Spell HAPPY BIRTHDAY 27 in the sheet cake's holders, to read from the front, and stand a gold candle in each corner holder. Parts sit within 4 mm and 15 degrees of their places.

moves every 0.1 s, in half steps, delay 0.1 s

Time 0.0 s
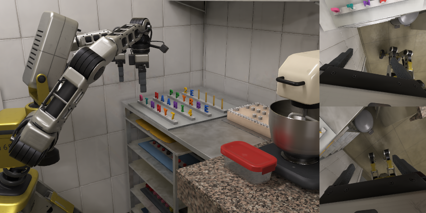C519 R478582548500600500510500400110e442547489 L447598654500600500509500400110e378556640

hold
R500496500 L500496500
R500486500e500486500 L500486500e500486500
R500472500e500470500 L500472500e500470500
R500460500e500460500 L500460500e500460500
R500450500e499458504 L500450500e502456499
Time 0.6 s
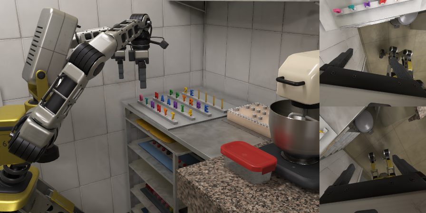C519 R478576548500600500509500400110e442542489 L447592654500600500509500400110e378551640

R500450500e499458504 L500450500e501456498
R500454500e499460502 L500454500e501458498
R500460500e500460500 L500458500e500460500
R500462500e500460500 L500462500e500460500
R500462500e500460500 L500462500e500460500
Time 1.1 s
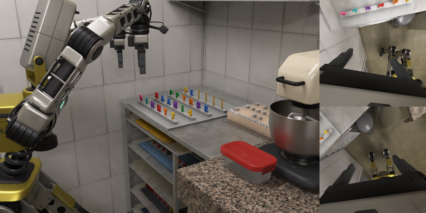C519 R478563548500600500510500400110e441531490 L447580654500600500509500400110e378539639

R500462500e501460498 L500462500e500462500
R500462500e500460500 L500462500e499462502
R500460500e500460500 L500462500e500460500
R499460502e502460501 L500462500e500460500
R500466500e503460497 L500466500e499462502
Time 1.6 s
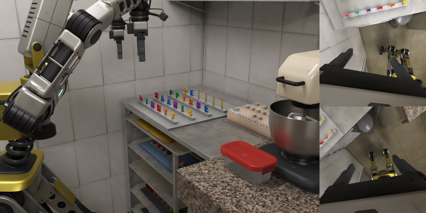C519 R478551548500600500510500400110e442520490 L447568654500600500509500400110e378528639

R500476500e502462494 L500476500e497466503
Re501478496 L500488500
R500498500
hold
hold
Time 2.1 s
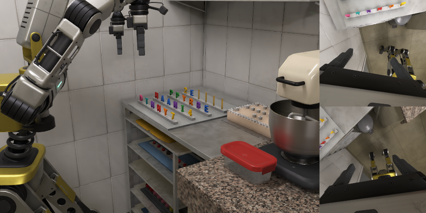C519 R478549548500600500509500400110e442515489 L447566654500600500509500400110e378523640

hold
L500500500
L499504502
L499512504499502502500
L496524507500504506500e505514512
L495540509499504510500e507522519
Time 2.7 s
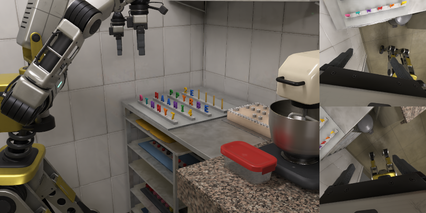C519 R478549548500600500510500400110e442515489 L447568654498600500508500400110e378525641

L493554510501506513500e510528524
L490568514500508515500e509536527
L486580513500510516500e510546532
L485590510501514519500e511554534
L483598508501516519500e513562535
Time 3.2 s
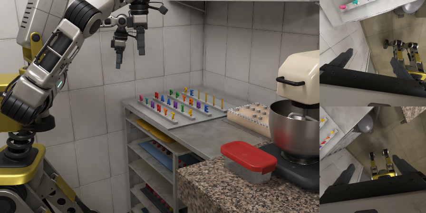C519 R478549548500600500510500400110e442515489 L444588658483599501499501400110e381536649

L481608503499518518500e512570532
L478614496499522518500e510580532
L477618487500524516500e506588529
L475620478500526515500e508594523
L475620470498528514500e508600517
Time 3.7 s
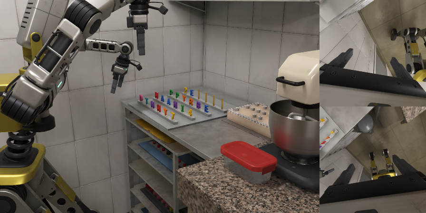C519 R478549548500600500510500400110e442515489 L437620655468595506478498402110e384559657

Re500500500 L476616460497528512500e502604509
Re498500499 L477612448496528507500e496606501
L478608438495528503500e494608492
L485598429495528496500e490608483
L480590424493524494500e482604474
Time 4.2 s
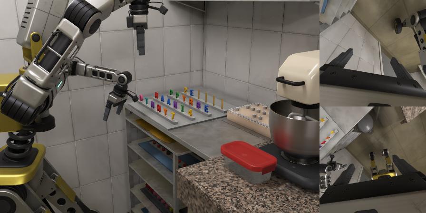C519 R478549548500600500510500400110e442515489 L431651640465593511453493412110e383589657

L484576417492522492500e480598467
L487564413493520490500e480594459
L491554412493516488500e478590452
L493542413492512485500e475580449
L497530416492510483500e473572447
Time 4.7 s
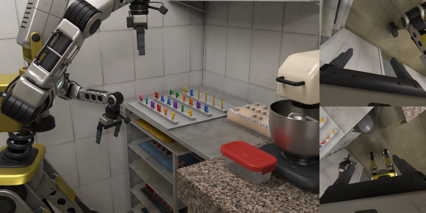C519 R478549548500600500510500400110e442515489 L428668616477597510438493422110e377614645

L497522420492508483500e474564445
L500514427492504485500e474554445
L501506436492500485500e476546445
L502500442494498486500e479538450
L501496451495498488500e481532455
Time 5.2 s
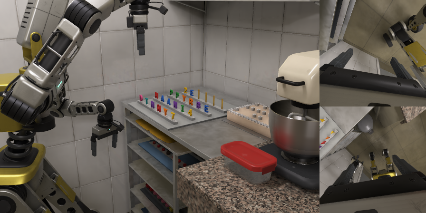C519 R478549548500600500510500400110e442515489 L428671597492600503435497424110e370629630

L503494461494498490500e484526460
L502494469496498491500e486520469
L502496478498498493500e490514476
L500498485499498496500e494508484
hold
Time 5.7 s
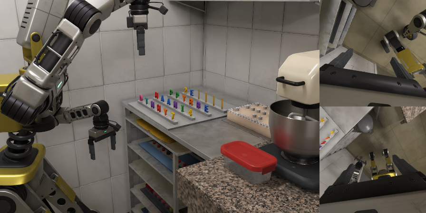C519 R478549548500600500510500400110e442515489 L429670589500600501436500423110e367633622

L501498498
hold
hold
hold
B500500504
B500500513
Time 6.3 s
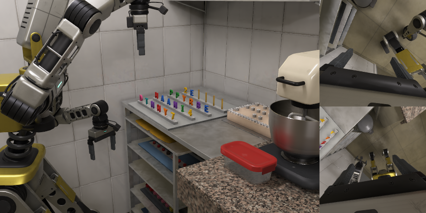C519 R478549548500600500510500400110e442515489 L429669589500600501436500423110e367634622

B500500523
R499500502 B500500534
B500500543
R499500502 L498502501 B500500552
B500500559
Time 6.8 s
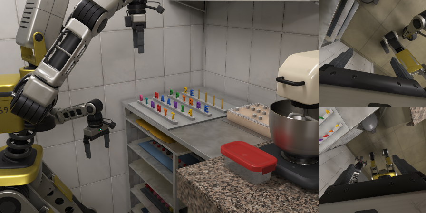C519 R473549564500600500526500403110e446515499 L418670596500600500450500414110e354633619

B500500566
B500500571
L500498500498498499500 B500500575
B500500577
L500500500500500500500 B500500578
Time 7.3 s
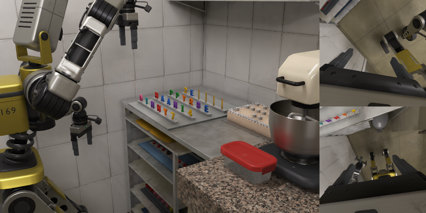C519 R461549587500600500549500413110e452515518 L399669604500600500474500403110e329633609

B500500577
B500500575
B500500572
B500500568
B500500561
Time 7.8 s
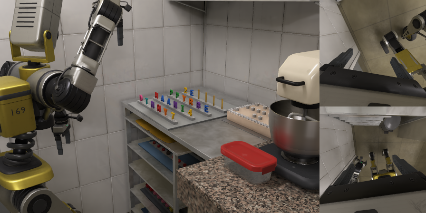C519 R441549607500600500572500430110e451515539 L377669607500600500502500400110e309633591

B500500553
B500500545
B500500536
B500500526
L502500501 B500500516
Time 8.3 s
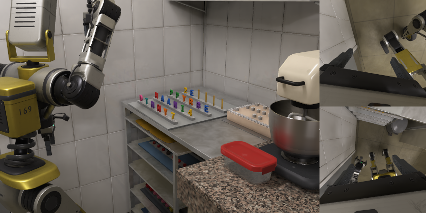C519 R427549616500600500582500443110e449515551 L364669605500600500518500402110e299633579

R502500499 B501500506
B507500501
B517500501
B528500503
B538500505
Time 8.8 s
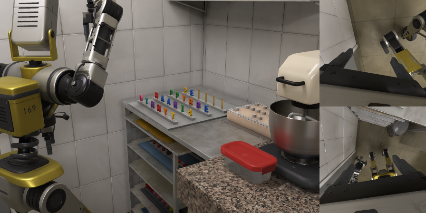C519 R429549622500600500583500444110e452515557 L367669610500600500519500402110e302633584

B547500506
B555500507
B560501507
B563501507
B565501508
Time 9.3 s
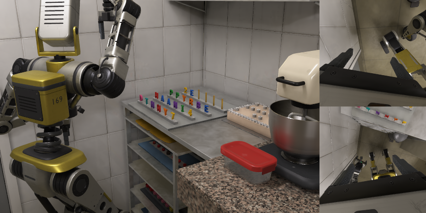C519 R444549649500600500584500446110e468515584 L381669636500600500522500402110e318633607

B564500508
B562500507
B557500506
B551500506
B543500505
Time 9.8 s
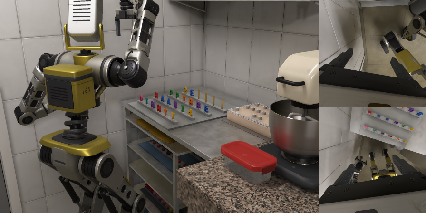C519 R459549679500600500586500449110e485515614 L397670663500600500524500403110e334633633

B534501504
B524501503
B513500502
hold
hold
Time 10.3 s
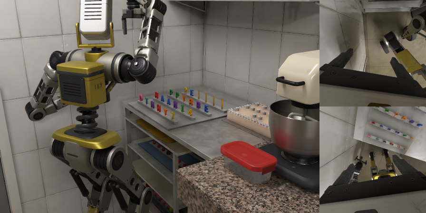C519 R464549689500600500586500449110e491515625 L402670673500600500525500403110e339633642

hold
hold
hold
hold
R515512490500502500460
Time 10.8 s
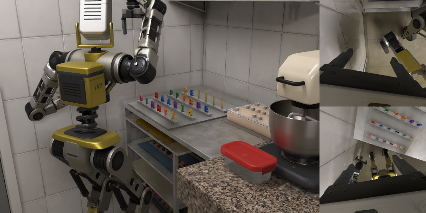C519 R464549688500600500586500449105e490515625 L402669673500600500525500403110e339633642

R534526476500504500500
R556540464500506500500
R569552455500508500500e574492444
R575558448500510500500e582504444
R575558446500510500500e587520448
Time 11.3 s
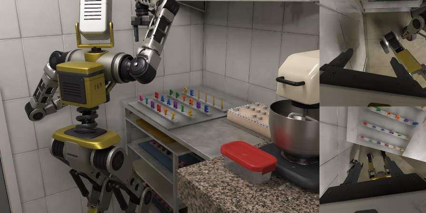C519 R479561678500600500583500444070e509514613 L402669673500600500525500403110e339633642

R577558449500510500500
R576558451500510500500
R575558448498508499500
R575558448498508499500e554526442
R577558449500510500500e548528439
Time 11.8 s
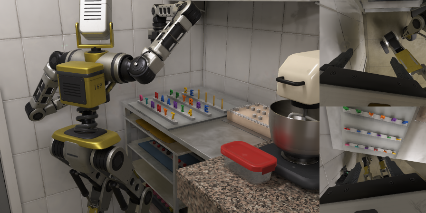C519 R502579663500600500577500436070e528521598 L402669673500600500525500403110e339634642

R575558448500510500500
R577556449500510500500e556554443
R577554449498510499500e554564442
R579554447498508499500e548572441
R579550447500508500500e539572436
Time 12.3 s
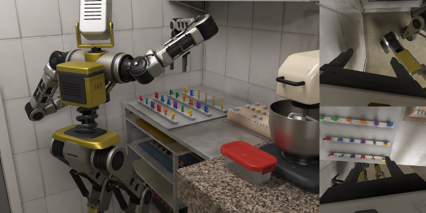C519 R522593650500600500571500430070e542537581 L402670673500600500525500403110e339634642

R582546446500510500500e531572434
R582546444499510498500e522570436
R582544444499512498500e512560437
R582540444500512500500e505560439
R584538445500510500500e500560440
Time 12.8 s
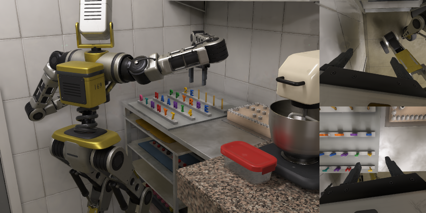C519 R544605635500600500564501423070e548555563 L402669673500600500525500403110e339633642

R585538443500510500500
R585536443501510498500
R585538443499510498500
R584538445498510499500
R584538445500510500500
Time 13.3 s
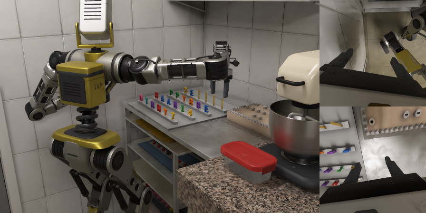C519 R568616619500600500556500417070e546567551 L402669673500600500525500403110e339633642

R584536445501510498500
R580536446499510498500
R564528456498508499500
R546520469500506500500
R525510486
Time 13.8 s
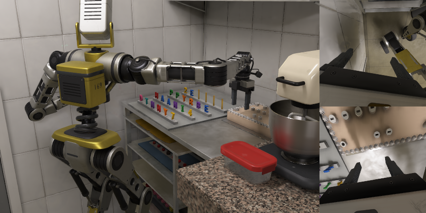C519 R587624606499600500549500413070e545570548 L402669673500600500525500403110e339633642

hold
hold
hold
hold
hold
R500516500
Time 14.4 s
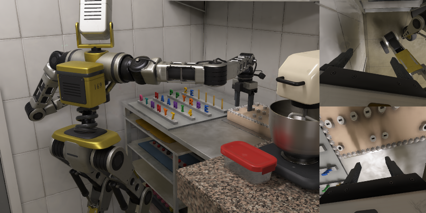C519 R588625606500600500549500413070e545570548 L402669673500600500525500403110e339633642

R500536500
R500554500
R499562502500502500500
R500566500
R500564500
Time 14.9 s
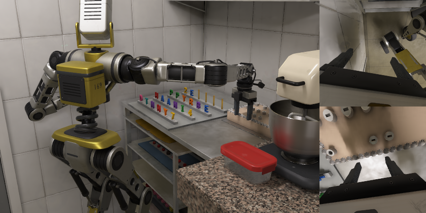C519 R588639606500600500548500412070e545571549 L402669673500600500525500403110e339633642

R500552500
R500538500
R500526500
R500518500
R500516500
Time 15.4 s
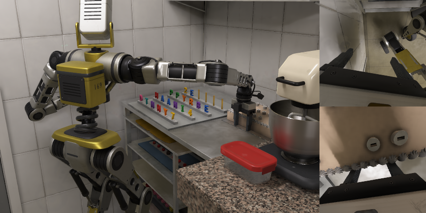C519 R588649606500600500548500412070e546571552 L402669673500600500525500403110e339633642

R498514499
R490516497
R481516493
R470516489
R462516487
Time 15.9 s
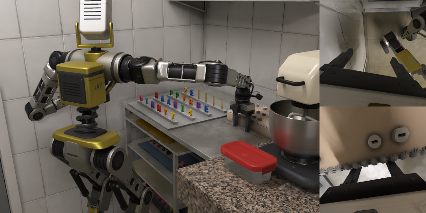C519 R586649606502600501548500413070e545572549 L402670673500600500525500403110e339633642

R462514487
R463514485
R465514486
R468514487
R478506490
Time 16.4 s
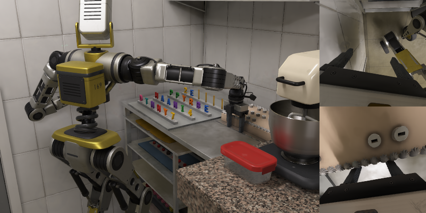C519 R578649604502600501548500412070e543574544 L402670673500600500525500403110e339633642

R486494492
R493468494
R500440500
R500424500
R498414501
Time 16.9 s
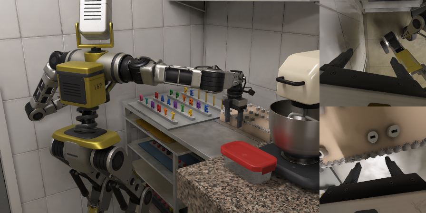C519 R577638603500600500548500413070e541575541 L402669673500600500525500403110e339633642

R484412506
R465418513
R438440522
R415462530
R403476533
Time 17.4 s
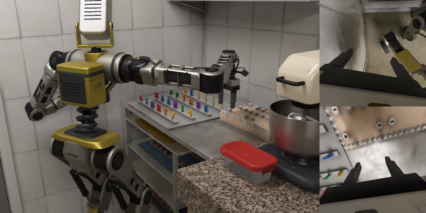C519 R561619609500600500548500412070e540575540 L402669673500600500525500403110e339633642

R397486535
R394490537
R396488537
R398488536
R403490535
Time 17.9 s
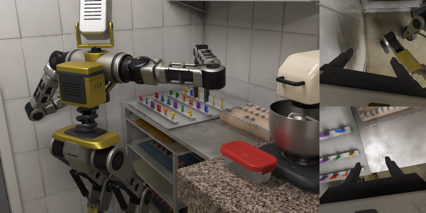C519 R536615617501600500548500412070e544571546 L402669673500600500525500403110e339633642

R422492528
R445494520
R470498510
hold
hold
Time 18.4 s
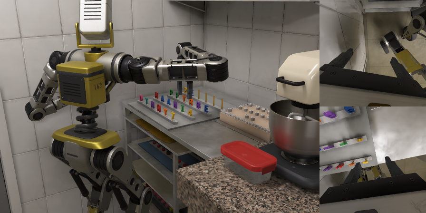C519 R523614621500600500548500412070e547567554 L402669673500600500525500403110e339633642

hold
R501500502
R502500507502498499500
R505498518507496496500
R510496532514496494500
R515494544521494491500
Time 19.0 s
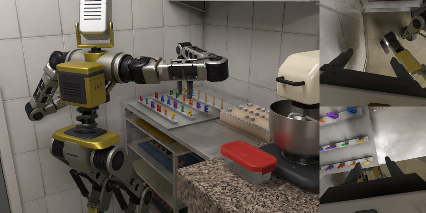C519 R524614624502600504550503413070e547567555 L402669673500600500525500403110e339633642

R517490557526490489500
R518484569531486486500
R521476581534484483500e504486516
R520466591539480480500
R517452600544474475500
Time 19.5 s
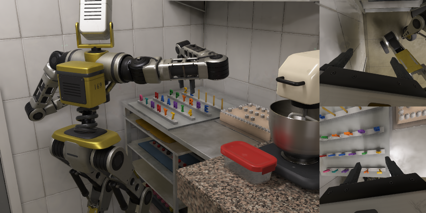C519 R529609643512594532561518423070e548564559 L402669673500600500525500403110e339633642

R512440605549470472500
R505426607553466467500e503488519
R495412607554460463500e502484521
R479398604556456457500e503484526
R460388597557452454500e503482528
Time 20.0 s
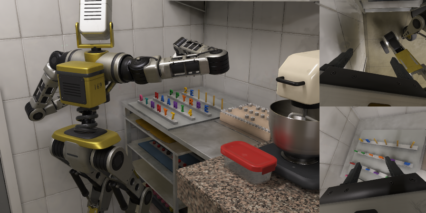C519 R530589672518563576588524459070e549561565 L402669673500600500525500403110e339633642

R441384585556446449500e502484530
R420384569556442443500e502486530
R401388549555438439500e500484529
R382400527553436436500e500486529
R369420507552434432500e499486533
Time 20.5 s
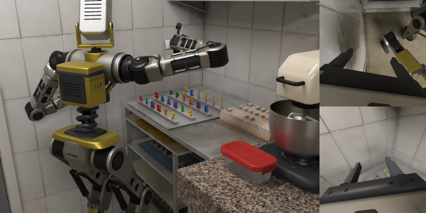C519 R508559691487513598597480515070e549556574 L402670673500600500525500403110e339634642

R363446486549432429500e497482532
R362472467546432426500
R370500453542432425500
R383526442540432424500e495484534
R402552435536432425500e495486534
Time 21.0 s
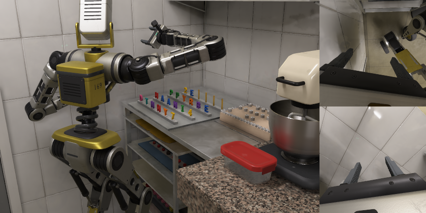C519 R472550683432503573537415538070e548550583 L402669673500600500525500403110e339633642

R426574431530434423500e493486533
R452586433526436424500e491484531
R478594438523440425500e489482530
R503598445519444426500e490484528
R526594453514446427500e487484530
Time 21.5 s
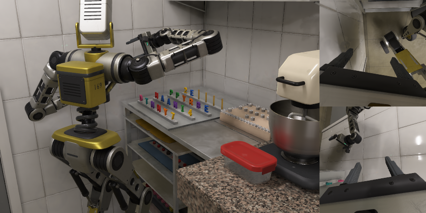C519 R458575664419552526447415506070e546546592 L402669673500600500525500403110e339633642

R543586464511452430500e488484528
R556574472508458436500e489486524
R564562479505462439500e487484523
R568548486504466443500e487486523
R569536492501470446500e488486521
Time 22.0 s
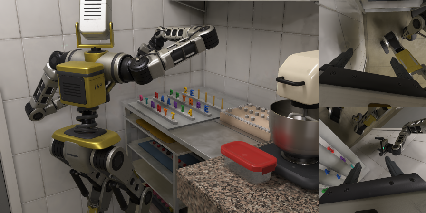C519 R472593657453588506414456474070e543542598 L402669673500600500525500403110e339633642

R565526498499476452500e491490518
R560516500499480458500e492492514
R552508500499484466500e493492510
R543504502499488473500e493494509
R533502501500492479500e494494507
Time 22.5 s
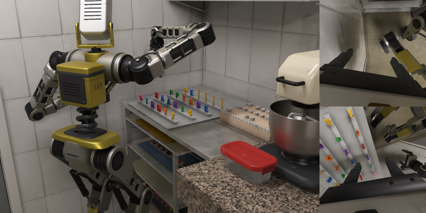C519 R490598657492600500411493455070e540540602 L402669673500600500525500403110e339634642

R523500500500494485500e496496505
R512500501500496492500e496498505
R502500501499500496500e499500504
R500500500
hold
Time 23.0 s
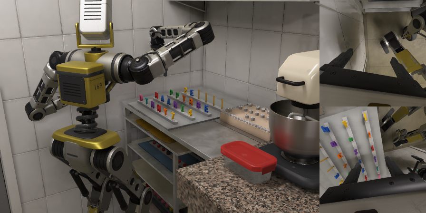C519 R493598657500600500412500453070e540540603 L402669673500600500525500403110e339633642

hold
hold
R500518500500500500460
R500540500500500500460
R500566500500500500472
R500586500
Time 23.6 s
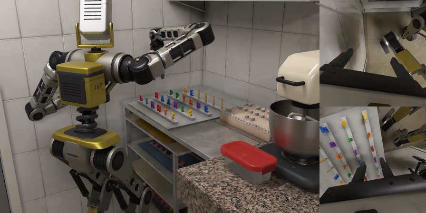C519 R493607657500600500412500453028e541543604 L402669673500600500525500403110e339633642

R498594499e507534519
R498590499e505532518
R498570499e504530516
R500548500e503522511
R500524500e500508506
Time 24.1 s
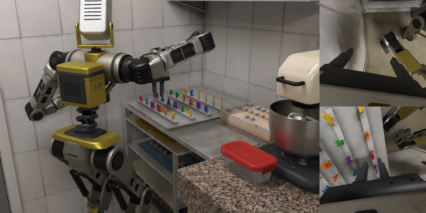C519 R492627657500600500412500453028e542552609 L402669673500600500525500403110e339634642

R500508500
hold
hold
R500512500
R500526500
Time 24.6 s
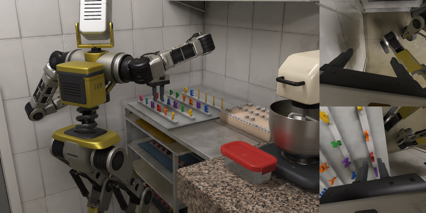C519 R492629657500600500412500453028e542553610 L402669673500600500525500403110e339633642

R500538500499498502500
R501542502
R502538501500500500500
R500530500
R498518499
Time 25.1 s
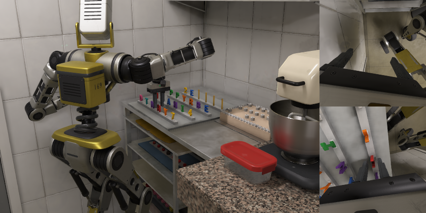C519 R493640657500600500412500452028e542558612 L402669673500600500525500403110e339633642

hold
R500500500
R500500500500500500480
hold
hold
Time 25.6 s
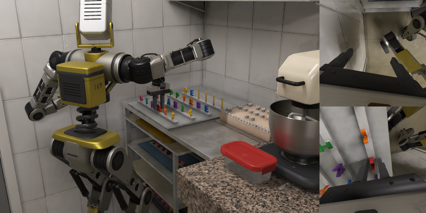C519 R492641657500600500412500452011e542558613 L402669673500600500525500403110e339633642

R500500500500500500497
R500496500
R500480500
R502460499500500500506
R505438497
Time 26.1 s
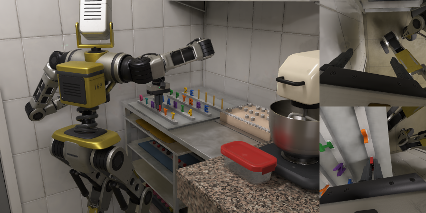C519 R493636657500600500412500452008e542556611 L402669673500600500525500403110e339633642

R512426495
R540438484e516474444
R568460471e524488422
R586478462e528506406
R592490460e522514408
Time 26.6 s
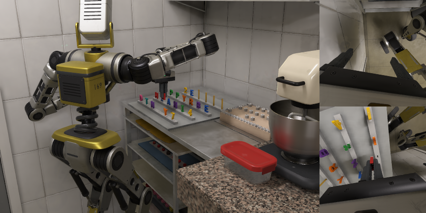C519 R506622651499600500412500452008e547552594 L402669673500600500525500403110e339633642

R594494460
R596494461
R596494461
R594496460
R594496460501498498500
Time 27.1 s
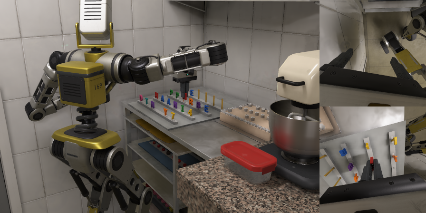C519 R532621640499600500412499452008e550559571 L402669673500600500525500403110e339634642

R594494460
R594492462
R594492462
R594494460e493508473
R594496460
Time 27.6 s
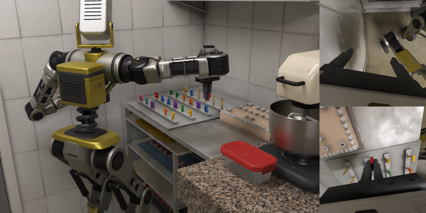C519 R556619631500600501412500452008e548565558 L402669673500600500525500403110e339633642

R594494460
R594494460
R594494460
R594494462
R594494462498498499500
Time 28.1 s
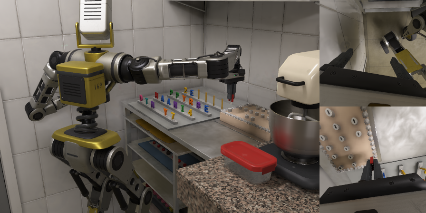C519 R582618620499600501412500452008e548566557 L402669673500600500525500403110e339633642

R594494462
R593494464e506482537
R586494466501500498500
R568494473
R547498482
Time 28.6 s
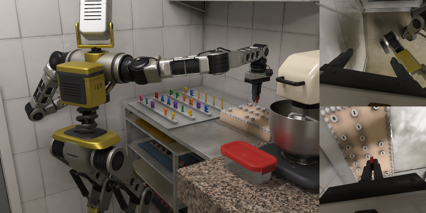C519 R607616609499600500413499451008e550562567 L402669673500600500525500403110e339634642

R525498492
hold
hold
R500500500
R500502500
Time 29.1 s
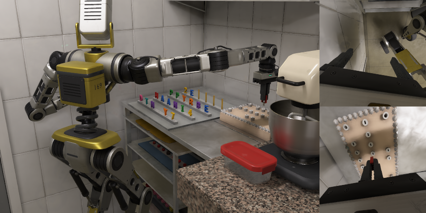C519 R612616608500600500413500451008e550562570 L402669673500600500525500403110e339634642

R500514500
R500526500500498500500
R498536499
R498540501
R500534500
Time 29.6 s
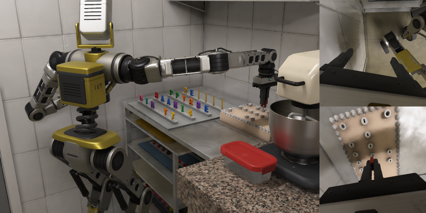C519 R611623608500600500413500450008e550565569 L402669673500600500525500403110e339634642

R500526500
R500520500
R500516500
R499516502
R500516500
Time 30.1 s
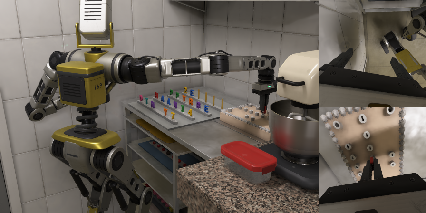C519 R611629608500600500413500450008e551567569 L402669673500600500525500403110e339634642

R500510500
hold
hold
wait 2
R500500500500500500520
hold
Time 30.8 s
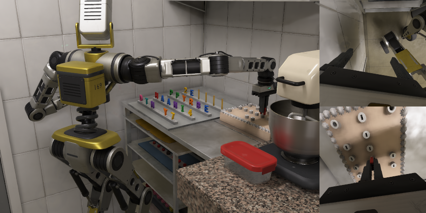C519 R611630608500600500413500450009e551567569 L402669673500600500525500403110e339634642

hold
hold
R500488500
R500468500
R489450503
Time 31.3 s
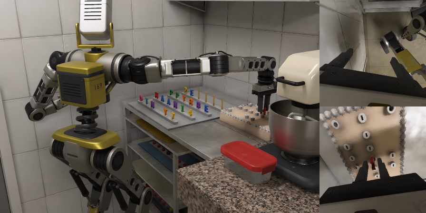C519 R611627608500600500413500450028e551566569 L402669673500600500525500403110e339634642

R469444506
R443456511498500499500
R415484515
R399506519498502499500
R397512521498502499500
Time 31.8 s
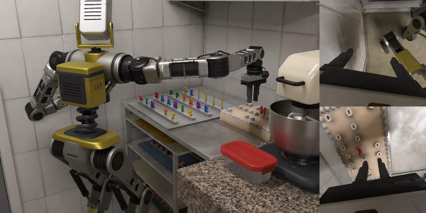C519 R591619612501600499413500451028e547567556 L402669673500600500525500403110e339634642

R397514521498500499500
R395514520498500499500
R395514520498502501500
R395514520498502501500
R395516520498500501500
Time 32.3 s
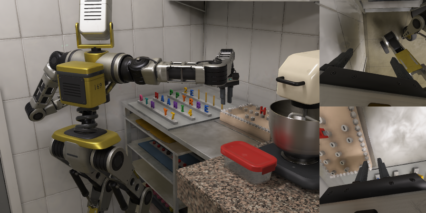C519 R565622617503600497413501451028e545571548 L402669673500600500525500403110e339634642

R395514520498500501500
R395514520498502501500e504488516
R395514520498502501500e508482525
R397514521498500501500e513476537
R397514521498500499500
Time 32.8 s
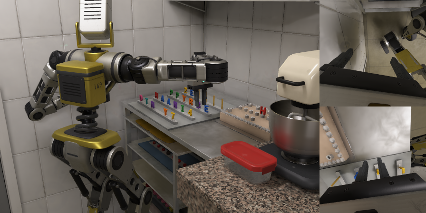C519 R536626622503600495412500452028e547567554 L402670673500600500525500403110e339633642

R397512521498500499500
R397512519498502501500
R410512516498502501500
R432508514
R457504511
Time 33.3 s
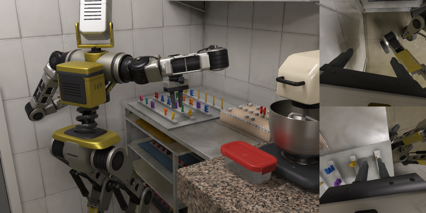C519 R511629626505600493412501453028e550560573 L402669673500600500525500403110e339634642

R482504503
R496502501
R500500500
hold
R502506501
R502520501
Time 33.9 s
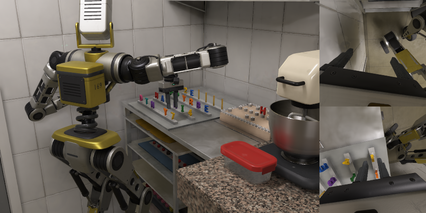C519 R509630627504600493412500453028e550560575 L402669673500600500525500403110e339634642

R502532499498500499500
R501540496e501506513
R501540496
R501534498
R501524498
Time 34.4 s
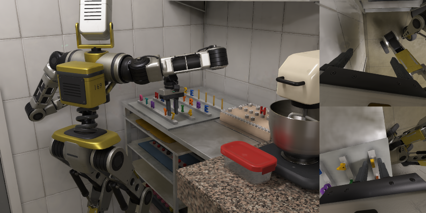C519 R509639626504600492412500453028e551562578 L402669673500600500525500403110e339634642

hold
hold
hold
R500500500500500500480
hold
hold
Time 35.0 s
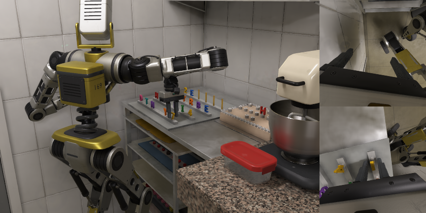C519 R509641626504600492412500453007e551563578 L402669673500600500525500403110e339634642

R500500500500500500497
R500488500
R500468500
R509450496
R527436493
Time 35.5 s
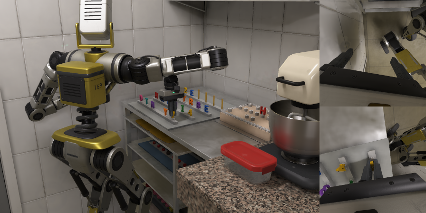C519 R510634626504600492412500453007e551561575 L402669673500600500525500403110e339634642

R552442484
R582462475
R600476470
R602480469500498500500
R602480469
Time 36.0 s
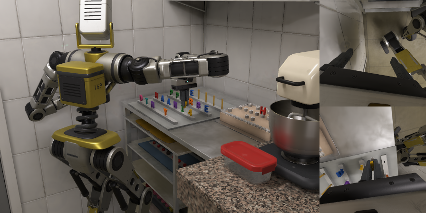C519 R529624620504600492412500453007e547568553 L402669673500600500525500403110e339634642

R604480469
R604480469
R604480469499498498500
R604480469
R604480469
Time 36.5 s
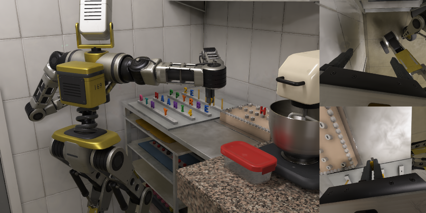C519 R557618612504600493413500451007e543572545 L402669673500600500525500403110e339634642

R604480469
R604480469
R604486471
R601494472499498498500
R588502475e509482526
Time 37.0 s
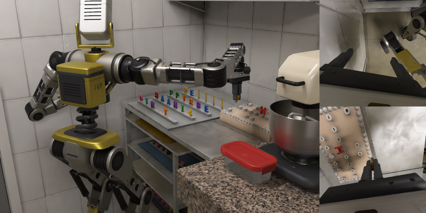C519 R586614603503600493413499451007e545570548 L402669673500600500525500403110e339634642

R568510482e508482523
R542510491e505488518
R518504497e502496507
hold
hold
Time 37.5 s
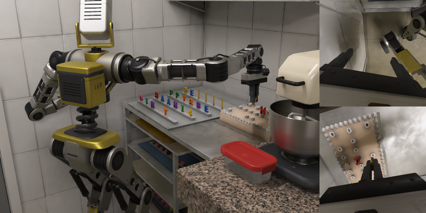C519 R598615600504600492413500450007e546567552 L402669673500600500525500403110e339633642

hold
R501514502
R500528500
R500540500
R500542500
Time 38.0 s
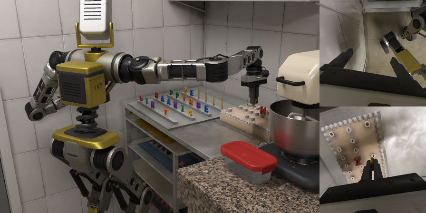C519 R598619600505600492413500450007e546568552 L402669673500600500525500403110e339633642

R500536500
R500526500
R500520500
R500516500
R500516500
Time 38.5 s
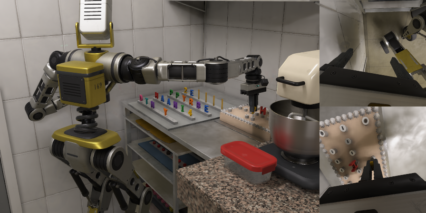C519 R598627600505600492413500450007e546569551 L402669673500600500525500403110e339633642

R500516500
R500510500
hold
hold
R500502500500500500521
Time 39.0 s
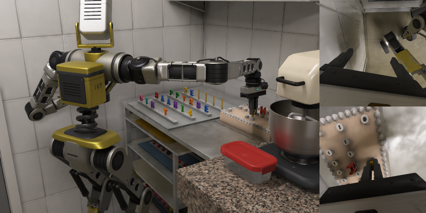C519 R598630600505600492413500450007e546570552 L402669673500600500525500403110e339633642

hold
hold
hold
R500490500
R502474501
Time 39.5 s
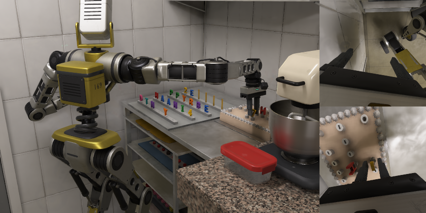C519 R598630599505600492413500450028e546570551 L402669673500600500525500403110e339633642

R500454500
R500436500
R500434500
R500446500
R499468502
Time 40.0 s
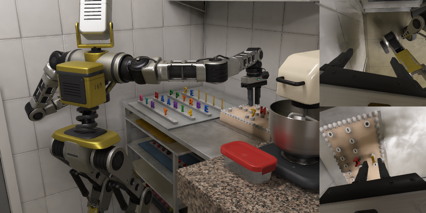C519 R598616600505600492413500451028e546568552 L402669673500600500525500403110e339633642

R500488500
hold
R500500500
hold
B499500504
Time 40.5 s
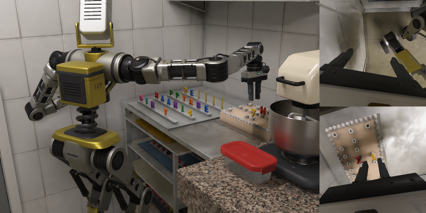C519 R598613600505600492413500451028e546567552 L402669673500600500525500403110e339633642

B499500515
B500500531
R499500504 B501500546
B500500558
R499500502 L498500499 B500500565
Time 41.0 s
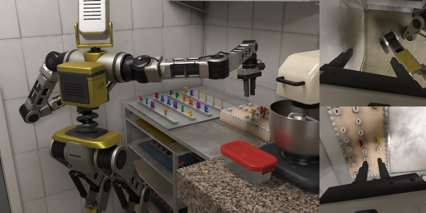C519 R595613628506600493422500437028e551567569 L390669668500600500541500409110e334633630

B500500567
R499500502 B500500565
B500500560
B500500550
R502500499 B500500536
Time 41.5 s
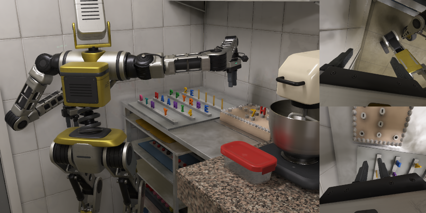C519 R584613664507600494437500422028e554567600 L375669660500600500559500419110e328633608

R503500497 B500500520
L502500501
R501500496
R501500498
hold
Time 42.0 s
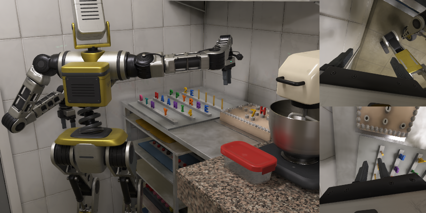C519 R583613668507600494440500420028e554567604 L373669658500600500562500421110e328633605

hold
R491506504499496498500
R481512509496490493500
R468520516493484488500
R461526522492478483500
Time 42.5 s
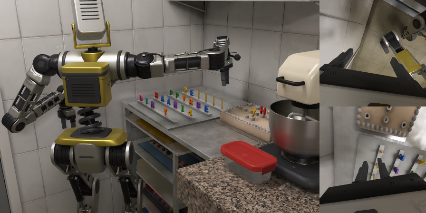C519 R578615670513599492446501416028e554568605 L373669658500600500562500421110e328633605

R456530525490476483500
R453530526490476483500
R453528526490476483500
R456526523492478483500
R466522517494482486500
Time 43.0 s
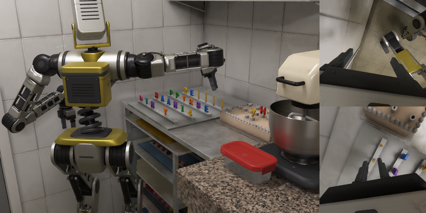C519 R565624678534594489468500405028e553567611 L373669658500600500562500421110e328633605

R478516512496488491500
R488508507499494498500
hold
R500498500500500500500
hold
R502502501
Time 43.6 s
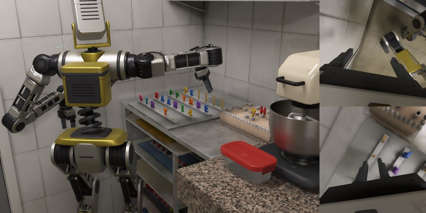C519 R563625679537592489472500404028e553566614 L373669658500600500562500421110e328633605

R507514498
R512526493
R517536490
R519542491
R518540495
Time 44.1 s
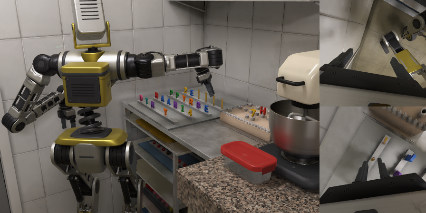C519 R566633677537592489471500404028e553568613 L373669658500600500562500421110e328633605

R514532496
R507518498
hold
hold
R500498500500500500479
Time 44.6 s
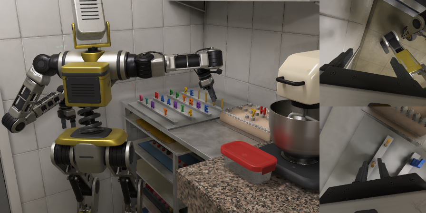C519 R568637677537592489471500404028e553569613 L373669658500600500562500421110e328633605

hold
R500500500
hold
R500496500
R500480500
R500458500
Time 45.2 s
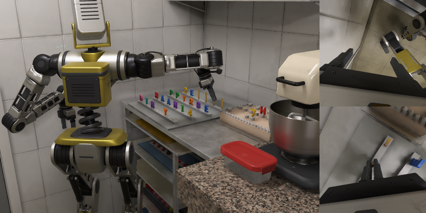C519 R568635677537592489471500404007e553569612 L373669658500600500562500421110e328633605

R504434495
R513418485
R529420464
R544432446
R559456429499500502500
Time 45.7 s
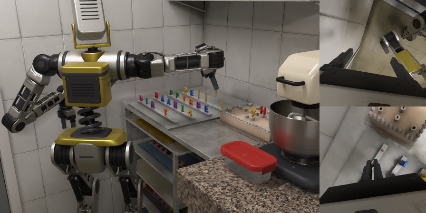C519 R573617671537592489472500404007e554569603 L373670658500600500562500421110e328633605

R568478421
R571488418
R569490418e489536443
R569490418500498500500e489540451
R568490420
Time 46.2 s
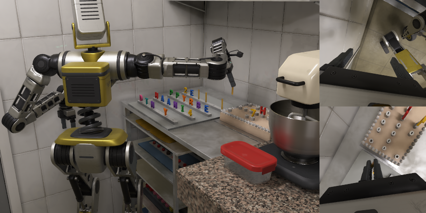C519 R591611650535593490472500404007e552578586 L373669658500600500562500421110e328633605

R570490420
R571490418
R569490418500500500500
R569492418
R571494418498498499500e496510493
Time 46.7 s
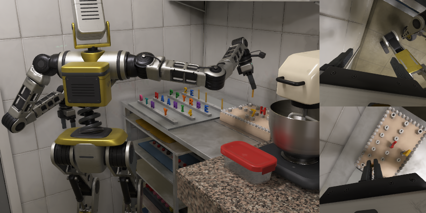C519 R611608627535593490473500404007e549582579 L373669658500600500562500421110e328633605

R571496418
R570500420499500498500
R570504420499500496500
R570508422499498496500
R567512425
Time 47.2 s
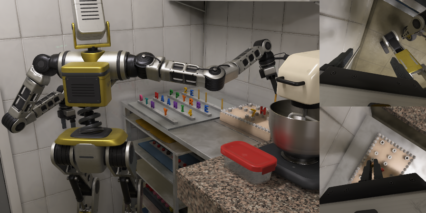C519 R630609604535593490473500404007e550581579 L373669658500600500562500421110e328633605

R552512442
R536508462499500496500
R519502483
R507500496
hold
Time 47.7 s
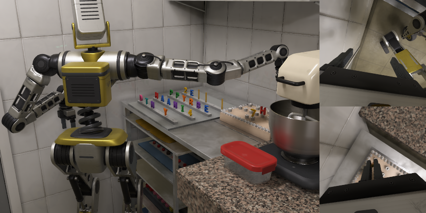C519 R640611592537592490474500403007e551577583 L373669658500600500562500421110e328633605

hold
R501514498
R499528496e499516496
R499538496
R499540498501500502500
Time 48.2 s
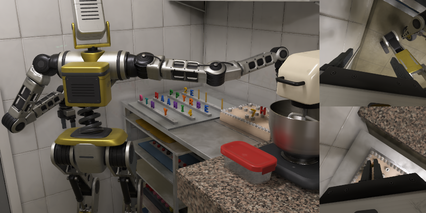C519 R640615592537592490474500403007e551580582 L373669658500600500562500421110e328633605

R499534498
R500524500500500500500
R500520500
R500518500
R500516500
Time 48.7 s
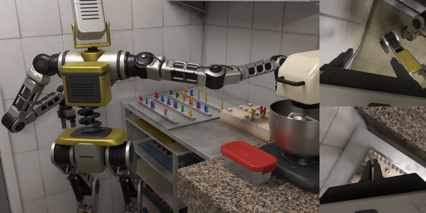C519 R640624591537592490474500403008e550581581 L373669658500600500562500421110e328633605

R500516500
R500510500
hold
hold
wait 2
R500500500500500500521
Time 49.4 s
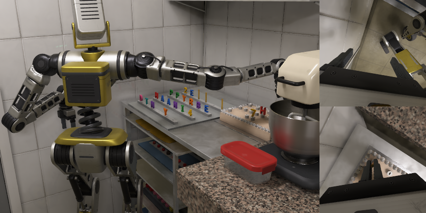C519 R640626591537593490474500403007e550582581 L373669658500600500562500421110e328633605

hold
hold
hold
R500488500
R500466500
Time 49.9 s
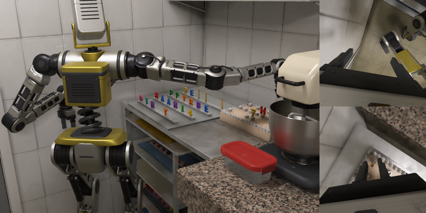C519 R640626591537593490474500404028e550582581 L373669658500600500562500421110e328633605

R492448508499502502500
R479440523501508504500
R461454541503514505500e501504498
R446482558504520507500
R435506569506524510500
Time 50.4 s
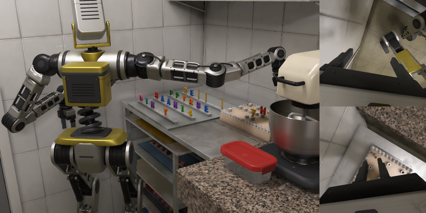C519 R634613598533594489467501406028e550581580 L373670658500600500562500421110e328634605

R428516577507526510500
R423518580509528511500
R423520582509528513500e500512508
R423520582509528513500
R424518585511526511500
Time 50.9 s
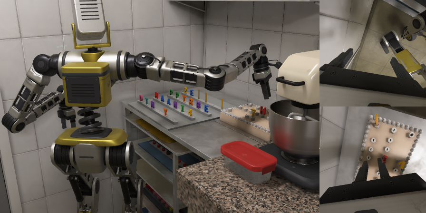C519 R614617620521597489444503417028e550583581 L373669658500600500562500421110e328633605

R422518584511526511500
R424518585509528513500
R424518585509528513500e508492525
R424518585511528511500
R424518585511528511500
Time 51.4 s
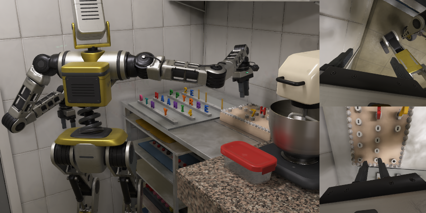C519 R593621642509599493425503434028e552581586 L373670658500600500562500421110e328634605

R425516583509526511500
R433516575507524510500
R448512558508518508500
R467508534507512506500
R487504515
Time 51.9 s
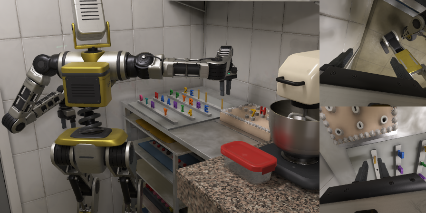C519 R576625661501600499412500452028e553575593 L373669658500600500562500421110e328634605

R497502503
hold
hold
R502514501
R500528500
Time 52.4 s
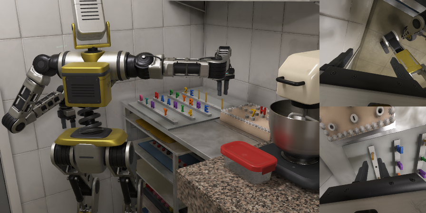C519 R575626662500600500412500453028e553575593 L373669658500600500562500421110e328634605

R501538498
R500542500
R500540500
R500532500
R500516500
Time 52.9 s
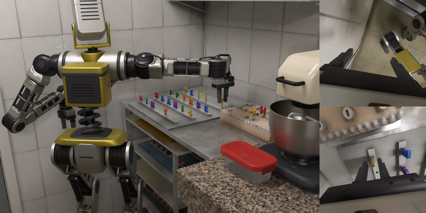C519 R575637662500600500412500453028e553575593 L373669658500600500562500421110e328634605

R500504500
hold
R500500500500500500479
hold
hold
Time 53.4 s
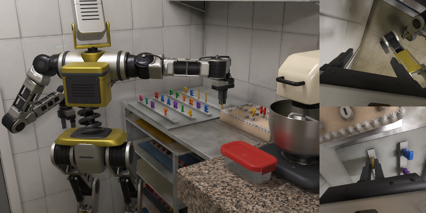C519 R575637662500600500412500453007e553575593 L373669658500600500562500421110e328634605

hold
R500490500
R500472500500500500497
R502452494500500500507
R504432487
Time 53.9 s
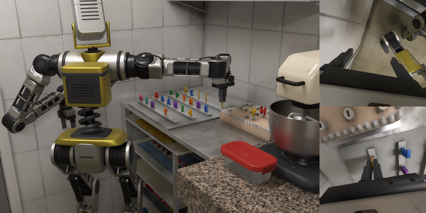C519 R575631661500600500412500453007e553575593 L373669658500600500562500421110e328634605

R513430468
R525440441
R533456420
R535468412498498499500
R536474410e484514452
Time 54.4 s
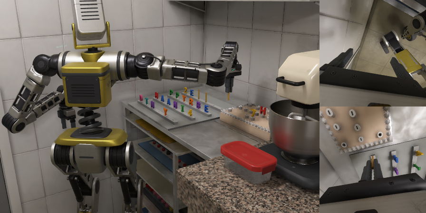C519 R582616645500600500412500452007e551581583 L373669658500600500562500421110e328634605

R536478408e483500450
R539480407e483488450
R538480409e482480451
R536480408500498500500e482474453
R536482408e481464455
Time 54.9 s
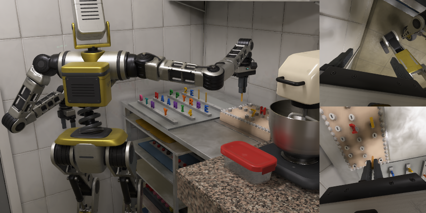C519 R593610619500600500413500451007e546578569 L373669658500600500562500421110e328633605

R539488407e479460457
R539494407e479458463 Le502500501
R539498407e478460469
R539502407e483472479
R538506409499498498500
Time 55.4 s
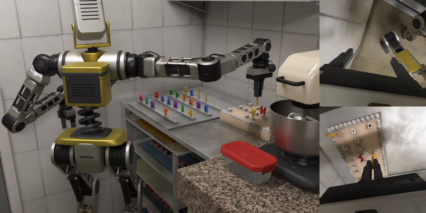C519 R603609593500600500413500451007e541568560 L373670658500600500562500421110e328634605

R537512413
R529514425
R522512444500500500500
R514508466
R506502487
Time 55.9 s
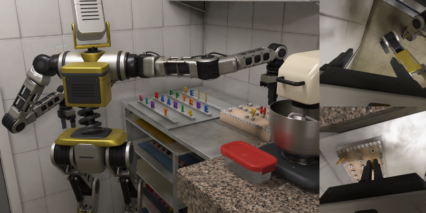C519 R611612576500600500413500450007e541567560 L373669658500600500562500421110e328634605

R501500498
hold
hold
R499514502
R499528502
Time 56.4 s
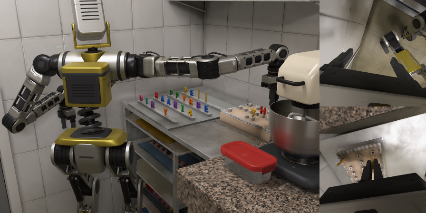C519 R611613575500600500413500450007e541567560 L373669658500600500562500421110e328634605

R499538502502500501500
R498540499
R500534500
R500526500e500516500 Le500498500
R499520502
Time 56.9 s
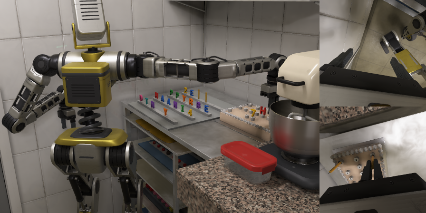C519 R610622576500600501413500450007e540571559 L373669658500600500562500421110e328634605

R500516500
R500516500
R500516500
R500510500
hold
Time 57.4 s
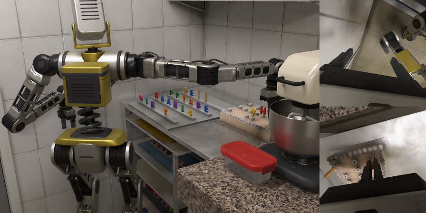C519 R610626576500600501413500450007e540573559 L373669658500600500562500421110e328633605

hold
R500500500500500500521
hold
hold
hold
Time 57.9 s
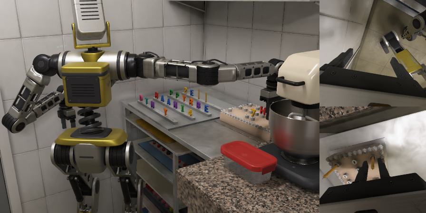C519 R610626576500600501413500450028e540573559 L373669658500600500562500421110e328633605

R500488500
R500468500
R494450507
R485440523
R471450544498500499500e493490490
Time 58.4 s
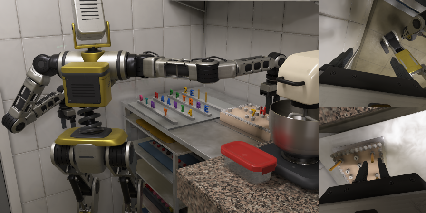C519 R609616578500600501413501450028e540569558 L373669658500600500562500421110e328633605

R454478568
R446502582498502499500
R443512586498502499500
R443512586498500499500
R443512586498500499500e505508505
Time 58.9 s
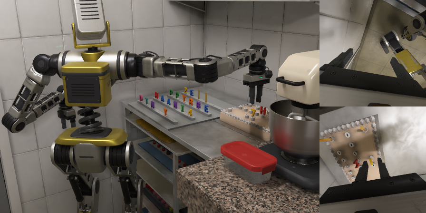C519 R595615599502600498413501451028e538569555 L373669658500600500562500421110e328633605

R440512587e511510513
R443512586498500499500e518504524
R443512586e521504529
R443512586498502499500
R443512586
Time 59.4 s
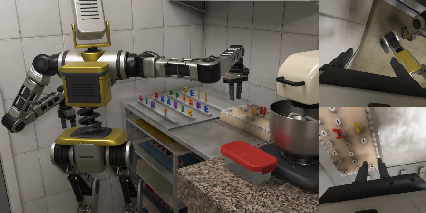C519 R578618623503600496413501451028e542570562 L373669658500600500562500421110e328633605

R443512586498500499500
R443512586498500499500
R443512586498500499500
R443512586498500499500
R443512586498500499500
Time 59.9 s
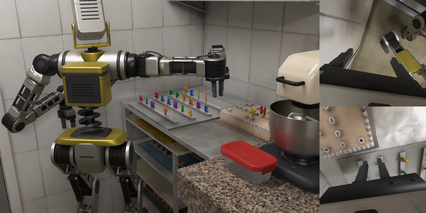C519 R562622647504600493413500452028e550570579 L373669658500600500562500421110e328633605

R443512586498502499500
R443512586498502499500
R443510586498500499500
R443510584498500499500
R443512584
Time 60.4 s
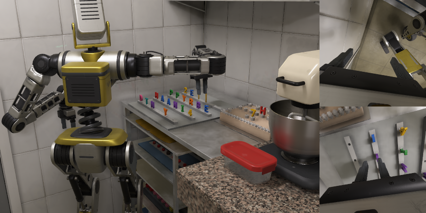C519 R546625670504599491412500452028e554572604 L373669658500600500562500421110e328633605

R443512586499500498500e491506597
R443512586499500498500e483504599
R445510584498500499500e475506595
R452510574e473508582
R461508556500500500500e477502560
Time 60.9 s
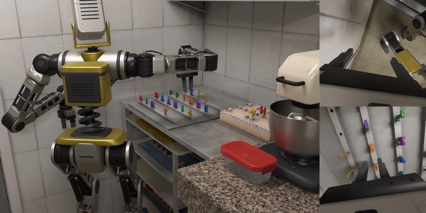C519 R531628693505599488412499453028e548574630 L373669658500600500562500421110e328633605

R476504533501500498500e483504539
R492500514e494500513
Re500496500
hold
hold
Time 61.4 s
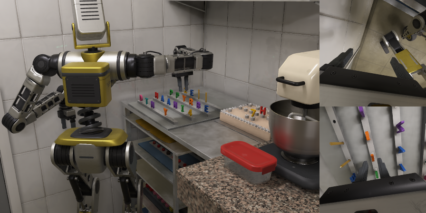C519 R528629697506599489412500453028e546574635 L373669658500600500562500421110e328633605

hold
R501514498
R501530496
R504540495
R504544495
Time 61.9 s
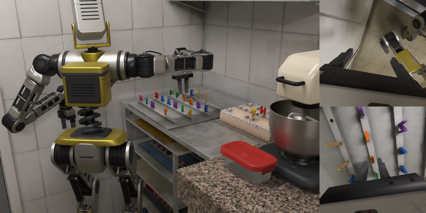C519 R528635696506599489412500453028e546576634 L373669658500600500562500421110e328633605

R504540495
R501532496
R501516498
R500506500
R500500500
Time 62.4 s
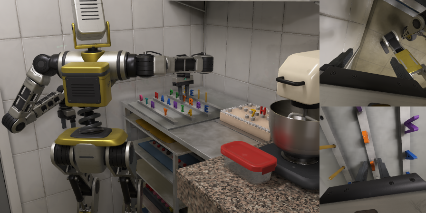C519 R529641696506599489412500453028e547578633 L373669658500600500562500421110e328633605

R500500500500500500479
hold
hold
hold
R500496500
R500480500500500500497
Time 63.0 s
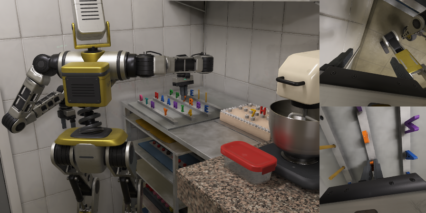C519 R529641696506599489412500453008e547578633 L373669658500600500562500421110e328633605

R501458498500500500506
R507436491
R516424482
R537438456
R556458435
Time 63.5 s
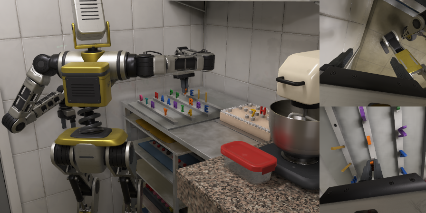C519 R531626693506599489412500452008e549574627 L373669658500600500562500421110e328633605

R565476423
R568486420
R569490418
R568490420
R568488420
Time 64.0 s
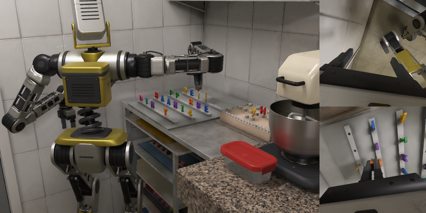C519 R550621671506599489412500453008e554572603 L373669658500600500562500421110e328633605

R568488420
R568490420
R568490420498498499500
R568488420
R568488420e486502440
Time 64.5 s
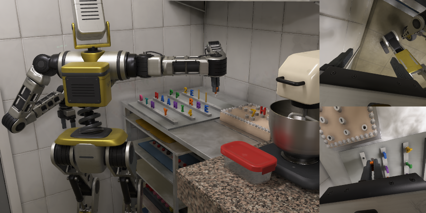C519 R569617649506599489412500452008e551570583 L373669658500600500562500421110e328633605

R570488420500500500500e484506448
R568488420e484504454
R568488420
R568490420
R568492420
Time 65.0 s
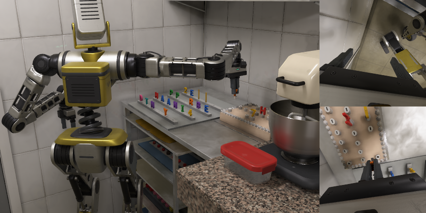C519 R588614626506599489412499452008e547571571 L373669658500600500562500421110e328633605

R570492420
R569494418e496500491
R569496418500498500500e499504498
R568500420
R568504421
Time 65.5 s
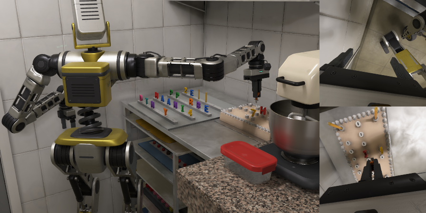C519 R607613604505599489413499451008e546570569 L373669658500600500562500421110e328634605

R567508423
R566512427499498498500
R552512442
R536510462
R519504483
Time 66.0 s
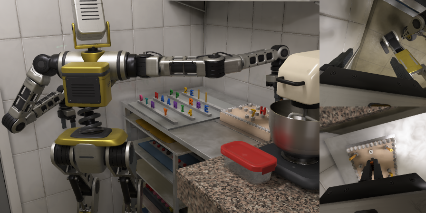C519 R624615584506599489413500450008e550569578 L373669658500600500562500421110e328634605

hold
hold
hold
R499514502
R499528502
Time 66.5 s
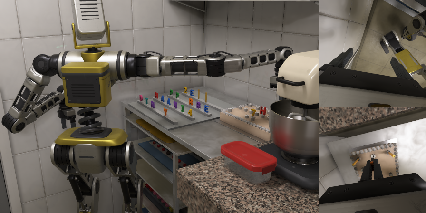C519 R625616583506599489413500450008e550569579 L373669658500600500562500421110e328634605

R500538500
R499540502
R499534502
R500524500
R501518498
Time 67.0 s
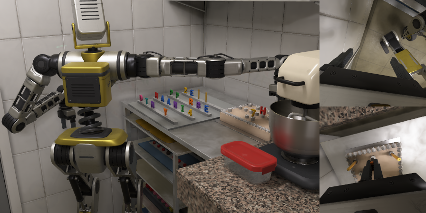C519 R625626584506599489413500450008e550571578 L373669658500600500562500421110e328634605

R501518498
R499518502
R499516502
hold
R500502500
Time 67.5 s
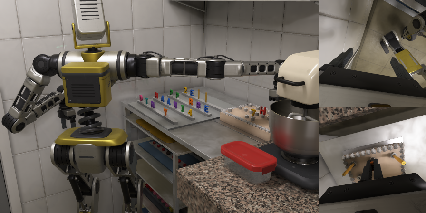C519 R625630584506599488413500450008e550572578 L373669658500600500562500421110e328634605

hold
hold
R500500500500500500520
hold
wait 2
R500488500
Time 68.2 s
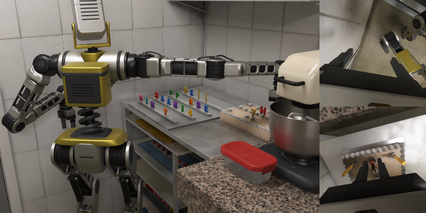C519 R625630584506599489413500450028e550572578 L373669658500600500562500421110e328634605

R500468500
R492452508e494496484
R475444522
R453454541502502501500
R432478558
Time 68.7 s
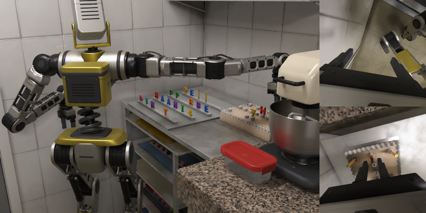C519 R619618589506599489413500451028e547570572 L373669658500600500562500421110e328633605

R421498567502500501500
R415504572503500503500e480510461
R415504574e486512475
R417506572503500503500e492508485
R417508572503500503500e495506495
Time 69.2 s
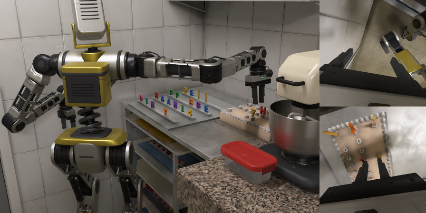C519 R597618608506599491413501451028e542572562 L373670658500600500562500421110e328634605

R415508574503502503500e500504500
R415510574503502503500e504504507
R417512572503500505500e508506515
R417512572503500505500
R417512572503500503500
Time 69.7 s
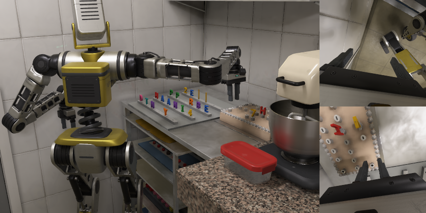C519 R574621627504600493412500452028e544573565 L373669658500600500562500421110e328633605

R417512572503500503500
R420510571
R418510570503502503500e520504547
R418510570
R420510571504500501500
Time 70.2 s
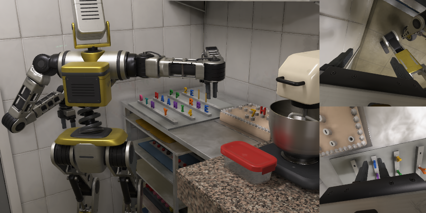C519 R553623645503600495412500452028e550573577 L373670658500600500562500421110e328634605

R418510570504500501500
R418510570
R417510572503500503500
R418510570
R418510568503502503500
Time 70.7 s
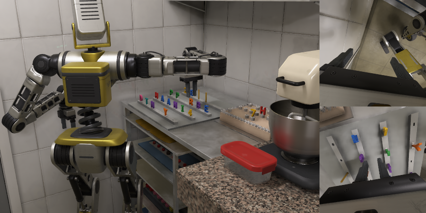C519 R528626666502600497412500452028e554572600 L373669658500600500562500421110e328633605

R420510571
R422512571e488498601
R431510562504500501500e483496589
R445506547e487498563
R467504528e489500539
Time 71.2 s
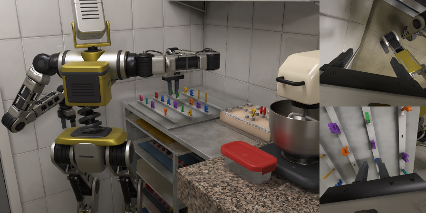C519 R509629682501600499412500453028e550572625 L373670658500600500562500421110e328633605

hold
R498500501
hold
R500500500
R502508501
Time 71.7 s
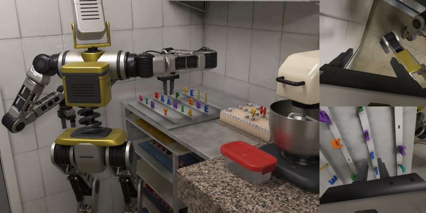C519 R506629685500600500412500453028e549572627 L373669658500600500562500421110e328633605

R501520498
R501532498
R500540500
R500540500
R500534500
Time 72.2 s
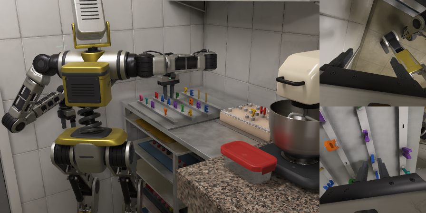C519 R506638685500600500412500453028e549574627 L373669658500600500562500421110e328633605

R500524500
hold
R500502500
R500500500500500500480
hold
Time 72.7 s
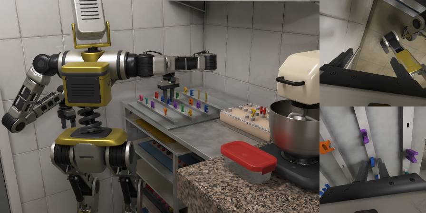C519 R507641685500600500412500453020e549575627 L373669658500600500562500421110e328633605

hold
R500500500500498500497
R500496500
R500480500
R502460499500502500506
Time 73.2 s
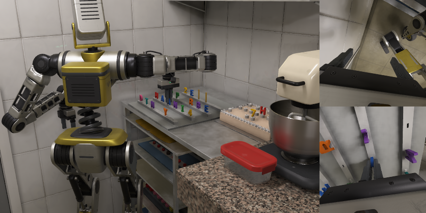C519 R506638684500600500412500452008e549575627 L373669658500600500562500421110e328633605

R513444489
R527436477500500500500
R551452458
R570474443
R579486435
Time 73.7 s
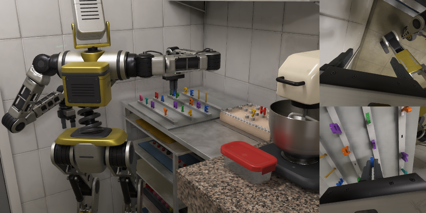C519 R517626676500600500412500453008e553572613 L373669658500600500562500421110e328633605

R581486433500498500500
R581486433
R581486433
R581486433e488504416
R579486435e482508422
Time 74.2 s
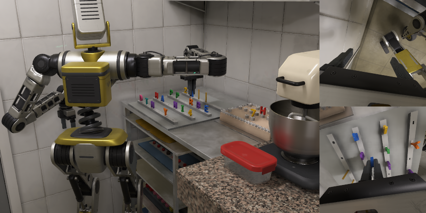C519 R540622658500600501412500452008e552572586 L373670658500600500562500421110e328634605

R579486435e480510430 Le499502502
R581486435e478508438
R581486433e478508446
R581486435
R581486435498498499500
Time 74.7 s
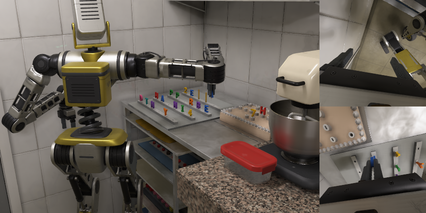C519 R564618638499600500412500452008e546574570 L373669658500600500562500421110e328633605

R581486435
R581486433
R581486433
R579486435
R579488435
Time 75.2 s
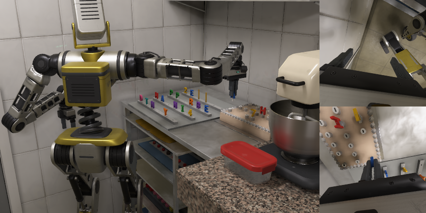C519 R584614621499600500413499451008e543573564 L373669658500600500562500421110e328633605

R581490435501498498500
R581492433
R581496435
R581500435
R580506437
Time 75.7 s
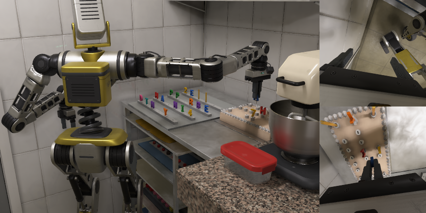C519 R607613603499600501413500451008e545570567 L373669658500600500562500421110e328633605

R576512443
R561514455
R540512470
R520506487
R507502498
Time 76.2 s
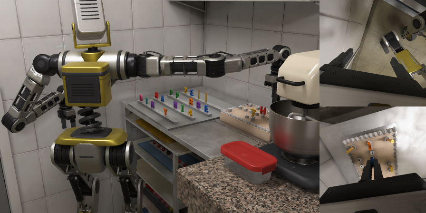C519 R620615592500600500413500451008e550569578 L373669658500600500562500421110e328633605

hold
hold
R500514500
R500528500
R500538500
R500540500
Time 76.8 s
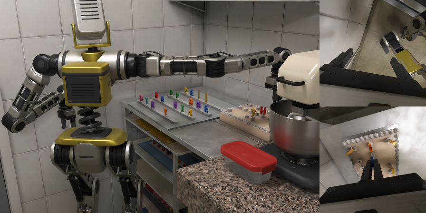C519 R620621592500600500413500451008e550570577 L373669658500600500562500421110e328633605

R500534500
R500526500
R500520500
R500516500
R499516502
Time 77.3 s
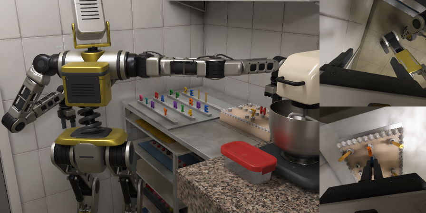C519 R620628592500600500413500451008e550571577 L373669658500600500562500421110e328633605

R499516502e499508502
R500510500e499508502
Re498504499
hold
hold
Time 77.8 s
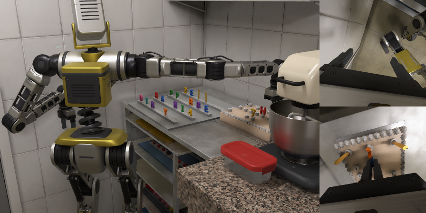C519 R620630592500600500413500450008e550573577 L373669658500600500562500421110e328633605

R500500500498500499520
hold
hold
hold
R500498500
R500480500
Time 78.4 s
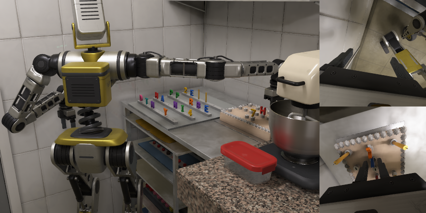C519 R620630592500600499413500450028e550573577 L373669658500600500562500421110e328633605

R498460501
R483446508
R467444516498500499500
R445464524494500498500e474498445
R427488531493500496500e470508437
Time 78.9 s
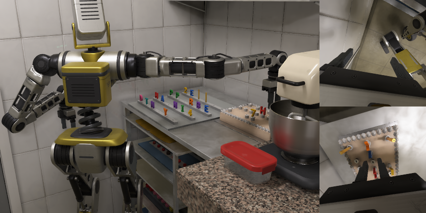C519 R615618594501600498413500450028e546570569 L373669658500600500562500421110e328633605

R415502536495500496500
R410504539494500498500
R407504542494502498500
R405506542494502498500e479502471
R406510540494500498500e488504484
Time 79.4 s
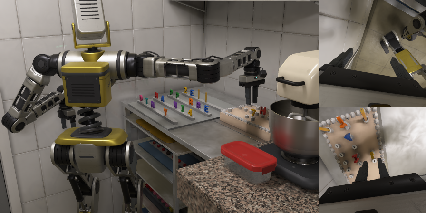C519 R588618606506599491413501451028e538570556 L373670658500600500562500421110e328633605

R408512540492500498500e494502492
R407512542490502497500e499498498
R407512542492502498500e505492505
R407512542492500498500e510474515
R407512542492500498500e517480521
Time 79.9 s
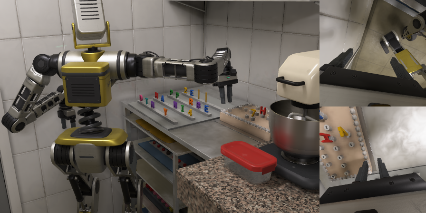C519 R566621616509598484413500452028e538567557 L373669658500600500562500421110e328633605

R405512542492500498500
R408512540494500498500
R410514541492502498500
R409512543493502496500
R407510542493500496500
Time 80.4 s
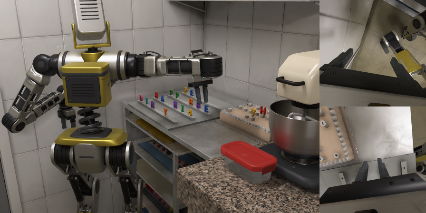C519 R540624627513596477412500452028e547567571 L373669658500600500562500421110e328633605

R408510540492500498500
R410512541492502498500
R408512540492502498500
R408512540493502496500
R410510539495502496500e492522639
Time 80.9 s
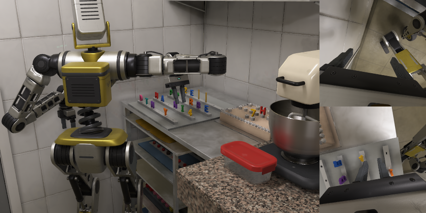C519 R514627638516594470412500452028e554574605 L373669658500600500562500421110e328633605

R424508533494502498500
R445506526496500499500
R469504514498500499500
hold
R498500499
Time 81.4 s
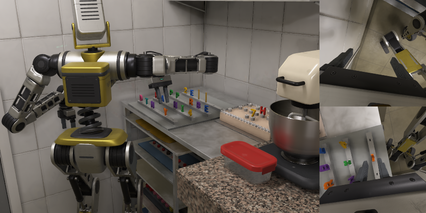C519 R499629645518592466412500452028e550577625 L373669658500600500562500421110e328633605

hold
hold
R503510497
R506524493
R507536490
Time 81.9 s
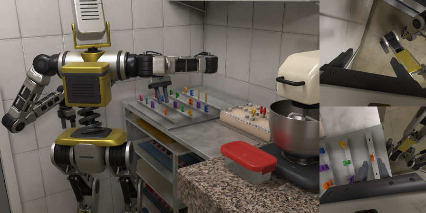C519 R499630644518592466412500453028e550578624 L373669658500600500562500421110e328634605

R508542486
R508540486
R506534487
R504520493
hold
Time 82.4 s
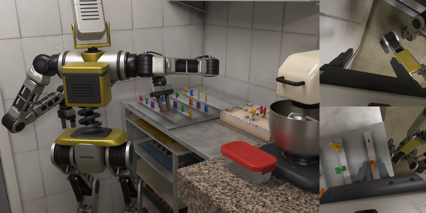C519 R501640641518592466412500453028e551580620 L373669658500600500562500421110e328633605

hold
R500500500500500500480
hold
hold
R500500500500500500497
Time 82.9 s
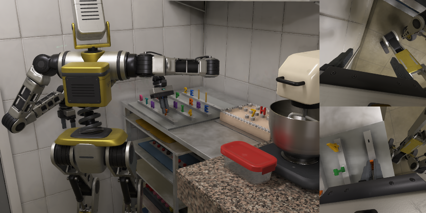C519 R501641641518592466412500453008e551580620 L373669658500600500562500421110e328633605

hold
R500486500
R500466500500500500506
R511446497
R527432493
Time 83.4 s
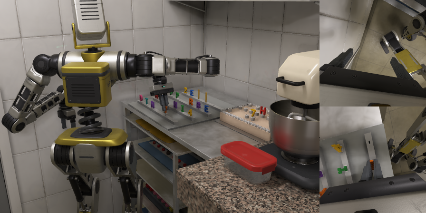C519 R502634641518592466412500453008e552578618 L373669658500600500562500421110e328633605

R552442484
R580460475500500500500
R597474471502498501500
R602480470
R600482470
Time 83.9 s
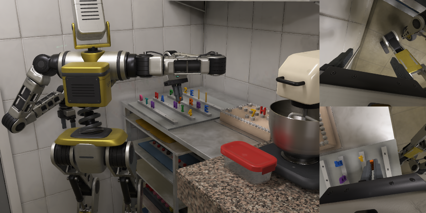C519 R524623634517593468412500452008e553571591 L373669658500600500562500421110e328633605

R600484470
R600486470
R600488470e477472442
R601488472500498500500e478456454
R601488472e479450465
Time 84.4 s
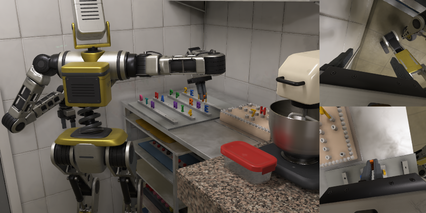C519 R552619626517593467412499452008e547564572 L373669658500600500562500421110e328633605

R601486472e481452478
R601486472
R602486470
R600488470
R599488472
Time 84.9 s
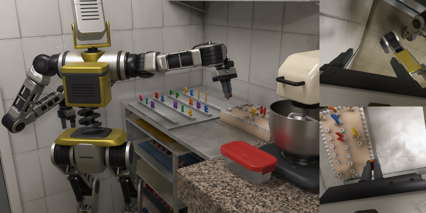C519 R582615617517593468412499452008e544556569 L373669658500600500562500421110e328634605

R599488472501498498500
R601490472e513512520
R601492472e517518528
R601496472e522522539
R601498474498498499500
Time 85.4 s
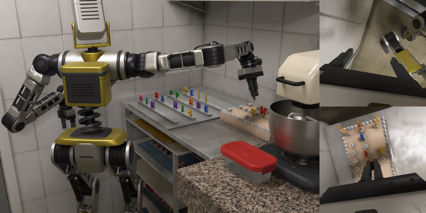C519 R611612609517593468413499451008e548559575 L373670658500600500562500421110e328633605

R596504475
R589512477499498498500
R578516482
R560516488499498498500
R535516493
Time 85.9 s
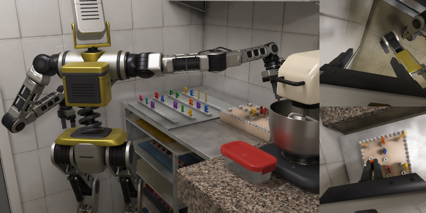C519 R630614603518593467413500450008e553569594 L373669658500600500562500421110e328633605

R515510500
R503504503498500499500
hold
hold
R499514502
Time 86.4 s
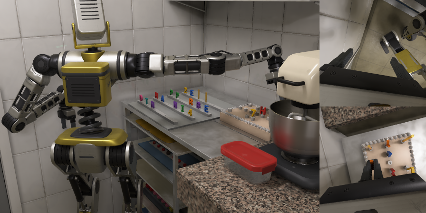C519 R632615602519592466413500450008e554571598 L373669658500600500562500421110e328633605

R499528502
R499538502
R499540502
R500534500
R500526500
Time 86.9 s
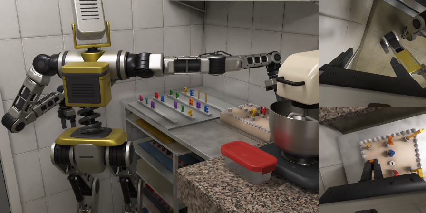C519 R632625603519592466413500450008e554572597 L373669658500600500562500421110e328633605

R500520500
R500516500
R500516500
R499516502
R499510502
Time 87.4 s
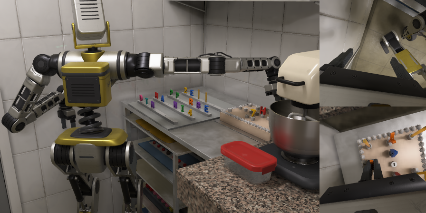C519 R632630603519592466413500450008e554573598 L373669658500600500562500421110e328633605

hold
R500502500502500501500
hold
hold
R499502502500500500520
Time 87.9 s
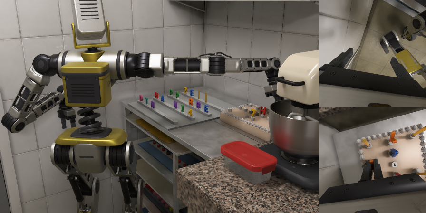C519 R632630603519593467413500450008e554573597 L373669658500600500562500421110e328633605

hold
hold
hold
R501496498
R501478498
R498456501
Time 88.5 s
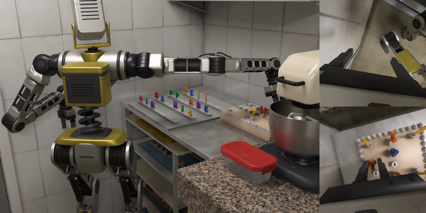C519 R632629603519592467413500450028e554572597 L373669658500600500562500421110e328633605

R482444514502500501500
R460444524e495464451
R435466540504500501500e488462439
R414492553505500504500
R405504556505502505500
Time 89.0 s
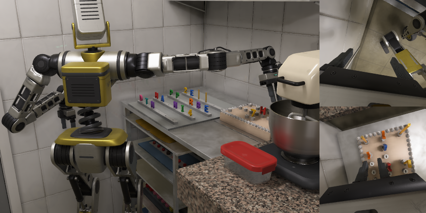C519 R621617610519593469413501450028e551563584 L373669658500600500562500421110e328633605

R405506556505502504500
R405506556505500504500
R405506558507500506500
R406508561507502506500e498504493
R406510561507502504500e502510501
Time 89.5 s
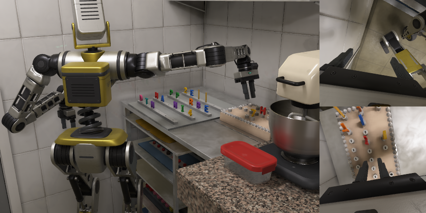C519 R595619625515595474413500451028e549560578 L373669658500600500562500421110e328634605

R407510559507500504500
R407508559507500504500
R407508559505500505500
R407510557505502505500
R408510559507502504500
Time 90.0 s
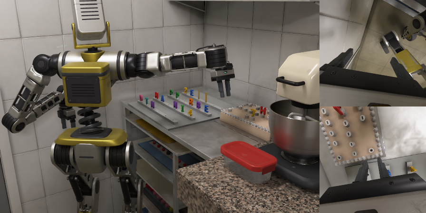C519 R569621641512597479413500451028e551563583 L373669658500600500562500421110e328633605

R409508558507500504500
R407508557505500504500
R407508557505500504500
R408508559505500504500
R408508559505500504500
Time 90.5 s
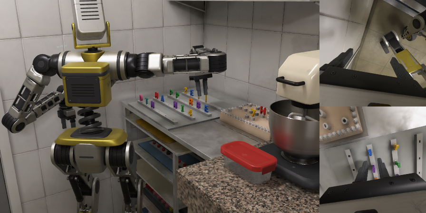C519 R541623659509598485413501451028e554571597 L373669658500600500562500421110e328633605

R407508557507502504500
R407506557507502504500e495534577
R407508557505500504500e486536587
R409508558505500504500e479538588
R409510558505500504500e471538589
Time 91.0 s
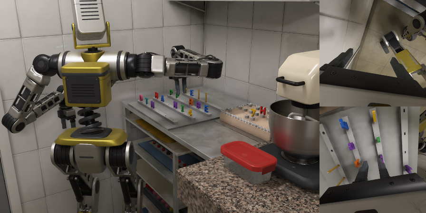C519 R515626674506599490412500452028e551582620 L373669658500600500562500421110e328633605

R407508557505500504500e467522588
R407506559507500504500e464508583
R407506557507500504500e461494580
R407508557505502504500e453498580
R409508558505502504500
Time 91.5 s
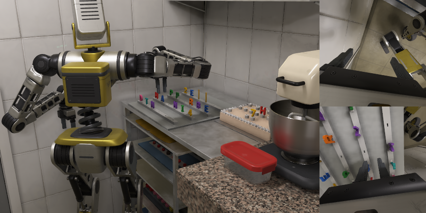C519 R492627689503600495412500452028e539585644 L373669658500600500562500421110e328633605

R409508558507500504500
R412506554507500504500
R430506543
R450504530504500501500
R475502516
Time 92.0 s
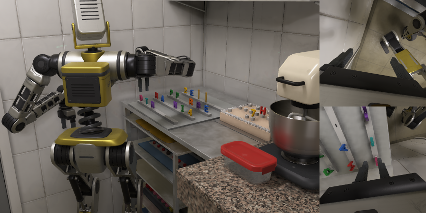C519 R470629702501600499412500453028e524587660 L373669658500600500562500421110e328633605

R492500506
hold
hold
R502512499
R502528499499500502500
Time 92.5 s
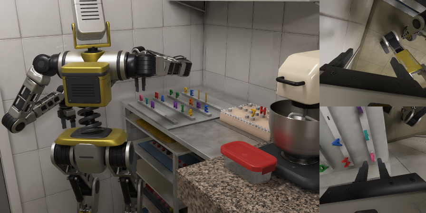C519 R467629704501600500412501453028e523588660 L373669658500600500562500421110e328633605

R502538499
R502542501
R500538500
R500530500
R500516500
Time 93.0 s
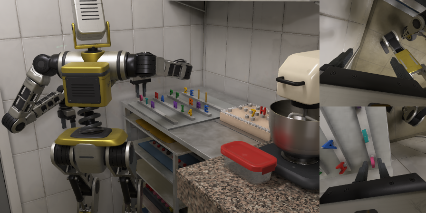C519 R468640704500600500412500453028e524592658 L373669658500600500562500421110e328633605

R500506500
hold
R500500500502500501480
hold
R500500500500500500500
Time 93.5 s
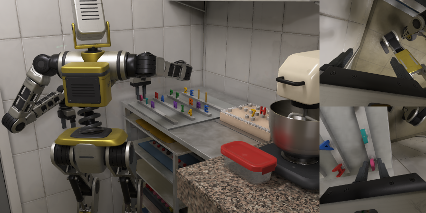C519 R468641704500600500412500453007e524593658 L373669658500600500562500421110e328633605

R500500500500500500497
hold
hold
R500496500500500500506
R500478500
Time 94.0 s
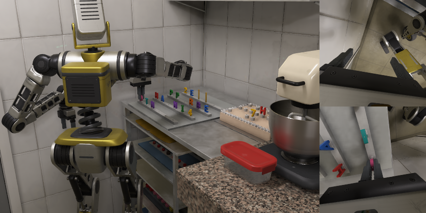C519 R468641704500600501412500453008e524593658 L373669658500600500562500421110e328633605

R502458499
R518442486
R537438473
R562456457
R580478444498498499500
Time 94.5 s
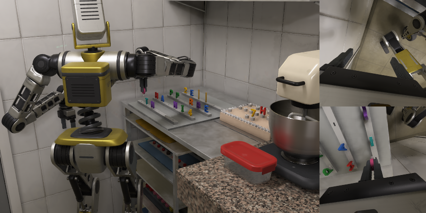C519 R478627696500600501412500453008e531587653 L373670658500600500562500421110e328633605

R589490436
R591490436
R591490436
R589490436
R588490438
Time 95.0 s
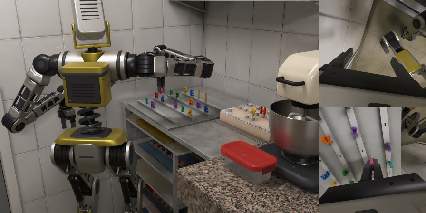C519 R503624679500600501412500452008e549582627 L373669658500600500562500421110e328633605

R588490438
R590490438
R591490436
R591488436
R589488436
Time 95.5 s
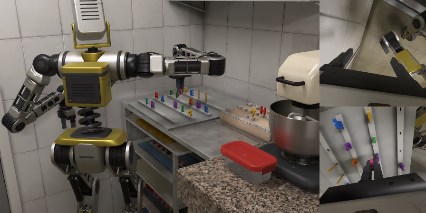C519 R526621663500600500412500452008e554571596 L373669658500600500562500421110e328633605

R591490436
R591490436500498500500e477468412
R590488438
R590488438
R589490436
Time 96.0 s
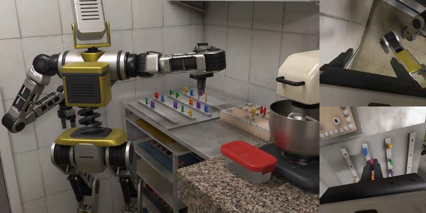C519 R551618646499600501413500451008e547562573 L373669658500600500562500421110e328633605

R589490436
R590490438e481492465
R590490438e486500475
R590488438
R589488436
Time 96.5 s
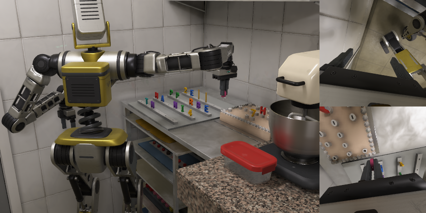C519 R576615628499600501413499451008e542559564 L373669658500600500562500421110e328633605

R589490436
R591490436499498498500
R590494438
R588498438e515512521
R588504439e520518531
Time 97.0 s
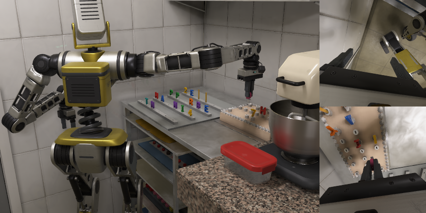C519 R600613610499600500413500451008e544560566 L373669658500600500562500421110e328633605

R585510443
R566514456
R544514471
R523510486
hold
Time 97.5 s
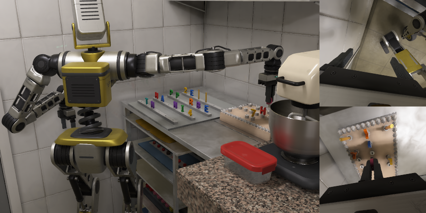C519 R616616600500600500413500451008e548563575 L373669658500600500562500421110e328634605

hold
hold
R499512502
R499526502
R499536502
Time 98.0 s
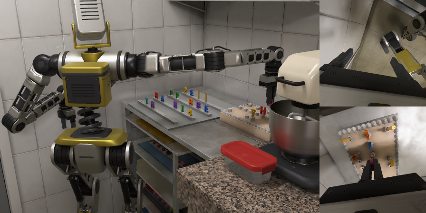C519 R616619600500600500413500451008e548564575 L373669658500600500562500421110e328634605

R498540501
R498534501
R500524500
R500518500
R500516500
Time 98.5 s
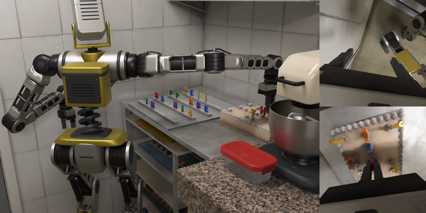C519 R616627600500600500413500451008e548565575 L373669658500600500562500421110e328634605

R500516500
R500516500
R500510500
hold
hold
hold
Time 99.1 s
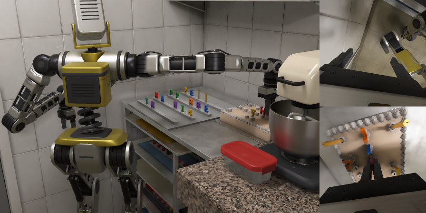C519 R616630600500600500413500451008e549566575 L373669658500600500562500421110e328634605

hold
R500502500499500502520
hold
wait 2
R500496500
R500478500
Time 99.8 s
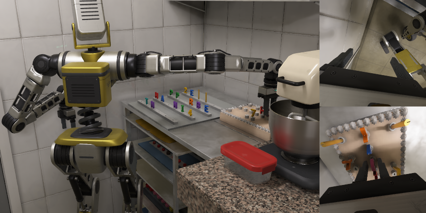C519 R616631600499600500413499450028e549566576 L373669658500600500562500421110e328634605

R497458503
R487444515
R472444532499500498500e491490479
R453466555497500497500e491490479
R440490572496500499500
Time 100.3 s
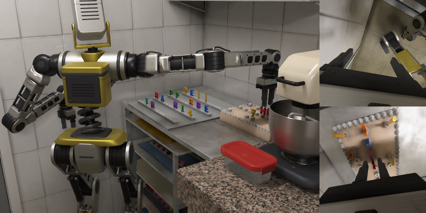C519 R610618607501600499413500451028e547563572 L373669658500600500562500421110e328633605

R432502580496500499500
R432504580496500499500
R432506579496500499500
R432510580496500499500
R434510581495502496500
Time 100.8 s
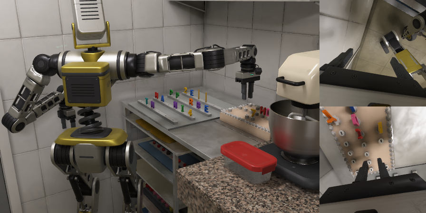C519 R593619627502600495413500450028e547561573 L373669658500600500562500421110e328633605

R434508581e517520536
R432508579496500499500
R432508579496500499500
R432510580494500498500
R434510581494500498500
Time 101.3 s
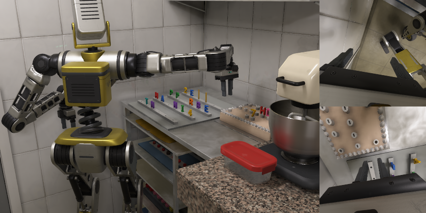C519 R574621649505599490413500451028e552567587 L373669658500600500562500421110e328633605

R434508579496500499500
R434508579497502497500
R432508579497502497500
R432508580496500499500
R434508579496500499500
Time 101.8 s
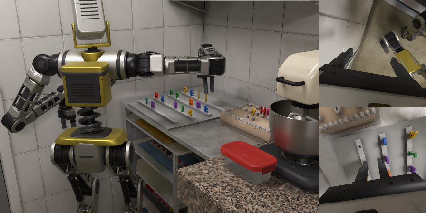C519 R555624671507599486412500452028e553576609 L373669658500600500562500421110e328633605

R434508579495500496500
R432508579495500496500
R432510580497500497500e467510595
R432510580497500497500e462494591
R432508579496500499500e456480589
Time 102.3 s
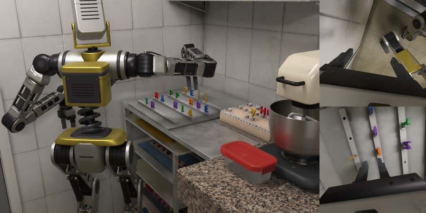C519 R536626693510598481412500452028e545581636 L373670658500600500562500421110e328633605

R434508579496500499500e448476587
R437506576497500497500
R450506561
R465504542498500499500
R482502520
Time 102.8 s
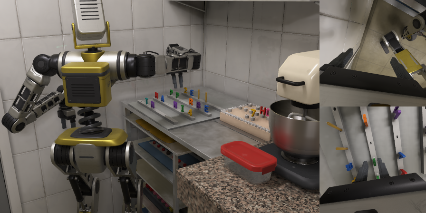C519 R520628712512597478412499452028e531578656 L373669658500600500562500421110e328633605

hold
R500500500
hold
R500502500
R503514497
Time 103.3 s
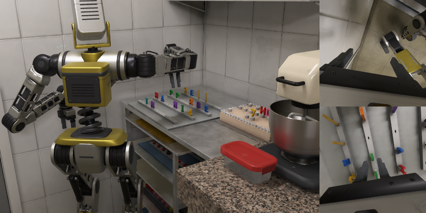C519 R519629714512597477412499452028e530578656 L373669658500600500562500421110e328633605

R505530495501500498500
R507540491
R507544490
R507540491
R504532493
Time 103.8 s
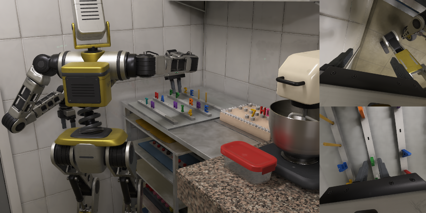C519 R520639711512597477412500452028e531582654 L373669658500600500562500421110e328633605

R503518497
hold
R500500500
R500500500500500500480
hold
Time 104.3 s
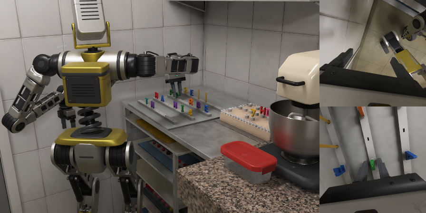C519 R521641711512597477412500452014e532583654 L373669658500600500562500421110e328633605

hold
R500500500500500500497
hold
hold
R500496500500500500506
R500480500
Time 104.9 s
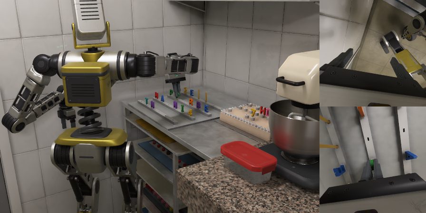C519 R521640711513597477412500452008e532583654 L373669658500600500562500421110e328633605

R501460498
R509440490
R525432478e525462476
R545442457e539462457
R563460437 Le500498500
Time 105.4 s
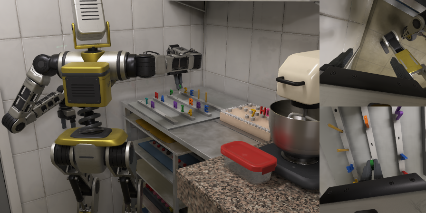C519 R528624704513597478412501452008e537575648 L373669658500600500562500421110e328633605

R573472431
R574474429
R574472429
R574480427
R576486430
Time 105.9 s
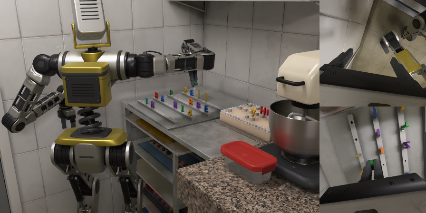C519 R547619686512597478412500452008e549573627 L373669658500600500562500421110e328633605

R576490430
R576492428500498500500
R576494428
R576496428
R576496428
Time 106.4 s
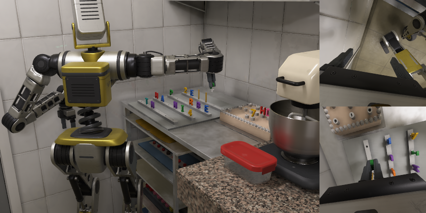C519 R568616667512597478413500451008e554572607 L373669658500600500562500421110e328633605

R576494428
R576494428
R576494428
R574494427
R576494428
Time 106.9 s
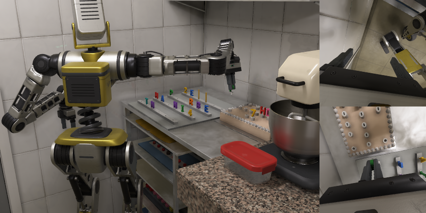C519 R589615647512597478413500451008e553571593 L373669658500600500562500421110e328633605

R576494428
R576494428
R576494430501498498500
R576494430
R574496427
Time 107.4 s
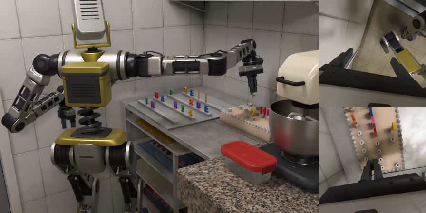C519 R612613625512597478413500451008e553570588 L373669658500600500562500421110e328633605

R574502429
R570508437
R555512451498498499500
R538512467
R519508485
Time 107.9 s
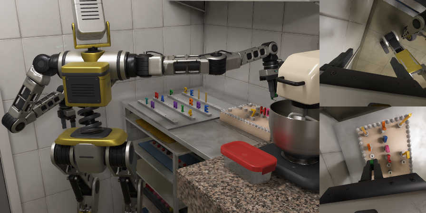C519 R627615610512597478413500450008e554571596 L373669658500600500562500421110e328633605

hold
hold
R499512502
R499528502
R500538500
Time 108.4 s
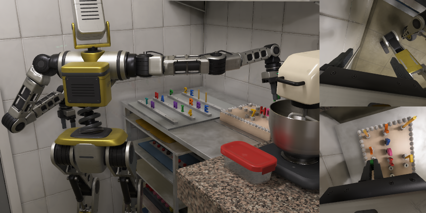C519 R627619611513597477413500450008e554571596 L373669658500600500562500421110e328633605

R501540502
R501532502
R499524502
R500518500
R500516500
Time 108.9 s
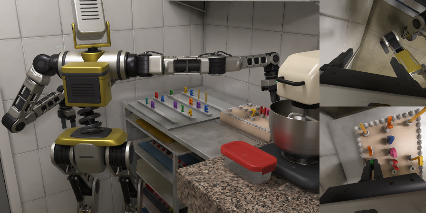C519 R627627611513597478413500450008e554572596 L373669658500600500562500421110e328633605

R500516500
R500516500
R500510500
hold
hold
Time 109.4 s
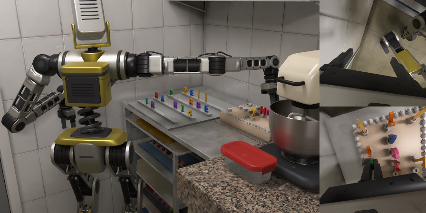C519 R627630611513597478413500450008e554572596 L373669658500600500562500421110e328633605

R500502500500500500520
hold
hold
hold
R500488500
R500468500
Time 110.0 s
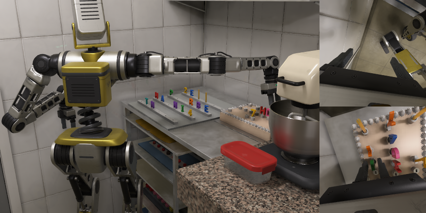C519 R627630611513597478413500450028e554572596 L373669658500600500562500421110e328633605

R492452508
R476444525
R459454542502502501500
R441482562
R430502572501500502500
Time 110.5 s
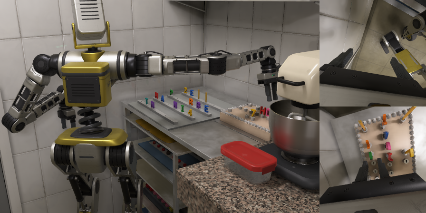C519 R621618618513597479413501451028e553570590 L373669658500600500562500421110e328633605

R424508576503500503500
R424506576
R424506576503500503500
R424508578503500503500
R424508576503500503500
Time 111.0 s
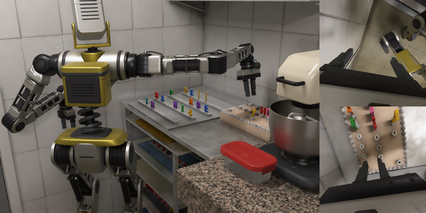C519 R600619639512597481413501451028e553570590 L373669658500600500562500421110e328633605

R424506576503502503500
R426506577503502503500
R426506577503500503500
R426506577503500503500
R424506576503500503500
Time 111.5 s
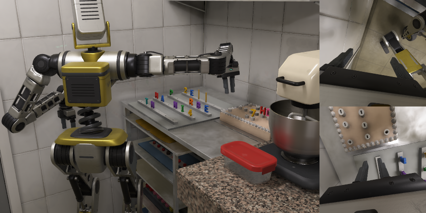C519 R579621660509598484413500452028e554573601 L373669658500600500562500421110e328633605

R424506576e499508556
R426506577504500501500e498504560
R426506577
R426504577503500503500
R426504577503500503500
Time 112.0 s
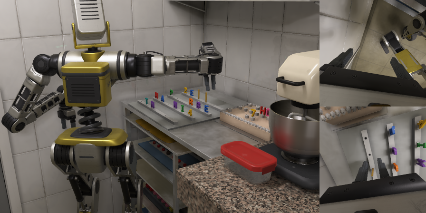C519 R556623683508599486413500452028e552575619 L373669658500600500562500421110e328633605

R427506575503502503500
R424506576504502501500
R424506576504500501500
R426508577504500501500
R427510575504500501500
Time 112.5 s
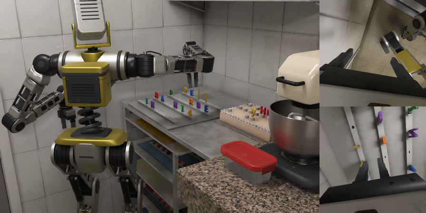C519 R537624702506599489412500452028e543578639 L373669658500600500562500421110e328633605

R427514575503500503500
R427514575
R427514575504500501500
R436512565
R453510549504500501500
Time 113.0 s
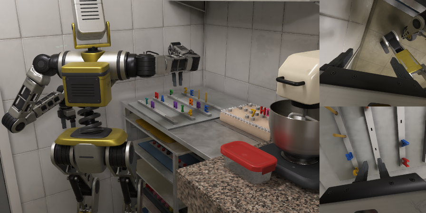C519 R517628723505600491412500453028e527579658 L373669658500600500562500421110e328633605

R471506529
R489502511
R499500504
hold
hold
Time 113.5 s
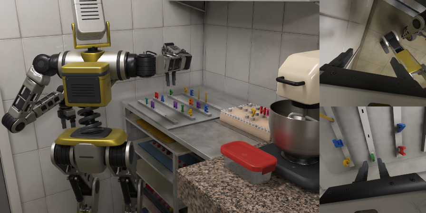C519 R512629728504600492412500453028e523579662 L373669658500600500562500421110e328633605

R501514498
R501528496
R501540496
R501544496
R501540496
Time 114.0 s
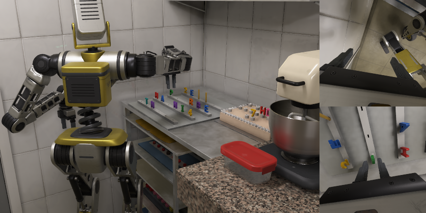C519 R512637727504600492412500453028e524583661 L373669658500600500562500421110e328633605

R503530497
R501516498
hold
hold
R500500500500500500480
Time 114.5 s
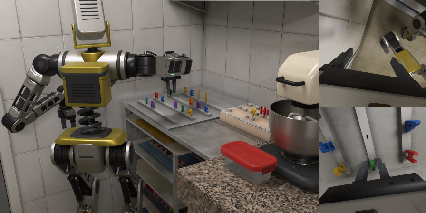C519 R512641727504600492412500453028e524585660 L373669658500600500562500421110e328633605

hold
hold
R500500500500500500497
hold
hold
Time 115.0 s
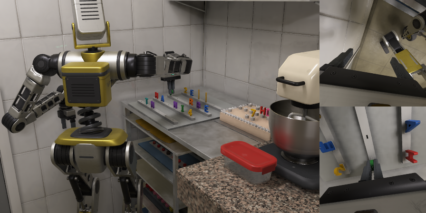C519 R512641727504600492412500453008e524585660 L373669658500600500562500421110e328633605

R500496500500500500506
R500478500
R502458499
R514438487
R528430473
R549442451
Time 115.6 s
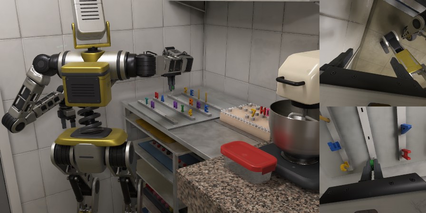C519 R514630725504600493412500453008e528579658 L373669658500600500562500421110e328633605

R566460434
R575468426
R575472426
R575476426
R577482424
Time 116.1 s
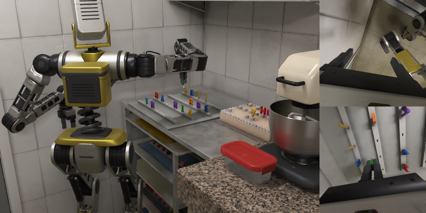C519 R533620707504600493412500453008e544576638 L373669658500600500562500421110e328633605

R578488422
R578492422498498499500
R578494422
R577496424
R577494424
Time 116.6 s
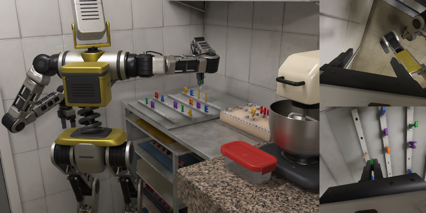C519 R555617685504600492412500452008e552574616 L373669658500600500562500421110e328633605

R578494422
R578494422500500500500
R577494424
R577494424
R580494423
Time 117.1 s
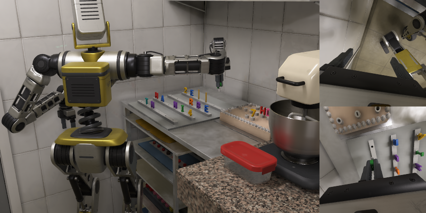C519 R579615662504600492412500452008e554571598 L373669658500600500562500421110e328633605

R578494422
R578494422
R578494422
R577494424500498500500
R577494424
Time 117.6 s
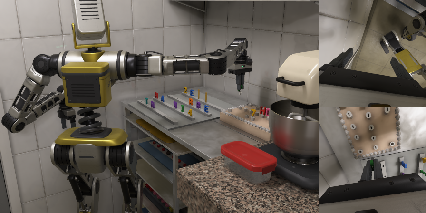C519 R598614642504600493413500452008e553569590 L373669658500600500562500421110e328633605

R578496422
R577502424
R573508431
R557512445
R539512463
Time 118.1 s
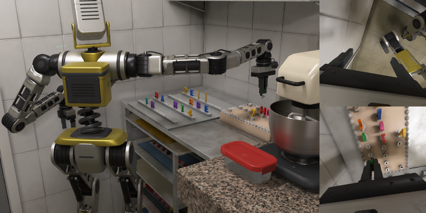C519 R619614622503600493413499451008e553570594 L373669658500600500562500421110e328633605

R521506483
hold
R500500500
hold
hold
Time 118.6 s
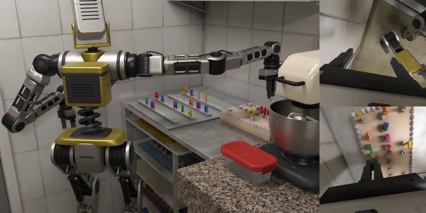C519 R623615619504600492413500451008e554570597 L373669658500600500562500421110e328633605

R499514502
R499528502
R500536500
R500540500
R500534500
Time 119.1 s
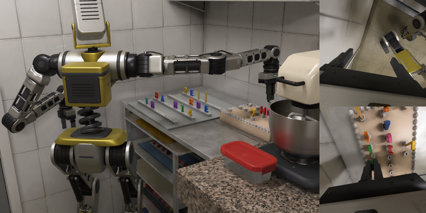C519 R623622619504600492413500451008e554571596 L373669658500600500562500421110e328633605

R499524502
R499518502
R500518500500498500500
R500518500
R500516500
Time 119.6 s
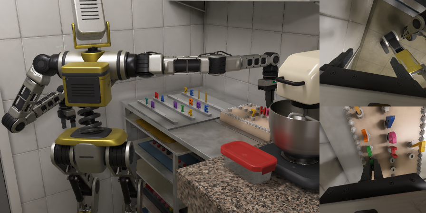C519 R623628619504600493413500450008e554571596 L373669658500600500562500421110e328633605

hold
R500502500
hold
hold
R500500500500500500520
hold
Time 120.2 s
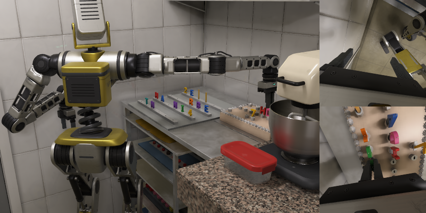C519 R622630619504600493413500450019e554572596 L373669658500600500562500421110e328633605

hold
hold
R500488500
R500468500
R490452506
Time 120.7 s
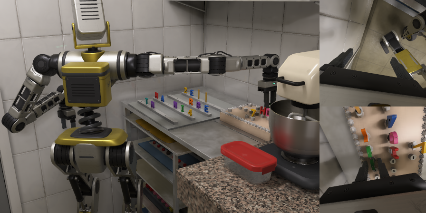C519 R622625619504600493413500450028e554571595 L373669658500600500562500421110e328633605

R473444513
R449454525
R425482537502502501500
R409504543
R402510545
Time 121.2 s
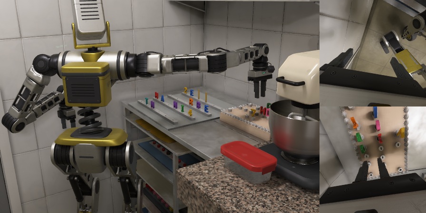C519 R607618627505600493413501451028e551565582 L373669658500600500562500421110e328633605

R402510547501500502500e487492465
R404510546503500503500e492498477
R404510546e496500486
R404508546e498500493
R405508548501502502500
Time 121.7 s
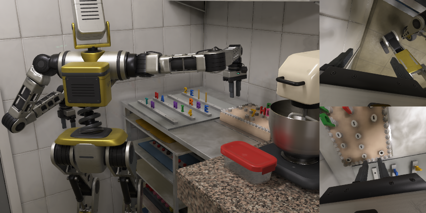C519 R580621639504600494413501451028e549564576 L373669658500600500562500421110e328633605

R405510548
R404510546503500503500
R404508546
R406508546
R406508546
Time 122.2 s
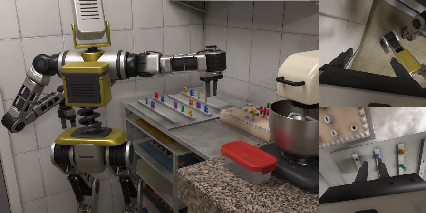C519 R554623652503600496413501451028e551566582 L373669658500600500562500421110e328633605

R406508546501502502500
R406508546
R406508546501500502500
R406508544
R406508544502500501500
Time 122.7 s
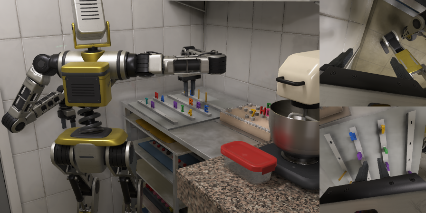C519 R525625665502600497412500452028e554572599 L373669658500600500562500421110e328633605

R406508546502502501500
R404508546e490528595
R406506546503500503500
R406506546
R406508544
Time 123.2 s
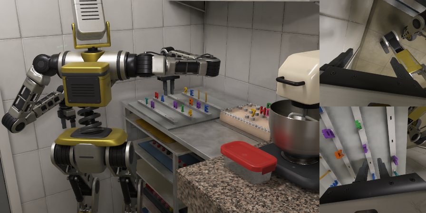C519 R501627677501600499412500452028e550580625 L373669658500600500562500421110e328633605

R406508544502502501500
R406508544
R418506539
R439504531
R464502519501500502500
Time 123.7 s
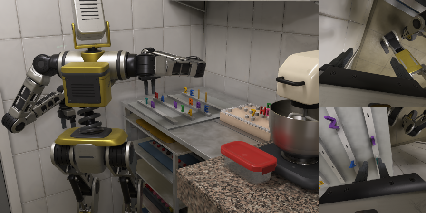C519 R478629687501600499412501453028e537586647 L373669658500600500562500421110e328633605

R484502506
hold
hold
R502500501
R502508501
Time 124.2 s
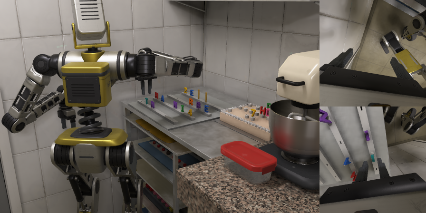C519 R476629688500600500412500453028e535586649 L373669658500600500562500421110e328633605

R500520500
R500532500
R500540500
R500542500
R500536500
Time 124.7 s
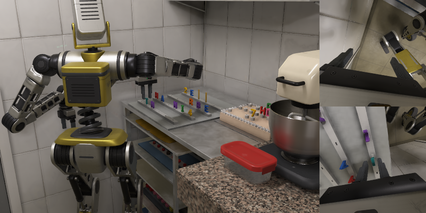C519 R476639688500600500412500453028e535590647 L373669658500600500562500421110e328633605

R500524500
R500510500
hold
hold
R500500500501500498480
hold
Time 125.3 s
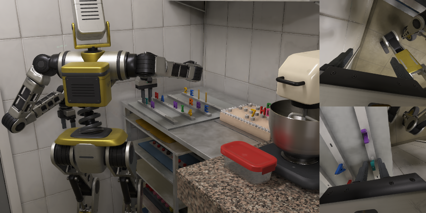C519 R476641688500600500412500453028e535591647 L373669658500600500562500421110e328633605

hold
R500500500500500500497
hold
hold
R500488500e504488501
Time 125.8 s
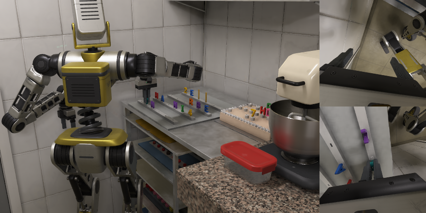C519 R476641688501600500412501453007e535591647 L373669658500600500562500421110e328633605

R500470500
R509452496
R525438486
R547442474
R572466460
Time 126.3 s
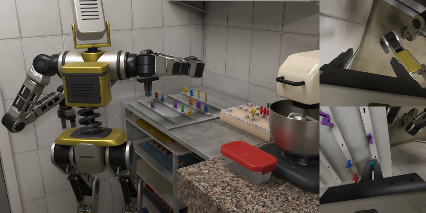C519 R484627684501600500412501453007e540585644 L373669658500600500562500421110e328633605

R587484450
R592490447
R591488449500498500500
R592488447
R594488447
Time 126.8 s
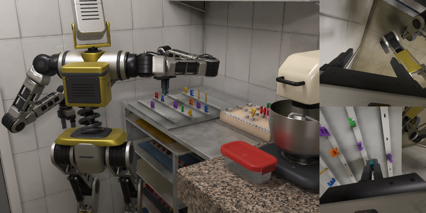C519 R507624671500600501412501452007e552578616 L373669658500600500562500421110e328633605

R593488449
R591488449
R591488449
R592488447
R593488449e482474422
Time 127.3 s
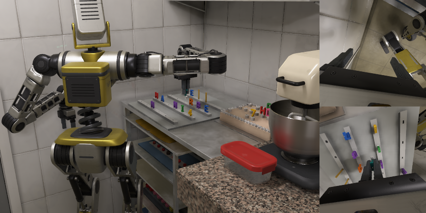C519 R532621657500600501412500452007e552568587 L373669658500600500562500421110e328633605

R593488449500498500500e480484432
R591488449e478484438
R592488447
R592488447
R591490449
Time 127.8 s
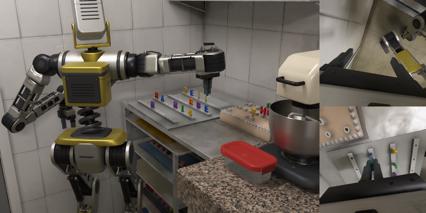C519 R558618643500600501413500451007e546563571 L373669658500600500562500421110e328633605

R591488449
R593488449e493498488
R593488449e496502493
R591488449499498498500e500502500
R591488449e503502505
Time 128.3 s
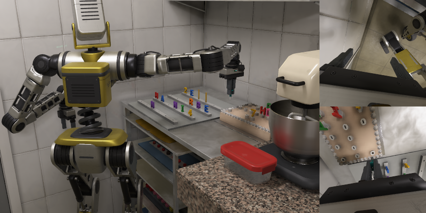C519 R584614628500600500413500451007e545562567 L373669658500600500562500421110e328634605

R591492451e508504515
R589500450e512506522
R576508457
R556512470
R534510483
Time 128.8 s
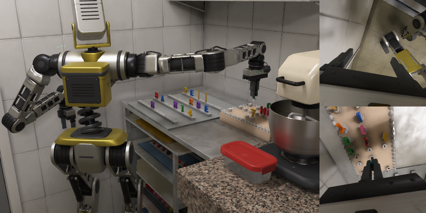C519 R605615616500600500413500451007e547563573 L373669658500600500562500421110e328633605

R514504494
hold
hold
R499514502
R498528501
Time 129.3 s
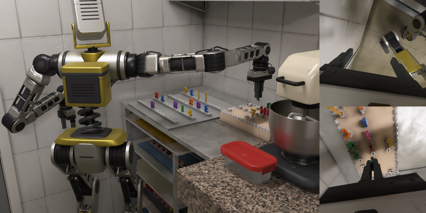C519 R607616615501600500413501451007e548564574 L373669658500600500562500421110e328633605

R498538501
R500540500
R500534500
R500526500
R499520502
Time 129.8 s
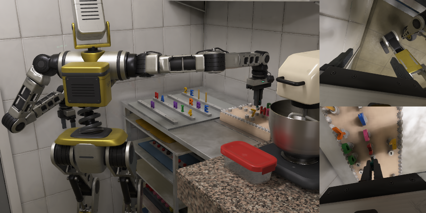C519 R607626616501600500413501451007e548564574 L373669658500600500562500421110e328633605

R500518500
R500516500
R500516500500498500500
R500510500
hold
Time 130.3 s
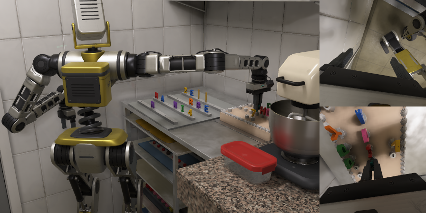C519 R607630616501600500413500450007e548565574 L373669658500600500562500421110e328633605

R500500500
hold
R500500500500500500521
hold
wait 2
R500496500
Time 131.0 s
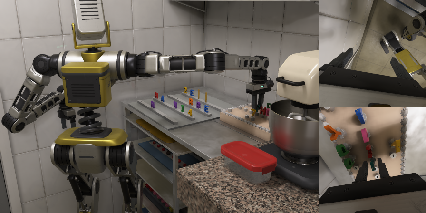C519 R607630616501600500413501450028e548565574 L373669658500600500562500421110e328633605

R500478500
R499458504
R489446518
R477448539501500502500e503504505
R463470564503502503500
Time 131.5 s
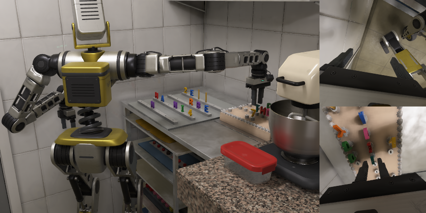C519 R605621618500600500413500450028e548564574 L373669658500600500562500421110e328633605

R451494586503502503500
R445506593503500503500
R447506593505500504500
R447506591
R445506593504500501500
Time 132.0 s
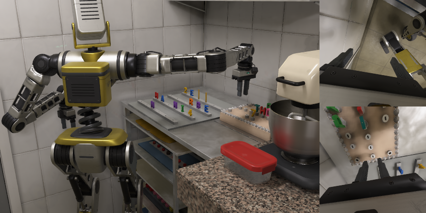C519 R590619644498600504413500451028e551566582 L373669658500600500562500421110e328633605

R445506593506500502500
R447506593505502504500
R447508593505502504500
R447506593505500504500
R445506591
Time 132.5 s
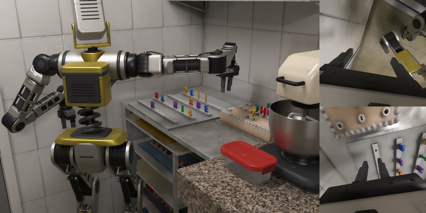C519 R576621668496600508413500451028e554571597 L373669658500600500562500421110e328633605

R445506591504500501500
R447506593506502502500
R447506593505502504500
R447506593505500504500e487512575
R447504593506500502500
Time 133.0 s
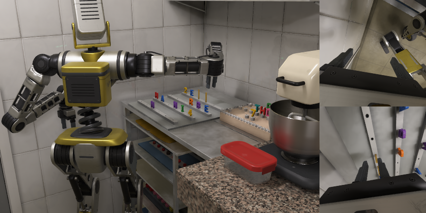C519 R560623696493599512412499452028e552577618 L373670658500600500562500421110e328633605

R445504593506500502500
R445508593505500504500
R447510591505500504500
R447512591506502502500
R447516591
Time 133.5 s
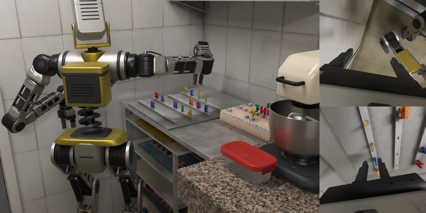C519 R546625719490598516412499452028e543580641 L373669658500600500562500421110e328633605

R449518585504500501500
R460516568504500501500
R472512546504500501500
R487506525
hold
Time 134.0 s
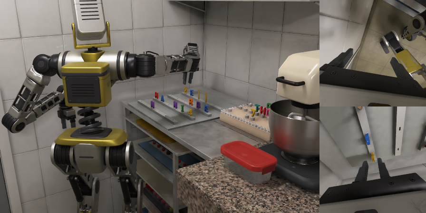C519 R535629737489598519412499453028e530580655 L373669658500600500562500421110e328633605

R500500500
hold
R500502500
R499514502
R499528504
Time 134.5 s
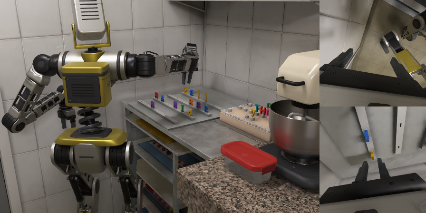C519 R535629737489598519412500453028e530581656 L373669658500600500562500421110e328633605

R496538505
R496542507
R496540507
R496532507
R497518503
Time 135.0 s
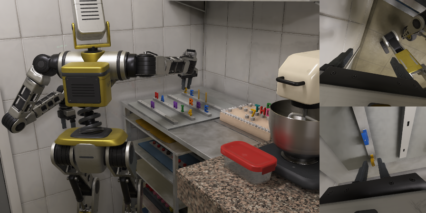C519 R534639739489598519412500452028e527585658 L373669658500600500562500421110e328633605

hold
hold
R502500501500500500479
hold
hold
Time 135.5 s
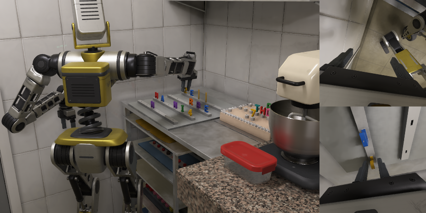C519 R534641739489598519412500453007e527585658 L373669658500600500562500421110e328633605

hold
R498496499
R498480499500500500497
R501460498500500500506
R504436493
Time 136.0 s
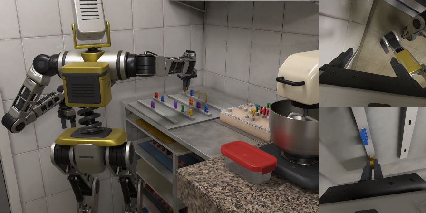C519 R534635739490598519412500452008e528583657 L373669658500600500562500421110e328633605

R509424482
R521432454
R533450426
R539466411
R541476408
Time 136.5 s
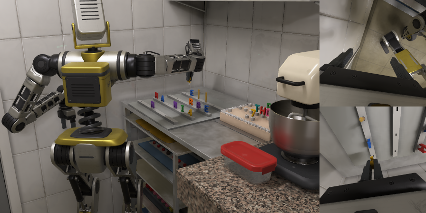C519 R541620722490598520412500453008e541578643 L373669658500600500562500421110e328633605

R542484404
R542490402
R544494404
R544494404
R542494404498498499500
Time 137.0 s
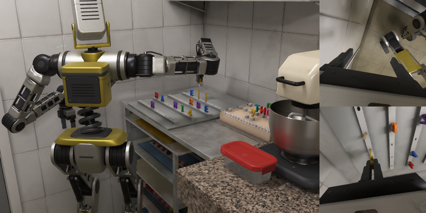C519 R552617698490598519412500453008e552576617 L373669658500600500562500421110e328633605

R542494404
R543496406
R543496406
R542494404
R542494404
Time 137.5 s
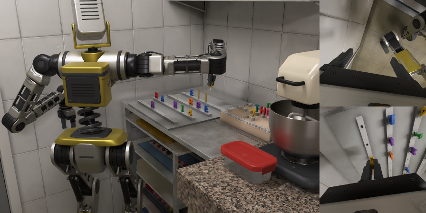C519 R565615669490598519412500452008e553569591 L373669658500600500562500421110e328633605

R544494404e482478422
R543494406e479484428
R543494406499498502500
R544496404
R544496404
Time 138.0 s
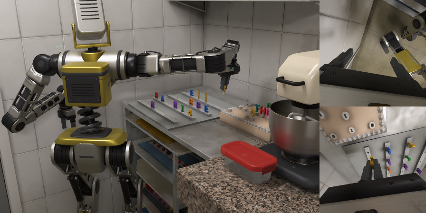C519 R576614645489598519413499451008e547564572 L373669658500600500562500421110e328633605

R544494404
R544494404e473494455
R541496406e477500462
R541502408e478502467
R539508413
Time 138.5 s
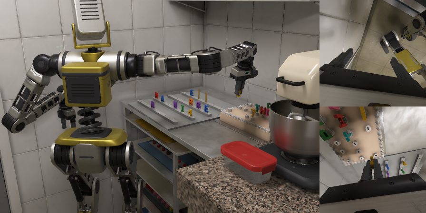C519 R588613619489598519413500451008e540562560 L373669658500600500562500421110e328633605

R530512431
R521512454501498498500
R511506476
R504502493
hold
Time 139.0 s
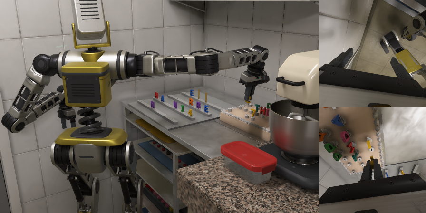C519 R593615608489598519413500450008e539562558 L373669658500600500562500421110e328633605

hold
R499514502
R499528502
R499538502
R500540500498502499500
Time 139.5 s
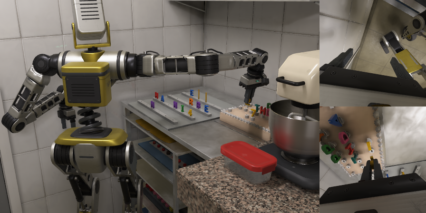C519 R593621608489598519413500450008e539563558 L373669658500600500562500421110e328633605

R500534500
R500524500500500500500
R500520500
R500518500
R500516500
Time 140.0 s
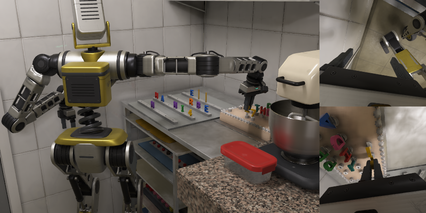C519 R593628608489598519413500451008e539565558 L373669658500600500562500421110e328633605

R500516500
hold
hold
R500500500
hold
R500500500500500500520
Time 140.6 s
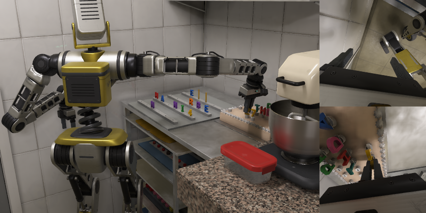C519 R593630608489598519413500451008e539565558 L373669658500600500562500421110e328633605

hold
hold
hold
R500496500
R500478500e499502498
R498456501
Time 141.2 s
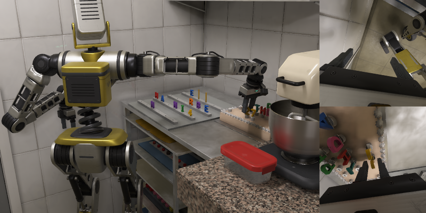C519 R593627608489598519413500451028e539565558 L373669658500600500562500421110e328633605

R483446516
R463448535498500499500
R443472557496500499500
R429496569494500498500
R425508574494500498500e506500508
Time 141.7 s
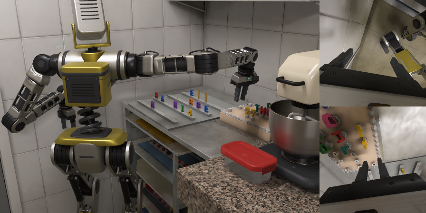C519 R581618620491598516413500451028e538561557 L373669658500600500562500421110e328633605

R423510576496502499500
R423510576496502499500
R423510576497500497500
R423510576497500497500
R423510576496500499500
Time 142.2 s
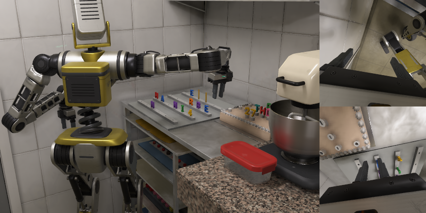C519 R560621640494599512413500451028e543561565 L373669658500600500562500421110e328633605

R423510576496500499500e534518564
R423510576496502499500e534526570
R423510576496502499500e532528578
R423510576496500499500
R423510576497500497500
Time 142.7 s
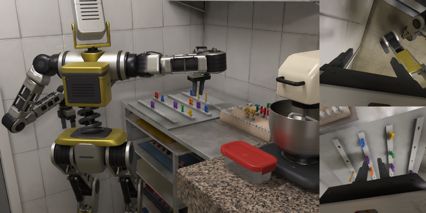C519 R538624661495600507412499452028e552568586 L373670658500600500562500421110e328634605

R423510576497502497500
R423510574496502499500
R423510574496500499500e495534615
R423510576497500497500
R423510576497500497500
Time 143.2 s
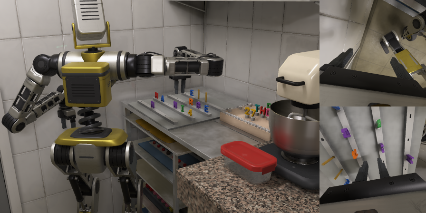C519 R514627684498600503412500452028e552578617 L373669658500600500562500421110e328633605

R423510576496500499500
R426508573496500499500
R440508558497500497500
R458506540
R479502521500500500500
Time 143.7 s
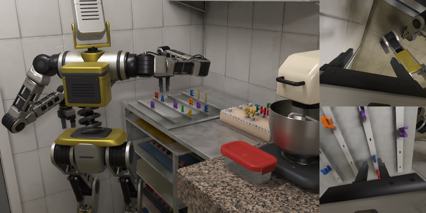C519 R498629700500600500412500452028e541583641 L373669658500600500562500421110e328634605

R494500507
hold
hold
R500514500
R500528500
R500538500
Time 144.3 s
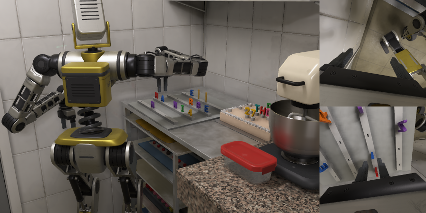C519 R498631700500600500412500453028e541585642 L373669658500600500562500421110e328634605

R500542500
R500540500
R500532500
R500516500
hold
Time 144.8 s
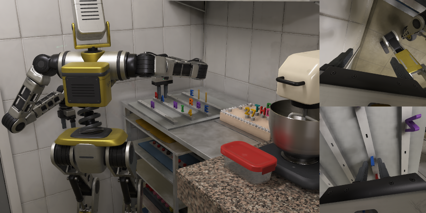C519 R498641700500600500412500453028e540588641 L373669658500600500562500421110e328633605

R500500500
R500500500500500500480
hold
hold
R500500500500500500497
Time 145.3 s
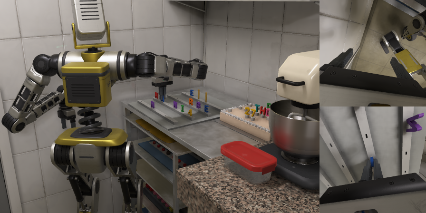C519 R498641700500600500412500453008e540588641 L373669658500600500562500421110e328633605

hold
hold
R500496500
R500480500
R502458499
R515442490
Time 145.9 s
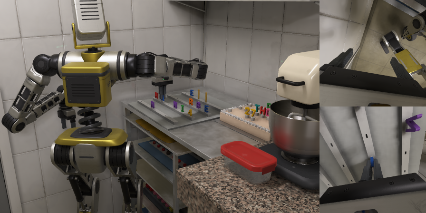C519 R498636700500600500412500453007e541586642 L373669658500600500562500421110e328633605

R533436478
R560452463
R582472450
R591484442
R591486442
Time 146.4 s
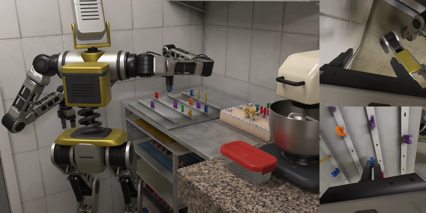C519 R516625689500600500412500453007e549580626 L373669658500600500562500421110e328633605

R590486444
R590486444500498500500
R590488444
R592488445
R592488445
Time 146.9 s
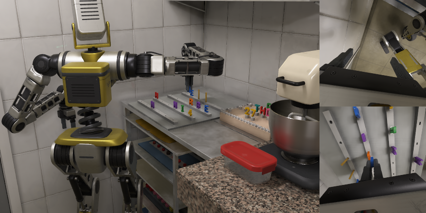C519 R539622675499600500412500452007e554573603 L373669658500600500562500421110e328633605

R591488442
R591488442
R590488444
R592490445
R590490444e495494467
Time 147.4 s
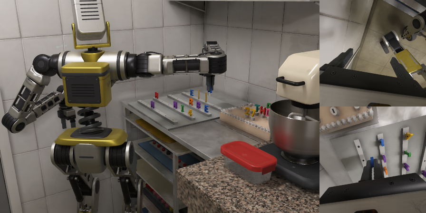C519 R567618658499600500412499452007e552568587 L373669658500600500562500421110e328633605

R591488442501498498500
R590488444
R590488444
R592488445498500499500
R593490443
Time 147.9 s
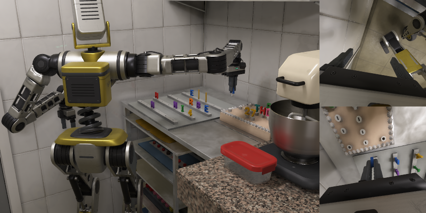C519 R589615644500600501413500451007e551567583 L373669658500600500562500421110e328633605

R590490444
R590496446501498498500
R585504449
R567510461
R546512476
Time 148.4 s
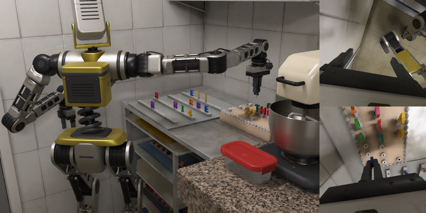C519 R615615628499600501413500451007e553569592 L373669658500600500562500421110e328633605

R524508488
hold
hold
hold
R499514502
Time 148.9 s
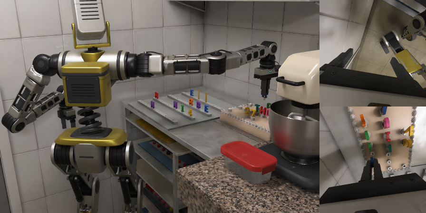C519 R618616627500600500413500451007e554570595 L373669658500600500562500421110e328633605

R499528502
R500536500
R500540500
R500534500
R502524501
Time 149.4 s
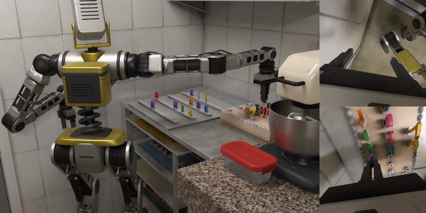C519 R618624627500600500413500450007e553570594 L373669658500600500562500421110e328633605

R500518500
R499516502
R500516500
R500516500
R500510500
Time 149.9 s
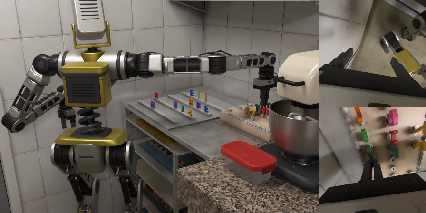C519 R618629627500600500413500451007e553571594 L373669658500600500562500421110e328633605

hold
hold
R500502500498500499521
hold
hold
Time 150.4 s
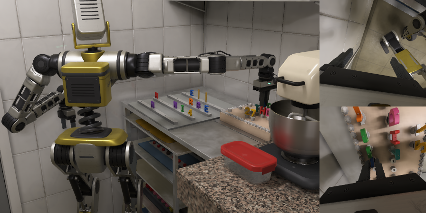C519 R618630627500600499413500451028e553571595 L373669658500600500562500421110e328633605

hold
R500488500
R500470500
R493452504
R479442515
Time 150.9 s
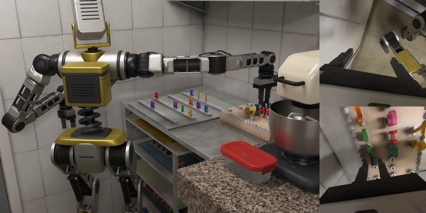C519 R617624627500600499413500451028e553570594 L373669658500600500562500421110e328633605

R458452530
R436482544e494490461
R421506553
R416514555501500502500
R416514555
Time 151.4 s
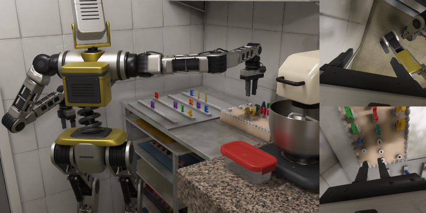C519 R600620639501600500413500450028e552567585 L373669658500600500562500421110e328633605

R416512555499502502500
R415514557
R417514558
R418512556
R416512555
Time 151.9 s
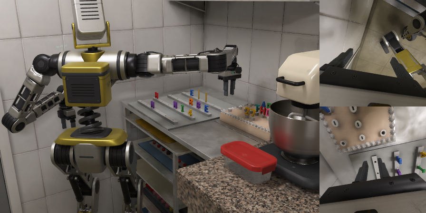C519 R577623654500600499413500451028e552567587 L373669658500600500562500421110e328633605

R416514555
R418514556
R418512556500502500500
R418512556
R418512554
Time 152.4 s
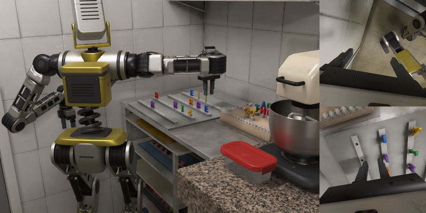C519 R553627670500600499412500452028e554572598 L373669658500600500562500421110e328633605

R418512554
R431510547
R448508535e499508541
R469504520e497502524
R487500509
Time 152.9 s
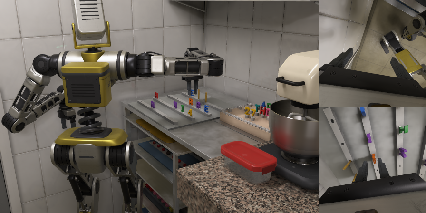C519 R537629681500600499412500452028e553576611 L373669658500600500562500421110e328634605

R498502501
hold
hold
R500514500502502501500
R500528500
R500538500
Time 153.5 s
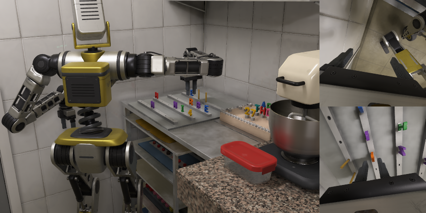C519 R537632681500600500412500453028e553577611 L373669658500600500562500421110e328633605

R500542500
R500540500
R500530500
R500518500
hold
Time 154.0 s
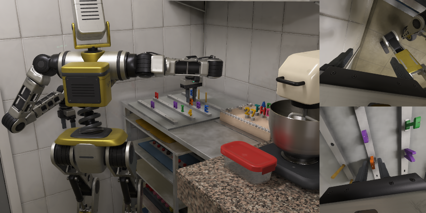C519 R537641681500600500412500453028e553579611 L373669658500600500562500421110e328633605

hold
R501500498500500500479
hold
hold
hold
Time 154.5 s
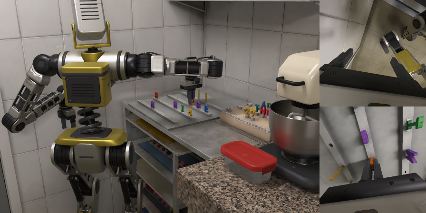C519 R537641681500600500412500453008e553579611 L373669658500600500562500421110e328633605

R500496500
R500480500500500500497
R500458500500500500506
R505436495
R516424486
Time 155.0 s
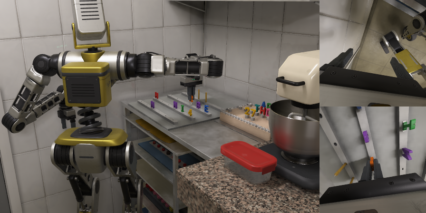C519 R537633680500600500412500453008e553577610 L373669658500600500562500421110e328633605

R541436464
R563456445
R575472434
R578482430
R578486430500498500500
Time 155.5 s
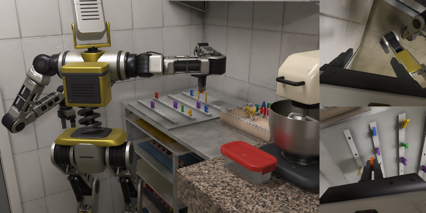C519 R556621664500600500412500453008e553570594 L373669658500600500562500421110e328633605

R578484430
R580484431
R580486431e488486455
R578486429e489494464
R578484429500498500500
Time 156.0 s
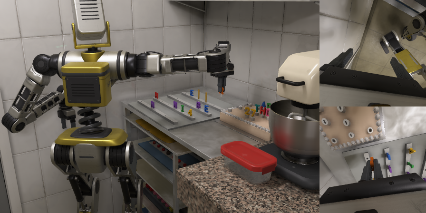C519 R576617646499600500412500452008e550565579 L373669658500600500562500421110e328633605

R578484430
R578486430
R577494432
R574502436
R558508450499498498500
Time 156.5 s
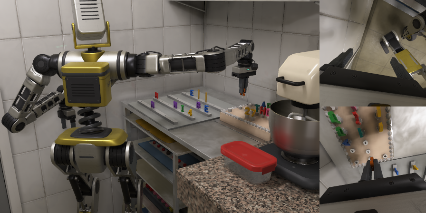C519 R597614628499600501413499451008e548564575 L373669658500600500562500421110e328633605

R539510465
R519508483
hold
hold
hold
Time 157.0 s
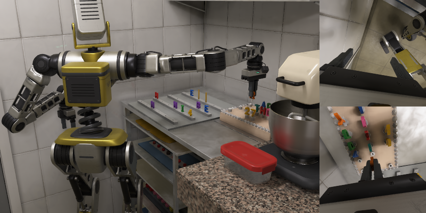C519 R602616623500600500413500450008e548564575 L373669658500600500562500421110e328633605

R499512502
R499526502
R499538502
R499542502
R499534502
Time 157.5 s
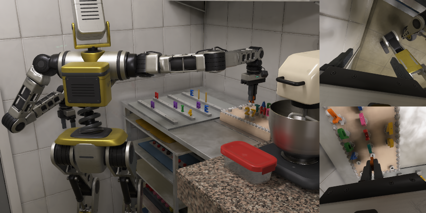C519 R602623623500600500413500450008e549564575 L373669658500600500562500421110e328633605

R500524500e502510501
R498518499
R500516500
R500518500
R500518500
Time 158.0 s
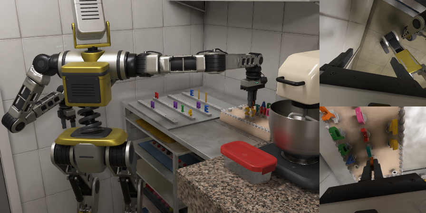C519 R602629623500600500413500451008e549565576 L373669658500600500562500421110e328633605

R500510500
hold
hold
R500500500500500500520
hold
hold
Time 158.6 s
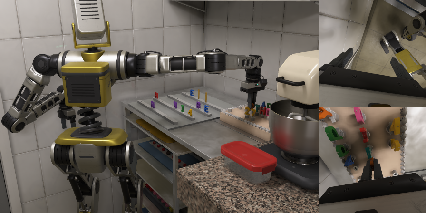C519 R602630623500600500413500450028e549565576 L373669658500600500562500421110e328633605

hold
R500488500
R500466500
R490450507
R473444523
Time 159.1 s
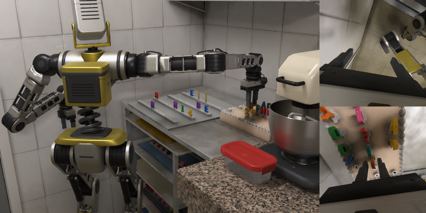C519 R602625624500600500413500451028e548565575 L373669658500600500562500421110e328633605

R451458542
R430484557
R419502567499502502500
R416508570e506510514
R413510571e510514524
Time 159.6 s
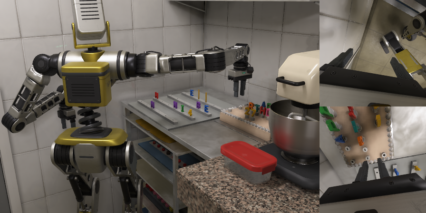C519 R585619638500600500413500451028e549564576 L373669658500600500562500421110e328633605

R416508570
R416508570
R416510570
R416510570
R416508570
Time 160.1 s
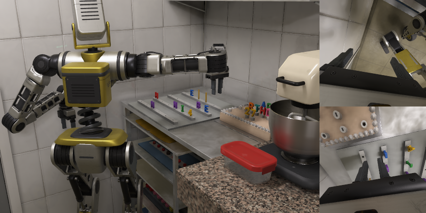C519 R561621657500600500413500451028e552568587 L373669658500600500562500421110e328634605

R416508570
R416508570
R416508570502502501500
R416508570e499520585
R416508570e492518589
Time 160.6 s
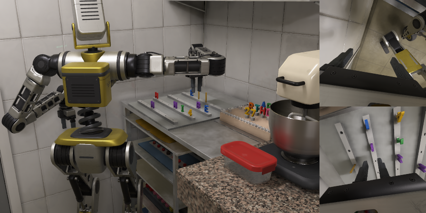C519 R538624676500600500412500452028e553575608 L373669658500600500562500421110e328634605

R418508570500500500500e485520591
R416510568e475524595
R416508570
R416510570
R416508570
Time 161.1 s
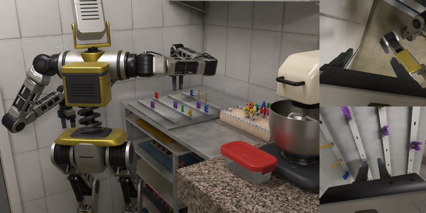C519 R514626695500600500412500452028e546581634 L373669658500600500562500421110e328633605

R416508568
R418508568500502500500
R427508560
R443504546
R467502528
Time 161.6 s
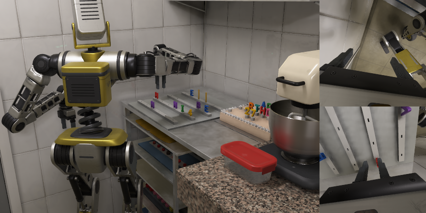C519 R493628713500600499412499453028e531583655 L373670658500600500562500421110e328633605

R487502511
hold
hold
R502500501
R502508501
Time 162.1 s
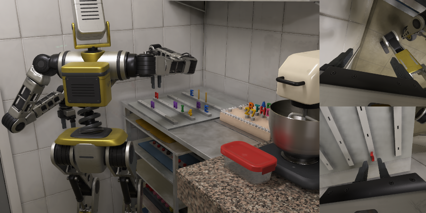C519 R490628715500600500412500453028e529583656 L373669658500600500562500421110e328633605

R502520501
R502534499
R500542500502500501500
R500542500
R500536500
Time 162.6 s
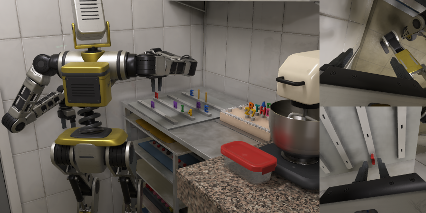C519 R490637715500600500412500453028e530587655 L373669658500600500562500421110e328633605

R500526500
hold
hold
R500498500500500500480
hold
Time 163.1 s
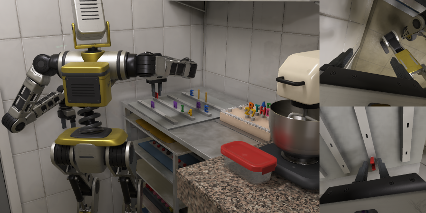C519 R490641715500600500412500453026e529589655 L373669658500600500562500421110e328633605

R500500500
R500500500500500500497
hold
hold
R500498500
R500480500
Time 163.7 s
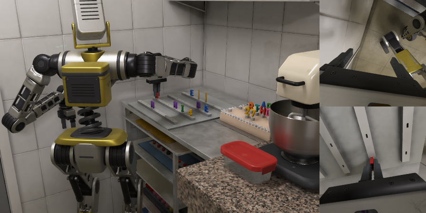C519 R490640715499600500412500453007e529588655 L373669658500600500562500421110e328633605

R502460499
R515444492
R531438480
R556454464
R577478449
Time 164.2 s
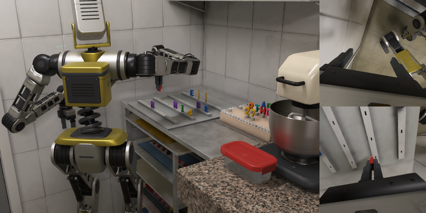C519 R497627711500600501412500453007e535583650 L373670658500600500562500421110e328633605

R587488441
R589488442
R587490443
R587490443498498499500
R587488441
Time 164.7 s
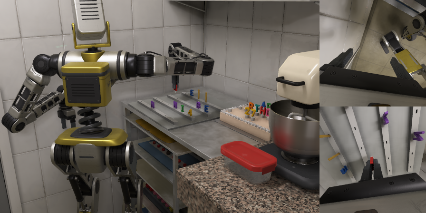C519 R521624695500600500412500452007e548580629 L373669658500600500562500421110e328633605

R587488441
R587490443500500500500
R587490443
R589488444
R587488443
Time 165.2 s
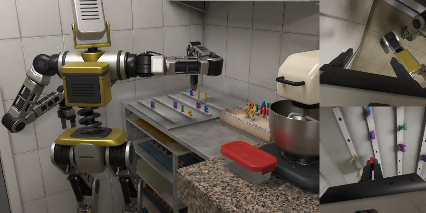C519 R546621679499600500412500452007e554575608 L373669658500600500562500421110e328633605

R587488443
R587488443
R587488443500498500500
R589490442
R589490442
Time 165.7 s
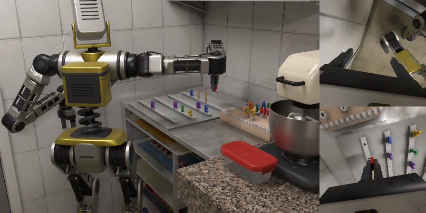C519 R570618663499600500413499451007e553570593 L373669658500600500562500421110e328633605

R587488443
R587488443
R587488443
R587490443
R587492443501498498500
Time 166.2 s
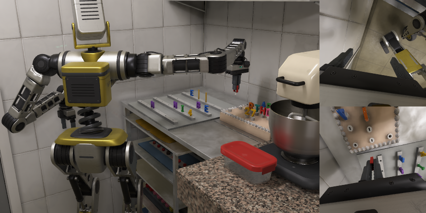C519 R594615648499600501413499451007e553568589 L373669658500600500562500421110e328633605

R584496445
R579504447
R563510460
R543512473
R522506488
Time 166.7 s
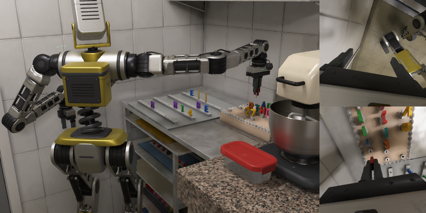C519 R613616635499600501413500450007e554570595 L373669658500600500562500421110e328633605

R507502498
hold
R499500502498500499500
hold
hold
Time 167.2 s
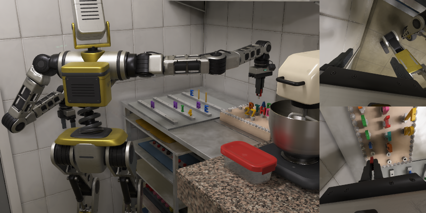C519 R614616635500600500413500450007e554571597 L373669658500600500562500421110e328633605

R501512498
R501526498
R500536500
R498540499
R498534499
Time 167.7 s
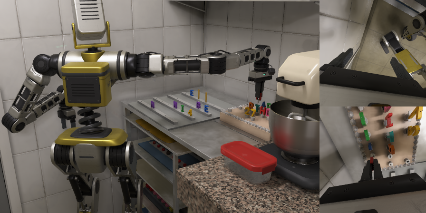C519 R614624635500600500413500450007e554571595 L373669658500600500562500421110e328633605

R500524500
R502518501
R500516500
R500516500
R500516500
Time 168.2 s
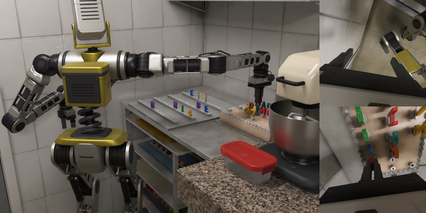C519 R614629635500600500413500450007e554571595 L373669658500600500562500421110e328633605

hold
hold
hold
R500502500501500498521
hold
R500500500
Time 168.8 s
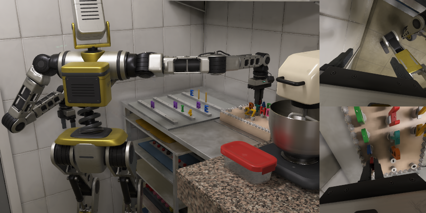C519 R614630635500600500413500450029e553571595 L373669658500600500562500421110e328633605

hold
R500488500
R500468500
R489450501
R467442507
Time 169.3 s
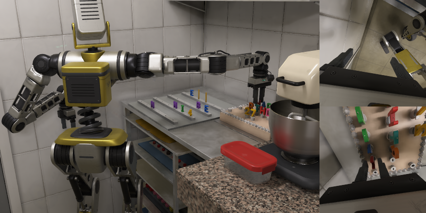C519 R613625635500600500413500450029e553570593 L373669658500600500562500421110e328633605

R442454513
R418482518
R400504522499502502500
R394512522e484484452
R395514520
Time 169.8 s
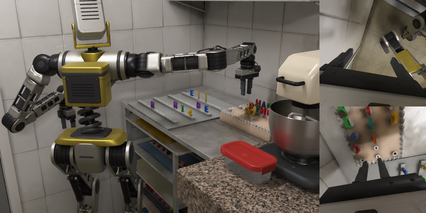C519 R590619640501600500413501451029e550563580 L373669658500600500562500421110e328633605

R396516523
R394518522501502502500
R396518523
R396516523
R396516523e503508505
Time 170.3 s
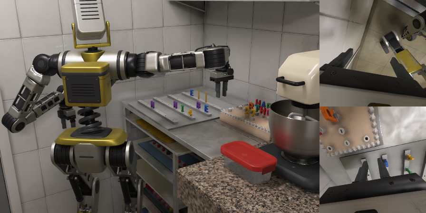C519 R564623645500600500412501452029e548560575 L373669658500600500562500421110e328633605

R398516523500502500500
R398516523
R398516523
R398516521
R412514519
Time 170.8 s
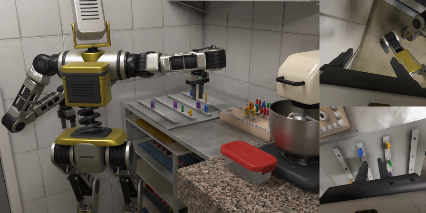C519 R536627651501600500412501452029e551564582 L373669658500600500562500421110e328633605

R434510515
R458506509
R482504503
hold
R500500500
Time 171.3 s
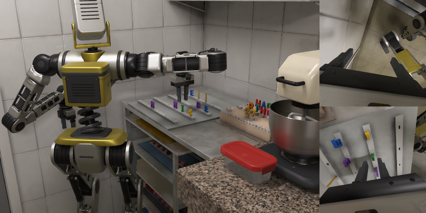C519 R523629654501600500412501453029e552567588 L373669658500600500562500421110e328633605

hold
R500506500
R500520500499500502500
R500532500
R500540500
R500540500
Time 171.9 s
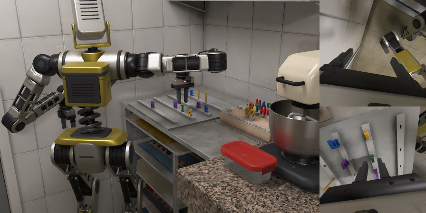C519 R523634654500600500412500453029e553567589 L373669658500600500562500421110e328633605

R500534500
R500524500
hold
R500502500
R500500500500500500479
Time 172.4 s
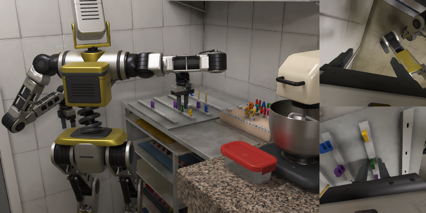C519 R523641654500600500412500453029e553568590 L373669658500600500562500421110e328633605

hold
hold
hold
R500496500
R500480500500500500497
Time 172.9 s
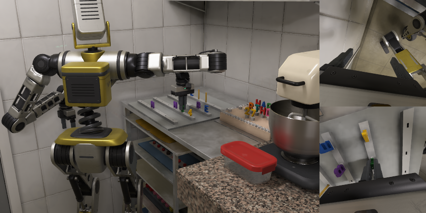C519 R523641654500600500412500453008e553568590 L373669658500600500562500421110e328633605

R502460499500500500506
R516442494
R536434489
R564448481e486484453
R589466473e482480447
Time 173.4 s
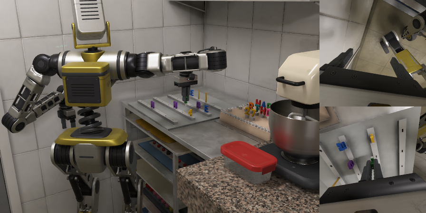C519 R531627651500600500412500453008e551564582 L373669658500600500562500421110e328633605

R600476470e481478451
R600478470e483484458
R598478469501498498500
R600476468
R600476468
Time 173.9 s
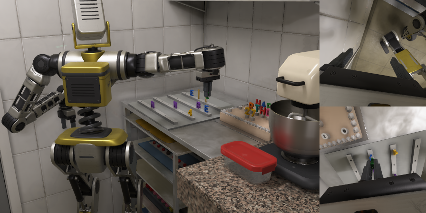C519 R559620643500600501412500452008e546560572 L373669658500600500562500421110e328633605

R600478470
R600478470498498499500
R598478469
R597486471e510514517
R593496472501498498500
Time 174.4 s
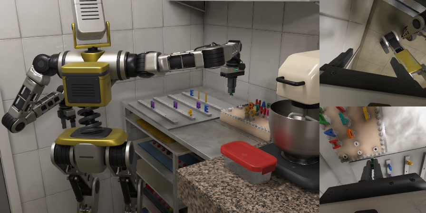C519 R586614634499600500413499451008e547560574 L373669658500600500562500421110e328633605

R573506477
R550510485
R527508493
hold
hold
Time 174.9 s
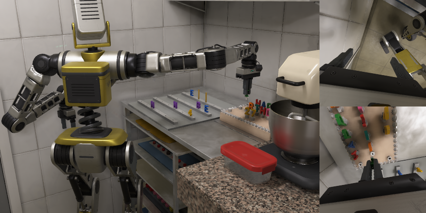C519 R598616631500600500413500451008e549562578 L373669658500600500562500421110e328633605

hold
R499514502
R499528502
R499536502
R499540502
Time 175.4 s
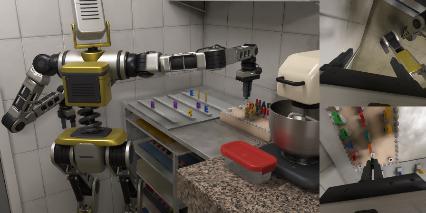C519 R598621631500600500413500451008e549562578 L373669658500600500562500421110e328633605

R499534502
R500526500
R499518498
R500516500
R500516500
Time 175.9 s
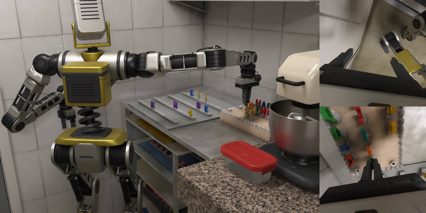C519 R598628631500600500413500451008e549563578 L373669658500600500562500421110e328633605

R500516500
R500510500
hold
hold
R500500500500500500520
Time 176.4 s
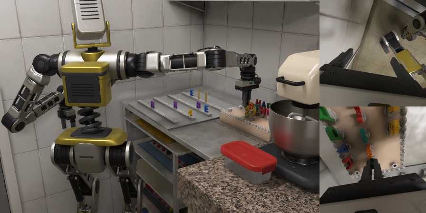C519 R598630631500600500413500451008e550563579 L373669658500600500562500421110e328633605

hold
R500500500
hold
R500490500
R500472500
R493454504
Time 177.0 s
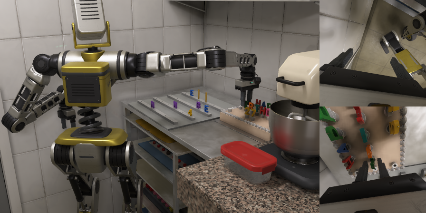C519 R598627631500600500413500451028e549562578 L373669658500600500562500421110e328633605

R480440513e496500491
R459452528
R436484544
R421510553500502500500
R418518554
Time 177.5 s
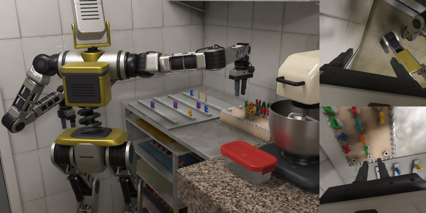C519 R584619640500600500413500451028e549562577 L373669658500600500562500421110e328633605

R418520554
R418520554499502502500
R418520554
R418520554
R418520554
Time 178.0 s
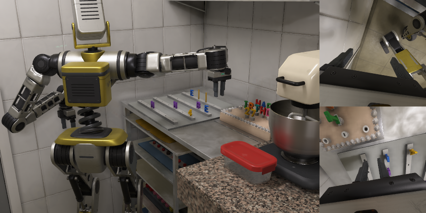C519 R564624653500600500412500452028e551564584 L373669658500600500562500421110e328633605

R419520552
R431518545
R449514533500502500500
R469508520
R487502509
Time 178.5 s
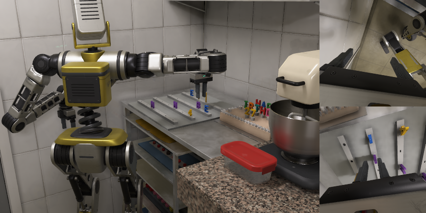C519 R546629665500600500412500453028e553570594 L373669658500600500562500421110e328633605

hold
hold
R500514500
R500528500
R501538498
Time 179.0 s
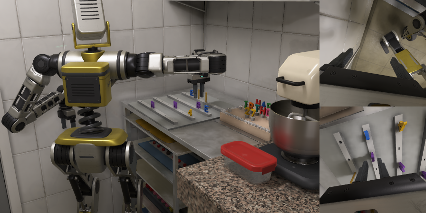C519 R545631666500600500412500453028e553570594 L373669658500600500562500421110e328633605

R501542498
R500540500
R500532500
R500518500
hold
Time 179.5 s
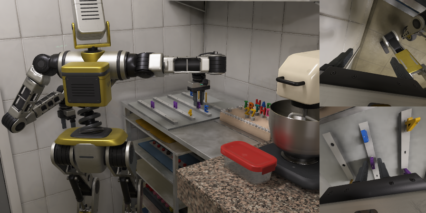C519 R545641665500600500412500453028e554571595 L373669658500600500562500421110e328633605

hold
R500498500500498500480
hold
R500500500
hold
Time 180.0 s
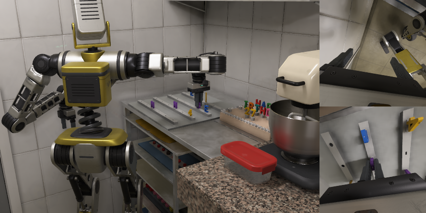C519 R545641665500600500412500452008e554571595 L373669658500600500562500421110e328633605

R500498500
R500480500500500500497
R502458499500500500506
R515438492
R533430480
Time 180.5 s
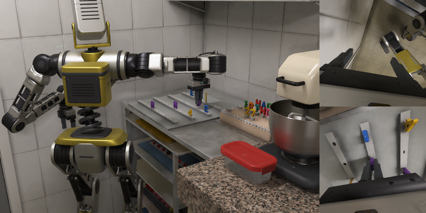C519 R546633665500600500412500452008e553570593 L373669658500600500562500421110e328633605

R559440467e494482461
R581456456e492486456
R591466451
R591468449500498500500
R591466451
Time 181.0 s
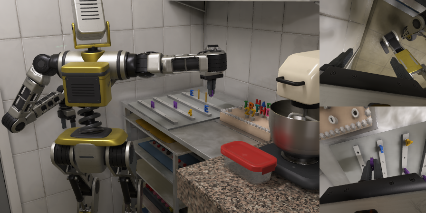C519 R565621654499600500412500452008e551565583 L373669658500600500562500421110e328633605

R589466450
R591476451
R586488452501498498500
R569500461
R549508474
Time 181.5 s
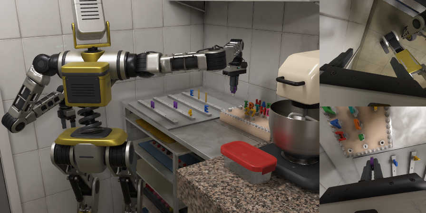C519 R590615640500600501413500451008e550563580 L373669658500600500562500421110e328633605

R524508488
hold
hold
hold
R499512502
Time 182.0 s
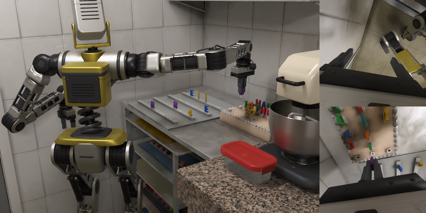C519 R594616639500600501413500451008e550563581 L373669658500600500562500421110e328633605

R499526502
R499538502
R498542499499500502500
R498534499
R500524500
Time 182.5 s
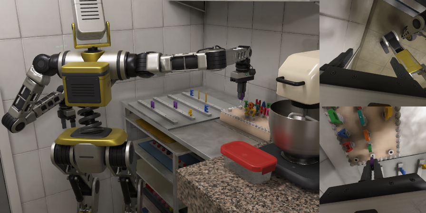C519 R593624639499600500413499451008e550564581 L373669658500600500562500421110e328633605

R499520502
R500518500
R500516500
R500516500
hold
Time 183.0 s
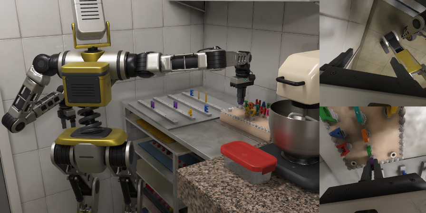C519 R593629639499600500413500451008e551564582 L373669658500600500562500421110e328633605

hold
R500500500
hold
R500500500500500500520
hold
hold
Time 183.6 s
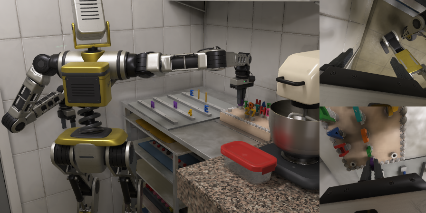C519 R593630639499600500413500451028e551564582 L373669658500600500562500421110e328633605

hold
R500496500
R500478500
R499458504
R488446520
R475448539
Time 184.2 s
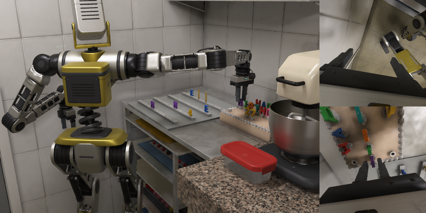C519 R593624640499600500413500451028e551564582 L373669658500600500562500421110e328633605

R461472564
R450498582
R443510590498500499500
R443512590
R445512591
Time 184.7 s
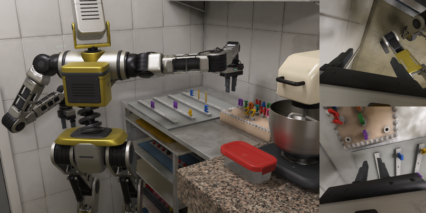C519 R580619660500600500413500451028e553570595 L373669658500600500562500421110e328633605

R445512591
R443512590500502500500
R443510590e493524577
R445510591
R446510589
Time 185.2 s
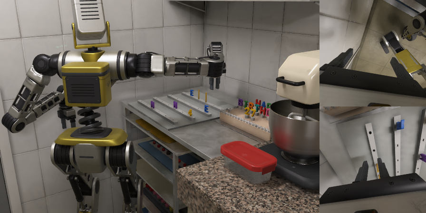C519 R565623685500600499413499452028e552578617 L373670658500600500562500421110e328634605

R444512588500502500500
R447512585
R458510569
R470506548502500499500
R485502523
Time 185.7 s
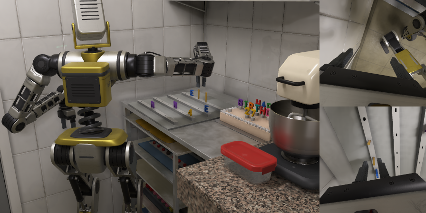C519 R550625707500600499412500452028e545582636 L373669658500600500562500421110e328634605

hold
hold
R500500500
hold
R500508500
R502520501
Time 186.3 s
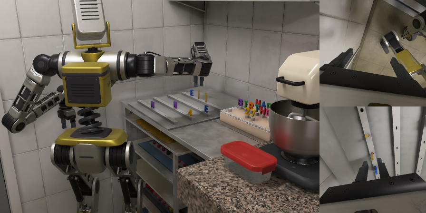C519 R550626708500600500412500452028e544582637 L373669658500600500562500421110e328634605

R502534501
R500542500
R500542500
R500536500
R500524500
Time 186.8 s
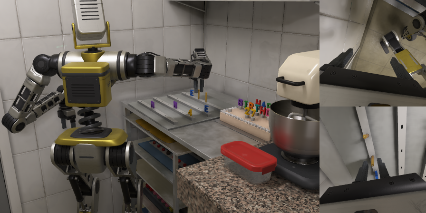C519 R550636708500600500412500452028e544585636 L373669658500600500562500421110e328634605

hold
R500502500
R500500500500500500480
hold
hold
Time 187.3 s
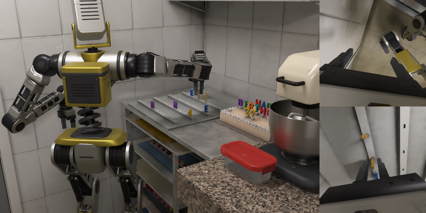C519 R550638708500600500412500452007e544586636 L373669658500600500562500421110e328634605

R500500500500500500497
hold
hold
R500496500
R500480500
R501460498
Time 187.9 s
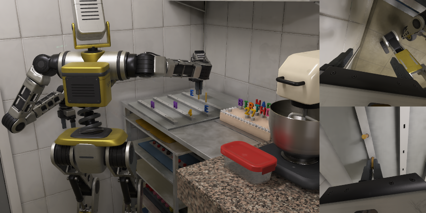C519 R550635708500600500412500452007e544585636 L373669658500600500562500421110e328634605

R503436497
R509420490
R527420472
R545432452
R559458438
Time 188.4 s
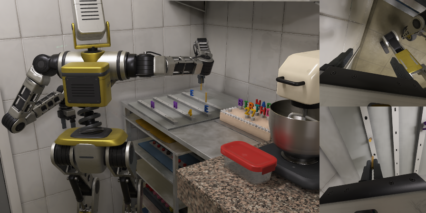C519 R558615700500600500412501452007e547578632 L373669658500600500562500421110e328634605

R566482429
R571496424
R572496423500498500500
R572496423
R571496424
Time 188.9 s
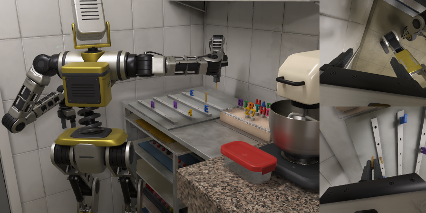C519 R575614681500600500413500452007e553575615 L373669658500600500562500421110e328634605

R571496424
R571496424498498499500
R571496424
R571496424
R571496424500500500500
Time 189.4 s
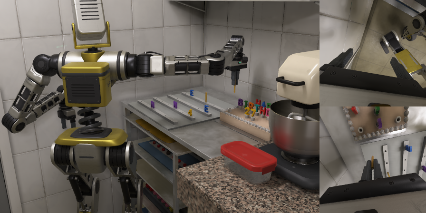C519 R595613660500600500413500451007e554573603 L373669658500600500562500421110e328634605

R566496429
R551498446
R535498464
R518498482
hold
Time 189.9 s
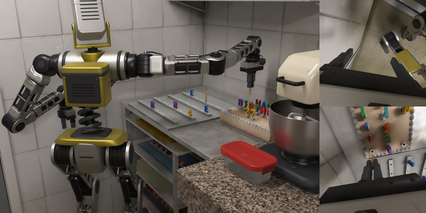C519 R607612648500600500413500451007e554572601 L373669658500600500562500421110e328634605

hold
hold
R502514501
R502528501
R500538500
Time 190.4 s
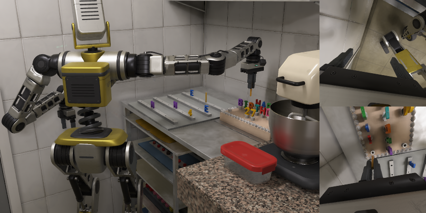C519 R608615648500600500413500451007e554572601 L373669658500600500562500421110e328634605

R500540500
R500534500
R499526502502498501500
R499520502
R500516500
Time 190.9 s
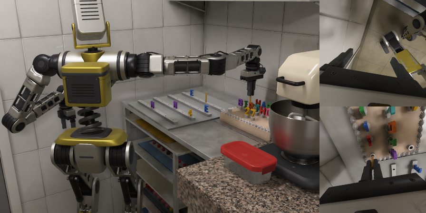C519 R608624648500600500413500450007e554573600 L373669658500600500562500421110e328634605

R500516500
R500518500
hold
R500502500
hold
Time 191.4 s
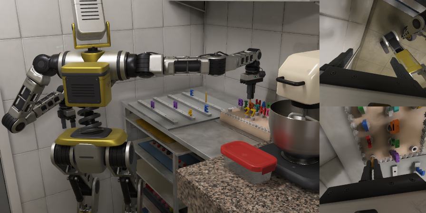C519 R607627648500600500413500450007e554573599 L373669658500600500562500421110e328634605

hold
R500500500500500500521
hold
hold
hold
R500488500
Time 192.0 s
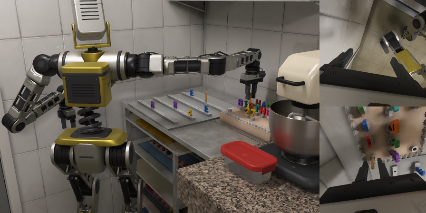C519 R607627648500600500413500450028e554573599 L373669658500600500562500421110e328634605

R500468500
R492450506
R481438517
R463450537
R441482556500502500500
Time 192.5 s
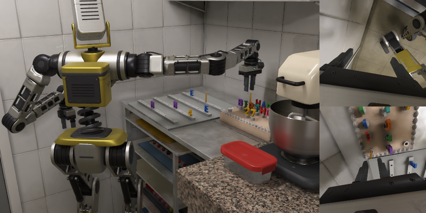C519 R603614652500600501413500450028e554572600 L373669658500600500562500421110e328634605

R427508567
R425520568
R424522570500502500500
R426522571
R426522571
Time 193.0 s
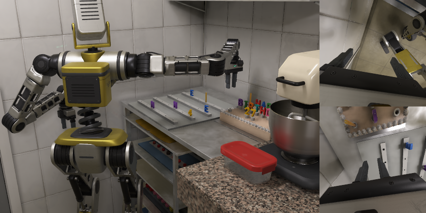C519 R583618671501600500413501451028e554574605 L373669658500600500562500421110e328634605

R424524570e498510543
R427524569499502502500
R427520569
R435520561
R452514545
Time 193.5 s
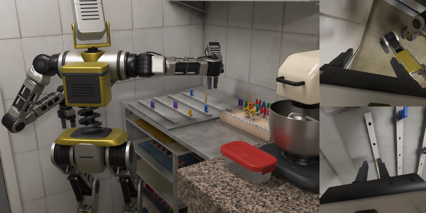C519 R563624689500600500412500452028e552578618 L373669658500600500562500421110e328633605

R472508527500500500500
R489504511
hold
R500500500
hold
R500506500
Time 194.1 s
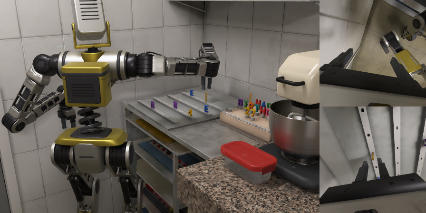C519 R559626693500600500412500452028e551579622 L373669658500600500562500421110e328633605

R501520498
R501534498
R501542498
R501542498
R501538498
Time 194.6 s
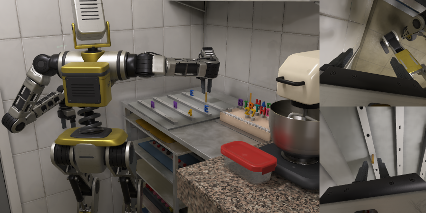C519 R559634692500600500412500452028e551582621 L373669658500600500562500421110e328633605

R500526500
hold
hold
R500500500500500500480
hold
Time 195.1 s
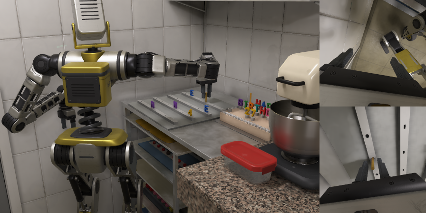C519 R559638692500600500412500452020e551582621 L373669658500600500562500421110e328633605

hold
R500500500500500500497
hold
hold
R500496500
R500480500
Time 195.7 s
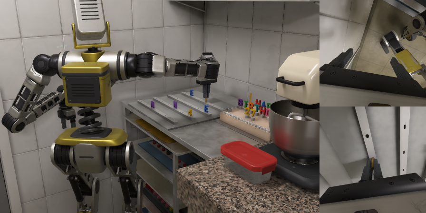C519 R559638692500600500412500452007e551582621 L373669658500600500562500421110e328633605

R501460498
R504442485
R511434468
R521448439
R526470414500498500500
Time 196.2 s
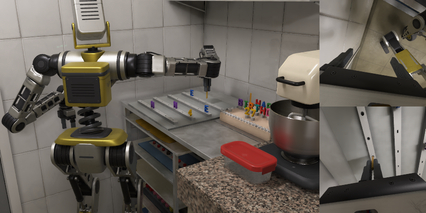C519 R561624685500600500412500452007e553577614 L373670658500600500562500421110e328633605

R531480403
R531478403
R531478405
R531480405
R531480403500498500500
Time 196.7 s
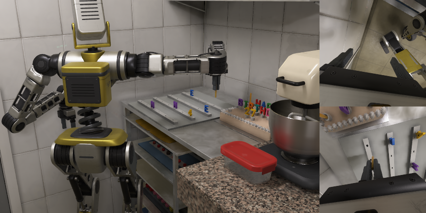C519 R569618661500600500413501452007e552567588 L373669658500600500562500421110e328633605

R531478403e477472421
R529480404
R527482412
R521484431
R515490452
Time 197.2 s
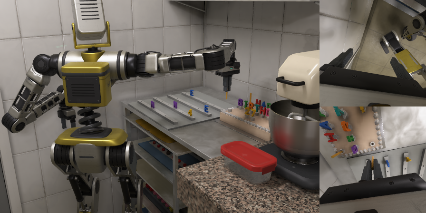C519 R577613636501600501413501451007e545560569 L373669658500600500562500421110e328633605

R509496476
hold
hold
hold
R502512501
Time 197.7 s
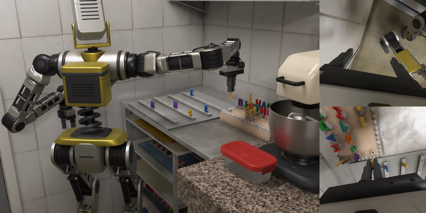C519 R579612631500600500413501451007e544559567 L373669658500600500562500421110e328633605

R502528501
R500538500
R500542500
R500534500
R499526502499498502500
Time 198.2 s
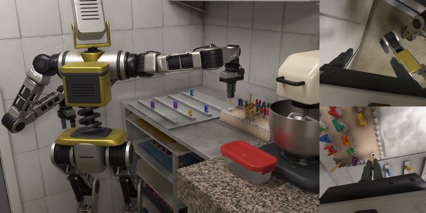C519 R579622631500600500413500451007e544560568 L373669658500600500562500421110e328633605

R500520500
R500518500500500500500
R500516500
R500516500
R500510500
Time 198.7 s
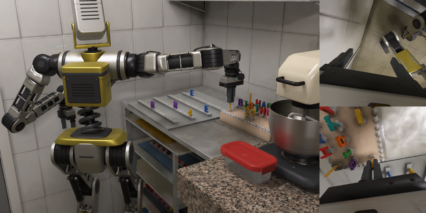C519 R579626631500600500413500450007e545560569 L373669658500600500562500421110e328633605

hold
hold
hold
R500500500500500500521
hold
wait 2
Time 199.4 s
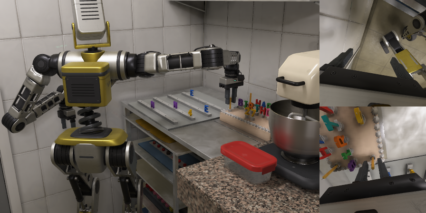C519 R579627631500600500413500450028e545560569 L373669658500600500562500421110e328633605

R500488500
R500468500e499506496
R498442499
R498420499
R487414496
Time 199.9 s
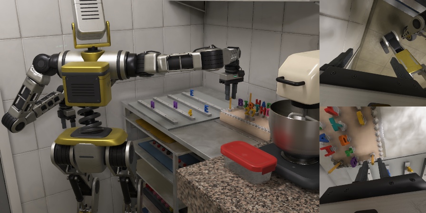C519 R579617631500600500413500450028e544560567 L373669658500600500562500421110e328633605

R467418491
R446430485
R429446478
R429464478e470480465
R442476484e475480472
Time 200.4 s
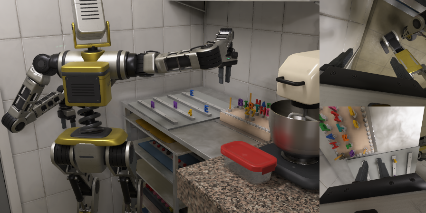C519 R566598627500600500413500450028e539556560 L373670658500600500562500421110e328633605

R463484490e484486483
R485494496
hold
hold
R500500500
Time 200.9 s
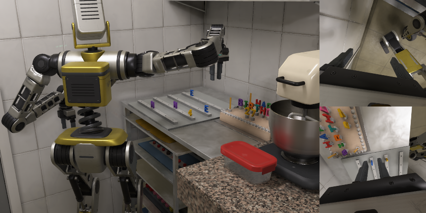C519 R559595625500600500413500450028e537554558 L373669658500600500562500421110e328633605

hold
hold
hold
hold
hold
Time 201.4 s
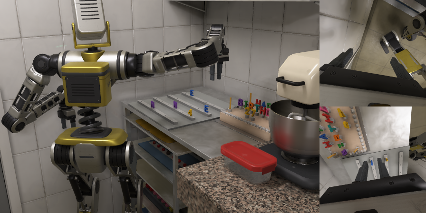C519 R559595625500600500413500450028e537554558 L373669658500600500562500421110e328633605

hold
hold
hold
hold
hold
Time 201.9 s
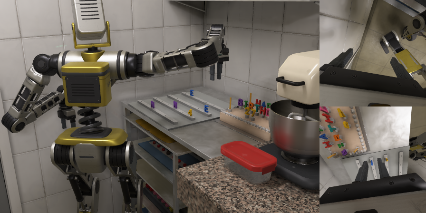C519 R559595625500600500413500450028e537554558 L373669658500600500562500421110e328633605

done
